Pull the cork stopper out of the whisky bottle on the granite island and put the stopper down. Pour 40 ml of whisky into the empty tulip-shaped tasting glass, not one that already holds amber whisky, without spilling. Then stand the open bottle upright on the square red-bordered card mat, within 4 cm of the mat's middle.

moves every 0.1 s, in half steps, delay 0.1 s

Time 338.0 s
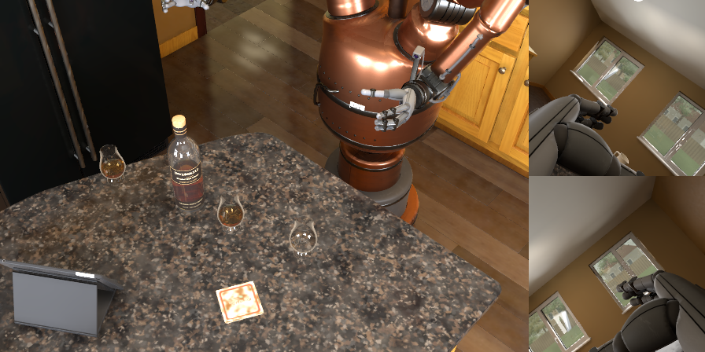C547 R449717607520483404405474484081t513490603i518589604m503590605r489590602e486666675 L557718508403487481480510597081t513510603i518411604m503411605r489410602e628661540

hold
R500502500 L500502500
R500508500e500508500 L500508500e500508500
R500516500e500516500 L500514500e500516502
R500522500e502524500 L500522500e500522502
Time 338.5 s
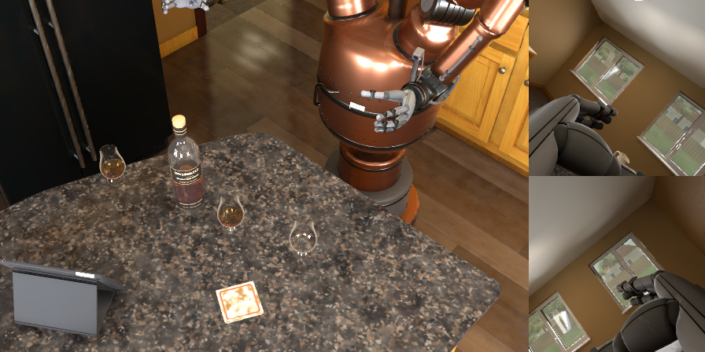C547 R448719607520483404405474484081t513490603i518589604m503590605r489590602e486668675 L557720508403487481480510597081t513510603i518411604m503411605r489410602e628664540

R502530500e502530500 L500530502e500530502
R502538500e500538500 L500538500e500538500
R500544500e498544500 L502544500e499544496
R500550502e494548499 L502550500e499550492
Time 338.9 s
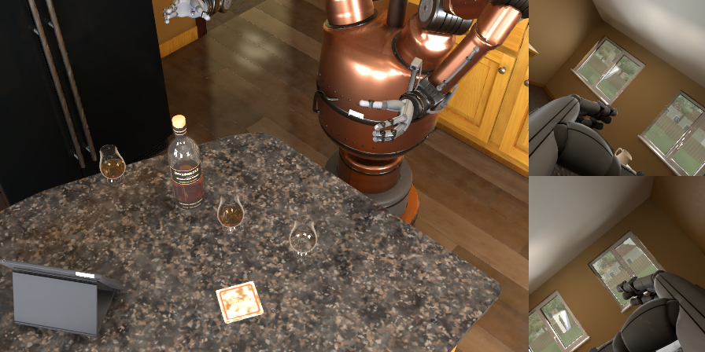C547 R449728607520483404405474484081t513490603i518589604m503590605r489590602e486677675 L557728508403487481480510597081t513510603i518411604m503411605r489410602e628672540

R500548502e496546499 L500548500e499550494
R500540500e500542500 L498542500e500542500
R500540500e500542502 L500540502e500542500
R500540500e498542500 L500542502e500542498
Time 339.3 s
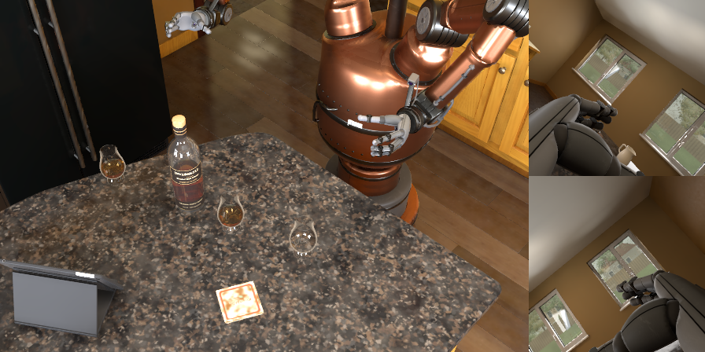C547 R449738607520483404405474484081t513490603i518589604m503590605r489590602e485687675 L557739508403487481480510597081t513510603i518411604m503411605r489410602e628682539

R500538500e500538500 L500538500e500540500
R500540500e500540500 L500538500e500538500
R500538500e500540500 L502538500e500538502
R500536502e502538500 L500538502e500538502
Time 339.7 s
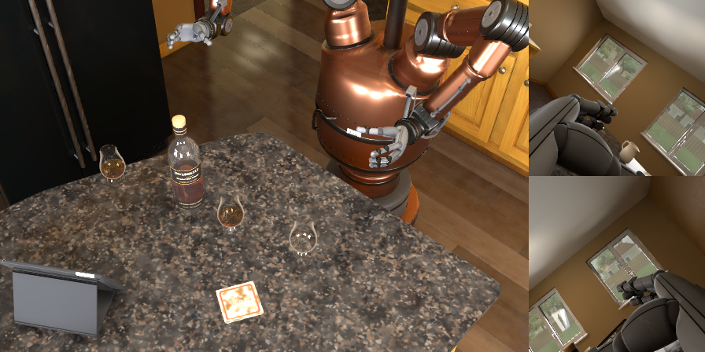C547 R448747607520483404405474484081t513490603i518589604m503590605r489590602e485695675 L557747508403487481480510597081t513510603i518411604m503411605r489410602e628691539

R502540500e500540500 L500540502e500540500
R502540500e500540500 L500540500e500540500
R500538500e502538500 L500538500e500538502
R500540500e500540500 L500540500e500540500
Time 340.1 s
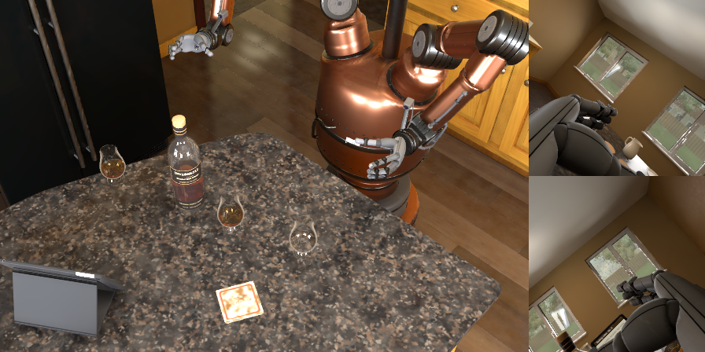C547 R449755607520483404405474484081t513490603i518589604m503590605r489590602e485704675 L557756508403487481480510597081t513510603i518411604m503411605r489410602e628700539

R500540500e500540500 L500540500e500542500
R500542500e500542500 L500542500e500542500
R500542502e500544500 L502544500e500544500
R500540502e500540500 L500540500e500540502
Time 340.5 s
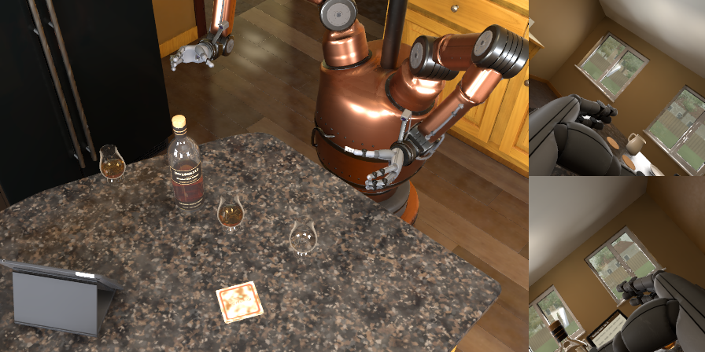C547 R449765607520483404405474484081t513490603i518589604m503590605r489590602e485714675 L557766508403487481480510597081t513510603i518411604m503411605r489410602e628709539

R500540500e500540500 L500538500e500540500
R500540500e498542500 L500540502e500542498
R500538500e500538500 L500538500e500540500
R502536500e502538500 L500538500e500538502
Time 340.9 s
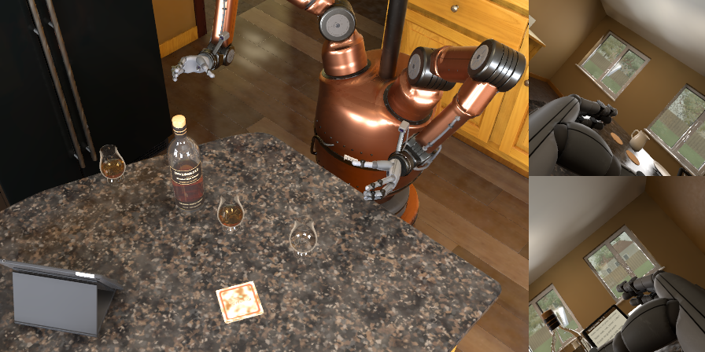C547 R448774607520483404405474484081t513490603i518589604m503590605r489590602e485722675 L557775508403487481480510597081t513510603i518411604m503411605r489410602e628718539

R502540500e500540500 L502540500e500540500
R500540500e500540500 L502538502e500540500
R500538500e500538500 L500538500e500538500
R500536502e502538500 L500538500e500538502
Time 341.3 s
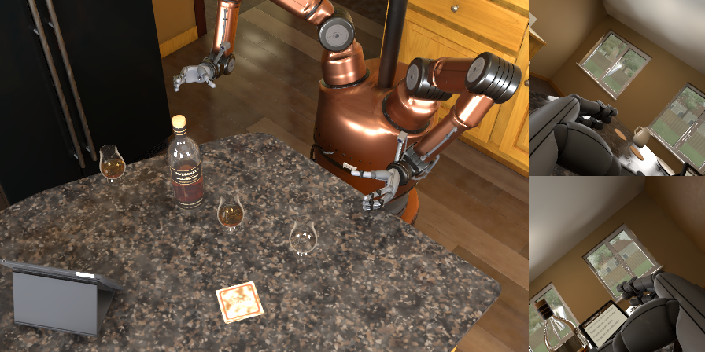C547 R449783607520483404405474484081t513490603i518589604m503590605r489590602e485731675 L557783508403487481480510597081t513510603i518411604m503411605r489410602e628727539

R500538500e502540500 L500538500e500540502
R500540500e500542500 L500540500e500540500
R500538500e502538502 L500538500e500538502
R500530500e506534501 L500530500e501532508
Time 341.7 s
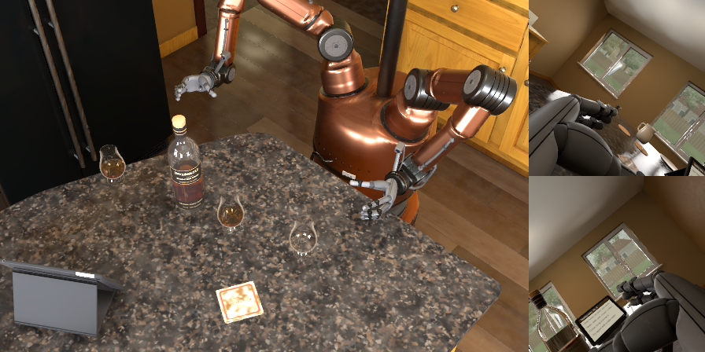C547 R449791607520483404405474484081t513490603i518589604m503590605r489590602e485740675 L557792508403487481480510597081t513510603i518411604m503411605r489410602e628736539

R500522502e506524501 L500522502e501522508
R502514502e502516500 L500514502e501514504
L500506500
hold
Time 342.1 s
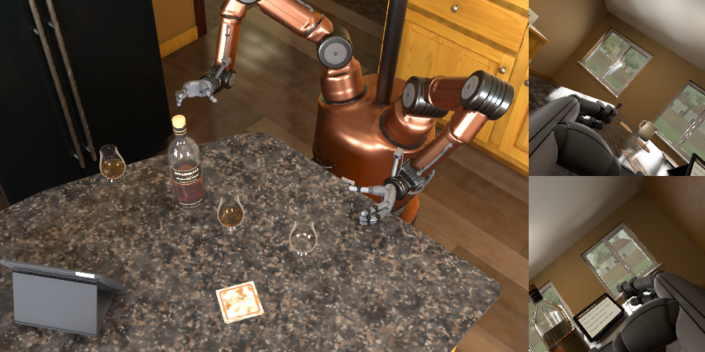C547 R449794607520483404405474484081t513490603i518589604m503590605r489590602e486743675 L557795508403487481480510597081t513510603i518411604m503411605r489410602e628739541

R500502500
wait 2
R500500500
Lt500502500i500497499m500499500
Lt500508496i500490495m500494497r500497499
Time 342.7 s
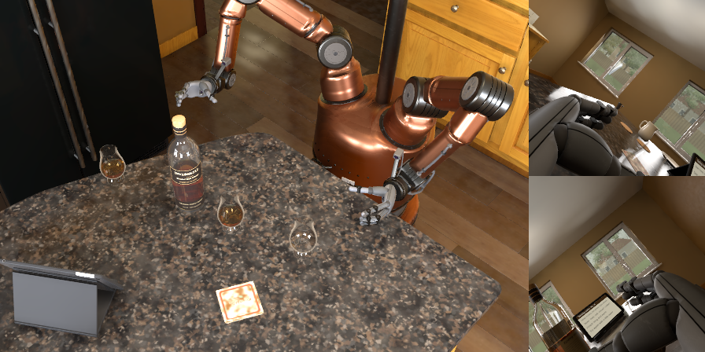C547 R449795607520483404405474484081t513490603i518589604m503590605r489590602e486744675 L557795508403487481480510597081t513511603i518411604m503410605r489410602e628739540

Lt499514492i500486492m500490494r500492496
Lt498517489i500483488m500483489r500484489
Lt500514489m500487491r500483487
Li500491491m500491493
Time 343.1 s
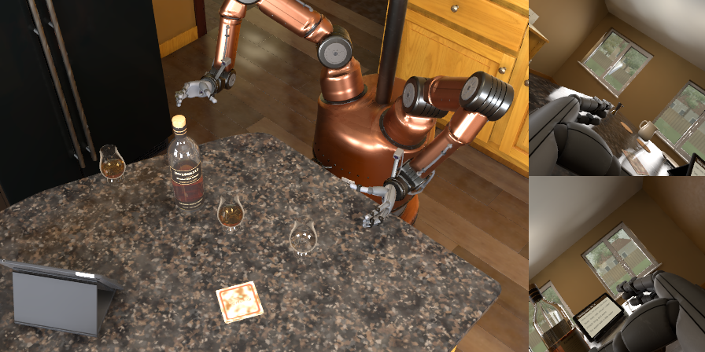C547 R449795607520483404405474484081t513490603i518589604m503590605r489590602e486744675 L557795508403487481480510597081t511527593i518395595m503395596r489396593e628739540

Lm500494495r500493494
hold
hold
Rm500497500
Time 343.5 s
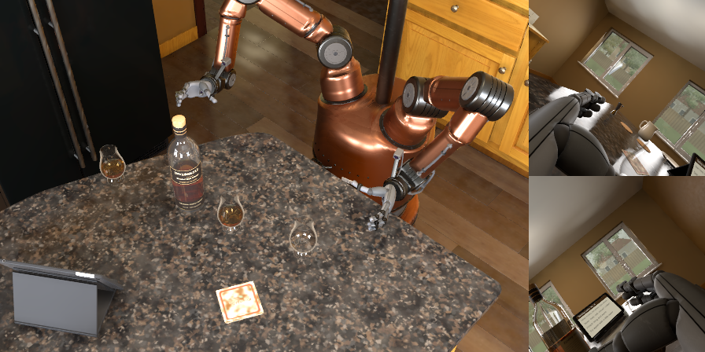C547 R449795607520483404405474484081t513490603i518589604m503590605r489590602e486744675 L557795508403487481480510597081t512531589i518390590m503390591r489389588e628739540

Ri498500500m500480498r500487501
Ri496500500m501457483r500463494
Ri495500500m502452463r502447471
Rm501469463r502458456
Rm501488476r502481462
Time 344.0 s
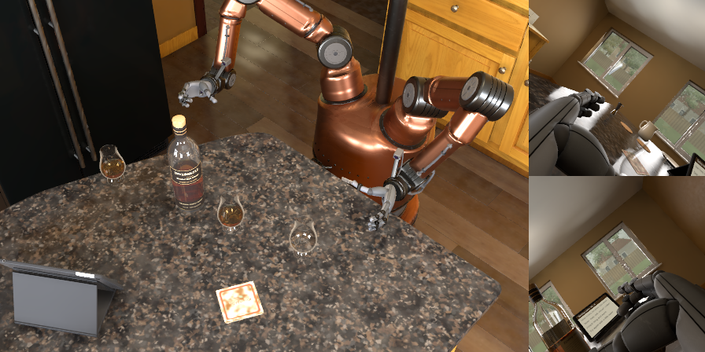C547 R449795607520483404405474484063t513490603i514589604m504542581r490544587e486744675 L557795508403487481480510597081t512531589i518390590m503389591r489389587e628739540

Rr501496481
Rm500499495r500499494
Rr500499496 L500498500
R501492492504500499500r500500497 L484488499500498500500
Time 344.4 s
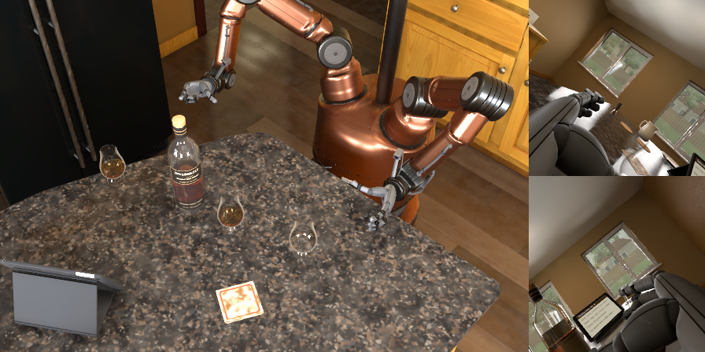C547 R449795607520483404405474484060t513489603i513587604m505537564r492533558e486744675 L557795508403487481480510597081t512531589i518390590m503389591r489389587e628739540

R501480480508502499500 L463476496502496500500
R501468469514504498500 L442462493502494500500
R504460461520504497500 L425452490504492497500
R505456457520504497500 L415446490504492497500
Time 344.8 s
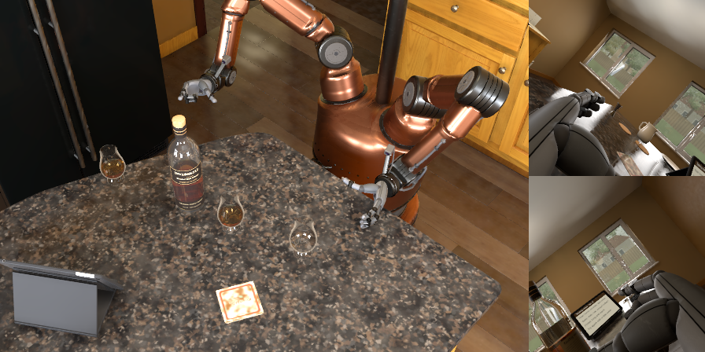C547 R449790602518490402404477484060t513489603i513587604m505537563r492534556e493735673 L547789507403487478477509597081t512531589i518390590m503389591r489389587e622735543

R503454455520506497500 L414444492504492497500
R502454453522506496500 L415444490504492497500
R505454455522506496500 L415442490504492499500
R503456455520506497500 L415444490504490499500
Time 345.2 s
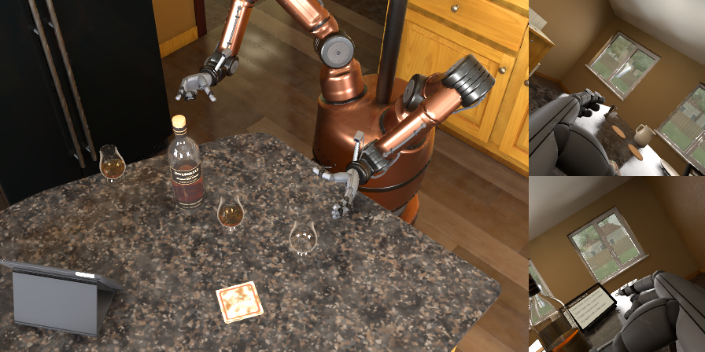C547 R449780592515505401403482485060t513489603i513587604m505537563r492534556e504725672 L528777504405490472471507595081t512531589i518390590m503389591r489389587e613731546

R503456455520504497500 L416446492504490497500
R503456455522504496500 L413450498504492497500
R503454455522506498500 L412456508504490497500
R503454455520506499500 L423484535504488497500
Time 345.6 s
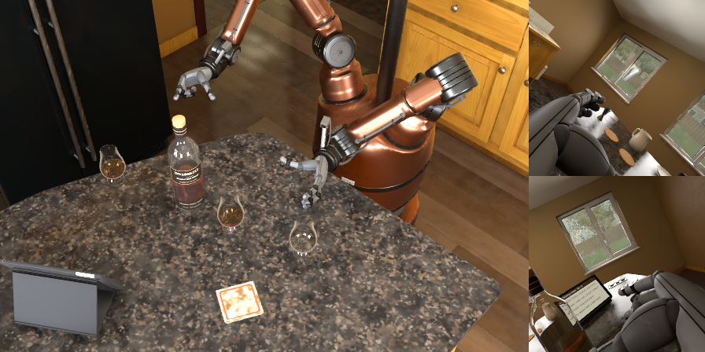C547 R450771582511520403402487486060t513489603i513587604m505537563r492534556e512720672 L509766502407492465464505593081t512531589i518390590m503389591r489389587e602731546

R501454455520504497500 L439514563504488497500
R500454453522506496500 L452534579504490497500
R501454455522506496500 L463544583504492497500
R503456455520506497500 L469546582504492497500
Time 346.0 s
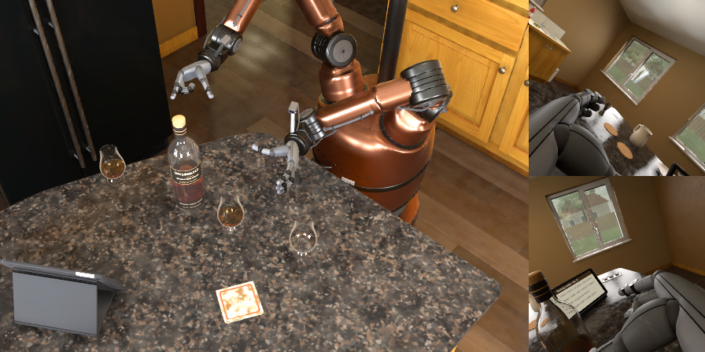C547 R450761572508534406401491488060t513489603i513587604m505537563r492534556e516718671 L496770515410495457457503590081t512531589i518390590m503389591r489389587e586736547

R499458458518506499500 L471544580504492499500
R502464461518504497500 L473540571502492500500
R503470469516502497500 L479534558502494500500e445534511
R504470473512502498500 L482530550502494500500
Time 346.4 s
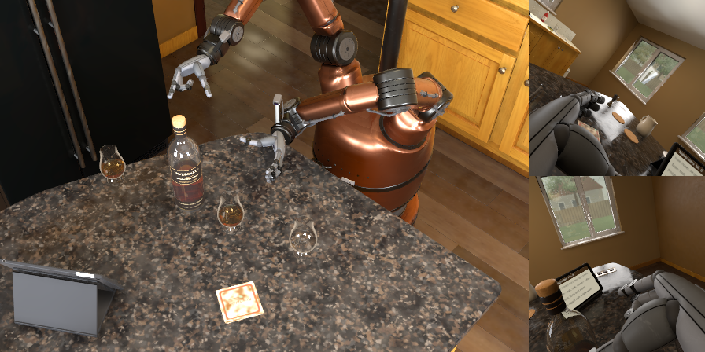C547 R451753563506547412401495490060t513489603i513587604m505537563r492534556e519716664 L490779532413497451451502587081t512531589i518390590m503389591r489389587e572743549

R501470471512504498500 L480532552502494498500
R500462462516506497500 L472542563504494497500e433518550
R501458457518506497500 L466554564504492499500e427512571
R502460461516504497500 L463556545502494500500e434518568
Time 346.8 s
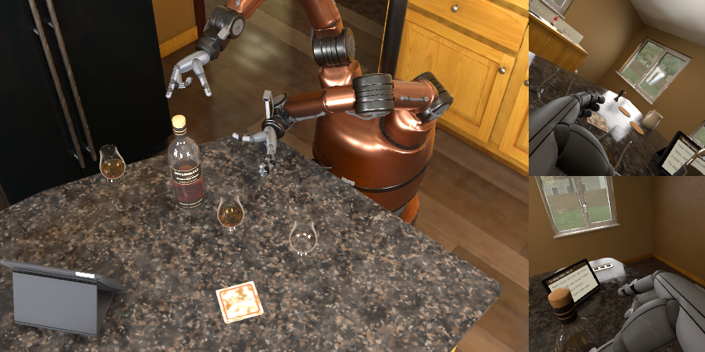C547 R451746555505556417400498493060t513489603i513587604m505537563r492534556e523715654 L484788544415499447447500585081t512531589i518390590m503389591r489389587e558748559

R499468468514504500500 L465554522e450522553
R502476473512504500500 L475542506502498500500e467518536
R503484481508502499500 L484530499e481516517
L492514499
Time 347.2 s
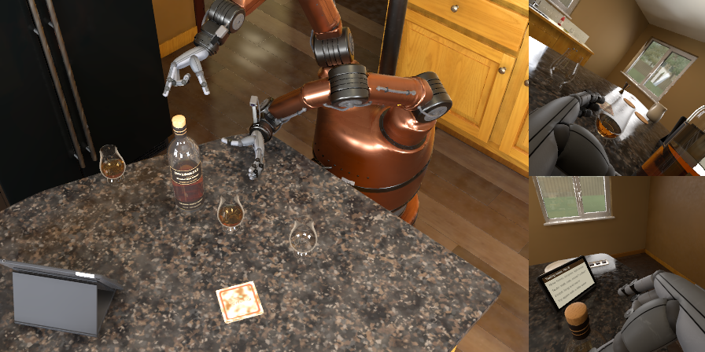C547 R451740549503564423400500495060t513489603i513587604m505537563r492534556e523716646 L478799548416500445445500584081t512531589i518390590m503389591r489389587e550752567

hold
hold
hold
R499504492t500508501i500492501 L484498490t500496504i500508507m500509507r500508507
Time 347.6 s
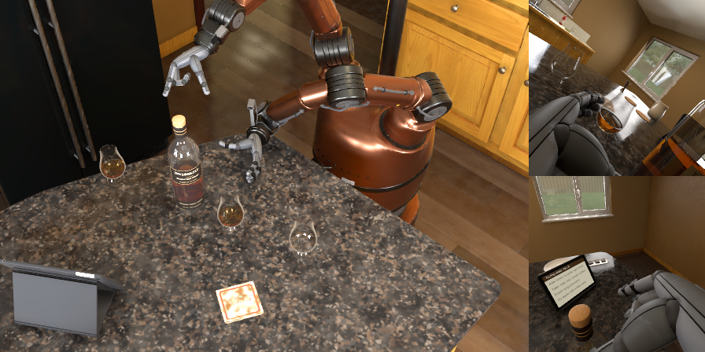C547 R451740548504564424400500495060t513489603i513587604m505537563r492534556e523717646 L477800548416500445445500584081t512531589i518390590m503389591r489389587e549753567

R495508485t500512501i500488501 L465498484t500489509i500511509m500511509r500511509
R492514477t500513501i500489500 L447498474t500490508i500504502m500503501r500506505
R491520473t500511502i500493501m500500499r500500499 L436496468t501500500i500505503m500504503r500503502
R491520471t500504500i500502499 L433496464t500497502i500503502m500503502r500503502
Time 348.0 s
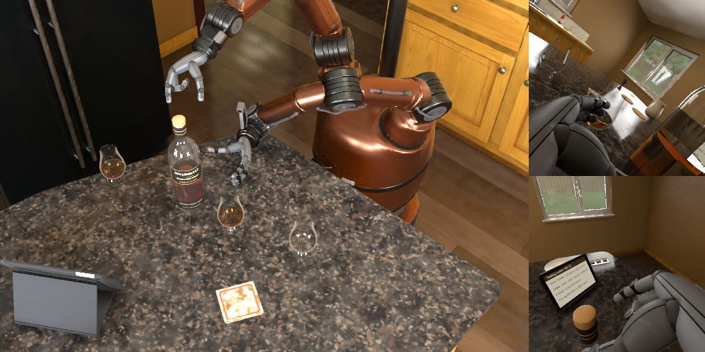C547 R450743544504564424400500495040t513503605i513575606m505537563r492534556e522718641 L466800543417500445445500583081t513523597i518398595m503396596r489397594e546757569

R491520469t500510500i500492500 L435498462t500492504i500508504m500506503r500503502
R491518473t501526496i502474496m500500498r500500498 L444498465t500503498i500502502m500503502
R494514479t500498499i500501499m500500501r500500501 L452498469t500499500
R497510484r500500501 L466498475t500495502i500502501m500502501
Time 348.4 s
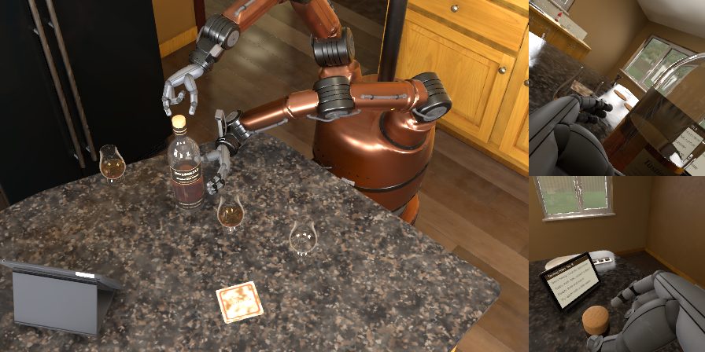C547 R448747538504564424400500495016t513520604i514559605m505537561r492534554e520721636 L453799535417500445445500583081t513523596i518402599m503401600r489400596e542765571

R498506488 L477498484t501476508i500513504m500508502
L489500492t500499501i500499500m500499500
Lt500496501i500503501m500501500
Lt500512495i500492497m500495498
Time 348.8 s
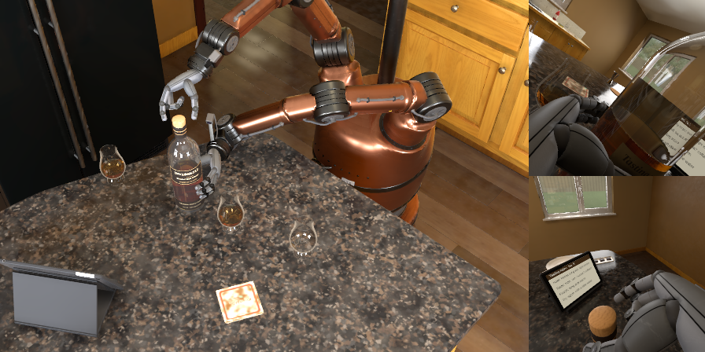C547 R448748536504564424400500495039t513504604i512575605m505537563r492534555e519722634 L450799533417500445445500583081t513513601i518405601m503403601r489400596e541768571

R500500500 Lt500507497
L500498500t500502500i500501502m500503503r500505503
L495498497i500504503m500503503
L491500495i500507504m500504503
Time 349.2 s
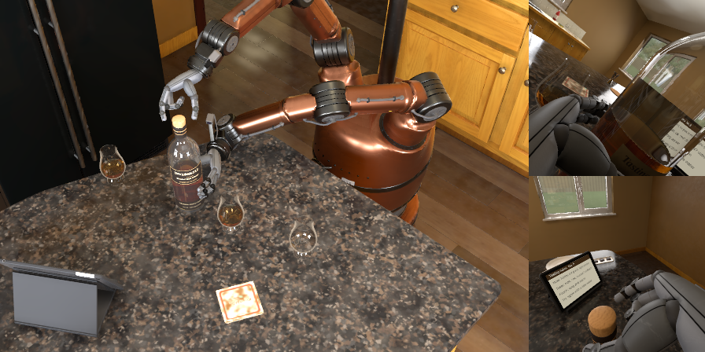C547 R448748536504564424400500495039t513504604i512575605m505537563r492534555e519722634 L450799532417500445445500583081t513517600i518405601m503404602r489404598e541769571

L491500495t500496502i500509504m500505503r500504503
L493500497m500506503r500504503
Lt499500500m500506502r500505503
Lt500503498i500501500m500506501r500506501
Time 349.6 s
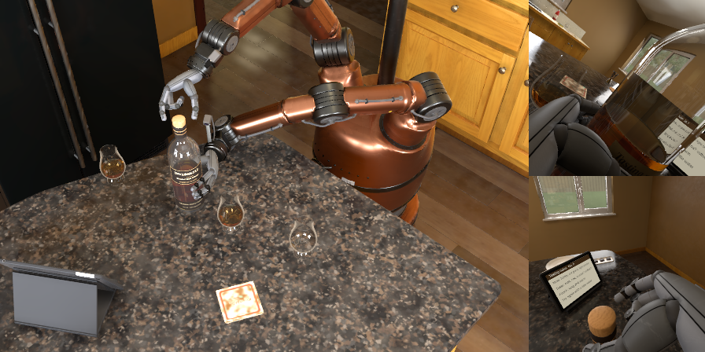C547 R448748536504564424400500495039t513504604i512575605m505537563r492534555e519722634 L448800531417500445445500583081t512515601i518412605m503410605r490408602e540770572

Li500499499m500505500r500507500
Lm500505500r500505500
Lm500505500r500505500
Lm500505500r500506500
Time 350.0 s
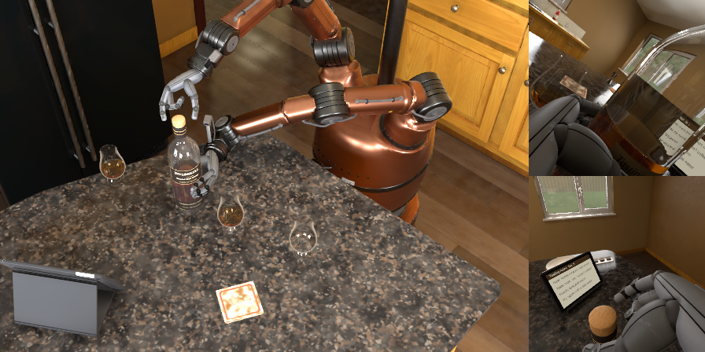C547 R448748536504564424400500495039t513504604i512575605m505537563r492534555e519722634 L448800531417500445445500583081t512518599i517413605m503416605r490415602e540770572

Lm500505500
Lm500505500r500505500
Lm500505500r500506500
Lm500505500
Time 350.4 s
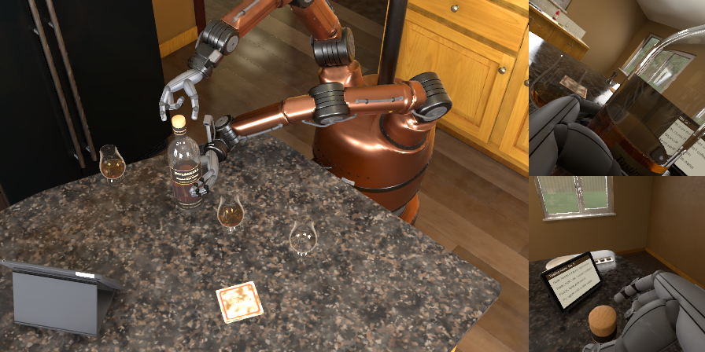C547 R448748536504564424400500495039t513504604i512575605m505537563r492534555e519722634 L448800531417500445445500583081t513518599i517413605m503423605r490422602e540770572

Lt500498501i500501500m500501500r500501500
Lt500483505i500509502m500504500r500503500
Lt501466506i500519503m500509499r500504500
Lt501455502i499526502m500515498r500508500
Li499525502m500515498
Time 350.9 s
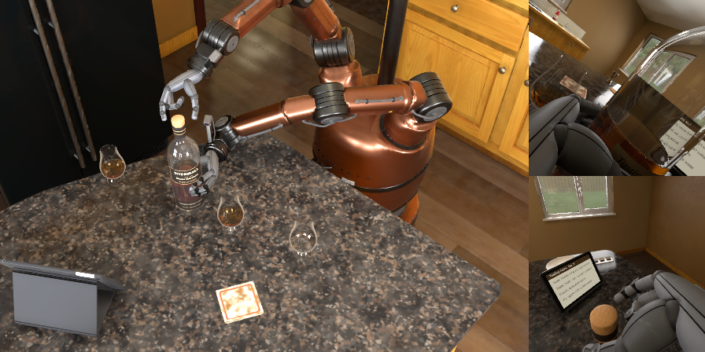C547 R448748536504564424400500495039t513504604i512575605m505537563r492534555e519722634 L448799531417500445445500583077t513509602i518417606m503424605r490422602e540770572

Li499526502
Li500525502
hold
hold
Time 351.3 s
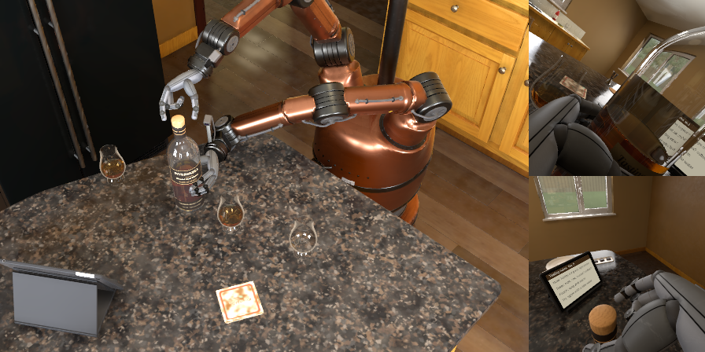C547 R448748536504564424400500495039t513504604i512575605m505537563r492534555e519722634 L448799531417500445445500583077t513509603i518416606m503424605r489422602e540770572

Lr501510500
hold
hold
R497502496t500506500i500494500 L498502500t500462500
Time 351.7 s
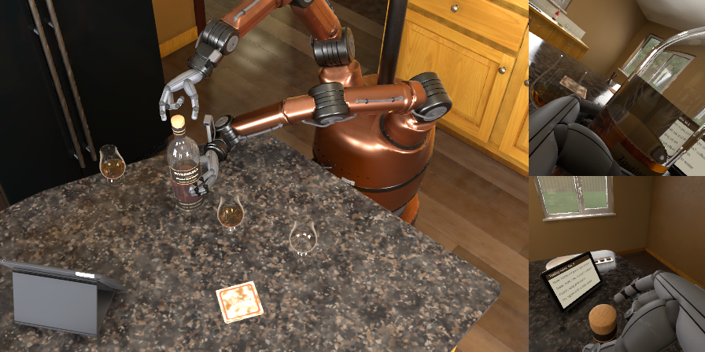C547 R448748536504564424400500495039t513504604i512575605m505537563r492534555e519722634 L448800531417500445445500583077t513510603i518416606m503423605r490422602e540770572

R497506492 L498504500
R497506492t500506500i500494500
R497504494t500504500i500495500
Rt500504500i500495500
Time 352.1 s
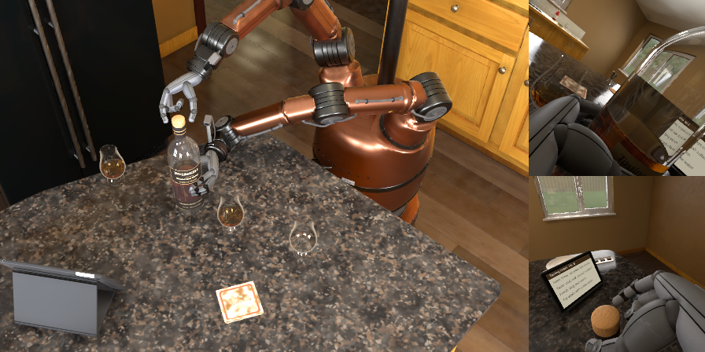C547 R447749535504564424400500495030t513510604i513568605m505537563r492534555e519723632 L448800531417500445445500583078t514510603i518416606m503423605r490422602e540770572

Rt500504500i500495500 Lt499463500
Rt500504500i500495500
Rt500504500i500495500
Rt500504500i500495500
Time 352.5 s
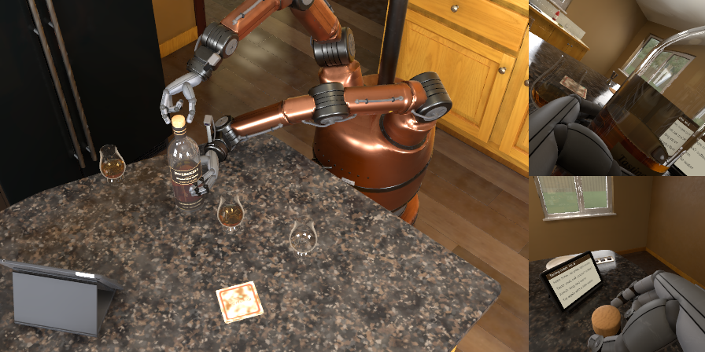C547 R447749535504564424400500495022t513515604i513562605m505537563r492534555e519723632 L448800531417500445445500583078t514510603i518416606m503423605r490422602e540770572

Rt500504500i500496500
Rt500504500i500496500 Lt498464500
Ri500495500
Rt500504500i499500500
Rt500507499i501492498m500500499
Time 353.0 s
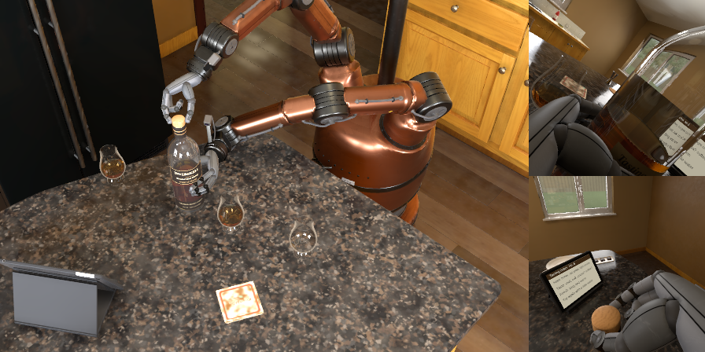C547 R447749535504564423400500495017t513518604i513559606m505537563r492534555e519723632 L448800531417500445445500583078t513510603i518416606m503423605r490422602e540770572

Rt502524493i504476491m500500497r500500498
Rt504536483i507463481
Rt505540480i507462478m500500497r500500497
Rt505540479i506461477m500500497 Lt497465500
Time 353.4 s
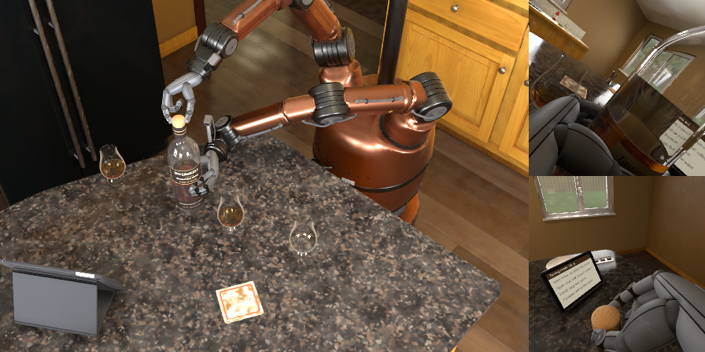C547 R447749535504564424400500495013t513521604i514557605m505537560r492534554e519723632 L448800531417500445445500583078t513510603i518416606m503423605r490422602e540770572

Rr500500498
Rm500500497r500500498
Rr500500498
R500498500
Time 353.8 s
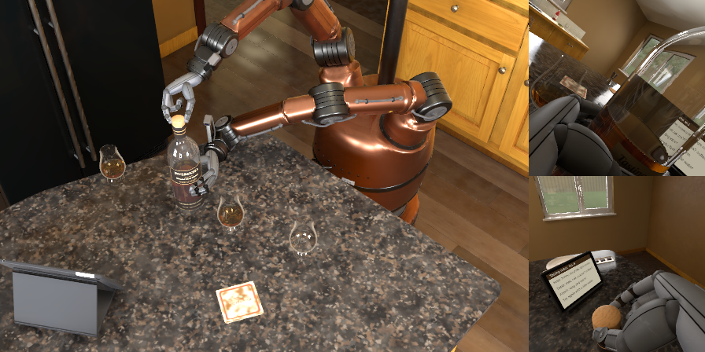C547 R447749535504564423400500495013t513522604i513557605m505537557r492534551e519723632 L448800531417500445445500583078t513510603i518416606m503423605r490422602e540770572

R500494500m500500498r500500498
R498492500 Lt496466500i499526502m501516498r500511501
R498490500
R500488500t506538480m500501498r500501498
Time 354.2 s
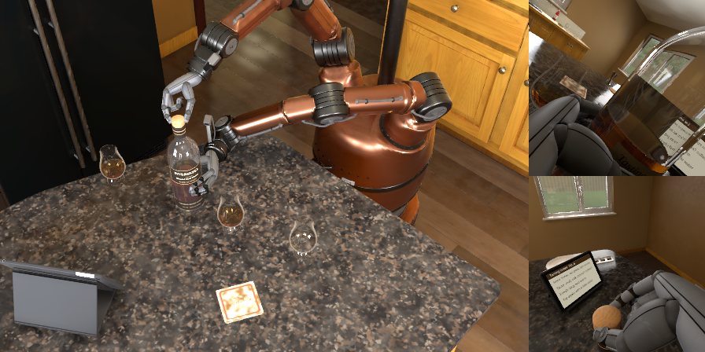C547 R447749535504565424400500495013t512522604i513558605m505537555r492534549e519723632 L448800531417500445445500583078t513510603i518416606m504423606r490422602e540770572

L500504500r500509500
R502488502
hold
Ri508460477r500501499
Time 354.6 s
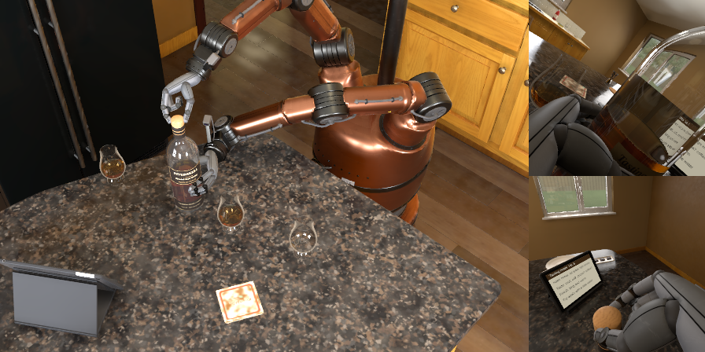C547 R447748534504565424400500495013t511522604i512558605m505538553r492535548e519723632 L448800531417500445445500583078t513510603i518416606m504424606r490422603e540770572

hold
R503488504
R503482506
R503486506500500500500
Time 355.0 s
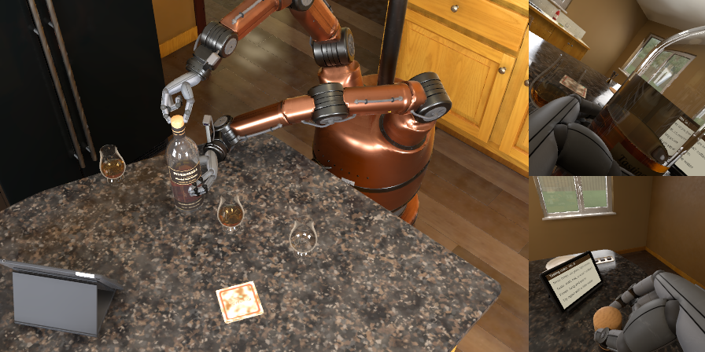C547 R447746534503564423400499495013t512522604i513558605m505538553r492536547e519723633 L448800531417500445445500583078t513510603i518416606m504423606r490422603e540770572

R500496502
hold
hold
hold
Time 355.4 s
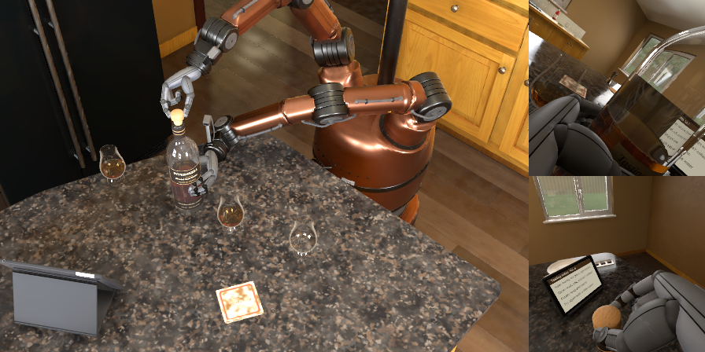C547 R447744535503564423400500495013t512522604i513558605m505538553r492536547e519723633 L448800531417500445445500583078t513510603i518416606m504423606r490422603e540770572

R502502500
hold
R502494500
R500486500 L502502500
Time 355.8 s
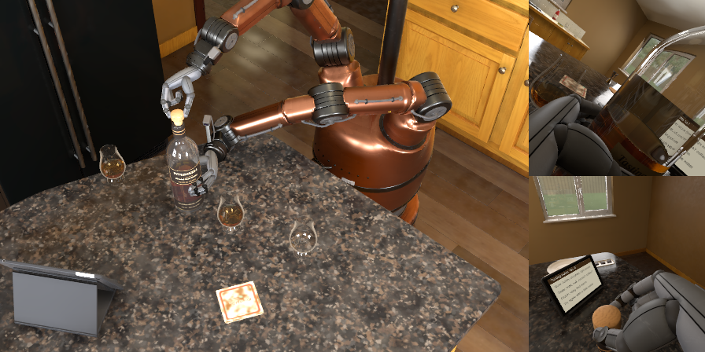C547 R447745535503564423400500495013t513522604i513558605m505538553r492536547e519723633 L448800531417500445445500583078t513510603i518416606m504423606r490422603e540770572

R500476500 L502498500
R498472502 L502492500
R495478517498502500500 L504472499
R487488535494502499500 L508446497t498466501i499527502r501509500
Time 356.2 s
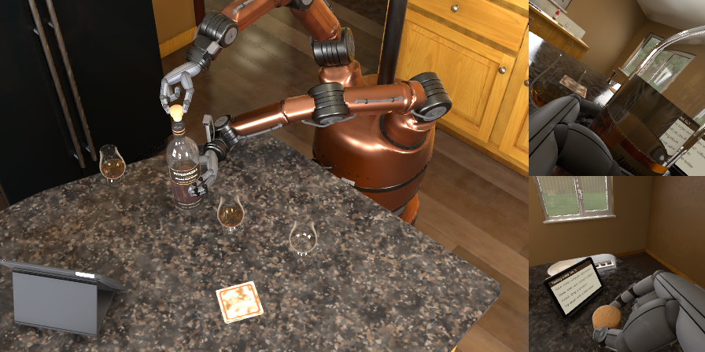C547 R447740535503564423400500495013t513522604i513558605m505538553r492536547e519723633 L448799531417501445445500583077t512510603i517416606m504423606r489422603e540769572

R479490554489504498500 L512412496
R472490565488504498500 L512390496
R480502562489504498500 L515382493498502500500t506466501m501516498
R492504550490504500500 L524394486
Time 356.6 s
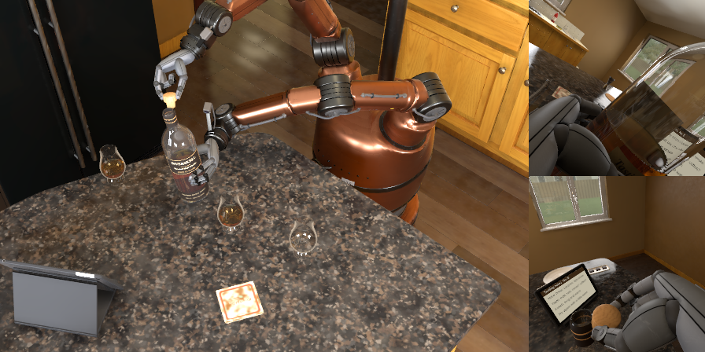C547 R441738547502558418400501498013t514522604i513558605m505538553r492536547e518719644 L450781530417500445445500583077t506510602i518417606m503423606r490421602e546757570

R504508538492502499500 L542412473497504496500t507466501
R511512529493498497500 L560426460495506493500
R520518525493496497500 L573442449494508489500
R530524521491496497500 L578456445494510489500t506465501r500509500
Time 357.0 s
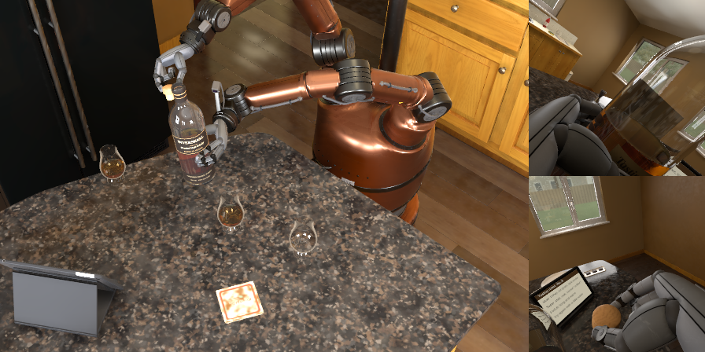C547 R442741554503552415400503499013t514522604i513558605m505538553r492536547e519717652 L460764523415502448448505585078t510510603i517417606m503423606r490422603e560742564

R542530511491494495500 L582462442492510489500
R553536499493492495500 L584464442492510489500
R561540486495492497500 L584462444492510489500
R567540477497490496500 L584462444492510489500
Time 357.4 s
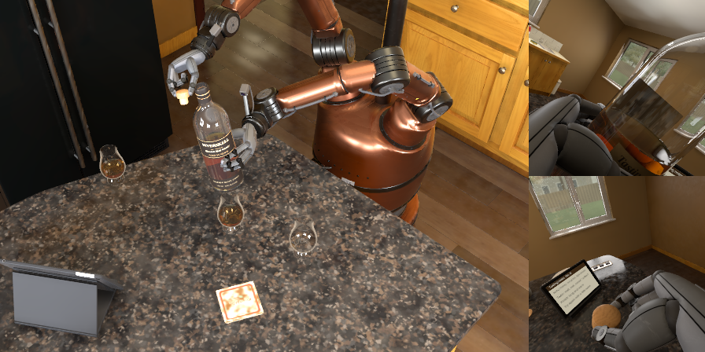C547 R451748555508547412400505494013t514522604i513558605m505538553r492536547e521715658 L477757511411508455456514589078t512510603i517417606m503424606r489422602e580730558

R572544472497488496500 L584462444494510489500
R574546472500488498500 L582466444494510489500
R576548471500488498500 L582470444492510489500m500514499
R580548469500488498500 L584478442492510487500
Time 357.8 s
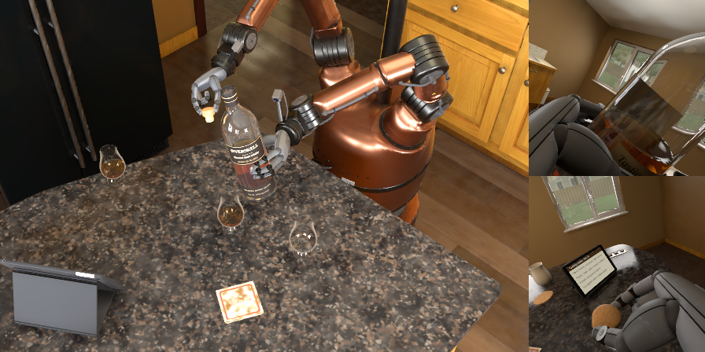C547 R467758549516546413401507485013t514522604i513558605m505538553r492536547e524714655 L495751498408513462465522591078t512510603i517417606m503424606r489423603e599723558

R580548469502488500500 L584496442494510487500
R580548469504488501500 L582516444494508489500
R578550469502488502500 L578532445492508489500
R580550467503488504500 L572542448492510489500
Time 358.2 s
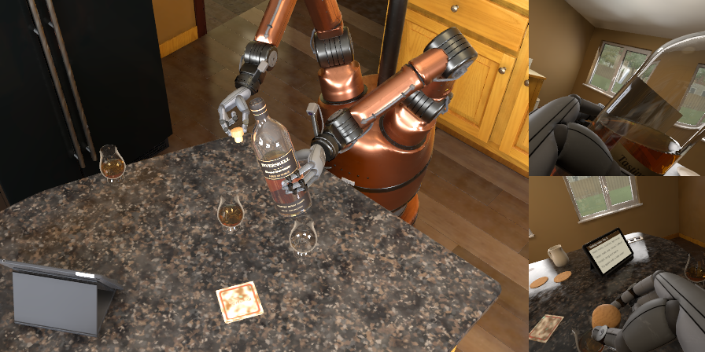C547 R485769542524547415403507476013t514522604i513558605m505538553r492536547e529714648 L513753486407520468474529592078t513510603i516417606m502424606r489423603e611722558

R580548469505490503500 L573546449494508489500
R580548469505490503500 L575546449494508489500t502465501
R578548469505490505500 L573546449492508489500
R576550469505490505500 L571548450492508489500
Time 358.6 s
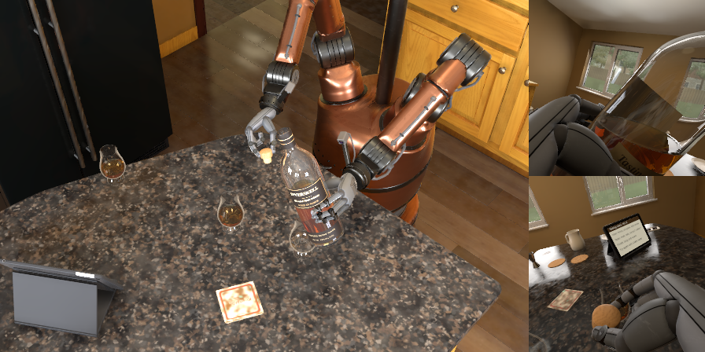C547 R503781534529551419405505469013t514522604i513558605m505538553r492536547e536715638 L529764474407526473483535592077t513510603i516417606m502424606r489423603e617725553

R576552469505492505500 L571546450492510489500
R576554471505494505500e555516440 L573546449494510489500t501465501
R570562472507494507500t502538480r500501500e559522438 L573546449494508489500
R561570476509496507500 L571546452492508489500
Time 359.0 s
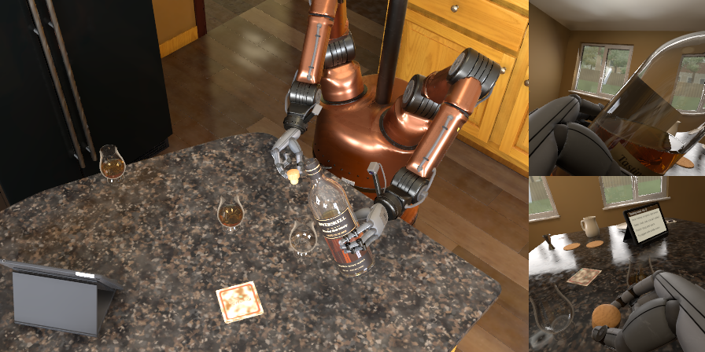C547 R520793527532555423407503464013t514522604i513558605m505538553r492536547e547719625 L545776463408532479493540591077t513510603i516417606m502424606r489423603e622732546

R548570482509498507500 L566544455488508486500
R535564488509500507500 L558540460483506481500t500465501m502514499
R523552494507502505500 L537530478482504479500
R514538498505502503500 L515514493483502481500
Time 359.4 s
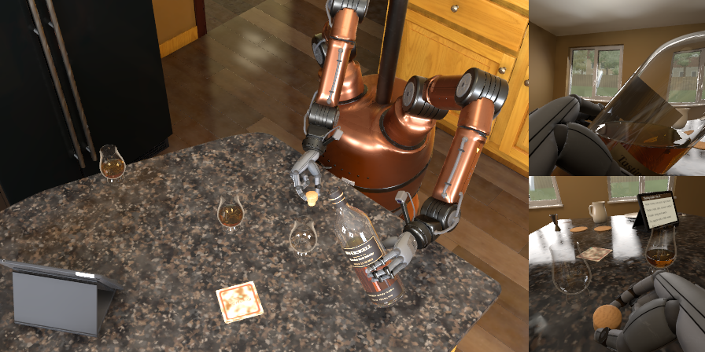C547 R529809523529562428407501463013t510522604i513558605m505538553r492537547e557726614 L559788454411541480503549587077t512510603i516417606m502424606r489423603e625738540

R506524501504502501500 L502504502486500486500
R504516501502502502500 L500498502490500489500
Rt509538480 L500496502495500493500
L502494502
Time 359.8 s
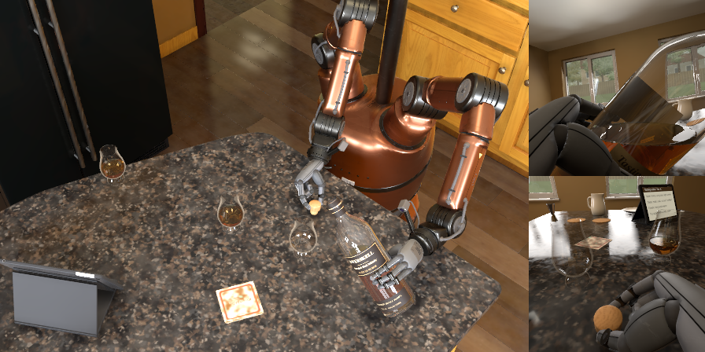C547 R531814523527565429407500464013t508523603i513558605m505538553r492537547e560728612 L559790453415548477509556582077t512510603i516417606m503424607r489423603e625739540

R500498502
hold
Rt510538480
hold
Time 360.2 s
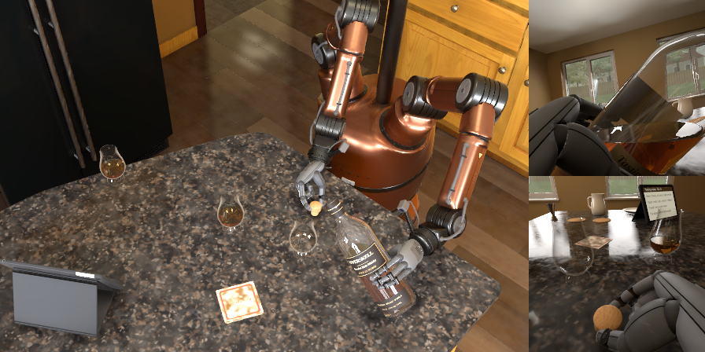C547 R531814523527564429407500464013t509522604i513558605m505538553r492537547e560728612 L559790453415548477510557582077t512510603i516417606m503424607r489423603e625739540

L501492506
R501496504 L501490506
hold
hold
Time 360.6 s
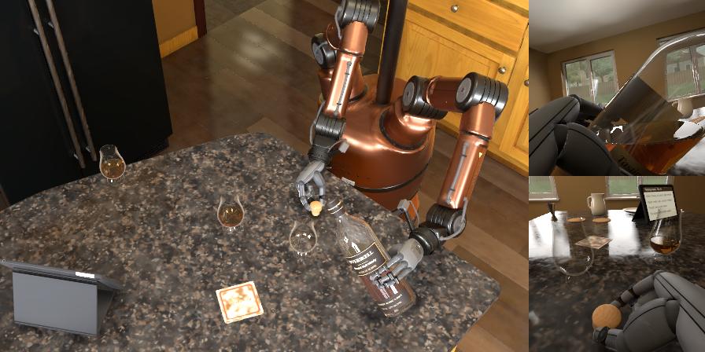C547 R531814523527564429407500464013t513522604i513558605m505538553r492537547e560728612 L559790453415548477509557582077t512510603i516417606m503424607r489423603e625738540

hold
R500500502
R501504504
R499508504
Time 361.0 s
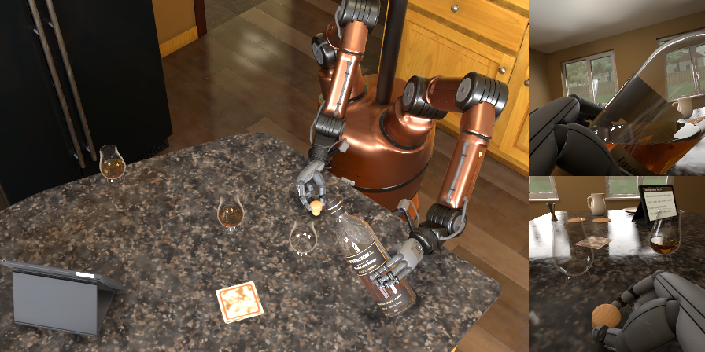C547 R531814523527564429407500464013t514522604i513558605m505538553r492537547e560728611 L559790453415548477509557582077t512510603i516417606m503424607r489423603e625738540

R498510502
R500510502
R500508502
R500498502
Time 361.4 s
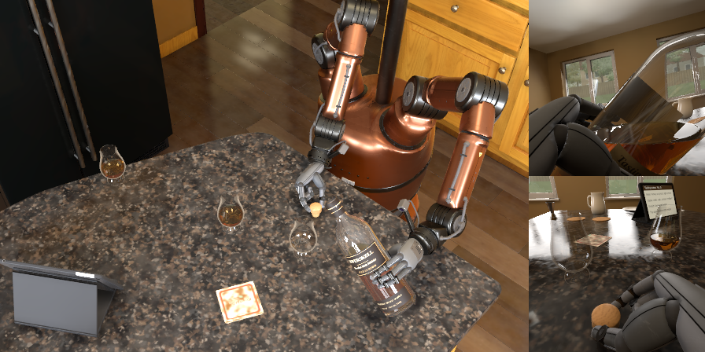C547 R531816523527564428407500464013t515522604i513557605m505538553r492537547e559729610 L559790453415548477509557582077t512510603i516418606m503424607r489423603e625738540

hold
hold
Rt501537481
hold
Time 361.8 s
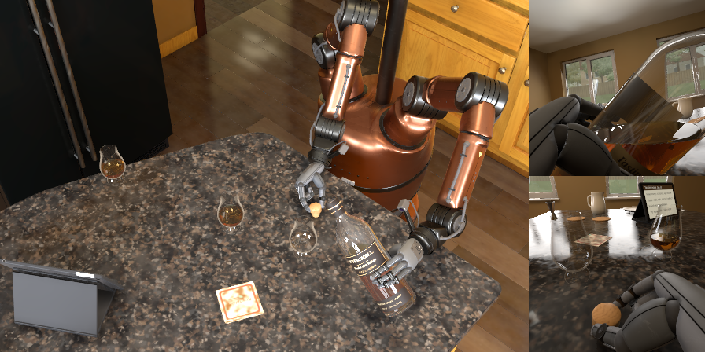C547 R531816523527564429407500464012t516523604i512557605m505538553r492537547e559729610 L559790453415548477509557582077t512510603i516418606m503424607r489423603e625738540

hold
Rt500535483i507463480
Rt500517495i503481494
Rt501500500i500501500
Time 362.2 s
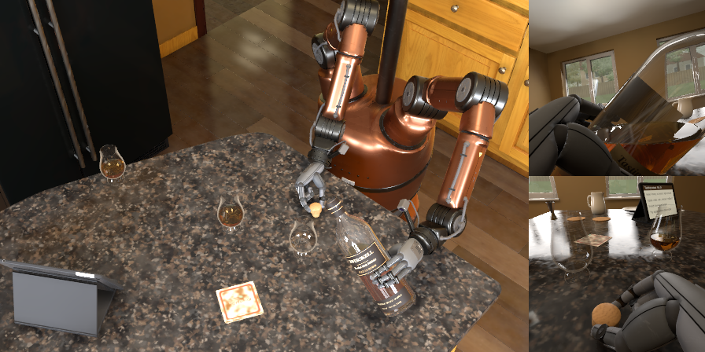C547 R531816523527564429407500464013t516522604i513558605m505538553r492537547e559729610 L559790453415548477509557582077t512510603i516418606m503424607r489423603e625738540

Rt501498500i500503500
Rt500497499i500504500
Rt498486500i500512500m500499503r500499503
Rt497475499i500524499m500499506r500499504
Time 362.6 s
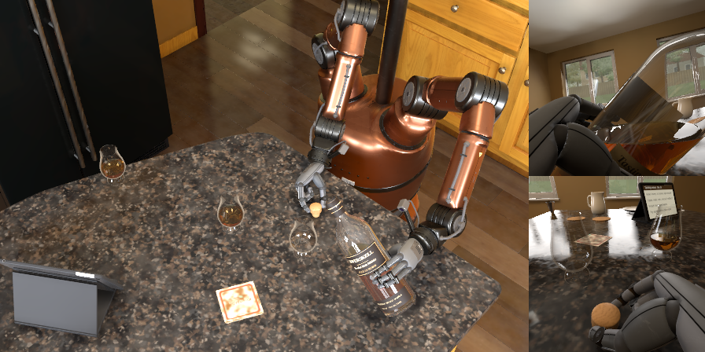C547 R531816523527564429407500464018t516519604i513562605m505538553r492537547e559729610 L559790453415548477509557582077t512510603i516418606m503424607r489423603e625738540

Rt497481500i500517500m500498506r500499504
Rt498491500i500507500m500500506r500499505
Rm500500504r500499504
Rr500499504
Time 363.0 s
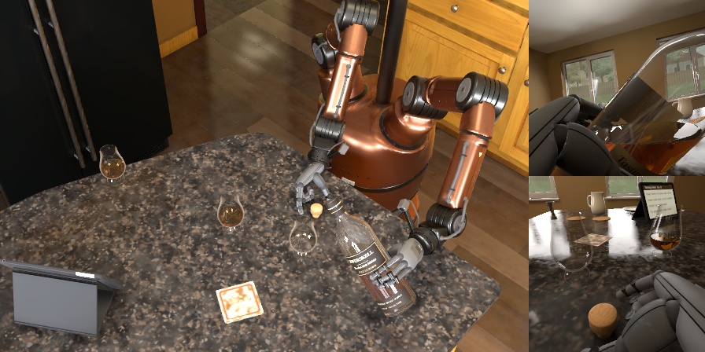C547 R531816523527564429407500464047t513499604i512580605m505536560r492535552e559729610 L559790453415548477509557582077t512510603i516418606m503424607r489423603e625738540

hold
hold
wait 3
R501476504t500491499i501509499
R503456504t500490498i501510498
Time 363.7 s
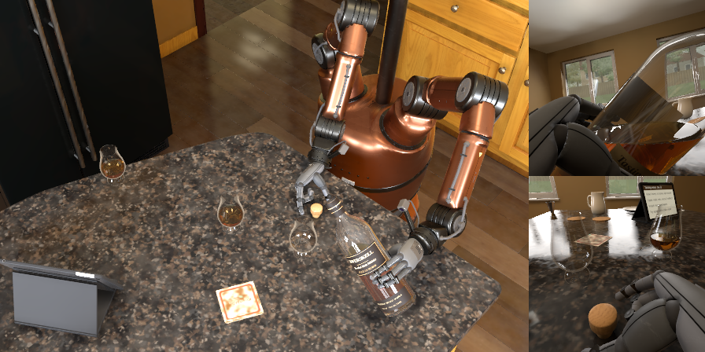C547 R531816523527565429407500464045t513500605i512579606m505536562r492534555e559728612 L559790453415548477509557582077t512510603i516418606m503424607r489423603e625738540

R515452508493506497500t500491499
R530458511485512496500
R536478512483514495500
R535496513483514495500
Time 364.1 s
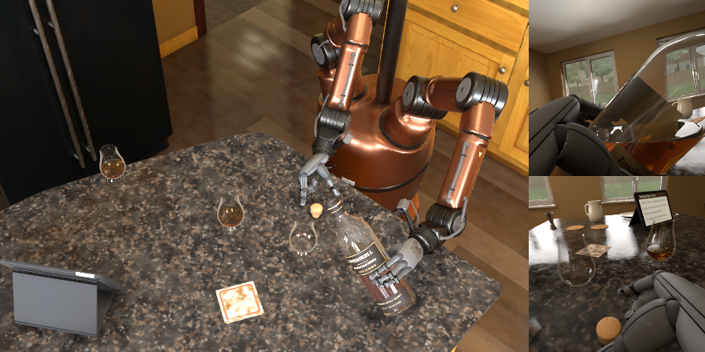C547 R535806524525559423405500469059t513489603i513585605m505536562r492534555e566725617 L559790453415548477509557582077t512510603i516418606m503424607r489423603e625738540

R528502510485512496500
R519500507489508498500
R511500506
hold
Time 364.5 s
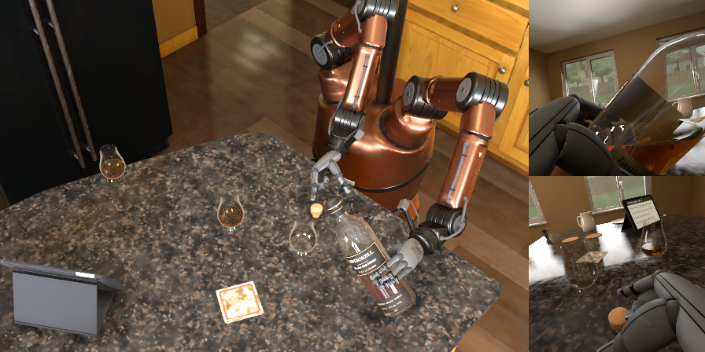C547 R540806525520551416403500477059t513489603i513585605m505536562r492534555e572727617 L559790453415548477509557582077t512510603i516418606m503424607r489423603e625738540

hold
hold
Lt500464501i501526502m501514498
hold
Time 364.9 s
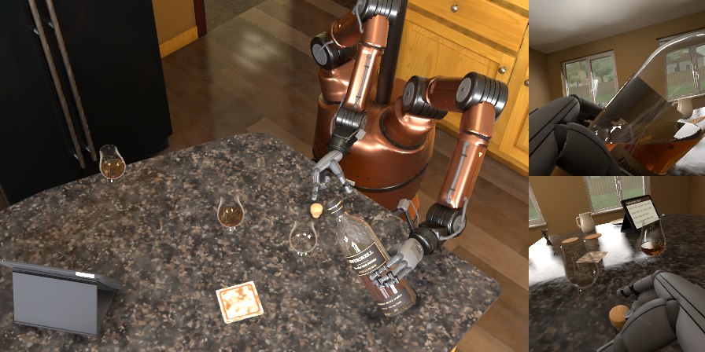C547 R541806526520551416403500477059t513489603i513585605m505536562r492534555e572727617 L559790453415548477509557582077t512510603i516418606m503424607r489423603e625738540

hold
hold
hold
hold
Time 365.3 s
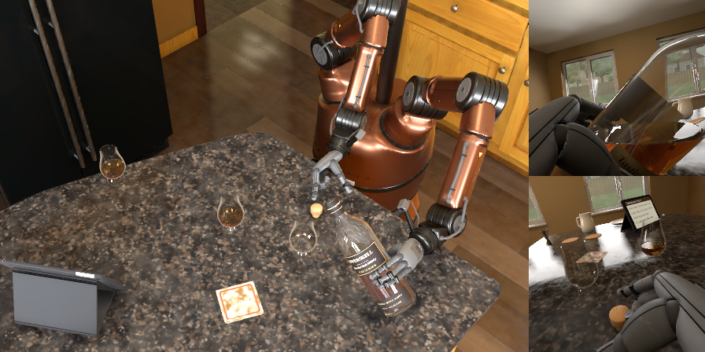C547 R540806526520551416403500477059t513489603i513585605m505536562r492534555e572727617 L559790453415548477509557582077t512510603i518417606m503424607r489423603e625738540

hold
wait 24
Lt501464501i499527501
hold
hold
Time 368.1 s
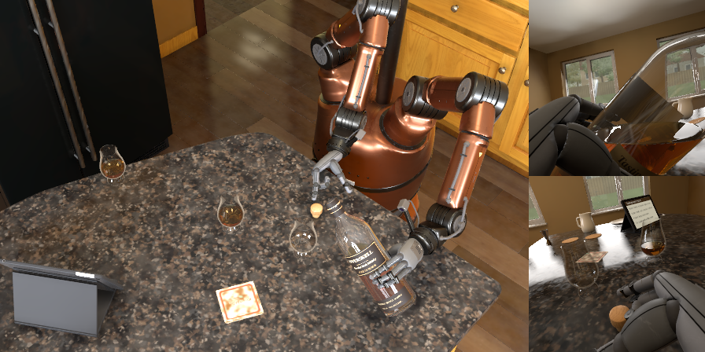C547 R540806526520551416403500477059t513489603i513585605m505536562r492534555e572727617 L559790453415548477509557582077t512510603i517417606m503424607r489423603e625738540

hold
hold
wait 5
L501496504495500497500
L497500507492500491500
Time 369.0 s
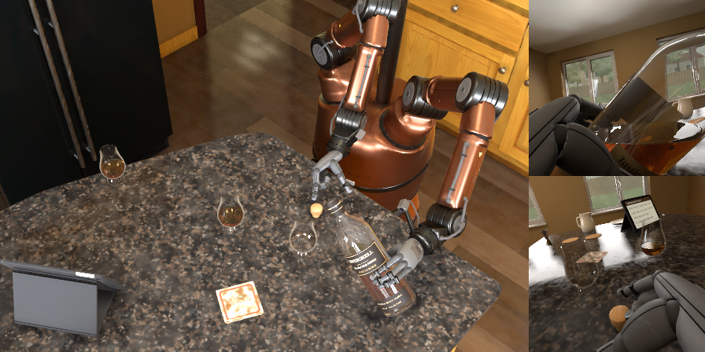C547 R540806526520551416403500477059t513489603i513585605m505536562r492534555e572727617 L559790453415548477510557582077t512510603i517417606m503424607r489423603e625738540

L493504509488500488500
L491504510483500485500
L490508512483502483500
L488508512481502481500
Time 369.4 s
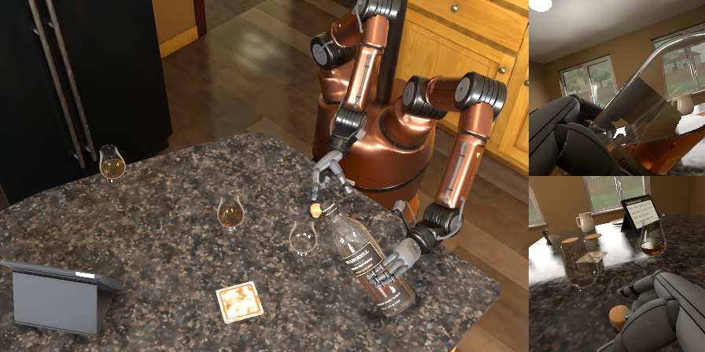C547 R540806526520551416403500477059t513489603i513585605m505536562r492534555e572727617 L558792454420553472515563576077t512510603i517417606m503424607r489423603e623738540

L488510514481500481500
L486510516481500481500
L486508516483500483500
L488506516483500483500
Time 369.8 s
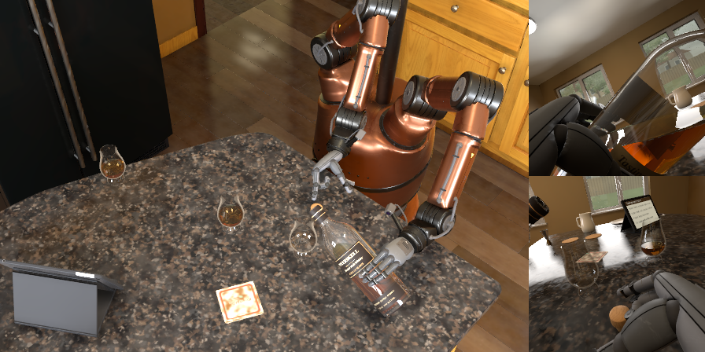C547 R540806526520551416403500477059t513489603i513585605m505536562r492534555e572727617 L555796457428559464525571566077t513511603i517417606m503424606r489423603e621738540

L494496511486502486500
L499486506488500490500
L503484504492500491500
L502488502497500494500t501450500i500531498m501519496r500505500
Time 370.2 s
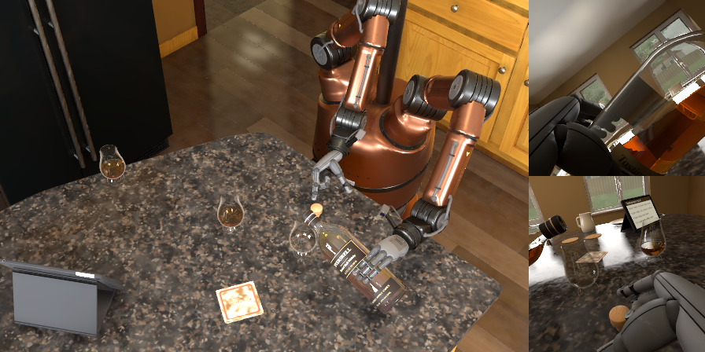C547 R540806526520551416403500477059t513489603i513585605m505536562r492534555e572727617 L554796458434562458532574559077t513511603i517417606m503424606r489423603e620736541

L502490502498500498500t501448499
hold
L501494504i500526497m500520496
hold
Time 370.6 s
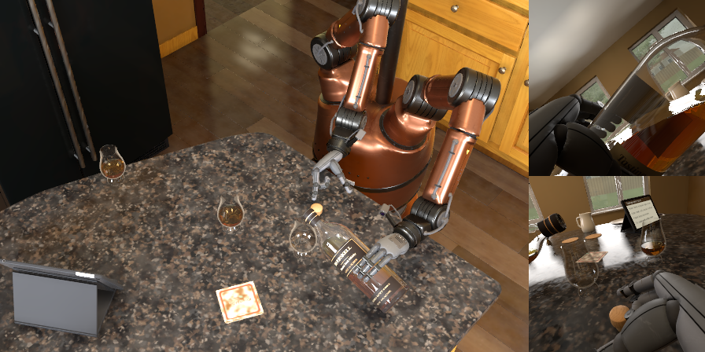C547 R540806526520551416403500477059t513489603i513585605m505536562r492534555e572727617 L554796458434562457533575558074t514510603i517423606m503424606r489422603e620736541

hold
hold
hold
hold
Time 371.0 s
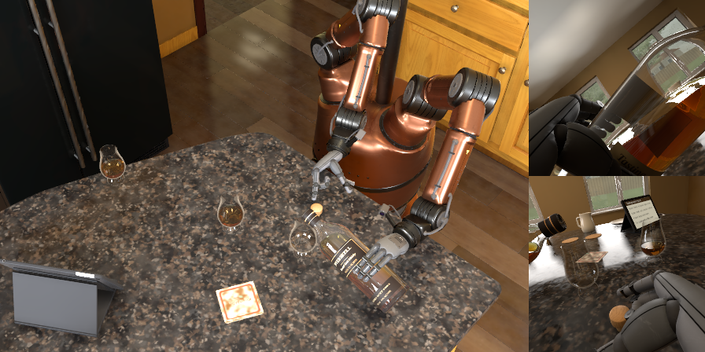C547 R540806526520551416403500477059t513489603i513585605m505536562r492534555e572727617 L554796458434562457533574558074t514510603i516423606m502424606r489422603e620736541

hold
hold
hold
hold
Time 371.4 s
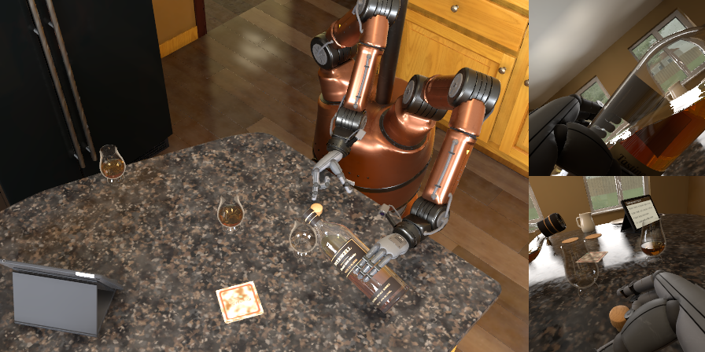C547 R540806526520551416403500477059t513489603i513585605m505536562r492534555e572727617 L554796458434562457533574558074t514510603i516423606m502424606r489422603e620736541

hold
hold
hold
hold
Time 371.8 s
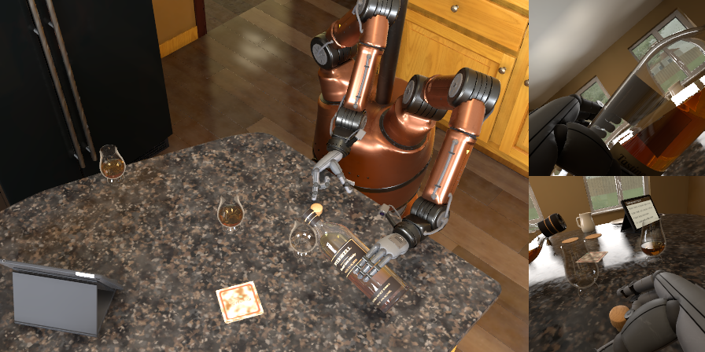C547 R540806526520551416403500477059t513489603i513585605m505536562r492534555e572727617 L554796458434562457533574558074t514510603i516423606m502424606r489422603e620736541

hold
hold
hold
hold
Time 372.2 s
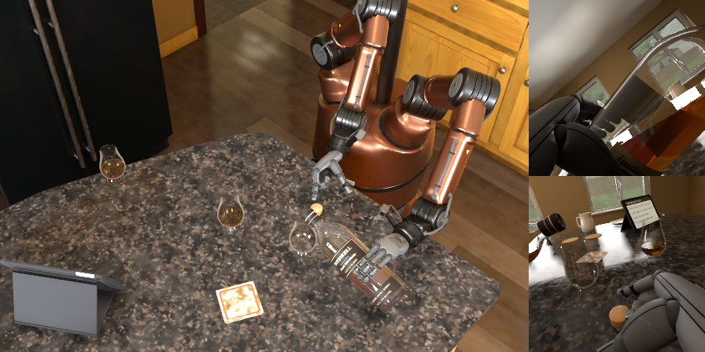C547 R540806526520551416403500477059t513489603i513585605m505536562r492534555e572727617 L554796458434562457533574558074t514510603i516423606m502424606r489422603e620736541

hold
hold
hold
hold
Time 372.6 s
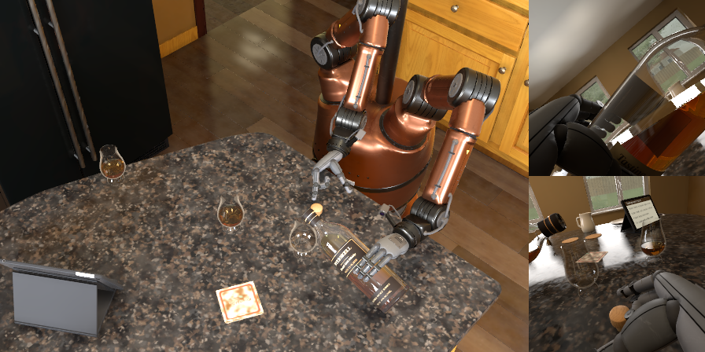C547 R540806526520551416403500477059t513489603i513585605m505536562r492534555e572727617 L554796458434562457533574558074t514510603i516423606m502424606r489422603e620736541

hold
hold
hold
hold
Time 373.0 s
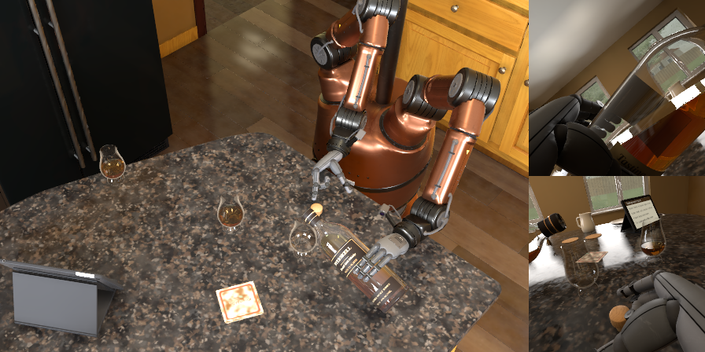C547 R540806526520551416403500477059t513489603i513585605m505536562r492534555e572727617 L554796458434562457533574558074t514510603i516423606m502424606r489422603e620736541

hold
hold
hold
hold
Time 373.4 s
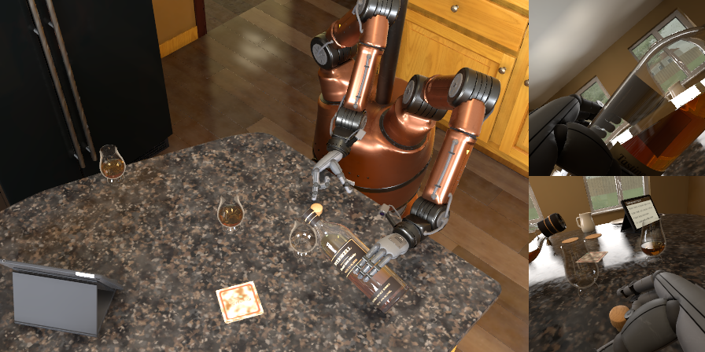C547 R540806526520551416403500477059t513489603i513585605m505536562r492534555e572727617 L554796458434562457533574558074t514510603i516423606m502424606r489422603e620736541

hold
hold
hold
hold
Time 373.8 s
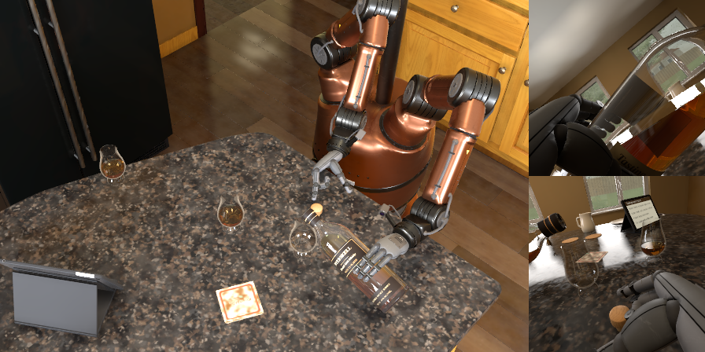C547 R540806526520551416403500477059t513489603i513585605m505536562r492534555e572727617 L554796458434562457533574558074t514510603i516423606m502424606r489422603e620736541

hold
hold
hold
hold
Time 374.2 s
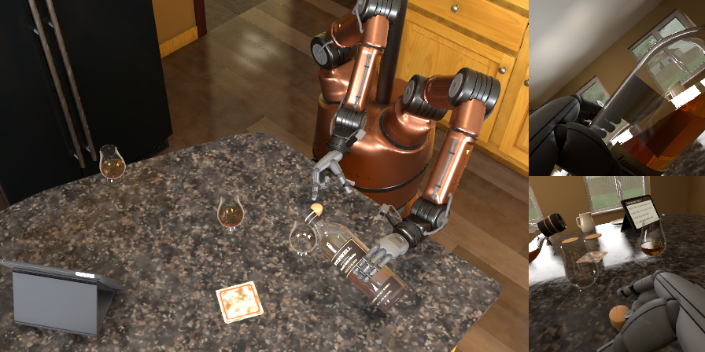C547 R540806526520551416403500477059t513489603i513585605m505536562r492534555e572727617 L554796458434562457533574558074t514510603i516423606m502424606r489422603e620736541

hold
hold
hold
hold
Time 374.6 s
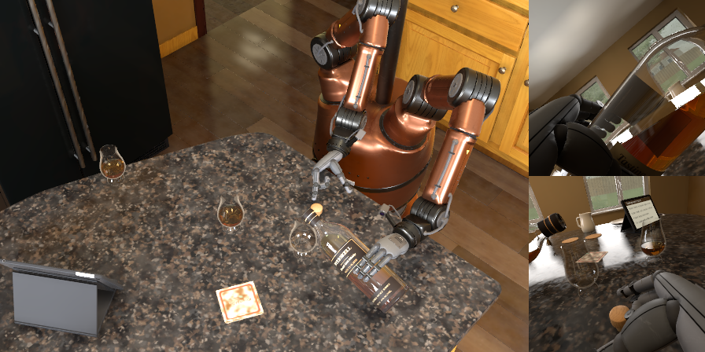C547 R540806526520551416403500477059t513489603i513585605m505536562r492534555e572727617 L554796458434562457533574558074t514510603i516423606m502424606r489422603e620736541

hold
hold
hold
hold
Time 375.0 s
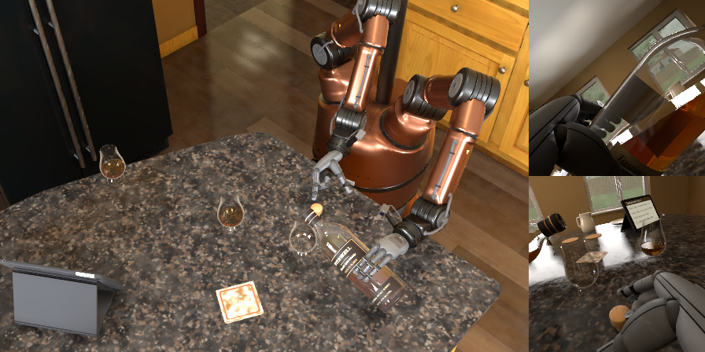C547 R540806526520551416403500477059t513489603i513585605m505536562r492534555e572727617 L554796458434562457533574558074t514510603i516423606m502424606r489422603e620736541

hold
hold
hold
hold
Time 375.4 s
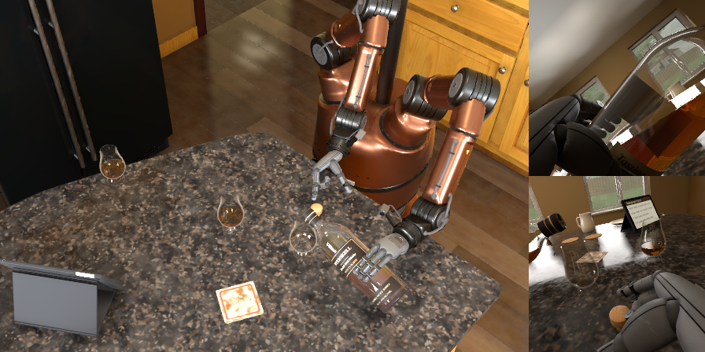C547 R540806526520551416403500477059t513489603i513585605m505536562r492534555e572727617 L554796458434562457533574558074t514510603i516423606m502424606r489422603e620736541

hold
hold
hold
hold
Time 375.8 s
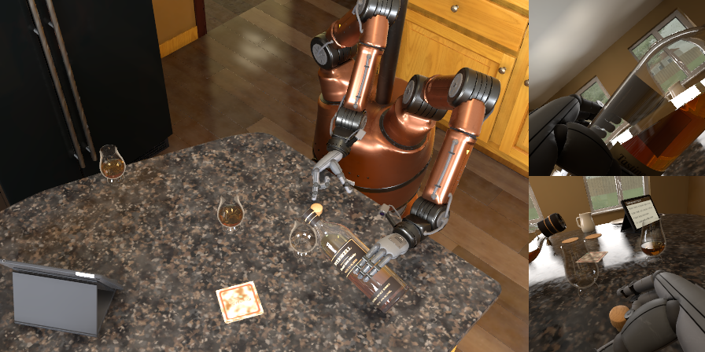C547 R540806526520551416403500477059t513489603i513585605m505536562r492534555e572727617 L554796458434562457533574558074t514510603i516423606m502424606r489422603e620736541

hold
hold
hold
hold
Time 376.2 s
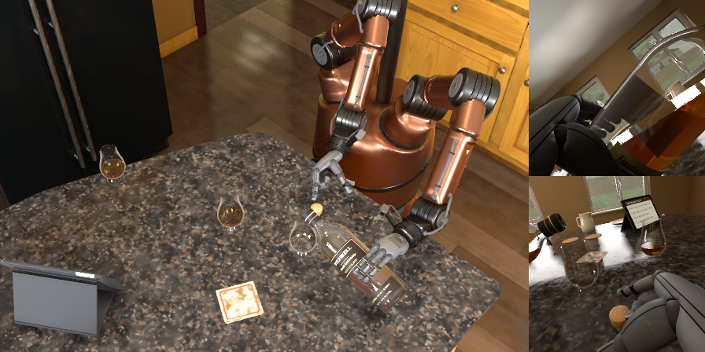C547 R540806526520551416403500477059t513489603i513585605m505536562r492534555e572727617 L554796458434562457533574558074t514510603i516423606m502424606r489422603e620736541

hold
hold
hold
hold
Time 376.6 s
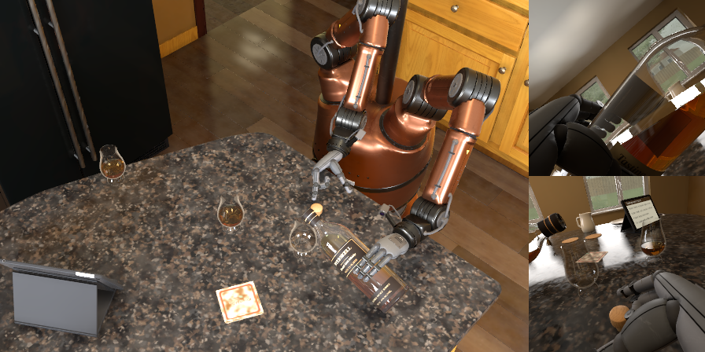C547 R540806526520551416403500477059t513489603i513585605m505536562r492534555e572727617 L554796458434562457533574558074t514510603i516423606m502424606r489422603e620736541

hold
hold
hold
hold
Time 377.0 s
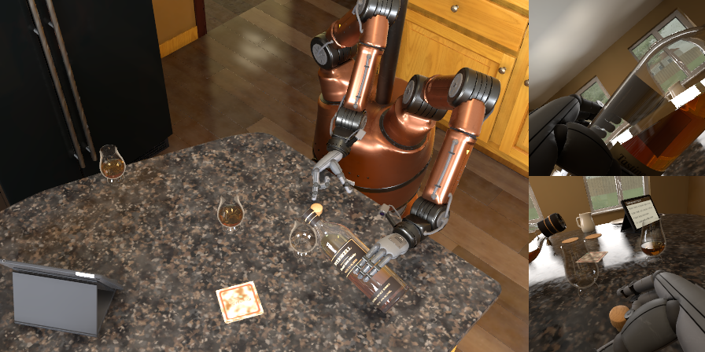C547 R540806526520551416403500477059t513489603i513585605m505536562r492534555e572727617 L554796458434562457533574558074t514510603i516423606m502424606r489422603e620736541

hold
hold
hold
hold
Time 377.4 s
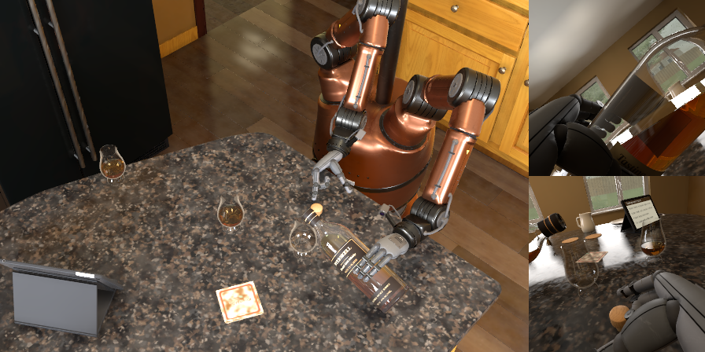C547 R540806526520551416403500477059t513489603i513585605m505536562r492534555e572727617 L554796458434562457533574558074t514510603i516423606m502424606r489422603e620736541

hold
hold
hold
hold
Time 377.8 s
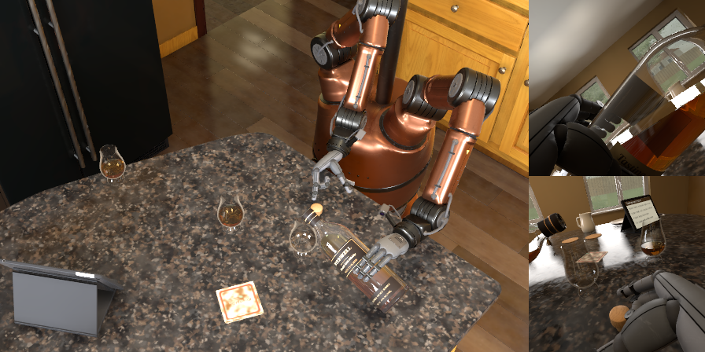C547 R540806526520551416403500477059t513489603i513585605m505536562r492534555e572727617 L554796458434562457533574558074t514510603i516423606m502424606r489422603e620736541

hold
hold
hold
hold
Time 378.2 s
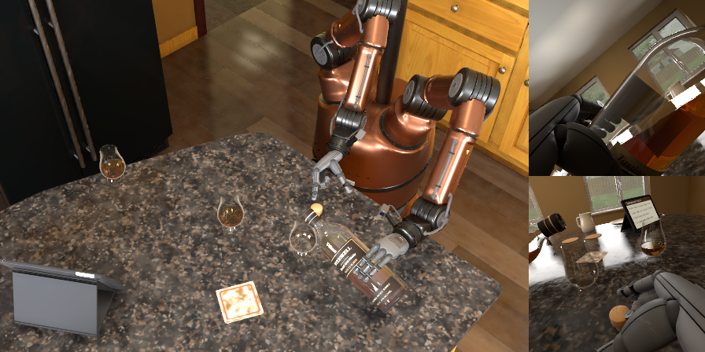C547 R540806526520551416403500477059t513489603i513585605m505536562r492534555e572727617 L554796458434562457533574558074t514510603i516423606m502424606r489422603e620736541

hold
hold
hold
hold
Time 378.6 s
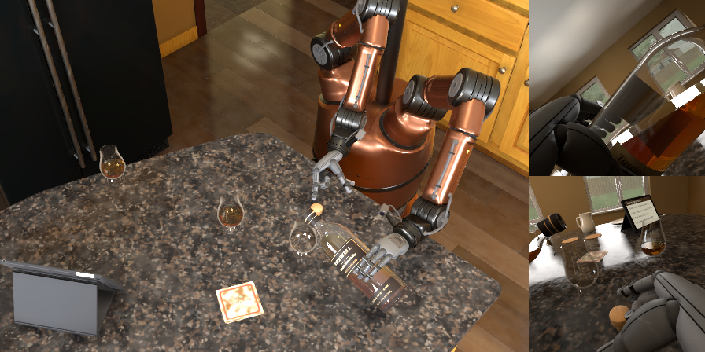C547 R540806526520551416403500477059t513489603i513585605m505536562r492534555e572727617 L554796458434562457533574558074t514510603i516423606m502424606r489422603e620736541

hold
hold
hold
hold
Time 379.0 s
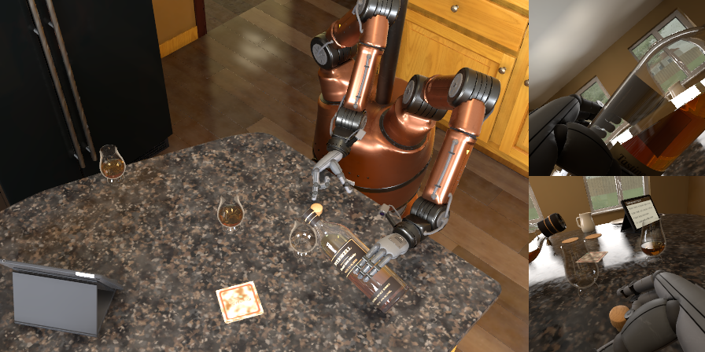C547 R540806526520551416403500477059t513489603i513585605m505536562r492534555e572727617 L554796458434562457533574558074t514510603i516423606m502424606r489422603e620736541

hold
hold
hold
hold
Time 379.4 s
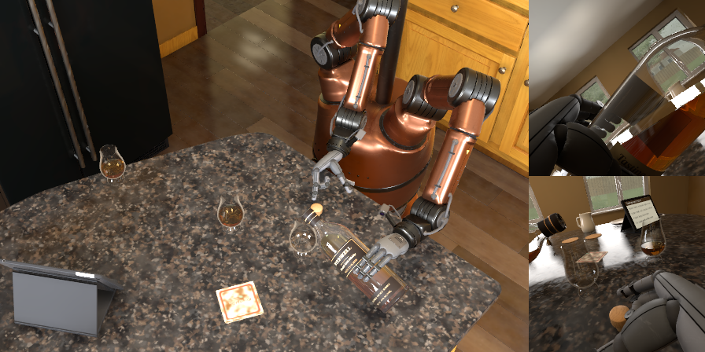C547 R540806526520551416403500477059t513489603i513585605m505536562r492534555e572727617 L554796458434562457533574558074t514510603i516423606m502424606r489422603e620736541

hold
hold
hold
hold
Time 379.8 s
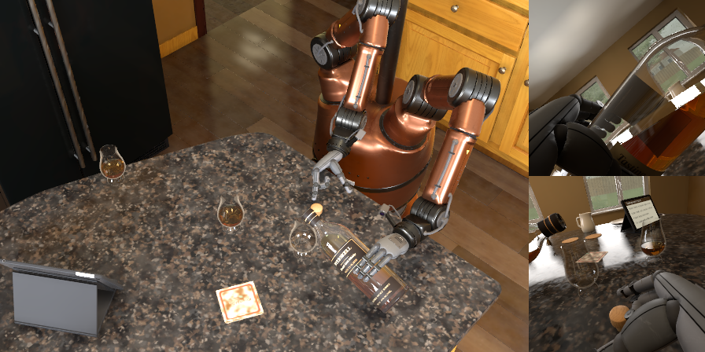C547 R540806526520551416403500477059t513489603i513585605m505536562r492534555e572727617 L554796458434562457533574558074t514510603i516423606m502424606r489422603e620736541

hold
hold
hold
hold
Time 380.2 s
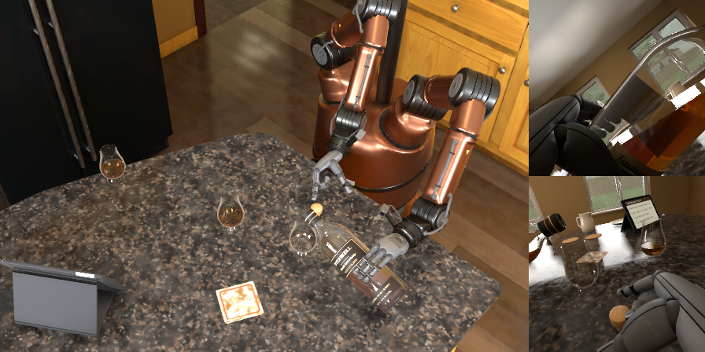C547 R540806526520551416403500477059t513489603i513585605m505536562r492534555e572727617 L554796458434562457533574558074t514510603i516423606m502424606r489422603e620736541

hold
hold
hold
hold
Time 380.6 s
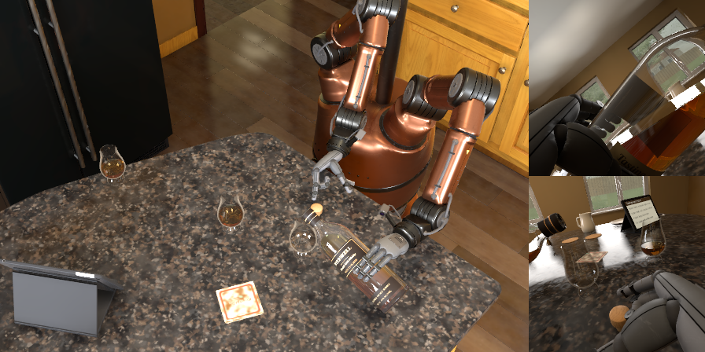C547 R540806526520551416403500477059t513489603i513585605m505536562r492534555e572727617 L554796458434562457533574558074t514510603i516423606m502424606r489422603e620736541

hold
hold
hold
hold
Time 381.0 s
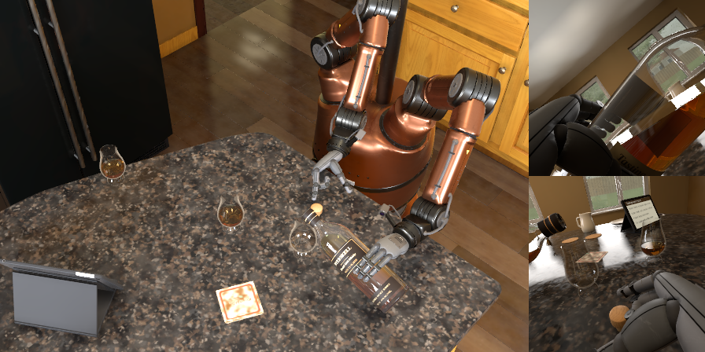C547 R540806526520551416403500477059t513489603i513585605m505536562r492534555e572727617 L554796458434562457533574558074t514510603i516423606m502424606r489422603e620736541

hold
hold
hold
hold
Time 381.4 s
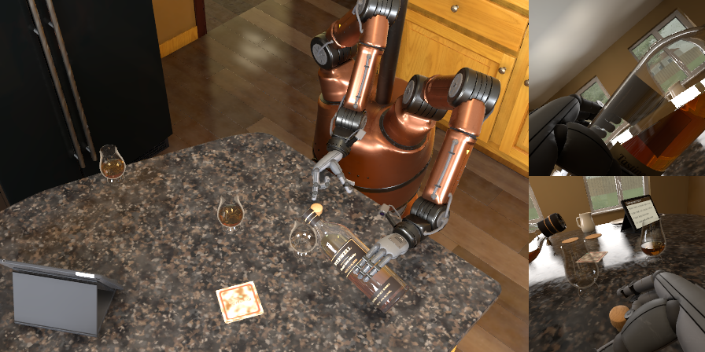C547 R540806526520551416403500477059t513489603i513585605m505536562r492534555e572727617 L554796458434562457533574558074t514510603i516423606m502424606r489422603e620736541

hold
hold
hold
L503490504500500498500
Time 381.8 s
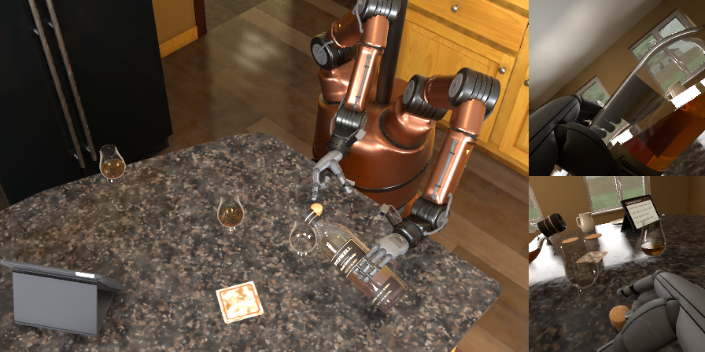C547 R540806526520551416403500477059t513489603i513585605m505536562r492534555e572727617 L554796458434562457533574558074t514510603i516423606m502424606r489422603e620736541

L505488503497500496500
R500498502 L507486503495500495500
L507484503493498493500
L507482503492498491500
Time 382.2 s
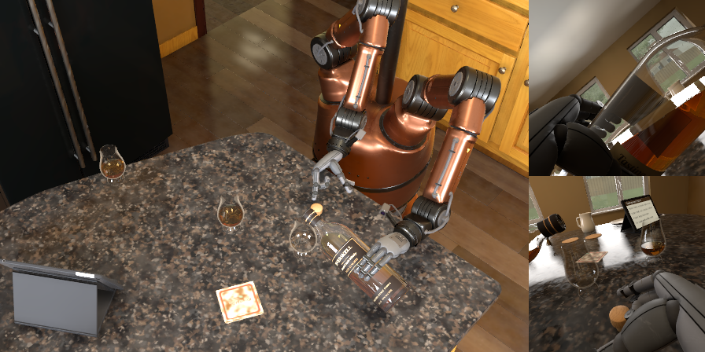C547 R540806525520551416403500477059t513489603i513585605m505536562r492534555e572727617 L555795458436563456535575556074t514510603i516423606m502424606r489422603e620735543

L509480503492500491500
L509482503493500493500
L507482503493498493500
L505484503495498495500
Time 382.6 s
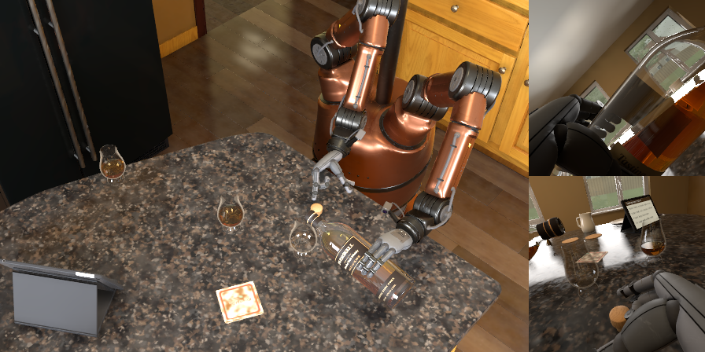C547 R541806525520551416403500477059t513489603i513585605m505536562r492534555e572727617 L556792457440564452539576552074t514510603i516423606m502424606r489422603e621733544

L505484503495500497500
L505488503497500496500
L503488504497500496500
hold
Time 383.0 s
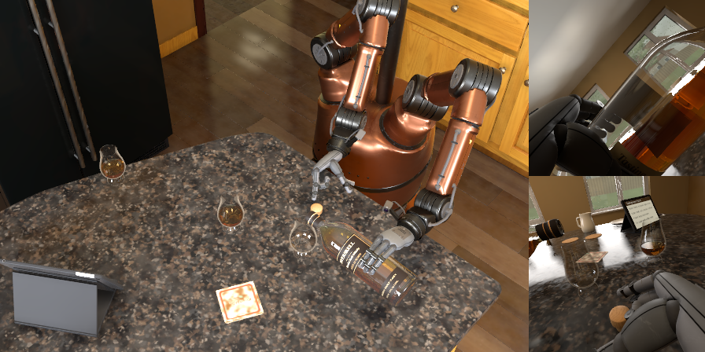C547 R540806525520551416403500477059t513489603i513585605m505536562r492534555e572727617 L557791457443565450541576550074t514510603i517423606m502424606r489422603e621732545

hold
hold
hold
hold
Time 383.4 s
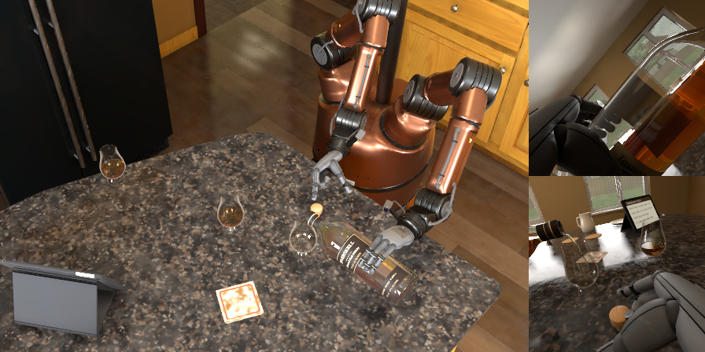C547 R540806525520551416403500477059t513489603i513585605m505536562r492534555e572727617 L557790457443565449542576550074t514510603i517423606m502424606r489422603e621732546

hold
hold
hold
hold
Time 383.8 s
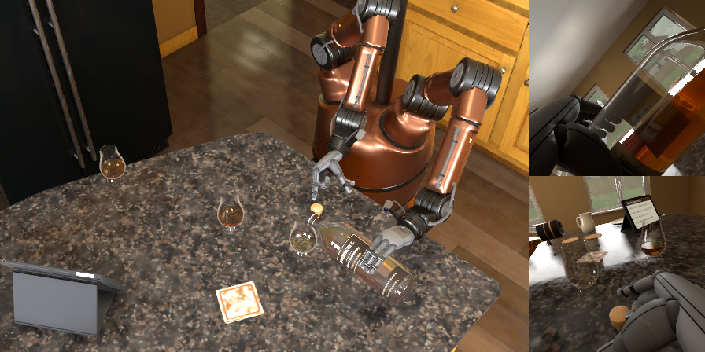C547 R540806525520551416403500477059t513489603i513585605m505536562r492534555e572727617 L557790457443565449542576550074t514510603i517423606m502424606r489422603e621732545

hold
hold
hold
hold
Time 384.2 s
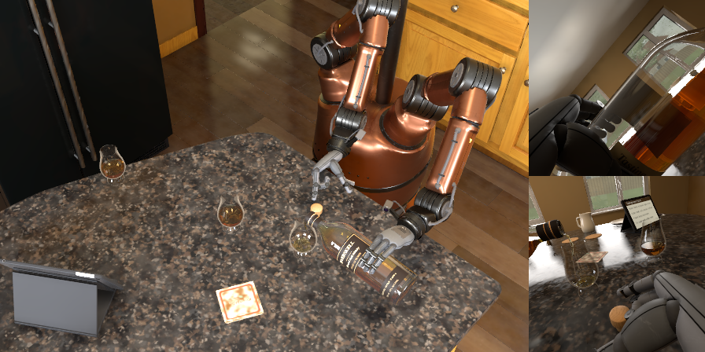C547 R540806525520551416403500477059t513489603i513585605m505536562r492534555e572727617 L557790457443565449542576550074t514510603i517423606m502424606r489422603e621732545

L503492504
L503490504
hold
hold
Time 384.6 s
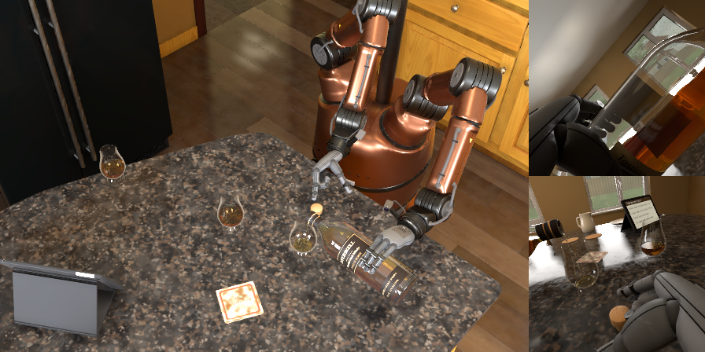C547 R540806525520551416403500477059t513489603i513585605m505536562r492534555e572727617 L557790457443565449542576550074t514510603i517423606m502424606r489422603e621732546

hold
hold
hold
hold
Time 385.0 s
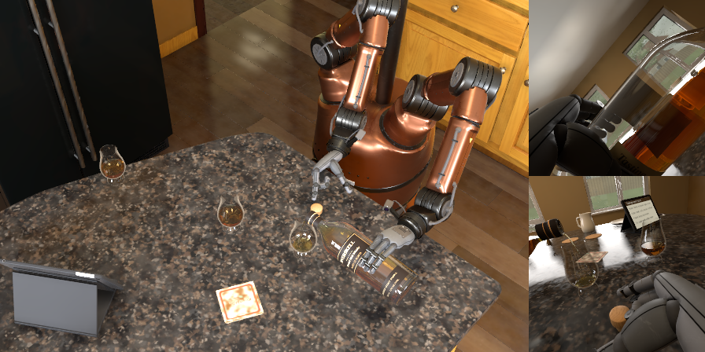C547 R540806525520551416403500477059t513489603i513585605m505536562r492534555e572727617 L557790457443565449542576550074t514510603i517423606m502424606r489422603e621732546

hold
hold
hold
hold
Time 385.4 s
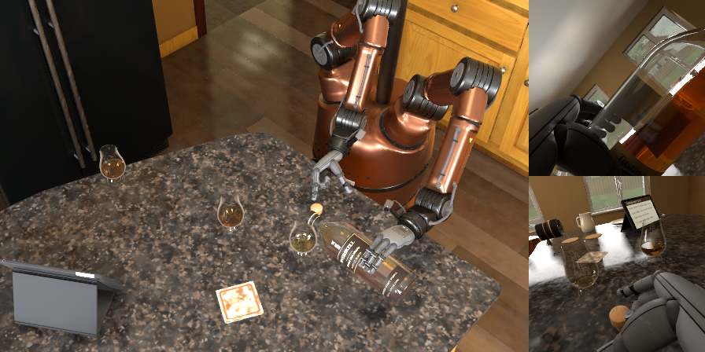C547 R540806525520551416403500477059t513489603i513585605m505536562r492534555e572727617 L557790458443565449542576550074t514510603i517423606m502424606r489422603e621732546

hold
hold
L501492504498500498500
L501490504
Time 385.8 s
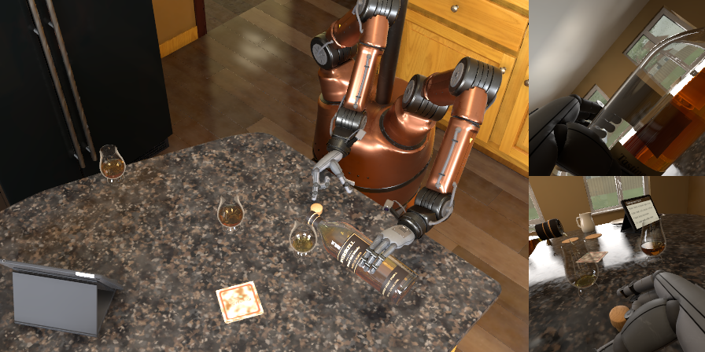C547 R540806525520551416403500477059t513489603i513585605m505536562r492534555e572727617 L557790457443565449542576550074t514510603i517423606m502424606r489422603e621732546

hold
hold
hold
hold
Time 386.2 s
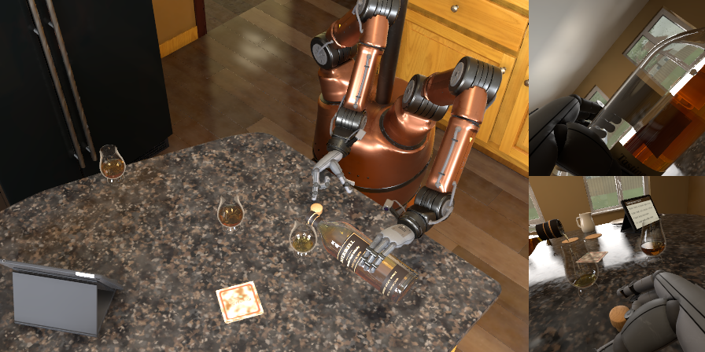C547 R540806526520551416403500477059t513489603i513585605m505536562r492534555e572727617 L557789458443564449542576549074t514510603i517423606m502424606r489422603e621732546

hold
hold
hold
hold
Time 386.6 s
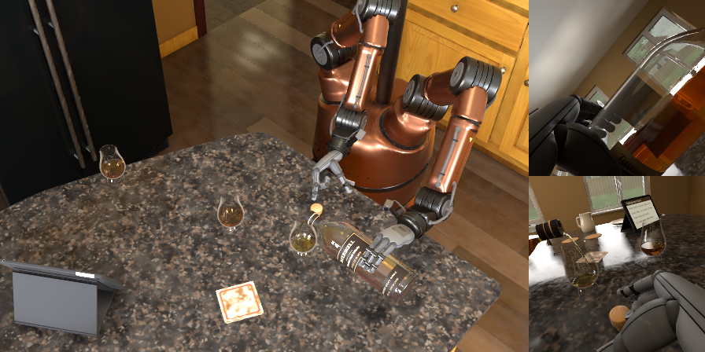C547 R540806526520551416403500477059t513489603i513585605m505536562r492534555e572727617 L557789458443564449542576549074t514510603i517423606m502424606r489422603e621732546

hold
hold
hold
hold
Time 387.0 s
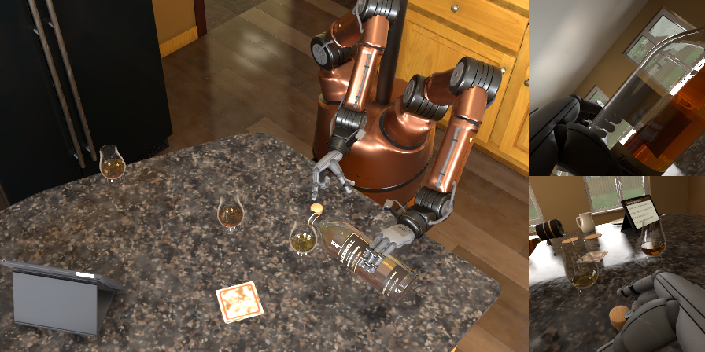C547 R540806526520551416403500477059t513489603i513585605m505536562r492534555e572727617 L557789458443564449542576549074t514510603i517423606m502424606r489422603e621732546

hold
hold
L500492502500500498500
hold
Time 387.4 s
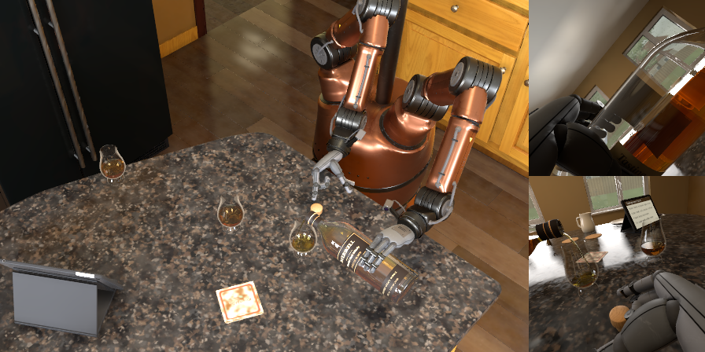C547 R540806526520551416403500477059t513489603i513585605m505536562r492534555e572727617 L557789458444565449542576549074t514510603i517423606m502424606r489422603e621732546

L501492504
hold
hold
hold
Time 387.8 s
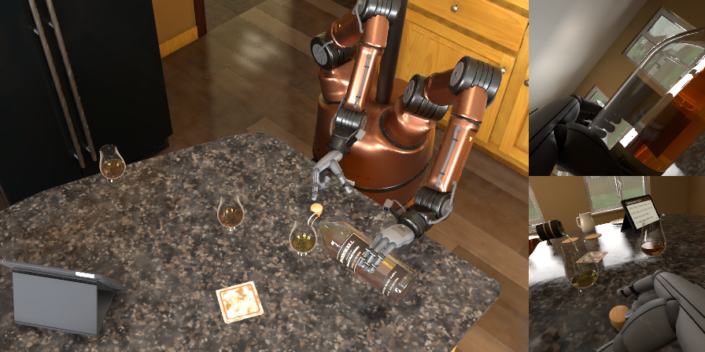C547 R540806526520551416403500477059t513489603i513585605m505536562r492534555e572727617 L557789457444565448543576549074t514510603i517423606m502424606r489422603e621732546

hold
hold
hold
hold
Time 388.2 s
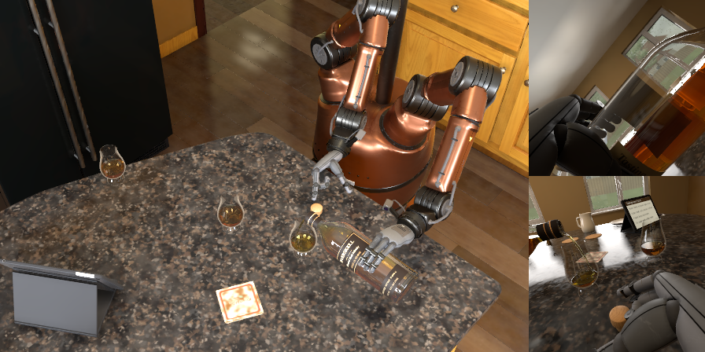C547 R540806526520551416403500477059t513489603i513585605m505536562r492534555e572727617 L557789457444565448543576549074t514510603i517423606m502424606r489422603e621732546

hold
hold
hold
hold
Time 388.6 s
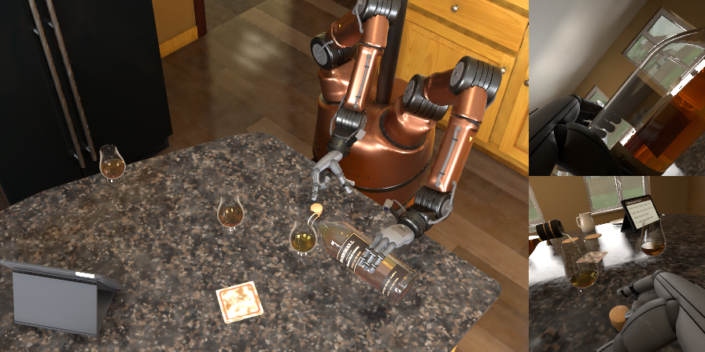C547 R540806526520551416403500477059t513489603i513585605m505536562r492534555e572727617 L557789457444565448543576549074t514510603i517423606m502424606r489422603e621732546

hold
hold
L503496504500500502500
hold
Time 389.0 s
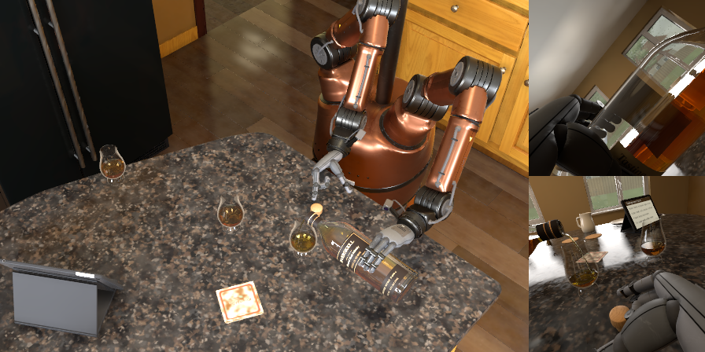C547 R540806526520551416403500477059t513489603i513585605m505536562r492534555e572727617 L557789457444565448543576549074t514510603i517423606m502424606r489422603e621732546

L500496502502500502500
hold
L501494504
hold
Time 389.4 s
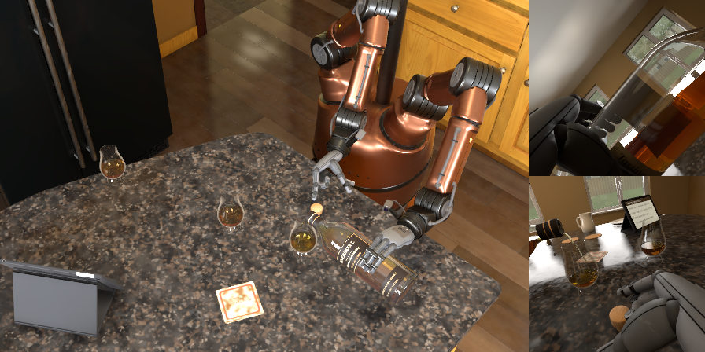C547 R540806525520551416403500477059t513489603i513585605m505536562r492534555e572727617 L557790457443565449542576550074t514510603i517423606m502424606r489422603e621732546

hold
hold
hold
hold
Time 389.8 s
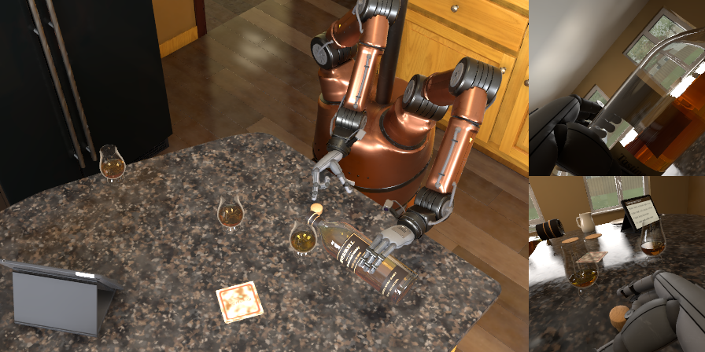C547 R540806526520551416403500477059t513489603i513585605m505536562r492534555e572727617 L557790458443565449542576550074t514510603i517423606m502424606r489422603e621732546

hold
hold
hold
hold
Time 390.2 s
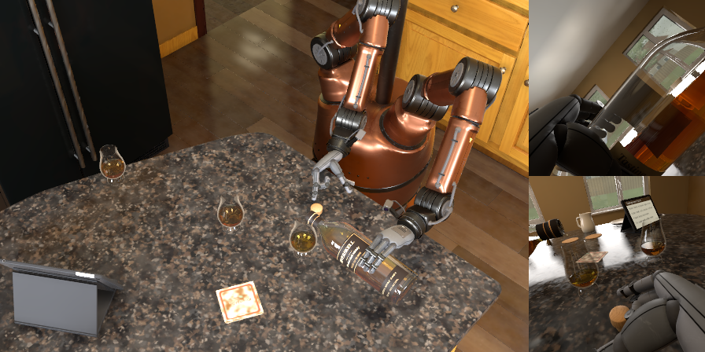C547 R540806526520551416403500477059t513489603i513585605m505536562r492534555e572727617 L557790458443565449542576550074t514510603i517423606m502424606r489422603e621732546

hold
hold
L503502504503500504500
L503510504507500507500
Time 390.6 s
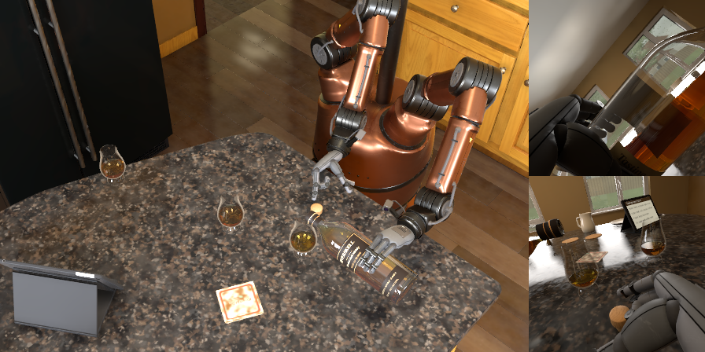C547 R540806526520551416403500477059t513489603i513585605m505536562r492534555e572727617 L557790458443564449542576550074t514510603i517423606m502424606r489422603e621732545

L500516502512500510500
L498518502514500514500
L500516502517500515500
L504508501519500517500
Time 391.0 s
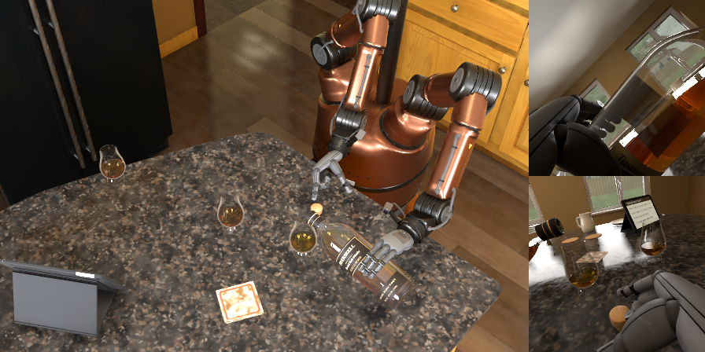C547 R540806526520551416403500477059t513489603i513585605m505536562r492534555e572727617 L556795458437563455535575557074t514510603i517423606m502424606r489422603e621735542

L511492494519500519500
L516478487520500521500
L518474487522500521500
L515476491519500519500
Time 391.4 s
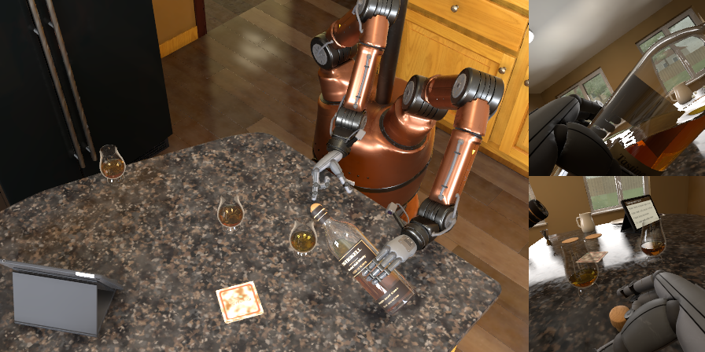C547 R540806526520551416403500477059t513489603i513585605m505536562r492534555e572727617 L559794456428559465524569568074t514509603i516423606m502424606r489422603e623737541

L509480494514500514500
L508484497510498511500
hold
hold
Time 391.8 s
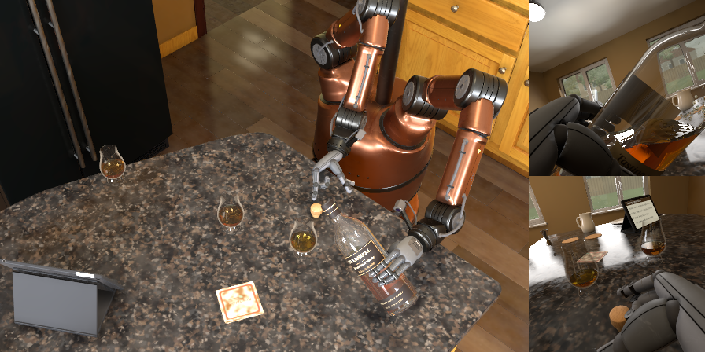C547 R540806525520551416403500477059t513489603i513585605m505536562r492534555e572727617 L560791454422555470516564575074t514509603i516423606m502424606r489422603e624737542

hold
hold
L500494502
hold
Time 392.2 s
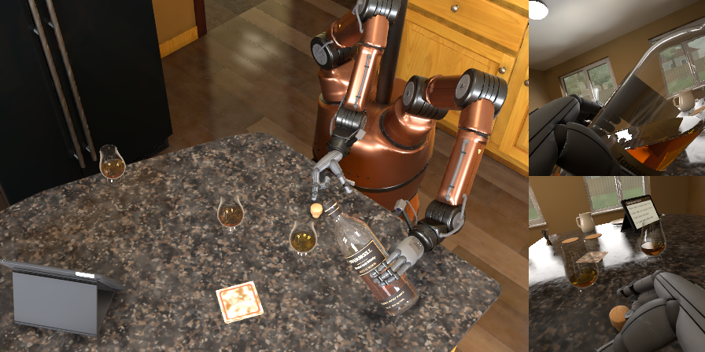C547 R540806526520551416403500477059t513489603i513585605m505536562r492534555e572727617 L560791454422554470516564575074t514509603i516423606m502424606r489422603e624737541

hold
hold
hold
hold
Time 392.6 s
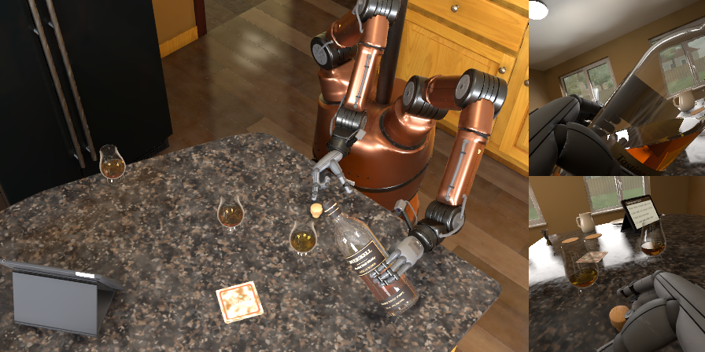C547 R540806525520551416403500477059t513489603i513585605m505536562r492534555e572727617 L560791454422555470516564575074t514509603i516423606m502424606r489422603e624737541

hold
hold
hold
hold
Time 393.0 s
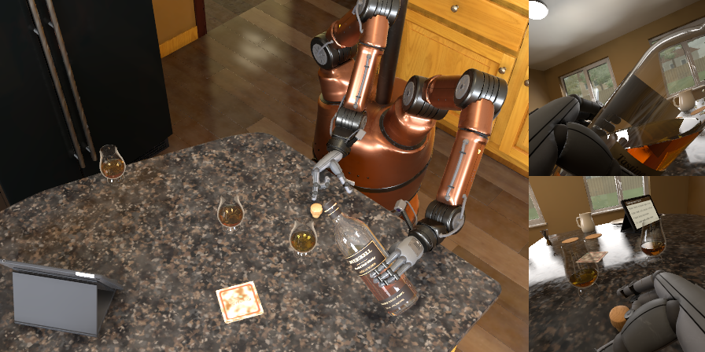C547 R540806525520551416403500477059t513489603i513585605m505536562r492534555e572727617 L560791454422555470516564575074t514509603i516423606m502424606r489422603e624737541

hold
hold
hold
hold
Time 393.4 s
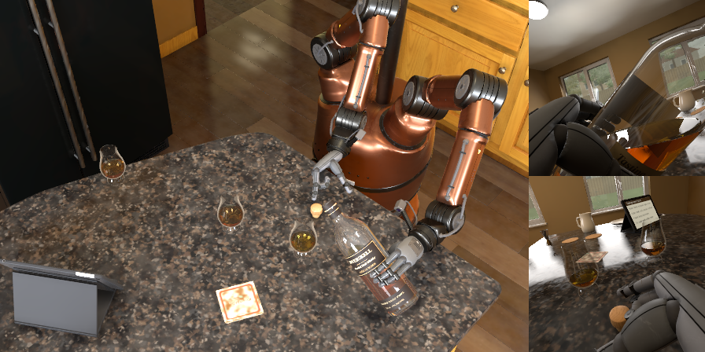C547 R540806525520551416403500477059t513489603i513585605m505536562r492534555e572727617 L560791454422555470516564575074t514509603i516423606m502424606r489422603e624737541

hold
hold
hold
hold
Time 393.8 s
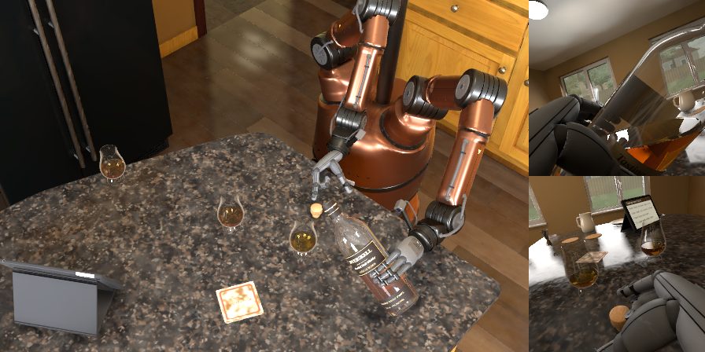C547 R540806525520551416403500477059t513489603i513585605m505536562r492534555e572727617 L560791454422555470516564575074t514509603i516423606m502424606r489422603e624737541

hold
hold
hold
hold
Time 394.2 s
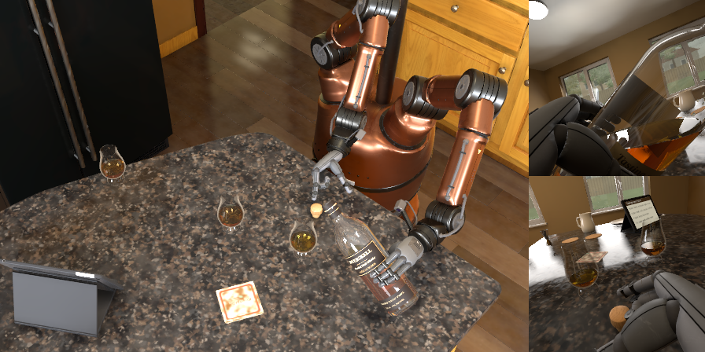C547 R540806525520551416403500477059t513489603i513585605m505536562r492534555e572727617 L560791454422555470516564575074t514509603i516423606m502424606r489422603e624737541

hold
hold
hold
hold
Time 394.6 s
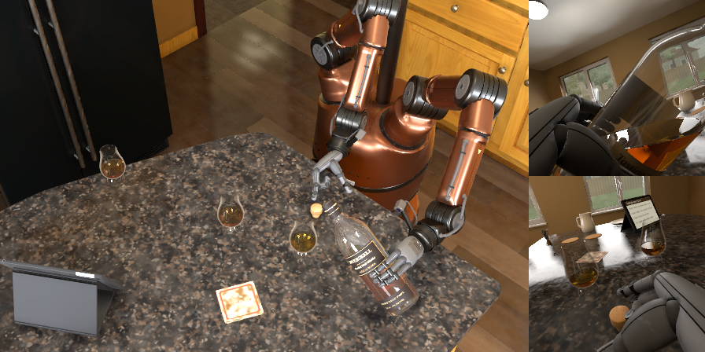C547 R540806525520551416403500477059t513489603i513585605m505536562r492534555e572727617 L560791454422555470516564575074t514509603i516423606m502424606r489422603e624737541

hold
hold
hold
hold
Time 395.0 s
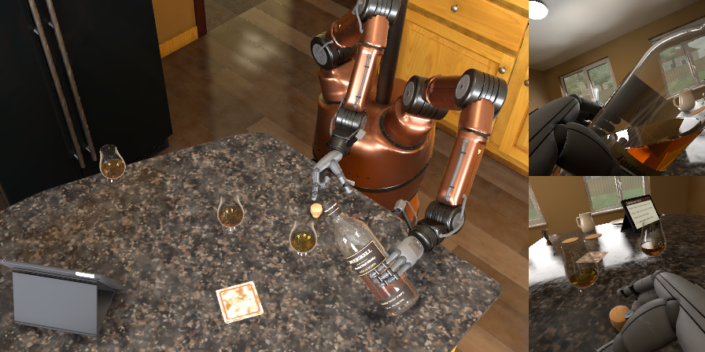C547 R540806525520551416403500477059t513489603i513585605m505536562r492534555e572727617 L560791454422555470516564575074t514509603i516423606m502424606r489422603e624737541

hold
hold
hold
hold
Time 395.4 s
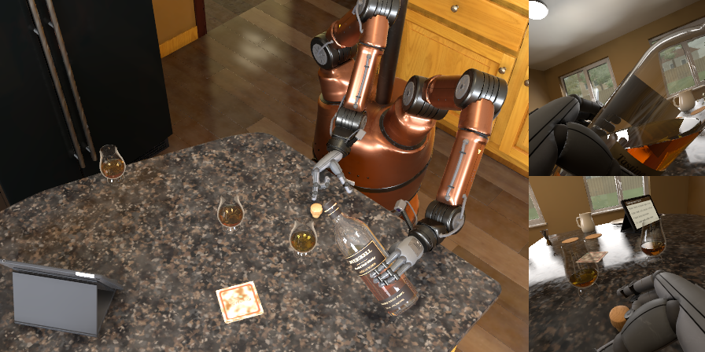C547 R540806525520551416403500477059t513489603i513585605m505536562r492534555e572727617 L560791454422555470516564575074t514509603i516423606m502424606r489422603e624737541

hold
hold
hold
hold
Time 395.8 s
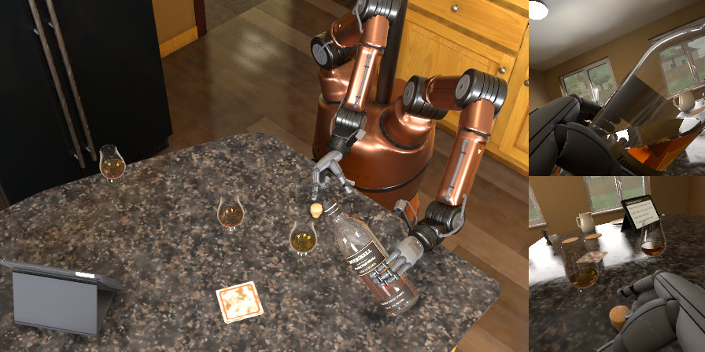C547 R540806525520551416403500477059t513489603i513585605m505536562r492534555e572727617 L560791454422555470516564575074t514509603i516423606m502424606r489422603e624737541

hold
hold
hold
hold
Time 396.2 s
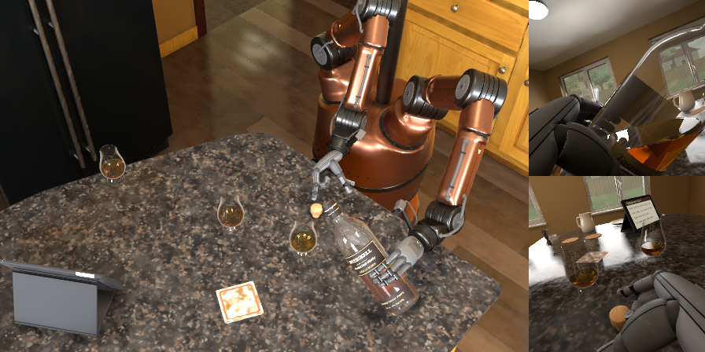C547 R540806525520551416403500477059t513489603i513585605m505536562r492534555e572727617 L560791454422555470516564575074t514509603i516423606m502424606r489422603e624737541

hold
hold
hold
hold
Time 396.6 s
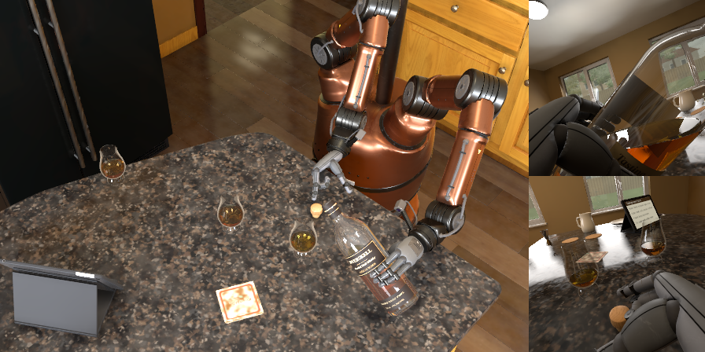C547 R540806525520551416403500477059t513489603i513585605m505536562r492534555e572727617 L560791454422555470516564575074t514509603i516423606m502424606r489422603e624737541

hold
hold
hold
hold
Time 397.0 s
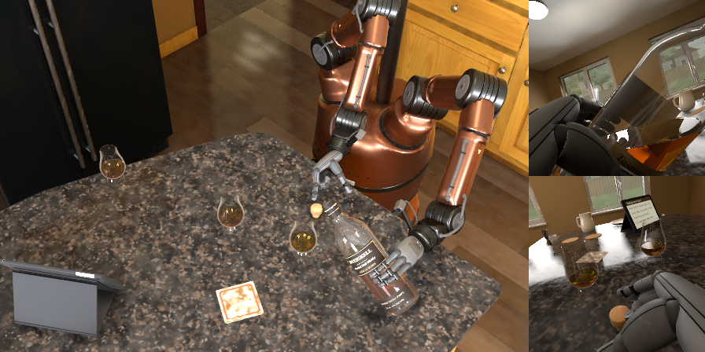C547 R540806525520551416403500477059t513489603i513585605m505536562r492534555e572727617 L560791454422555470516564575074t514509603i516423606m502424606r489422603e624737541

hold
hold
hold
hold
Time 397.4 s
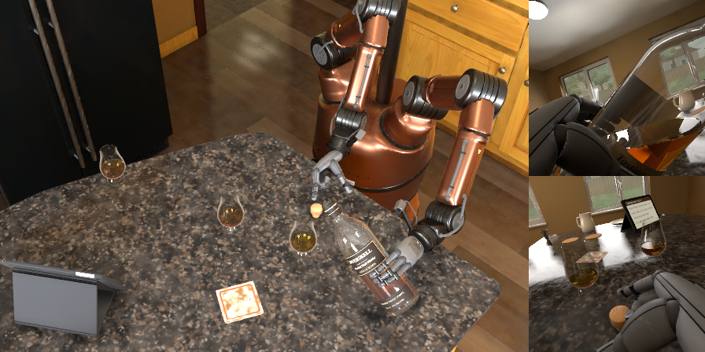C547 R540806525520551416403500477059t513489603i513585605m505536562r492534555e572727617 L560791454422555470516564575074t514509603i516423606m502424606r489422603e624737541

hold
hold
hold
hold
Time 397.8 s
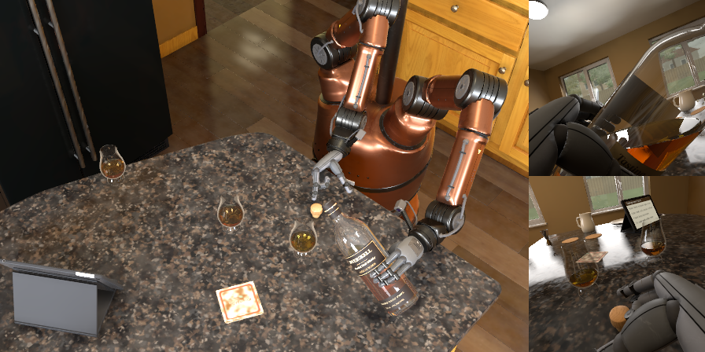C547 R540806525520551416403500477059t513489603i513585605m505536562r492534555e572727617 L560791454422555470516564575074t514509603i516423606m502424606r489422603e624737541

hold
hold
hold
hold
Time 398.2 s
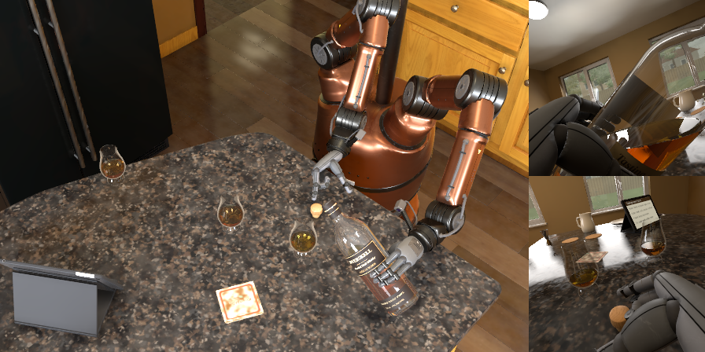C547 R540806525520551416403500477059t513489603i513585605m505536562r492534555e572727617 L560791454422555470516564575074t514509603i516423606m502424606r489422603e624737541

hold
hold
hold
hold
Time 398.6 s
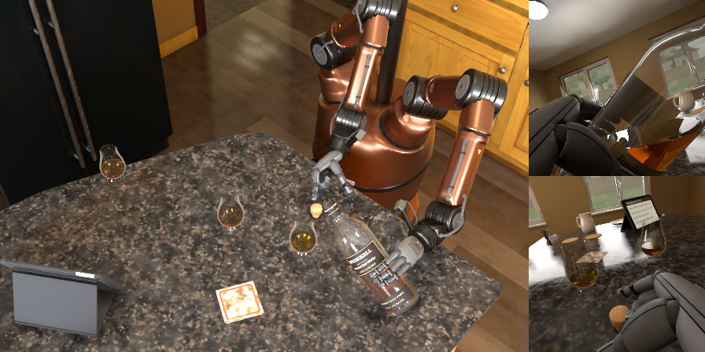C547 R540806525520551416403500477059t513489603i513585605m505536562r492534555e572727617 L560791454422555470516564575074t514509603i516423606m502424606r489422603e624737541

L504490501507502505500
L504486499512502512500
L497484496519500517500
L485482496524502520500
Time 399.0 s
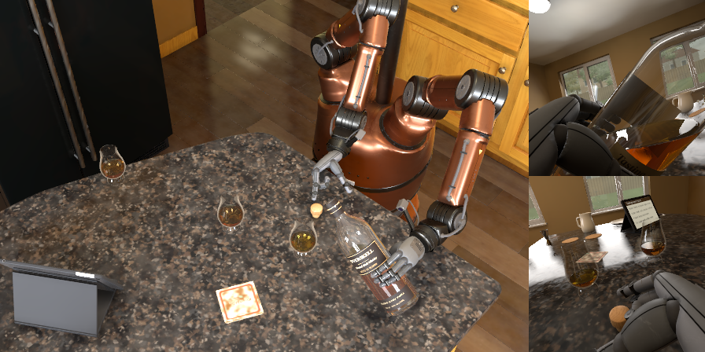C547 R541806526520551416403500477059t513489603i513585605m505536562r492534555e572727617 L560790454418551474512560579074t513509603i516423606m502424606r489422603e625738541

L453486500526504522500
L423490501526508522500
L401492504524510520500
L399494504523510516500
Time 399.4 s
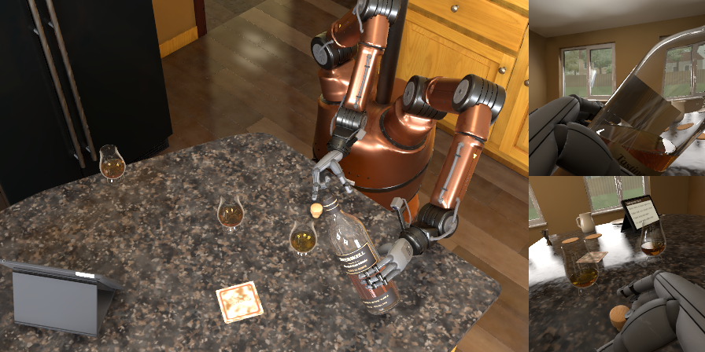C547 R541806526520551416403500477059t513489603i513585605m505536562r492534555e572727617 L548788453409540487507545589074t513509603i516423606m502423606r489422603e620742537

L399494504523510516500
L399494504523508518500t503449498m502522495
L399494504525508518500
L399494504525510518500
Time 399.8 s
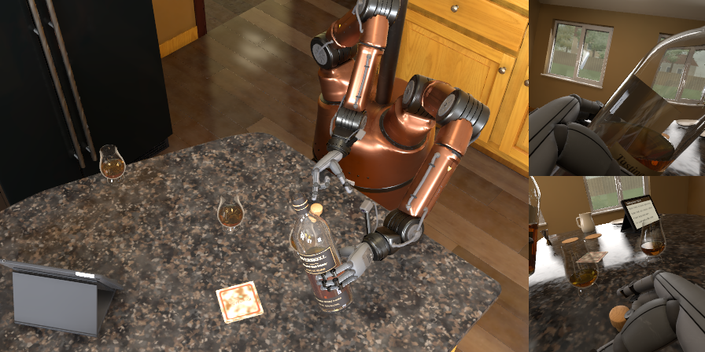C547 R540806525520551416403500477059t513489603i513585605m505536562r492534555e572727617 L525788454404528500509529595074t512509603i516422606m502423606r489422603e610750531

L399492504523510518500
L397494503523510518500
L397494503523508516500
L401498504523508516500
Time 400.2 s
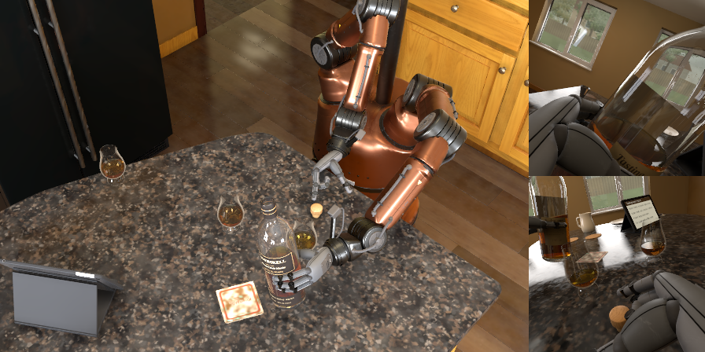C547 R540806526520551416403500477059t513489603i513585605m505536562r492534555e572727617 L502788454402514512514512598074t512509603i516422606m502423606r489421602e596763527

L420510505519508515500
L440524504514504512500t505450498
L468530501507502507500
L488528502
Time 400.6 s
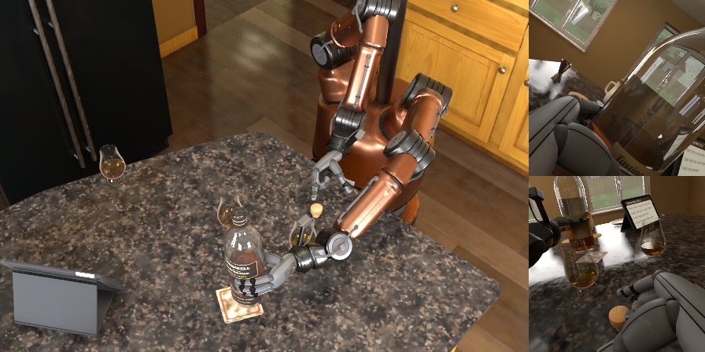C547 R540806525520551416403500477059t513489603i513585605m505536562r492534555e572727617 L485792455402502518518500598074t512508603i516422606m502423606r489421602e583776527

L500514500
hold
L501494504500500500500
L501494504
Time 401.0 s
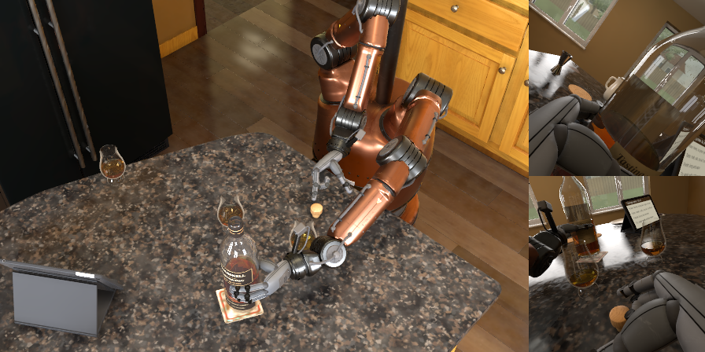C547 R540806525520551416403500477059t513489603i513585605m505536562r492534555e572727617 L485796455402501519519500598074t512508603i516422606m502423606r489421602e582778527

Lt506450498
hold
hold
hold
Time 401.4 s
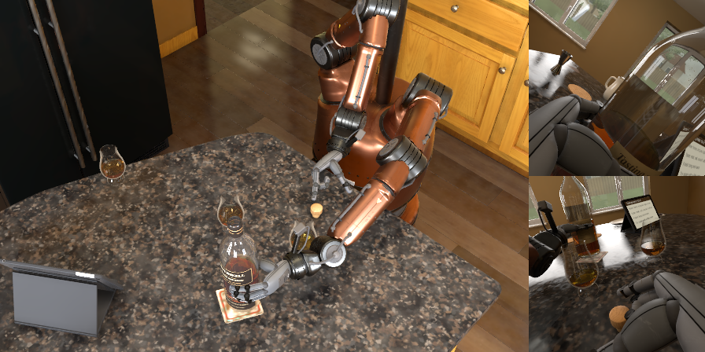C547 R540806525520551416403500477059t513489603i513585605m505536562r492534555e572727617 L485796455402501519519500598074t514508603i516422606m502423606r489421602e582778527

hold
hold
hold
hold
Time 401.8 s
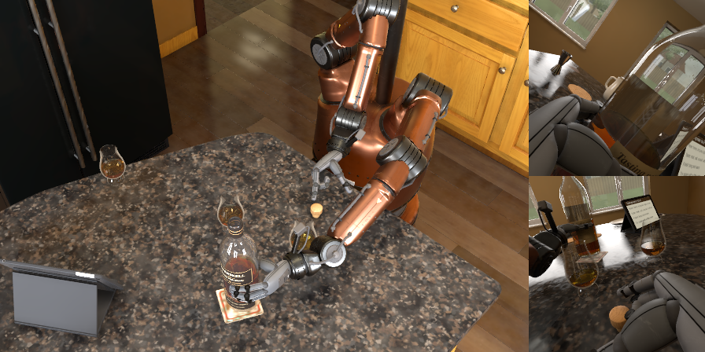C547 R540806525520551416403500477059t513489603i513585605m505536562r492534555e572727617 L485796455402501519519500598073t514508603i516422606m502423606r489421602e582778527

hold
hold
hold
hold
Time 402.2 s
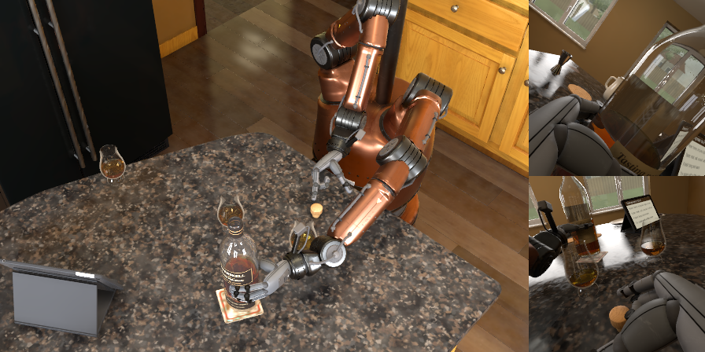C547 R540806525520551416403500477059t513489603i513585605m505536562r492534555e572727617 L485796455402501519519500598073t514508603i516422606m502423606r489421602e582778527

hold
hold
hold
hold
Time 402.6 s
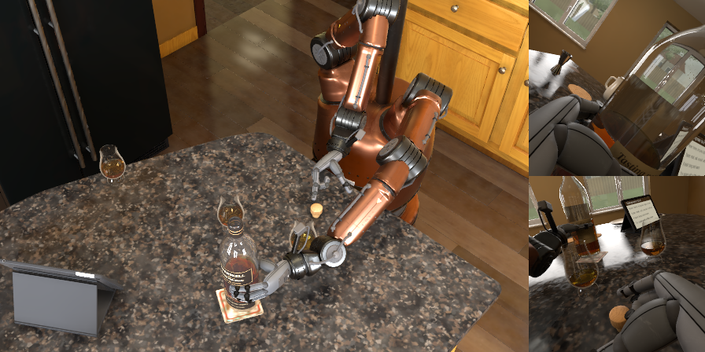C547 R540806525520551416403500477059t513489603i513585605m505536562r492534555e572727617 L485796455402501519519500598073t514508603i516422606m502423606r489421602e582778527

hold
hold
Lt503451499i501528498m501522496r501507500
hold
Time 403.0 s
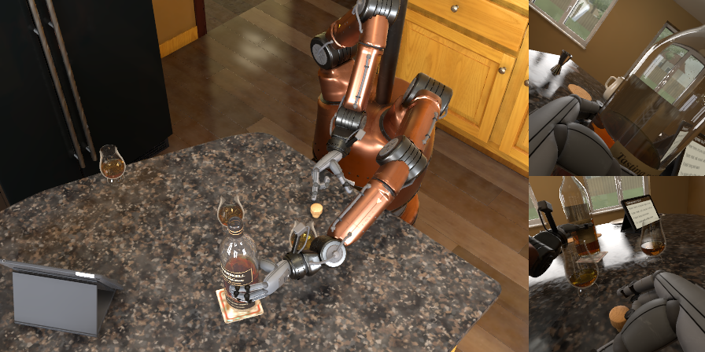C547 R540806525520551416403500477059t513489603i513585605m505536562r492534555e572727617 L485796455402501519519500598073t514508603i516422606m502423606r489421602e582778527

hold
hold
hold
hold
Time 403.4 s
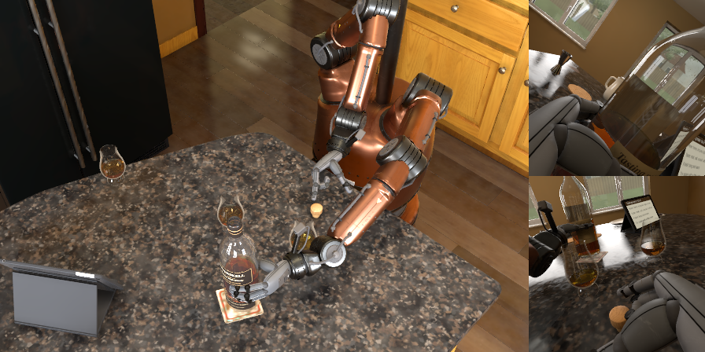C547 R540806525520551416403500477059t513489603i513585605m505536562r492534555e572727617 L485796455402501519519500598074t514508604i516422606m502423606r489421602e582778527

hold
hold
hold
hold
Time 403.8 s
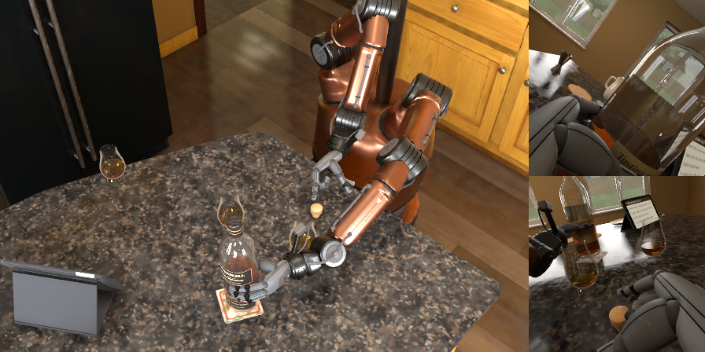C547 R540806525520551416403500477059t513489603i513585605m505536562r492534555e572727617 L485796455402501519519500598074t514508604i516422606m502423606r489421602e582778527

hold
hold
hold
hold
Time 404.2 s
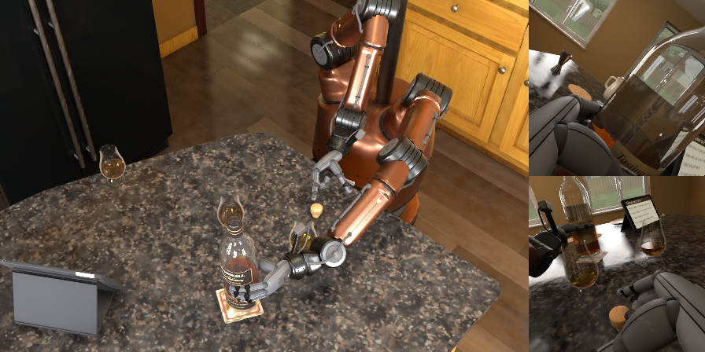C547 R540806525520551416403500477059t513489603i513585605m505536562r492534555e572727617 L485796455402501519519500598074t514508604i516422606m502423606r489421602e582778527

hold
hold
hold
hold
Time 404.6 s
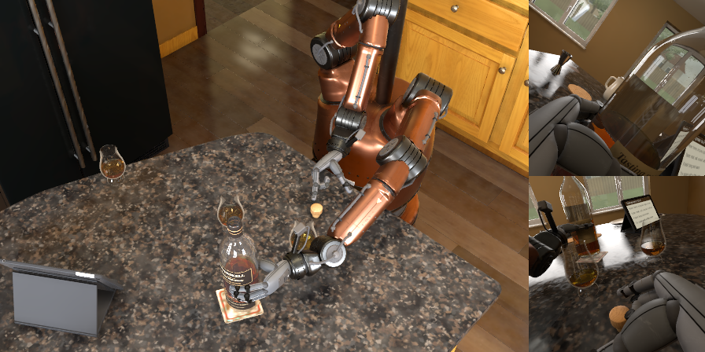C547 R540806525520551416403500477059t513489603i513585605m505536562r492534555e572727617 L485796455402501519519500598074t514508604i516422606m502423606r489421602e582778527

hold
hold
hold
hold
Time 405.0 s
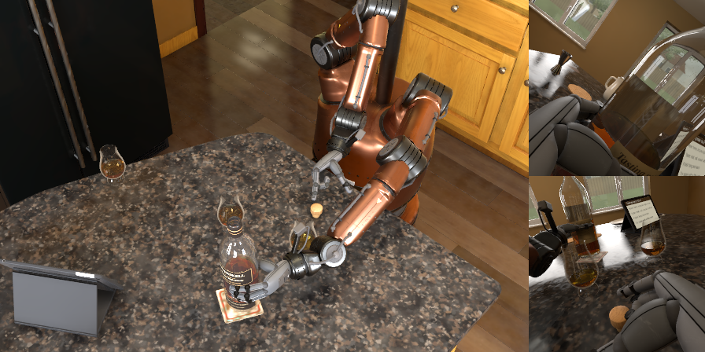C547 R540806525520551416403500477059t513489603i513585605m505536562r492534555e572727617 L485796455402501519519500598074t514508604i516422606m502423606r489421602e582778527

hold
hold
hold
hold
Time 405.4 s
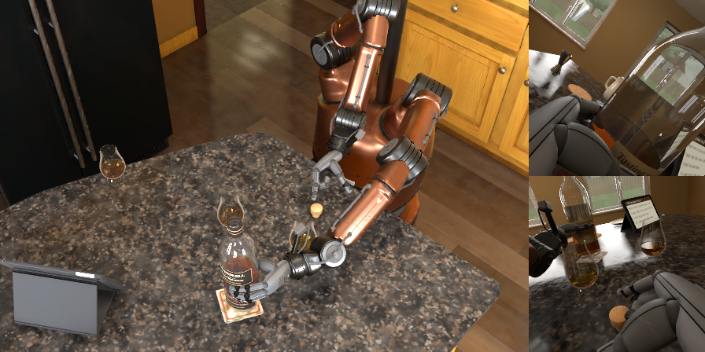C547 R540806525520551416403500477059t513489603i513585605m505536562r492534555e572727617 L485796455402501519519500598074t514508604i516422606m502423606r489421602e582778527

hold
hold
hold
hold
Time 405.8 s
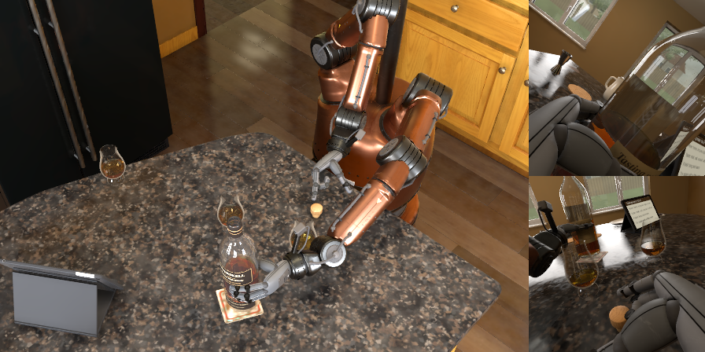C547 R540806525520551416403500477059t513489603i513585605m505536562r492534555e572727617 L485796455402501519519500598074t514508604i516422606m502423606r489421602e582778527

hold
hold
hold
hold
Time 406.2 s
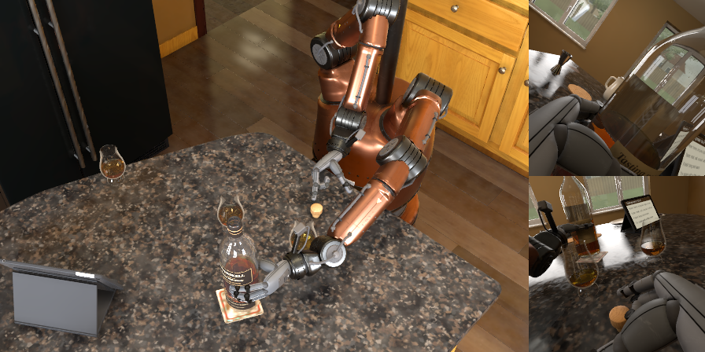C547 R540806525520551416403500477059t513489603i513585605m505536562r492534555e572727617 L485796455402501519519500598074t514508604i516422606m502423606r489421602e582778527

hold
hold
L499498504
L499502504
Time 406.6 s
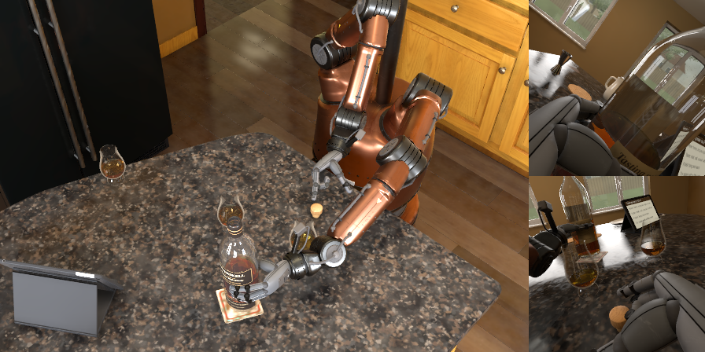C547 R540806525520551416403500477059t513489603i513585605m505536562r492534555e572727617 L485796455402501519519500598074t514508604i516422606m502423606r489421602e582778527

L497504505
L499504504
L499504506
L501504504
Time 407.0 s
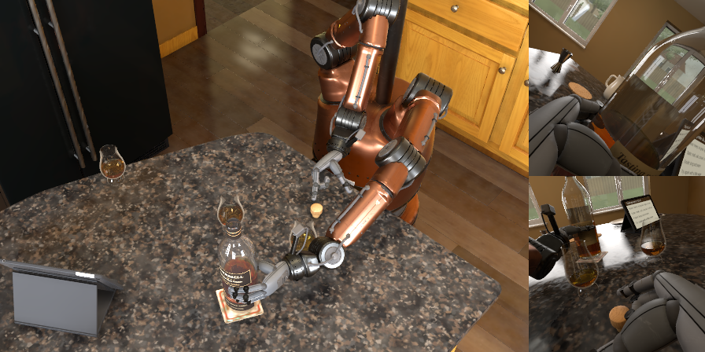C547 R540806525520551416403500477059t513489603i513585605m505536562r492534555e572727617 L484798455402501519519500598074t514508604i516422606m502423606r489421602e582779527

L500504502
L500504502t504452499i500528497m501523496
L501506504
L500510502502500500500
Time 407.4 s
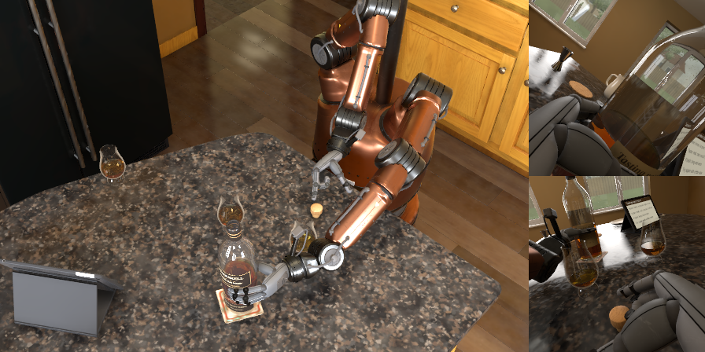C547 R540806526520551416403500477059t513489603i513585605m505536562r492534555e572727617 L484799455402501519519501598074t514508604i516422605m502423606r489421602e582780527

L500496502500500500500
hold
L500496502502500500500
L500496502
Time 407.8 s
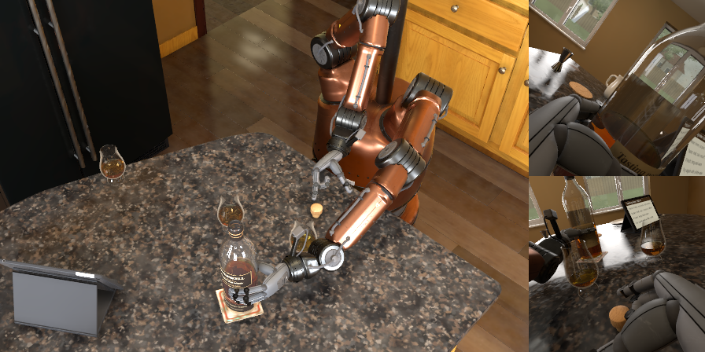C547 R540806526520551416403500477059t513489603i513585605m505536562r492534555e572727617 L484799455402500518518501598074t515508604i516422605m502423606r489421602e582780527

hold
hold
hold
hold
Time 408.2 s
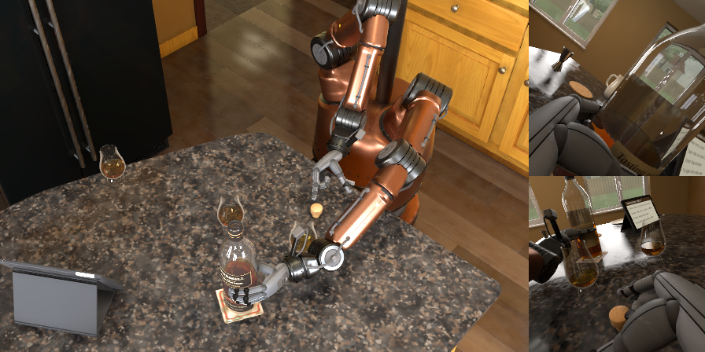C547 R540806526520551416403500477059t513489603i513585605m505536562r492534555e572727617 L484799455402500518518501598074t514508604i516422605m502423606r489421602e582780527

hold
hold
hold
Lt502453499
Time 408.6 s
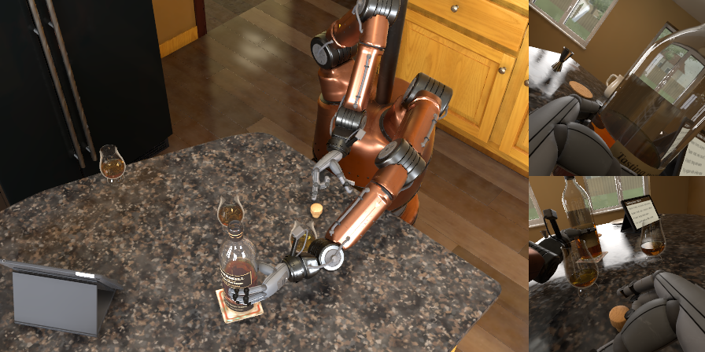C547 R540806526520551416403500477059t513489603i513585605m505536562r492534555e572727617 L484799455402500518518501598074t514508604i516422605m502423606r489421602e582780527

hold
hold
hold
hold
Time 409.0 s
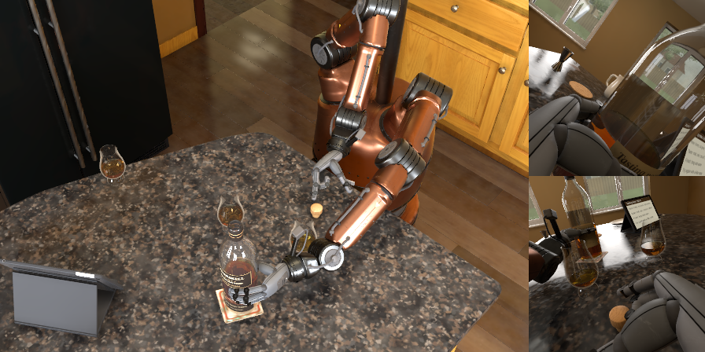C547 R540806526520551416403500477059t513489603i513585605m505536562r492534555e572727617 L484799455402500518518501598074t514508604i516422605m502423606r489421602e582780527

hold
hold
hold
hold
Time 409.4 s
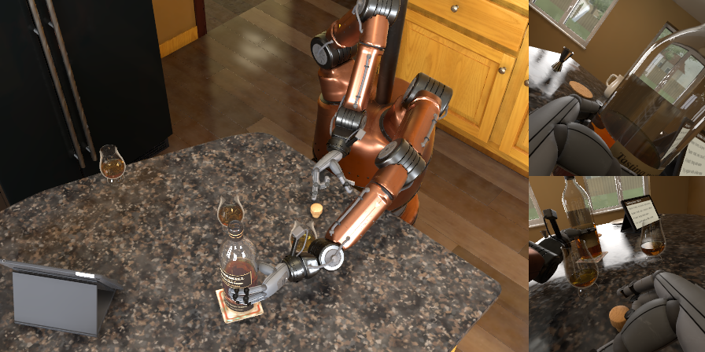C547 R540806526520551416403500477059t513489603i513585605m505536562r492534555e572727617 L484799455402500518518501598074t514508604i516422605m502423606r489421602e582780527

hold
hold
hold
hold
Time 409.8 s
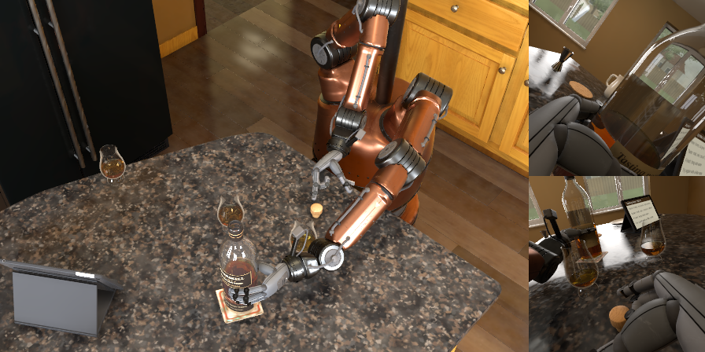C547 R540806526520551416403500477059t513489603i513585605m505536562r492534555e572727617 L484799455402500518518501598074t514508604i516422605m502423606r489421602e582780527

hold
hold
hold
Lt501453499i501528498
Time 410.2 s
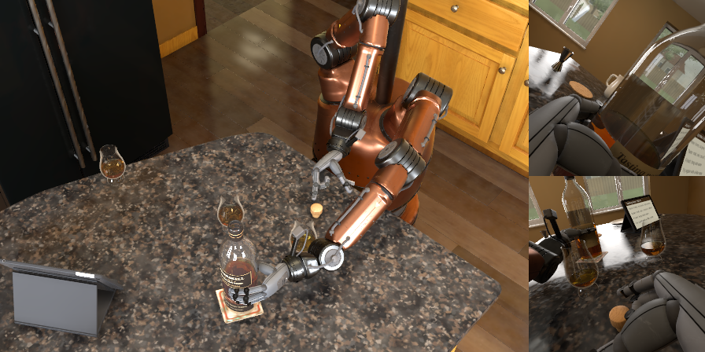C547 R540806526520551416403500477059t513489603i513585605m505536562r492534555e572727617 L484799455402500518518501598074t514508604i516422605m502423606r489421602e582780527

hold
hold
hold
hold
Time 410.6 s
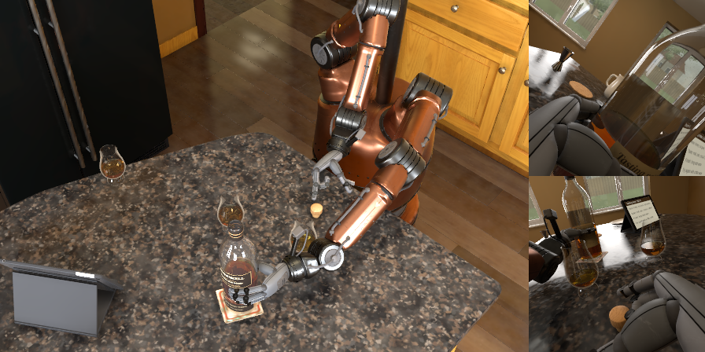C547 R540806526520551416403500477059t513489603i513585605m505536562r492534555e572727617 L484799455402500518518500598074t514508603i517422605m502423606r489421602e582780527

hold
hold
hold
hold
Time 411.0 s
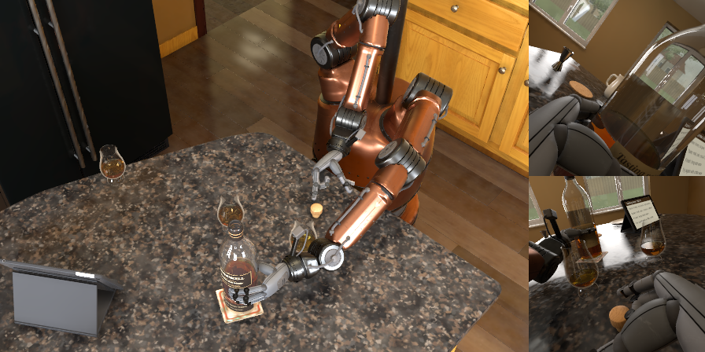C547 R540806526520551416403500477059t513489603i513585605m505536562r492534555e572727617 L484799455402500518518500598074t514508603i517422605m502423606r489421602e582780527

hold
R503492504 L500498502t501477503i500515500m501512499r500504500
R503484508 Lt501500500i500500501m500501500r500500501
R506478509 Lt500502499i500498500m500498500r500498500
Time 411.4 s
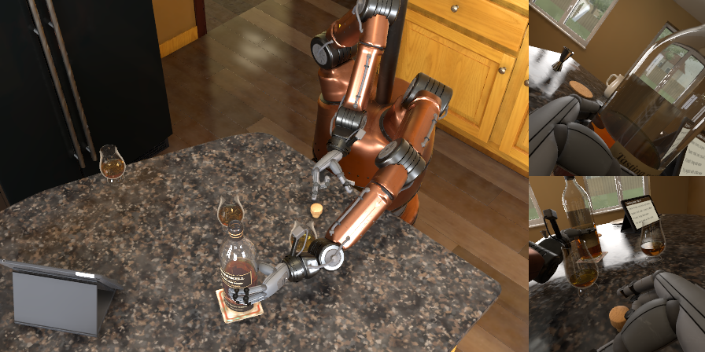C547 R541805526520551416403500477059t513489603i513585605m505536562r492534555e572726618 L484799455402500518518500598075t513509603i517422605m502422606r489421602e582780527

R506474509 Lt500503498i500496500m500496500r500496500
R506472511 Lt500507496i500488497m500484497r500486497
R506472511 Lt501518488i501473486m501471487r500472487
R508472511e498484527 Lt498518486i501474485m501473485r501476488
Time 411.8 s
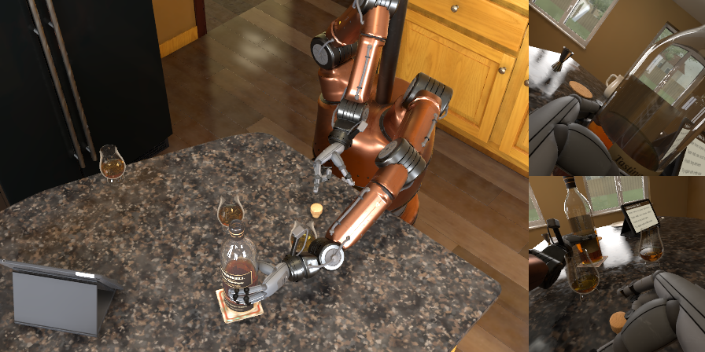C547 R542800528520550416403500477059t513489603i513585605m505536562r492534555e573723624 L484799456402500518518500598081t513515600i517413604m502412605r489412601e582780527

R506472511e486482527 L502502500t499512490i501482487m501483488
R506472511e480482526 L510502498t500504496r500493494
R506472511e482482525 L520500497t501502499i500498498
R508472511e490486526 L537500494
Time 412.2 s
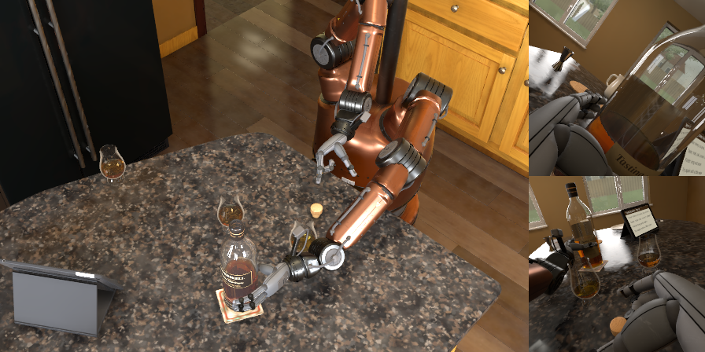C547 R543794531520550416403501477059t513489603i513585605m505536562r492534555e570719630 L485799455402501518518500598081t513530590i518390590m503390591r490391589e584779527

R506472509 L551498492t500501499r500499499
R506476509 L565496489
R505478507 L571490486
R505484505 L569476487
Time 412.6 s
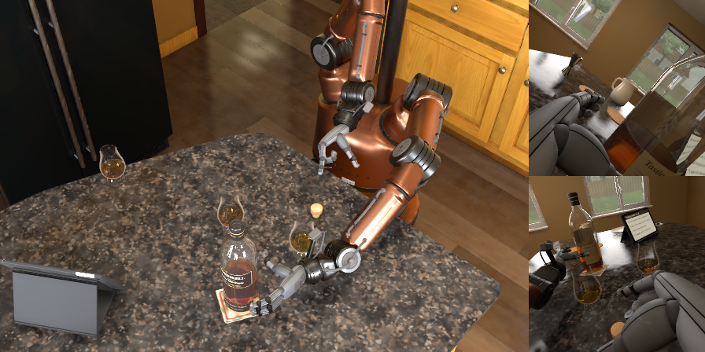C547 R544788533520551416403501477059t513489603i513585605m505536562r492534555e570716635 L497799453402500518518500598081t513531589i518390590m503390591r489389588e594773524

R501488504 L563464490
R501494504 L553460491
L543464493
L532472495
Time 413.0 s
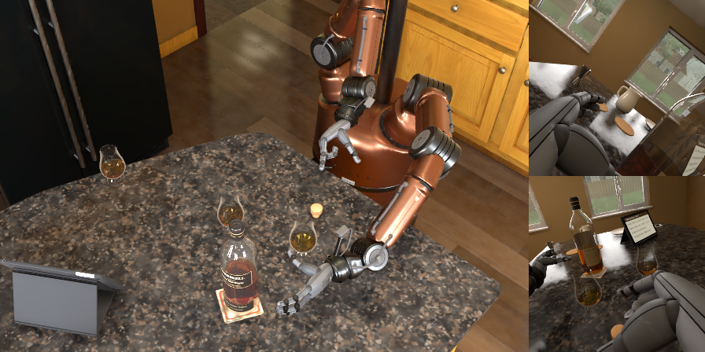C547 R545786533521551416403501477059t513489603i513585605m505536562r492534555e570716636 L510791451402500518518500598081t513531589i518390590m503390591r489389588e602765525

L523480494
L512488498
hold
hold
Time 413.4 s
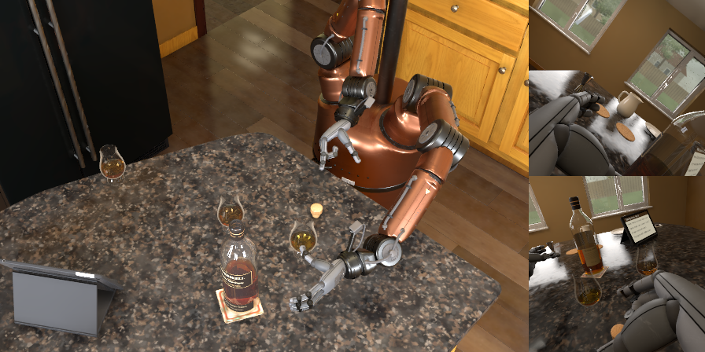C547 R545786533520551416403501477059t513489603i513585605m505536562r492534555e570716636 L515788450402500518518500598081t513531589i518390590m503390591r489389588e604763526

hold
hold
L500500500
R500500498 L500502498
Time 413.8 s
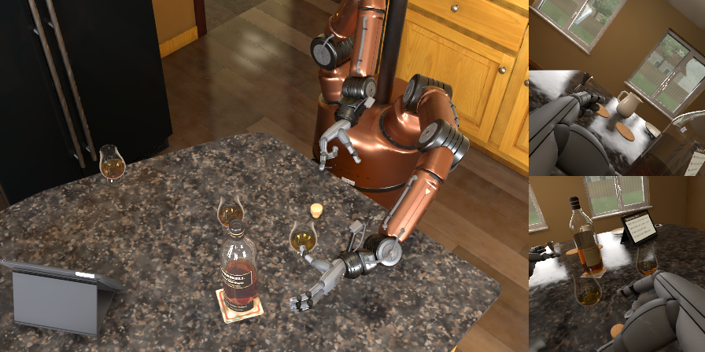C547 R545786533520551416403501477059t513489603i513585605m505536562r492534555e570716636 L515788450402500518518500598081t513531589i518390590m503390591r489389588e604763525

hold
hold
R500498502
hold
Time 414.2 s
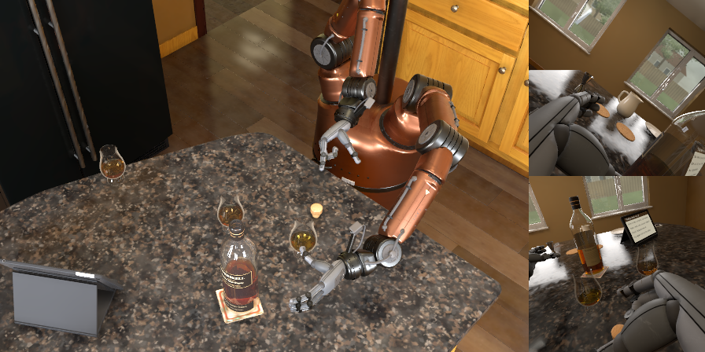C547 R545786533520551416403501477059t513489603i513585605m505536562r492534555e570716636 L514788450402500518518500598081t513531589i518390590m503390591r489389588e604764525

hold
hold
hold
hold
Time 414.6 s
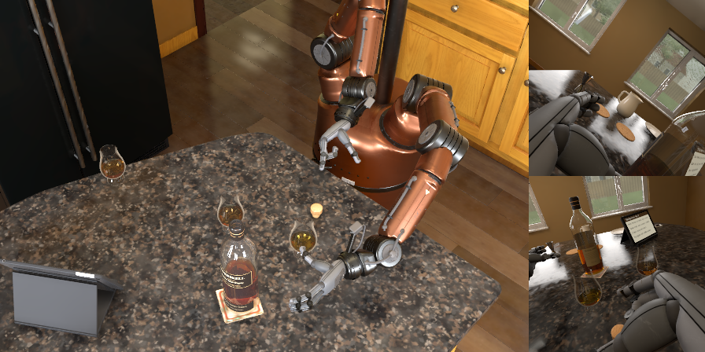C547 R545786533520551416403501477059t513489603i513585605m505536562r492534555e570716636 L514788450402500518518500598081t513531589i518390590m503390591r489389588e604764525

hold
hold
hold
hold
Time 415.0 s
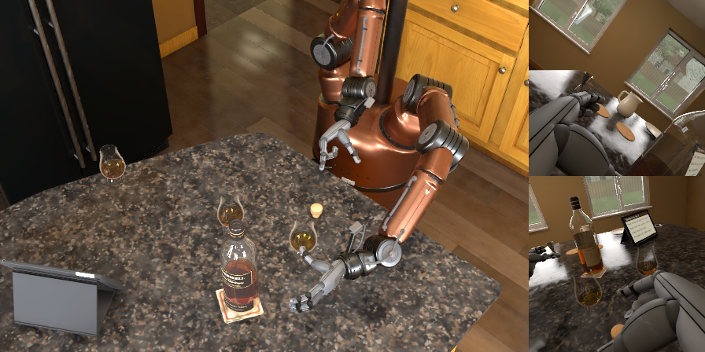C547 R545786533520551416403501477059t513489603i513585605m505536562r492534555e570716636 L514788450402500518518500598081t513531589i518390590m503390591r489389588e604764525

hold
hold
hold
hold
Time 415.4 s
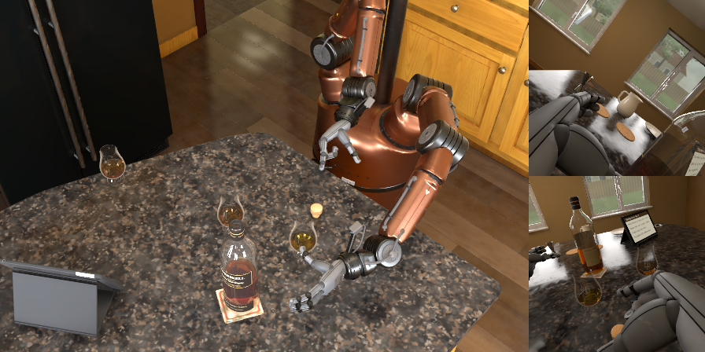C547 R545786533520551416403501477059t513489603i513585605m505536562r492534555e570716636 L514788450402500518518500598081t513531589i518390590m503390591r489389588e604764525

hold
hold
hold
hold
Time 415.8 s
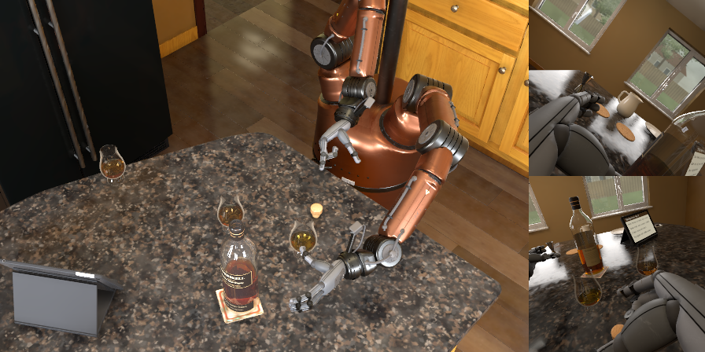C547 R545786533520551416403501477059t513489603i513585605m505536562r492534555e570716636 L514788450402500518518500598081t513531589i518390590m503390591r489389588e604764525

hold
hold
hold
hold
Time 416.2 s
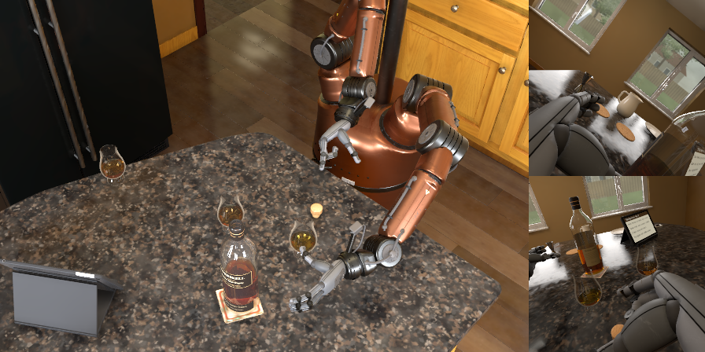C547 R545786533520551416403501477059t513489603i513585605m505536562r492534555e570716636 L514788450402500518518500598081t513531589i518390590m503390591r489389588e604764525

hold
hold
hold
hold
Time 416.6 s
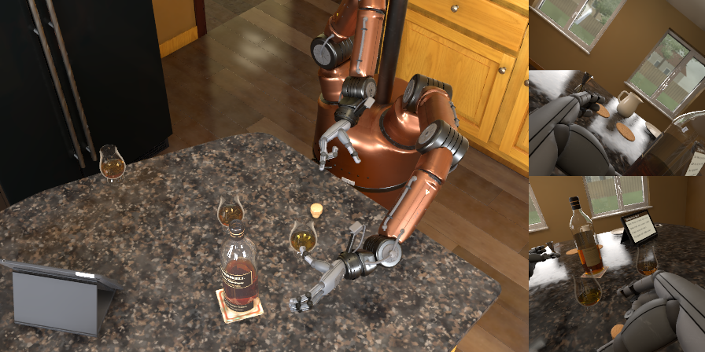C547 R545786533520551416403501477059t513489603i513585605m505536562r492534555e570716636 L514788450402500518518500598081t513531589i518390590m503390591r489389588e604764525

hold
hold
hold
hold
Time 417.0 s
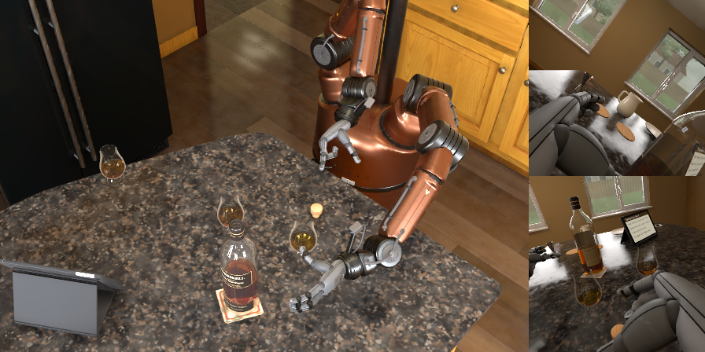C547 R545786533520551416403501477059t513489603i513585605m505536562r492534555e570716636 L514788450402500518518500598081t513531589i518390590m503390591r489389588e604764525

hold
hold
hold
hold
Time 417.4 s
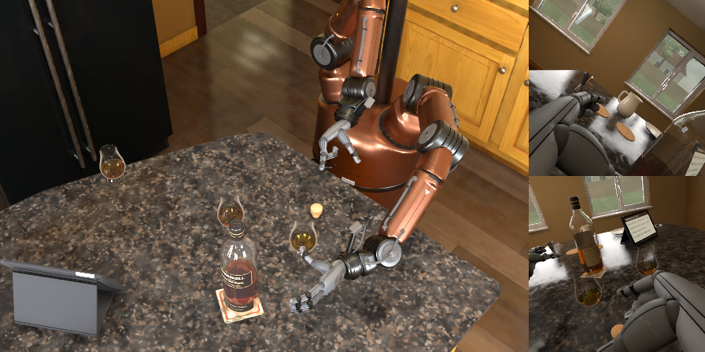C547 R545786533520551416403501477059t513489603i513585605m505536562r492534555e570716636 L514788450402500518518500598081t513531589i518390590m503390591r489389588e604764525

hold
hold
hold
hold
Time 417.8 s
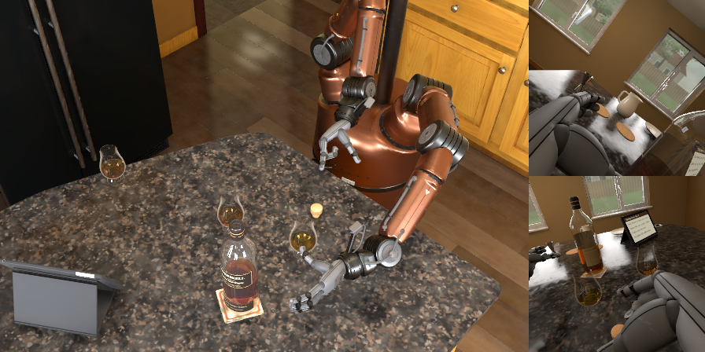C547 R545786533520551416403501477059t513489603i513585605m505536562r492534555e570716636 L514788450402500518518500598081t513531589i518390590m503390591r489389588e604764525

hold
hold
hold
hold
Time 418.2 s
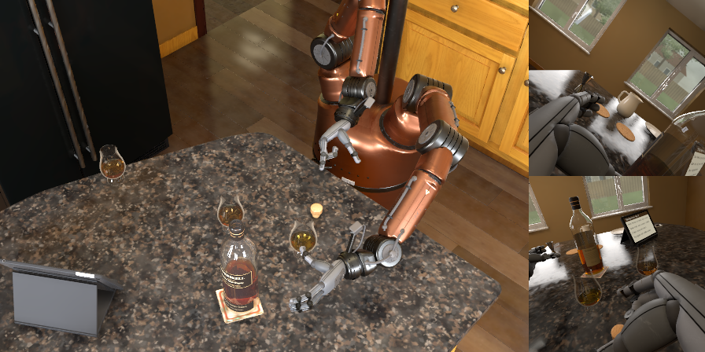C547 R545786533520551416403501477059t513489603i513585605m505536562r492534555e570716636 L514788450402500518518500598081t513531589i518390590m503390591r489389588e604764525

hold
hold
hold
hold
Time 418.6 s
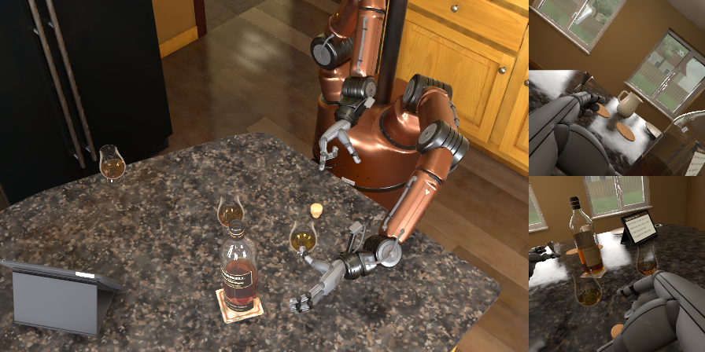C547 R545786533520551416403501477059t513489603i513585605m505536562r492534555e570716636 L514788450402500518518500598081t513531589i518390590m503390591r489389588e604764525

done
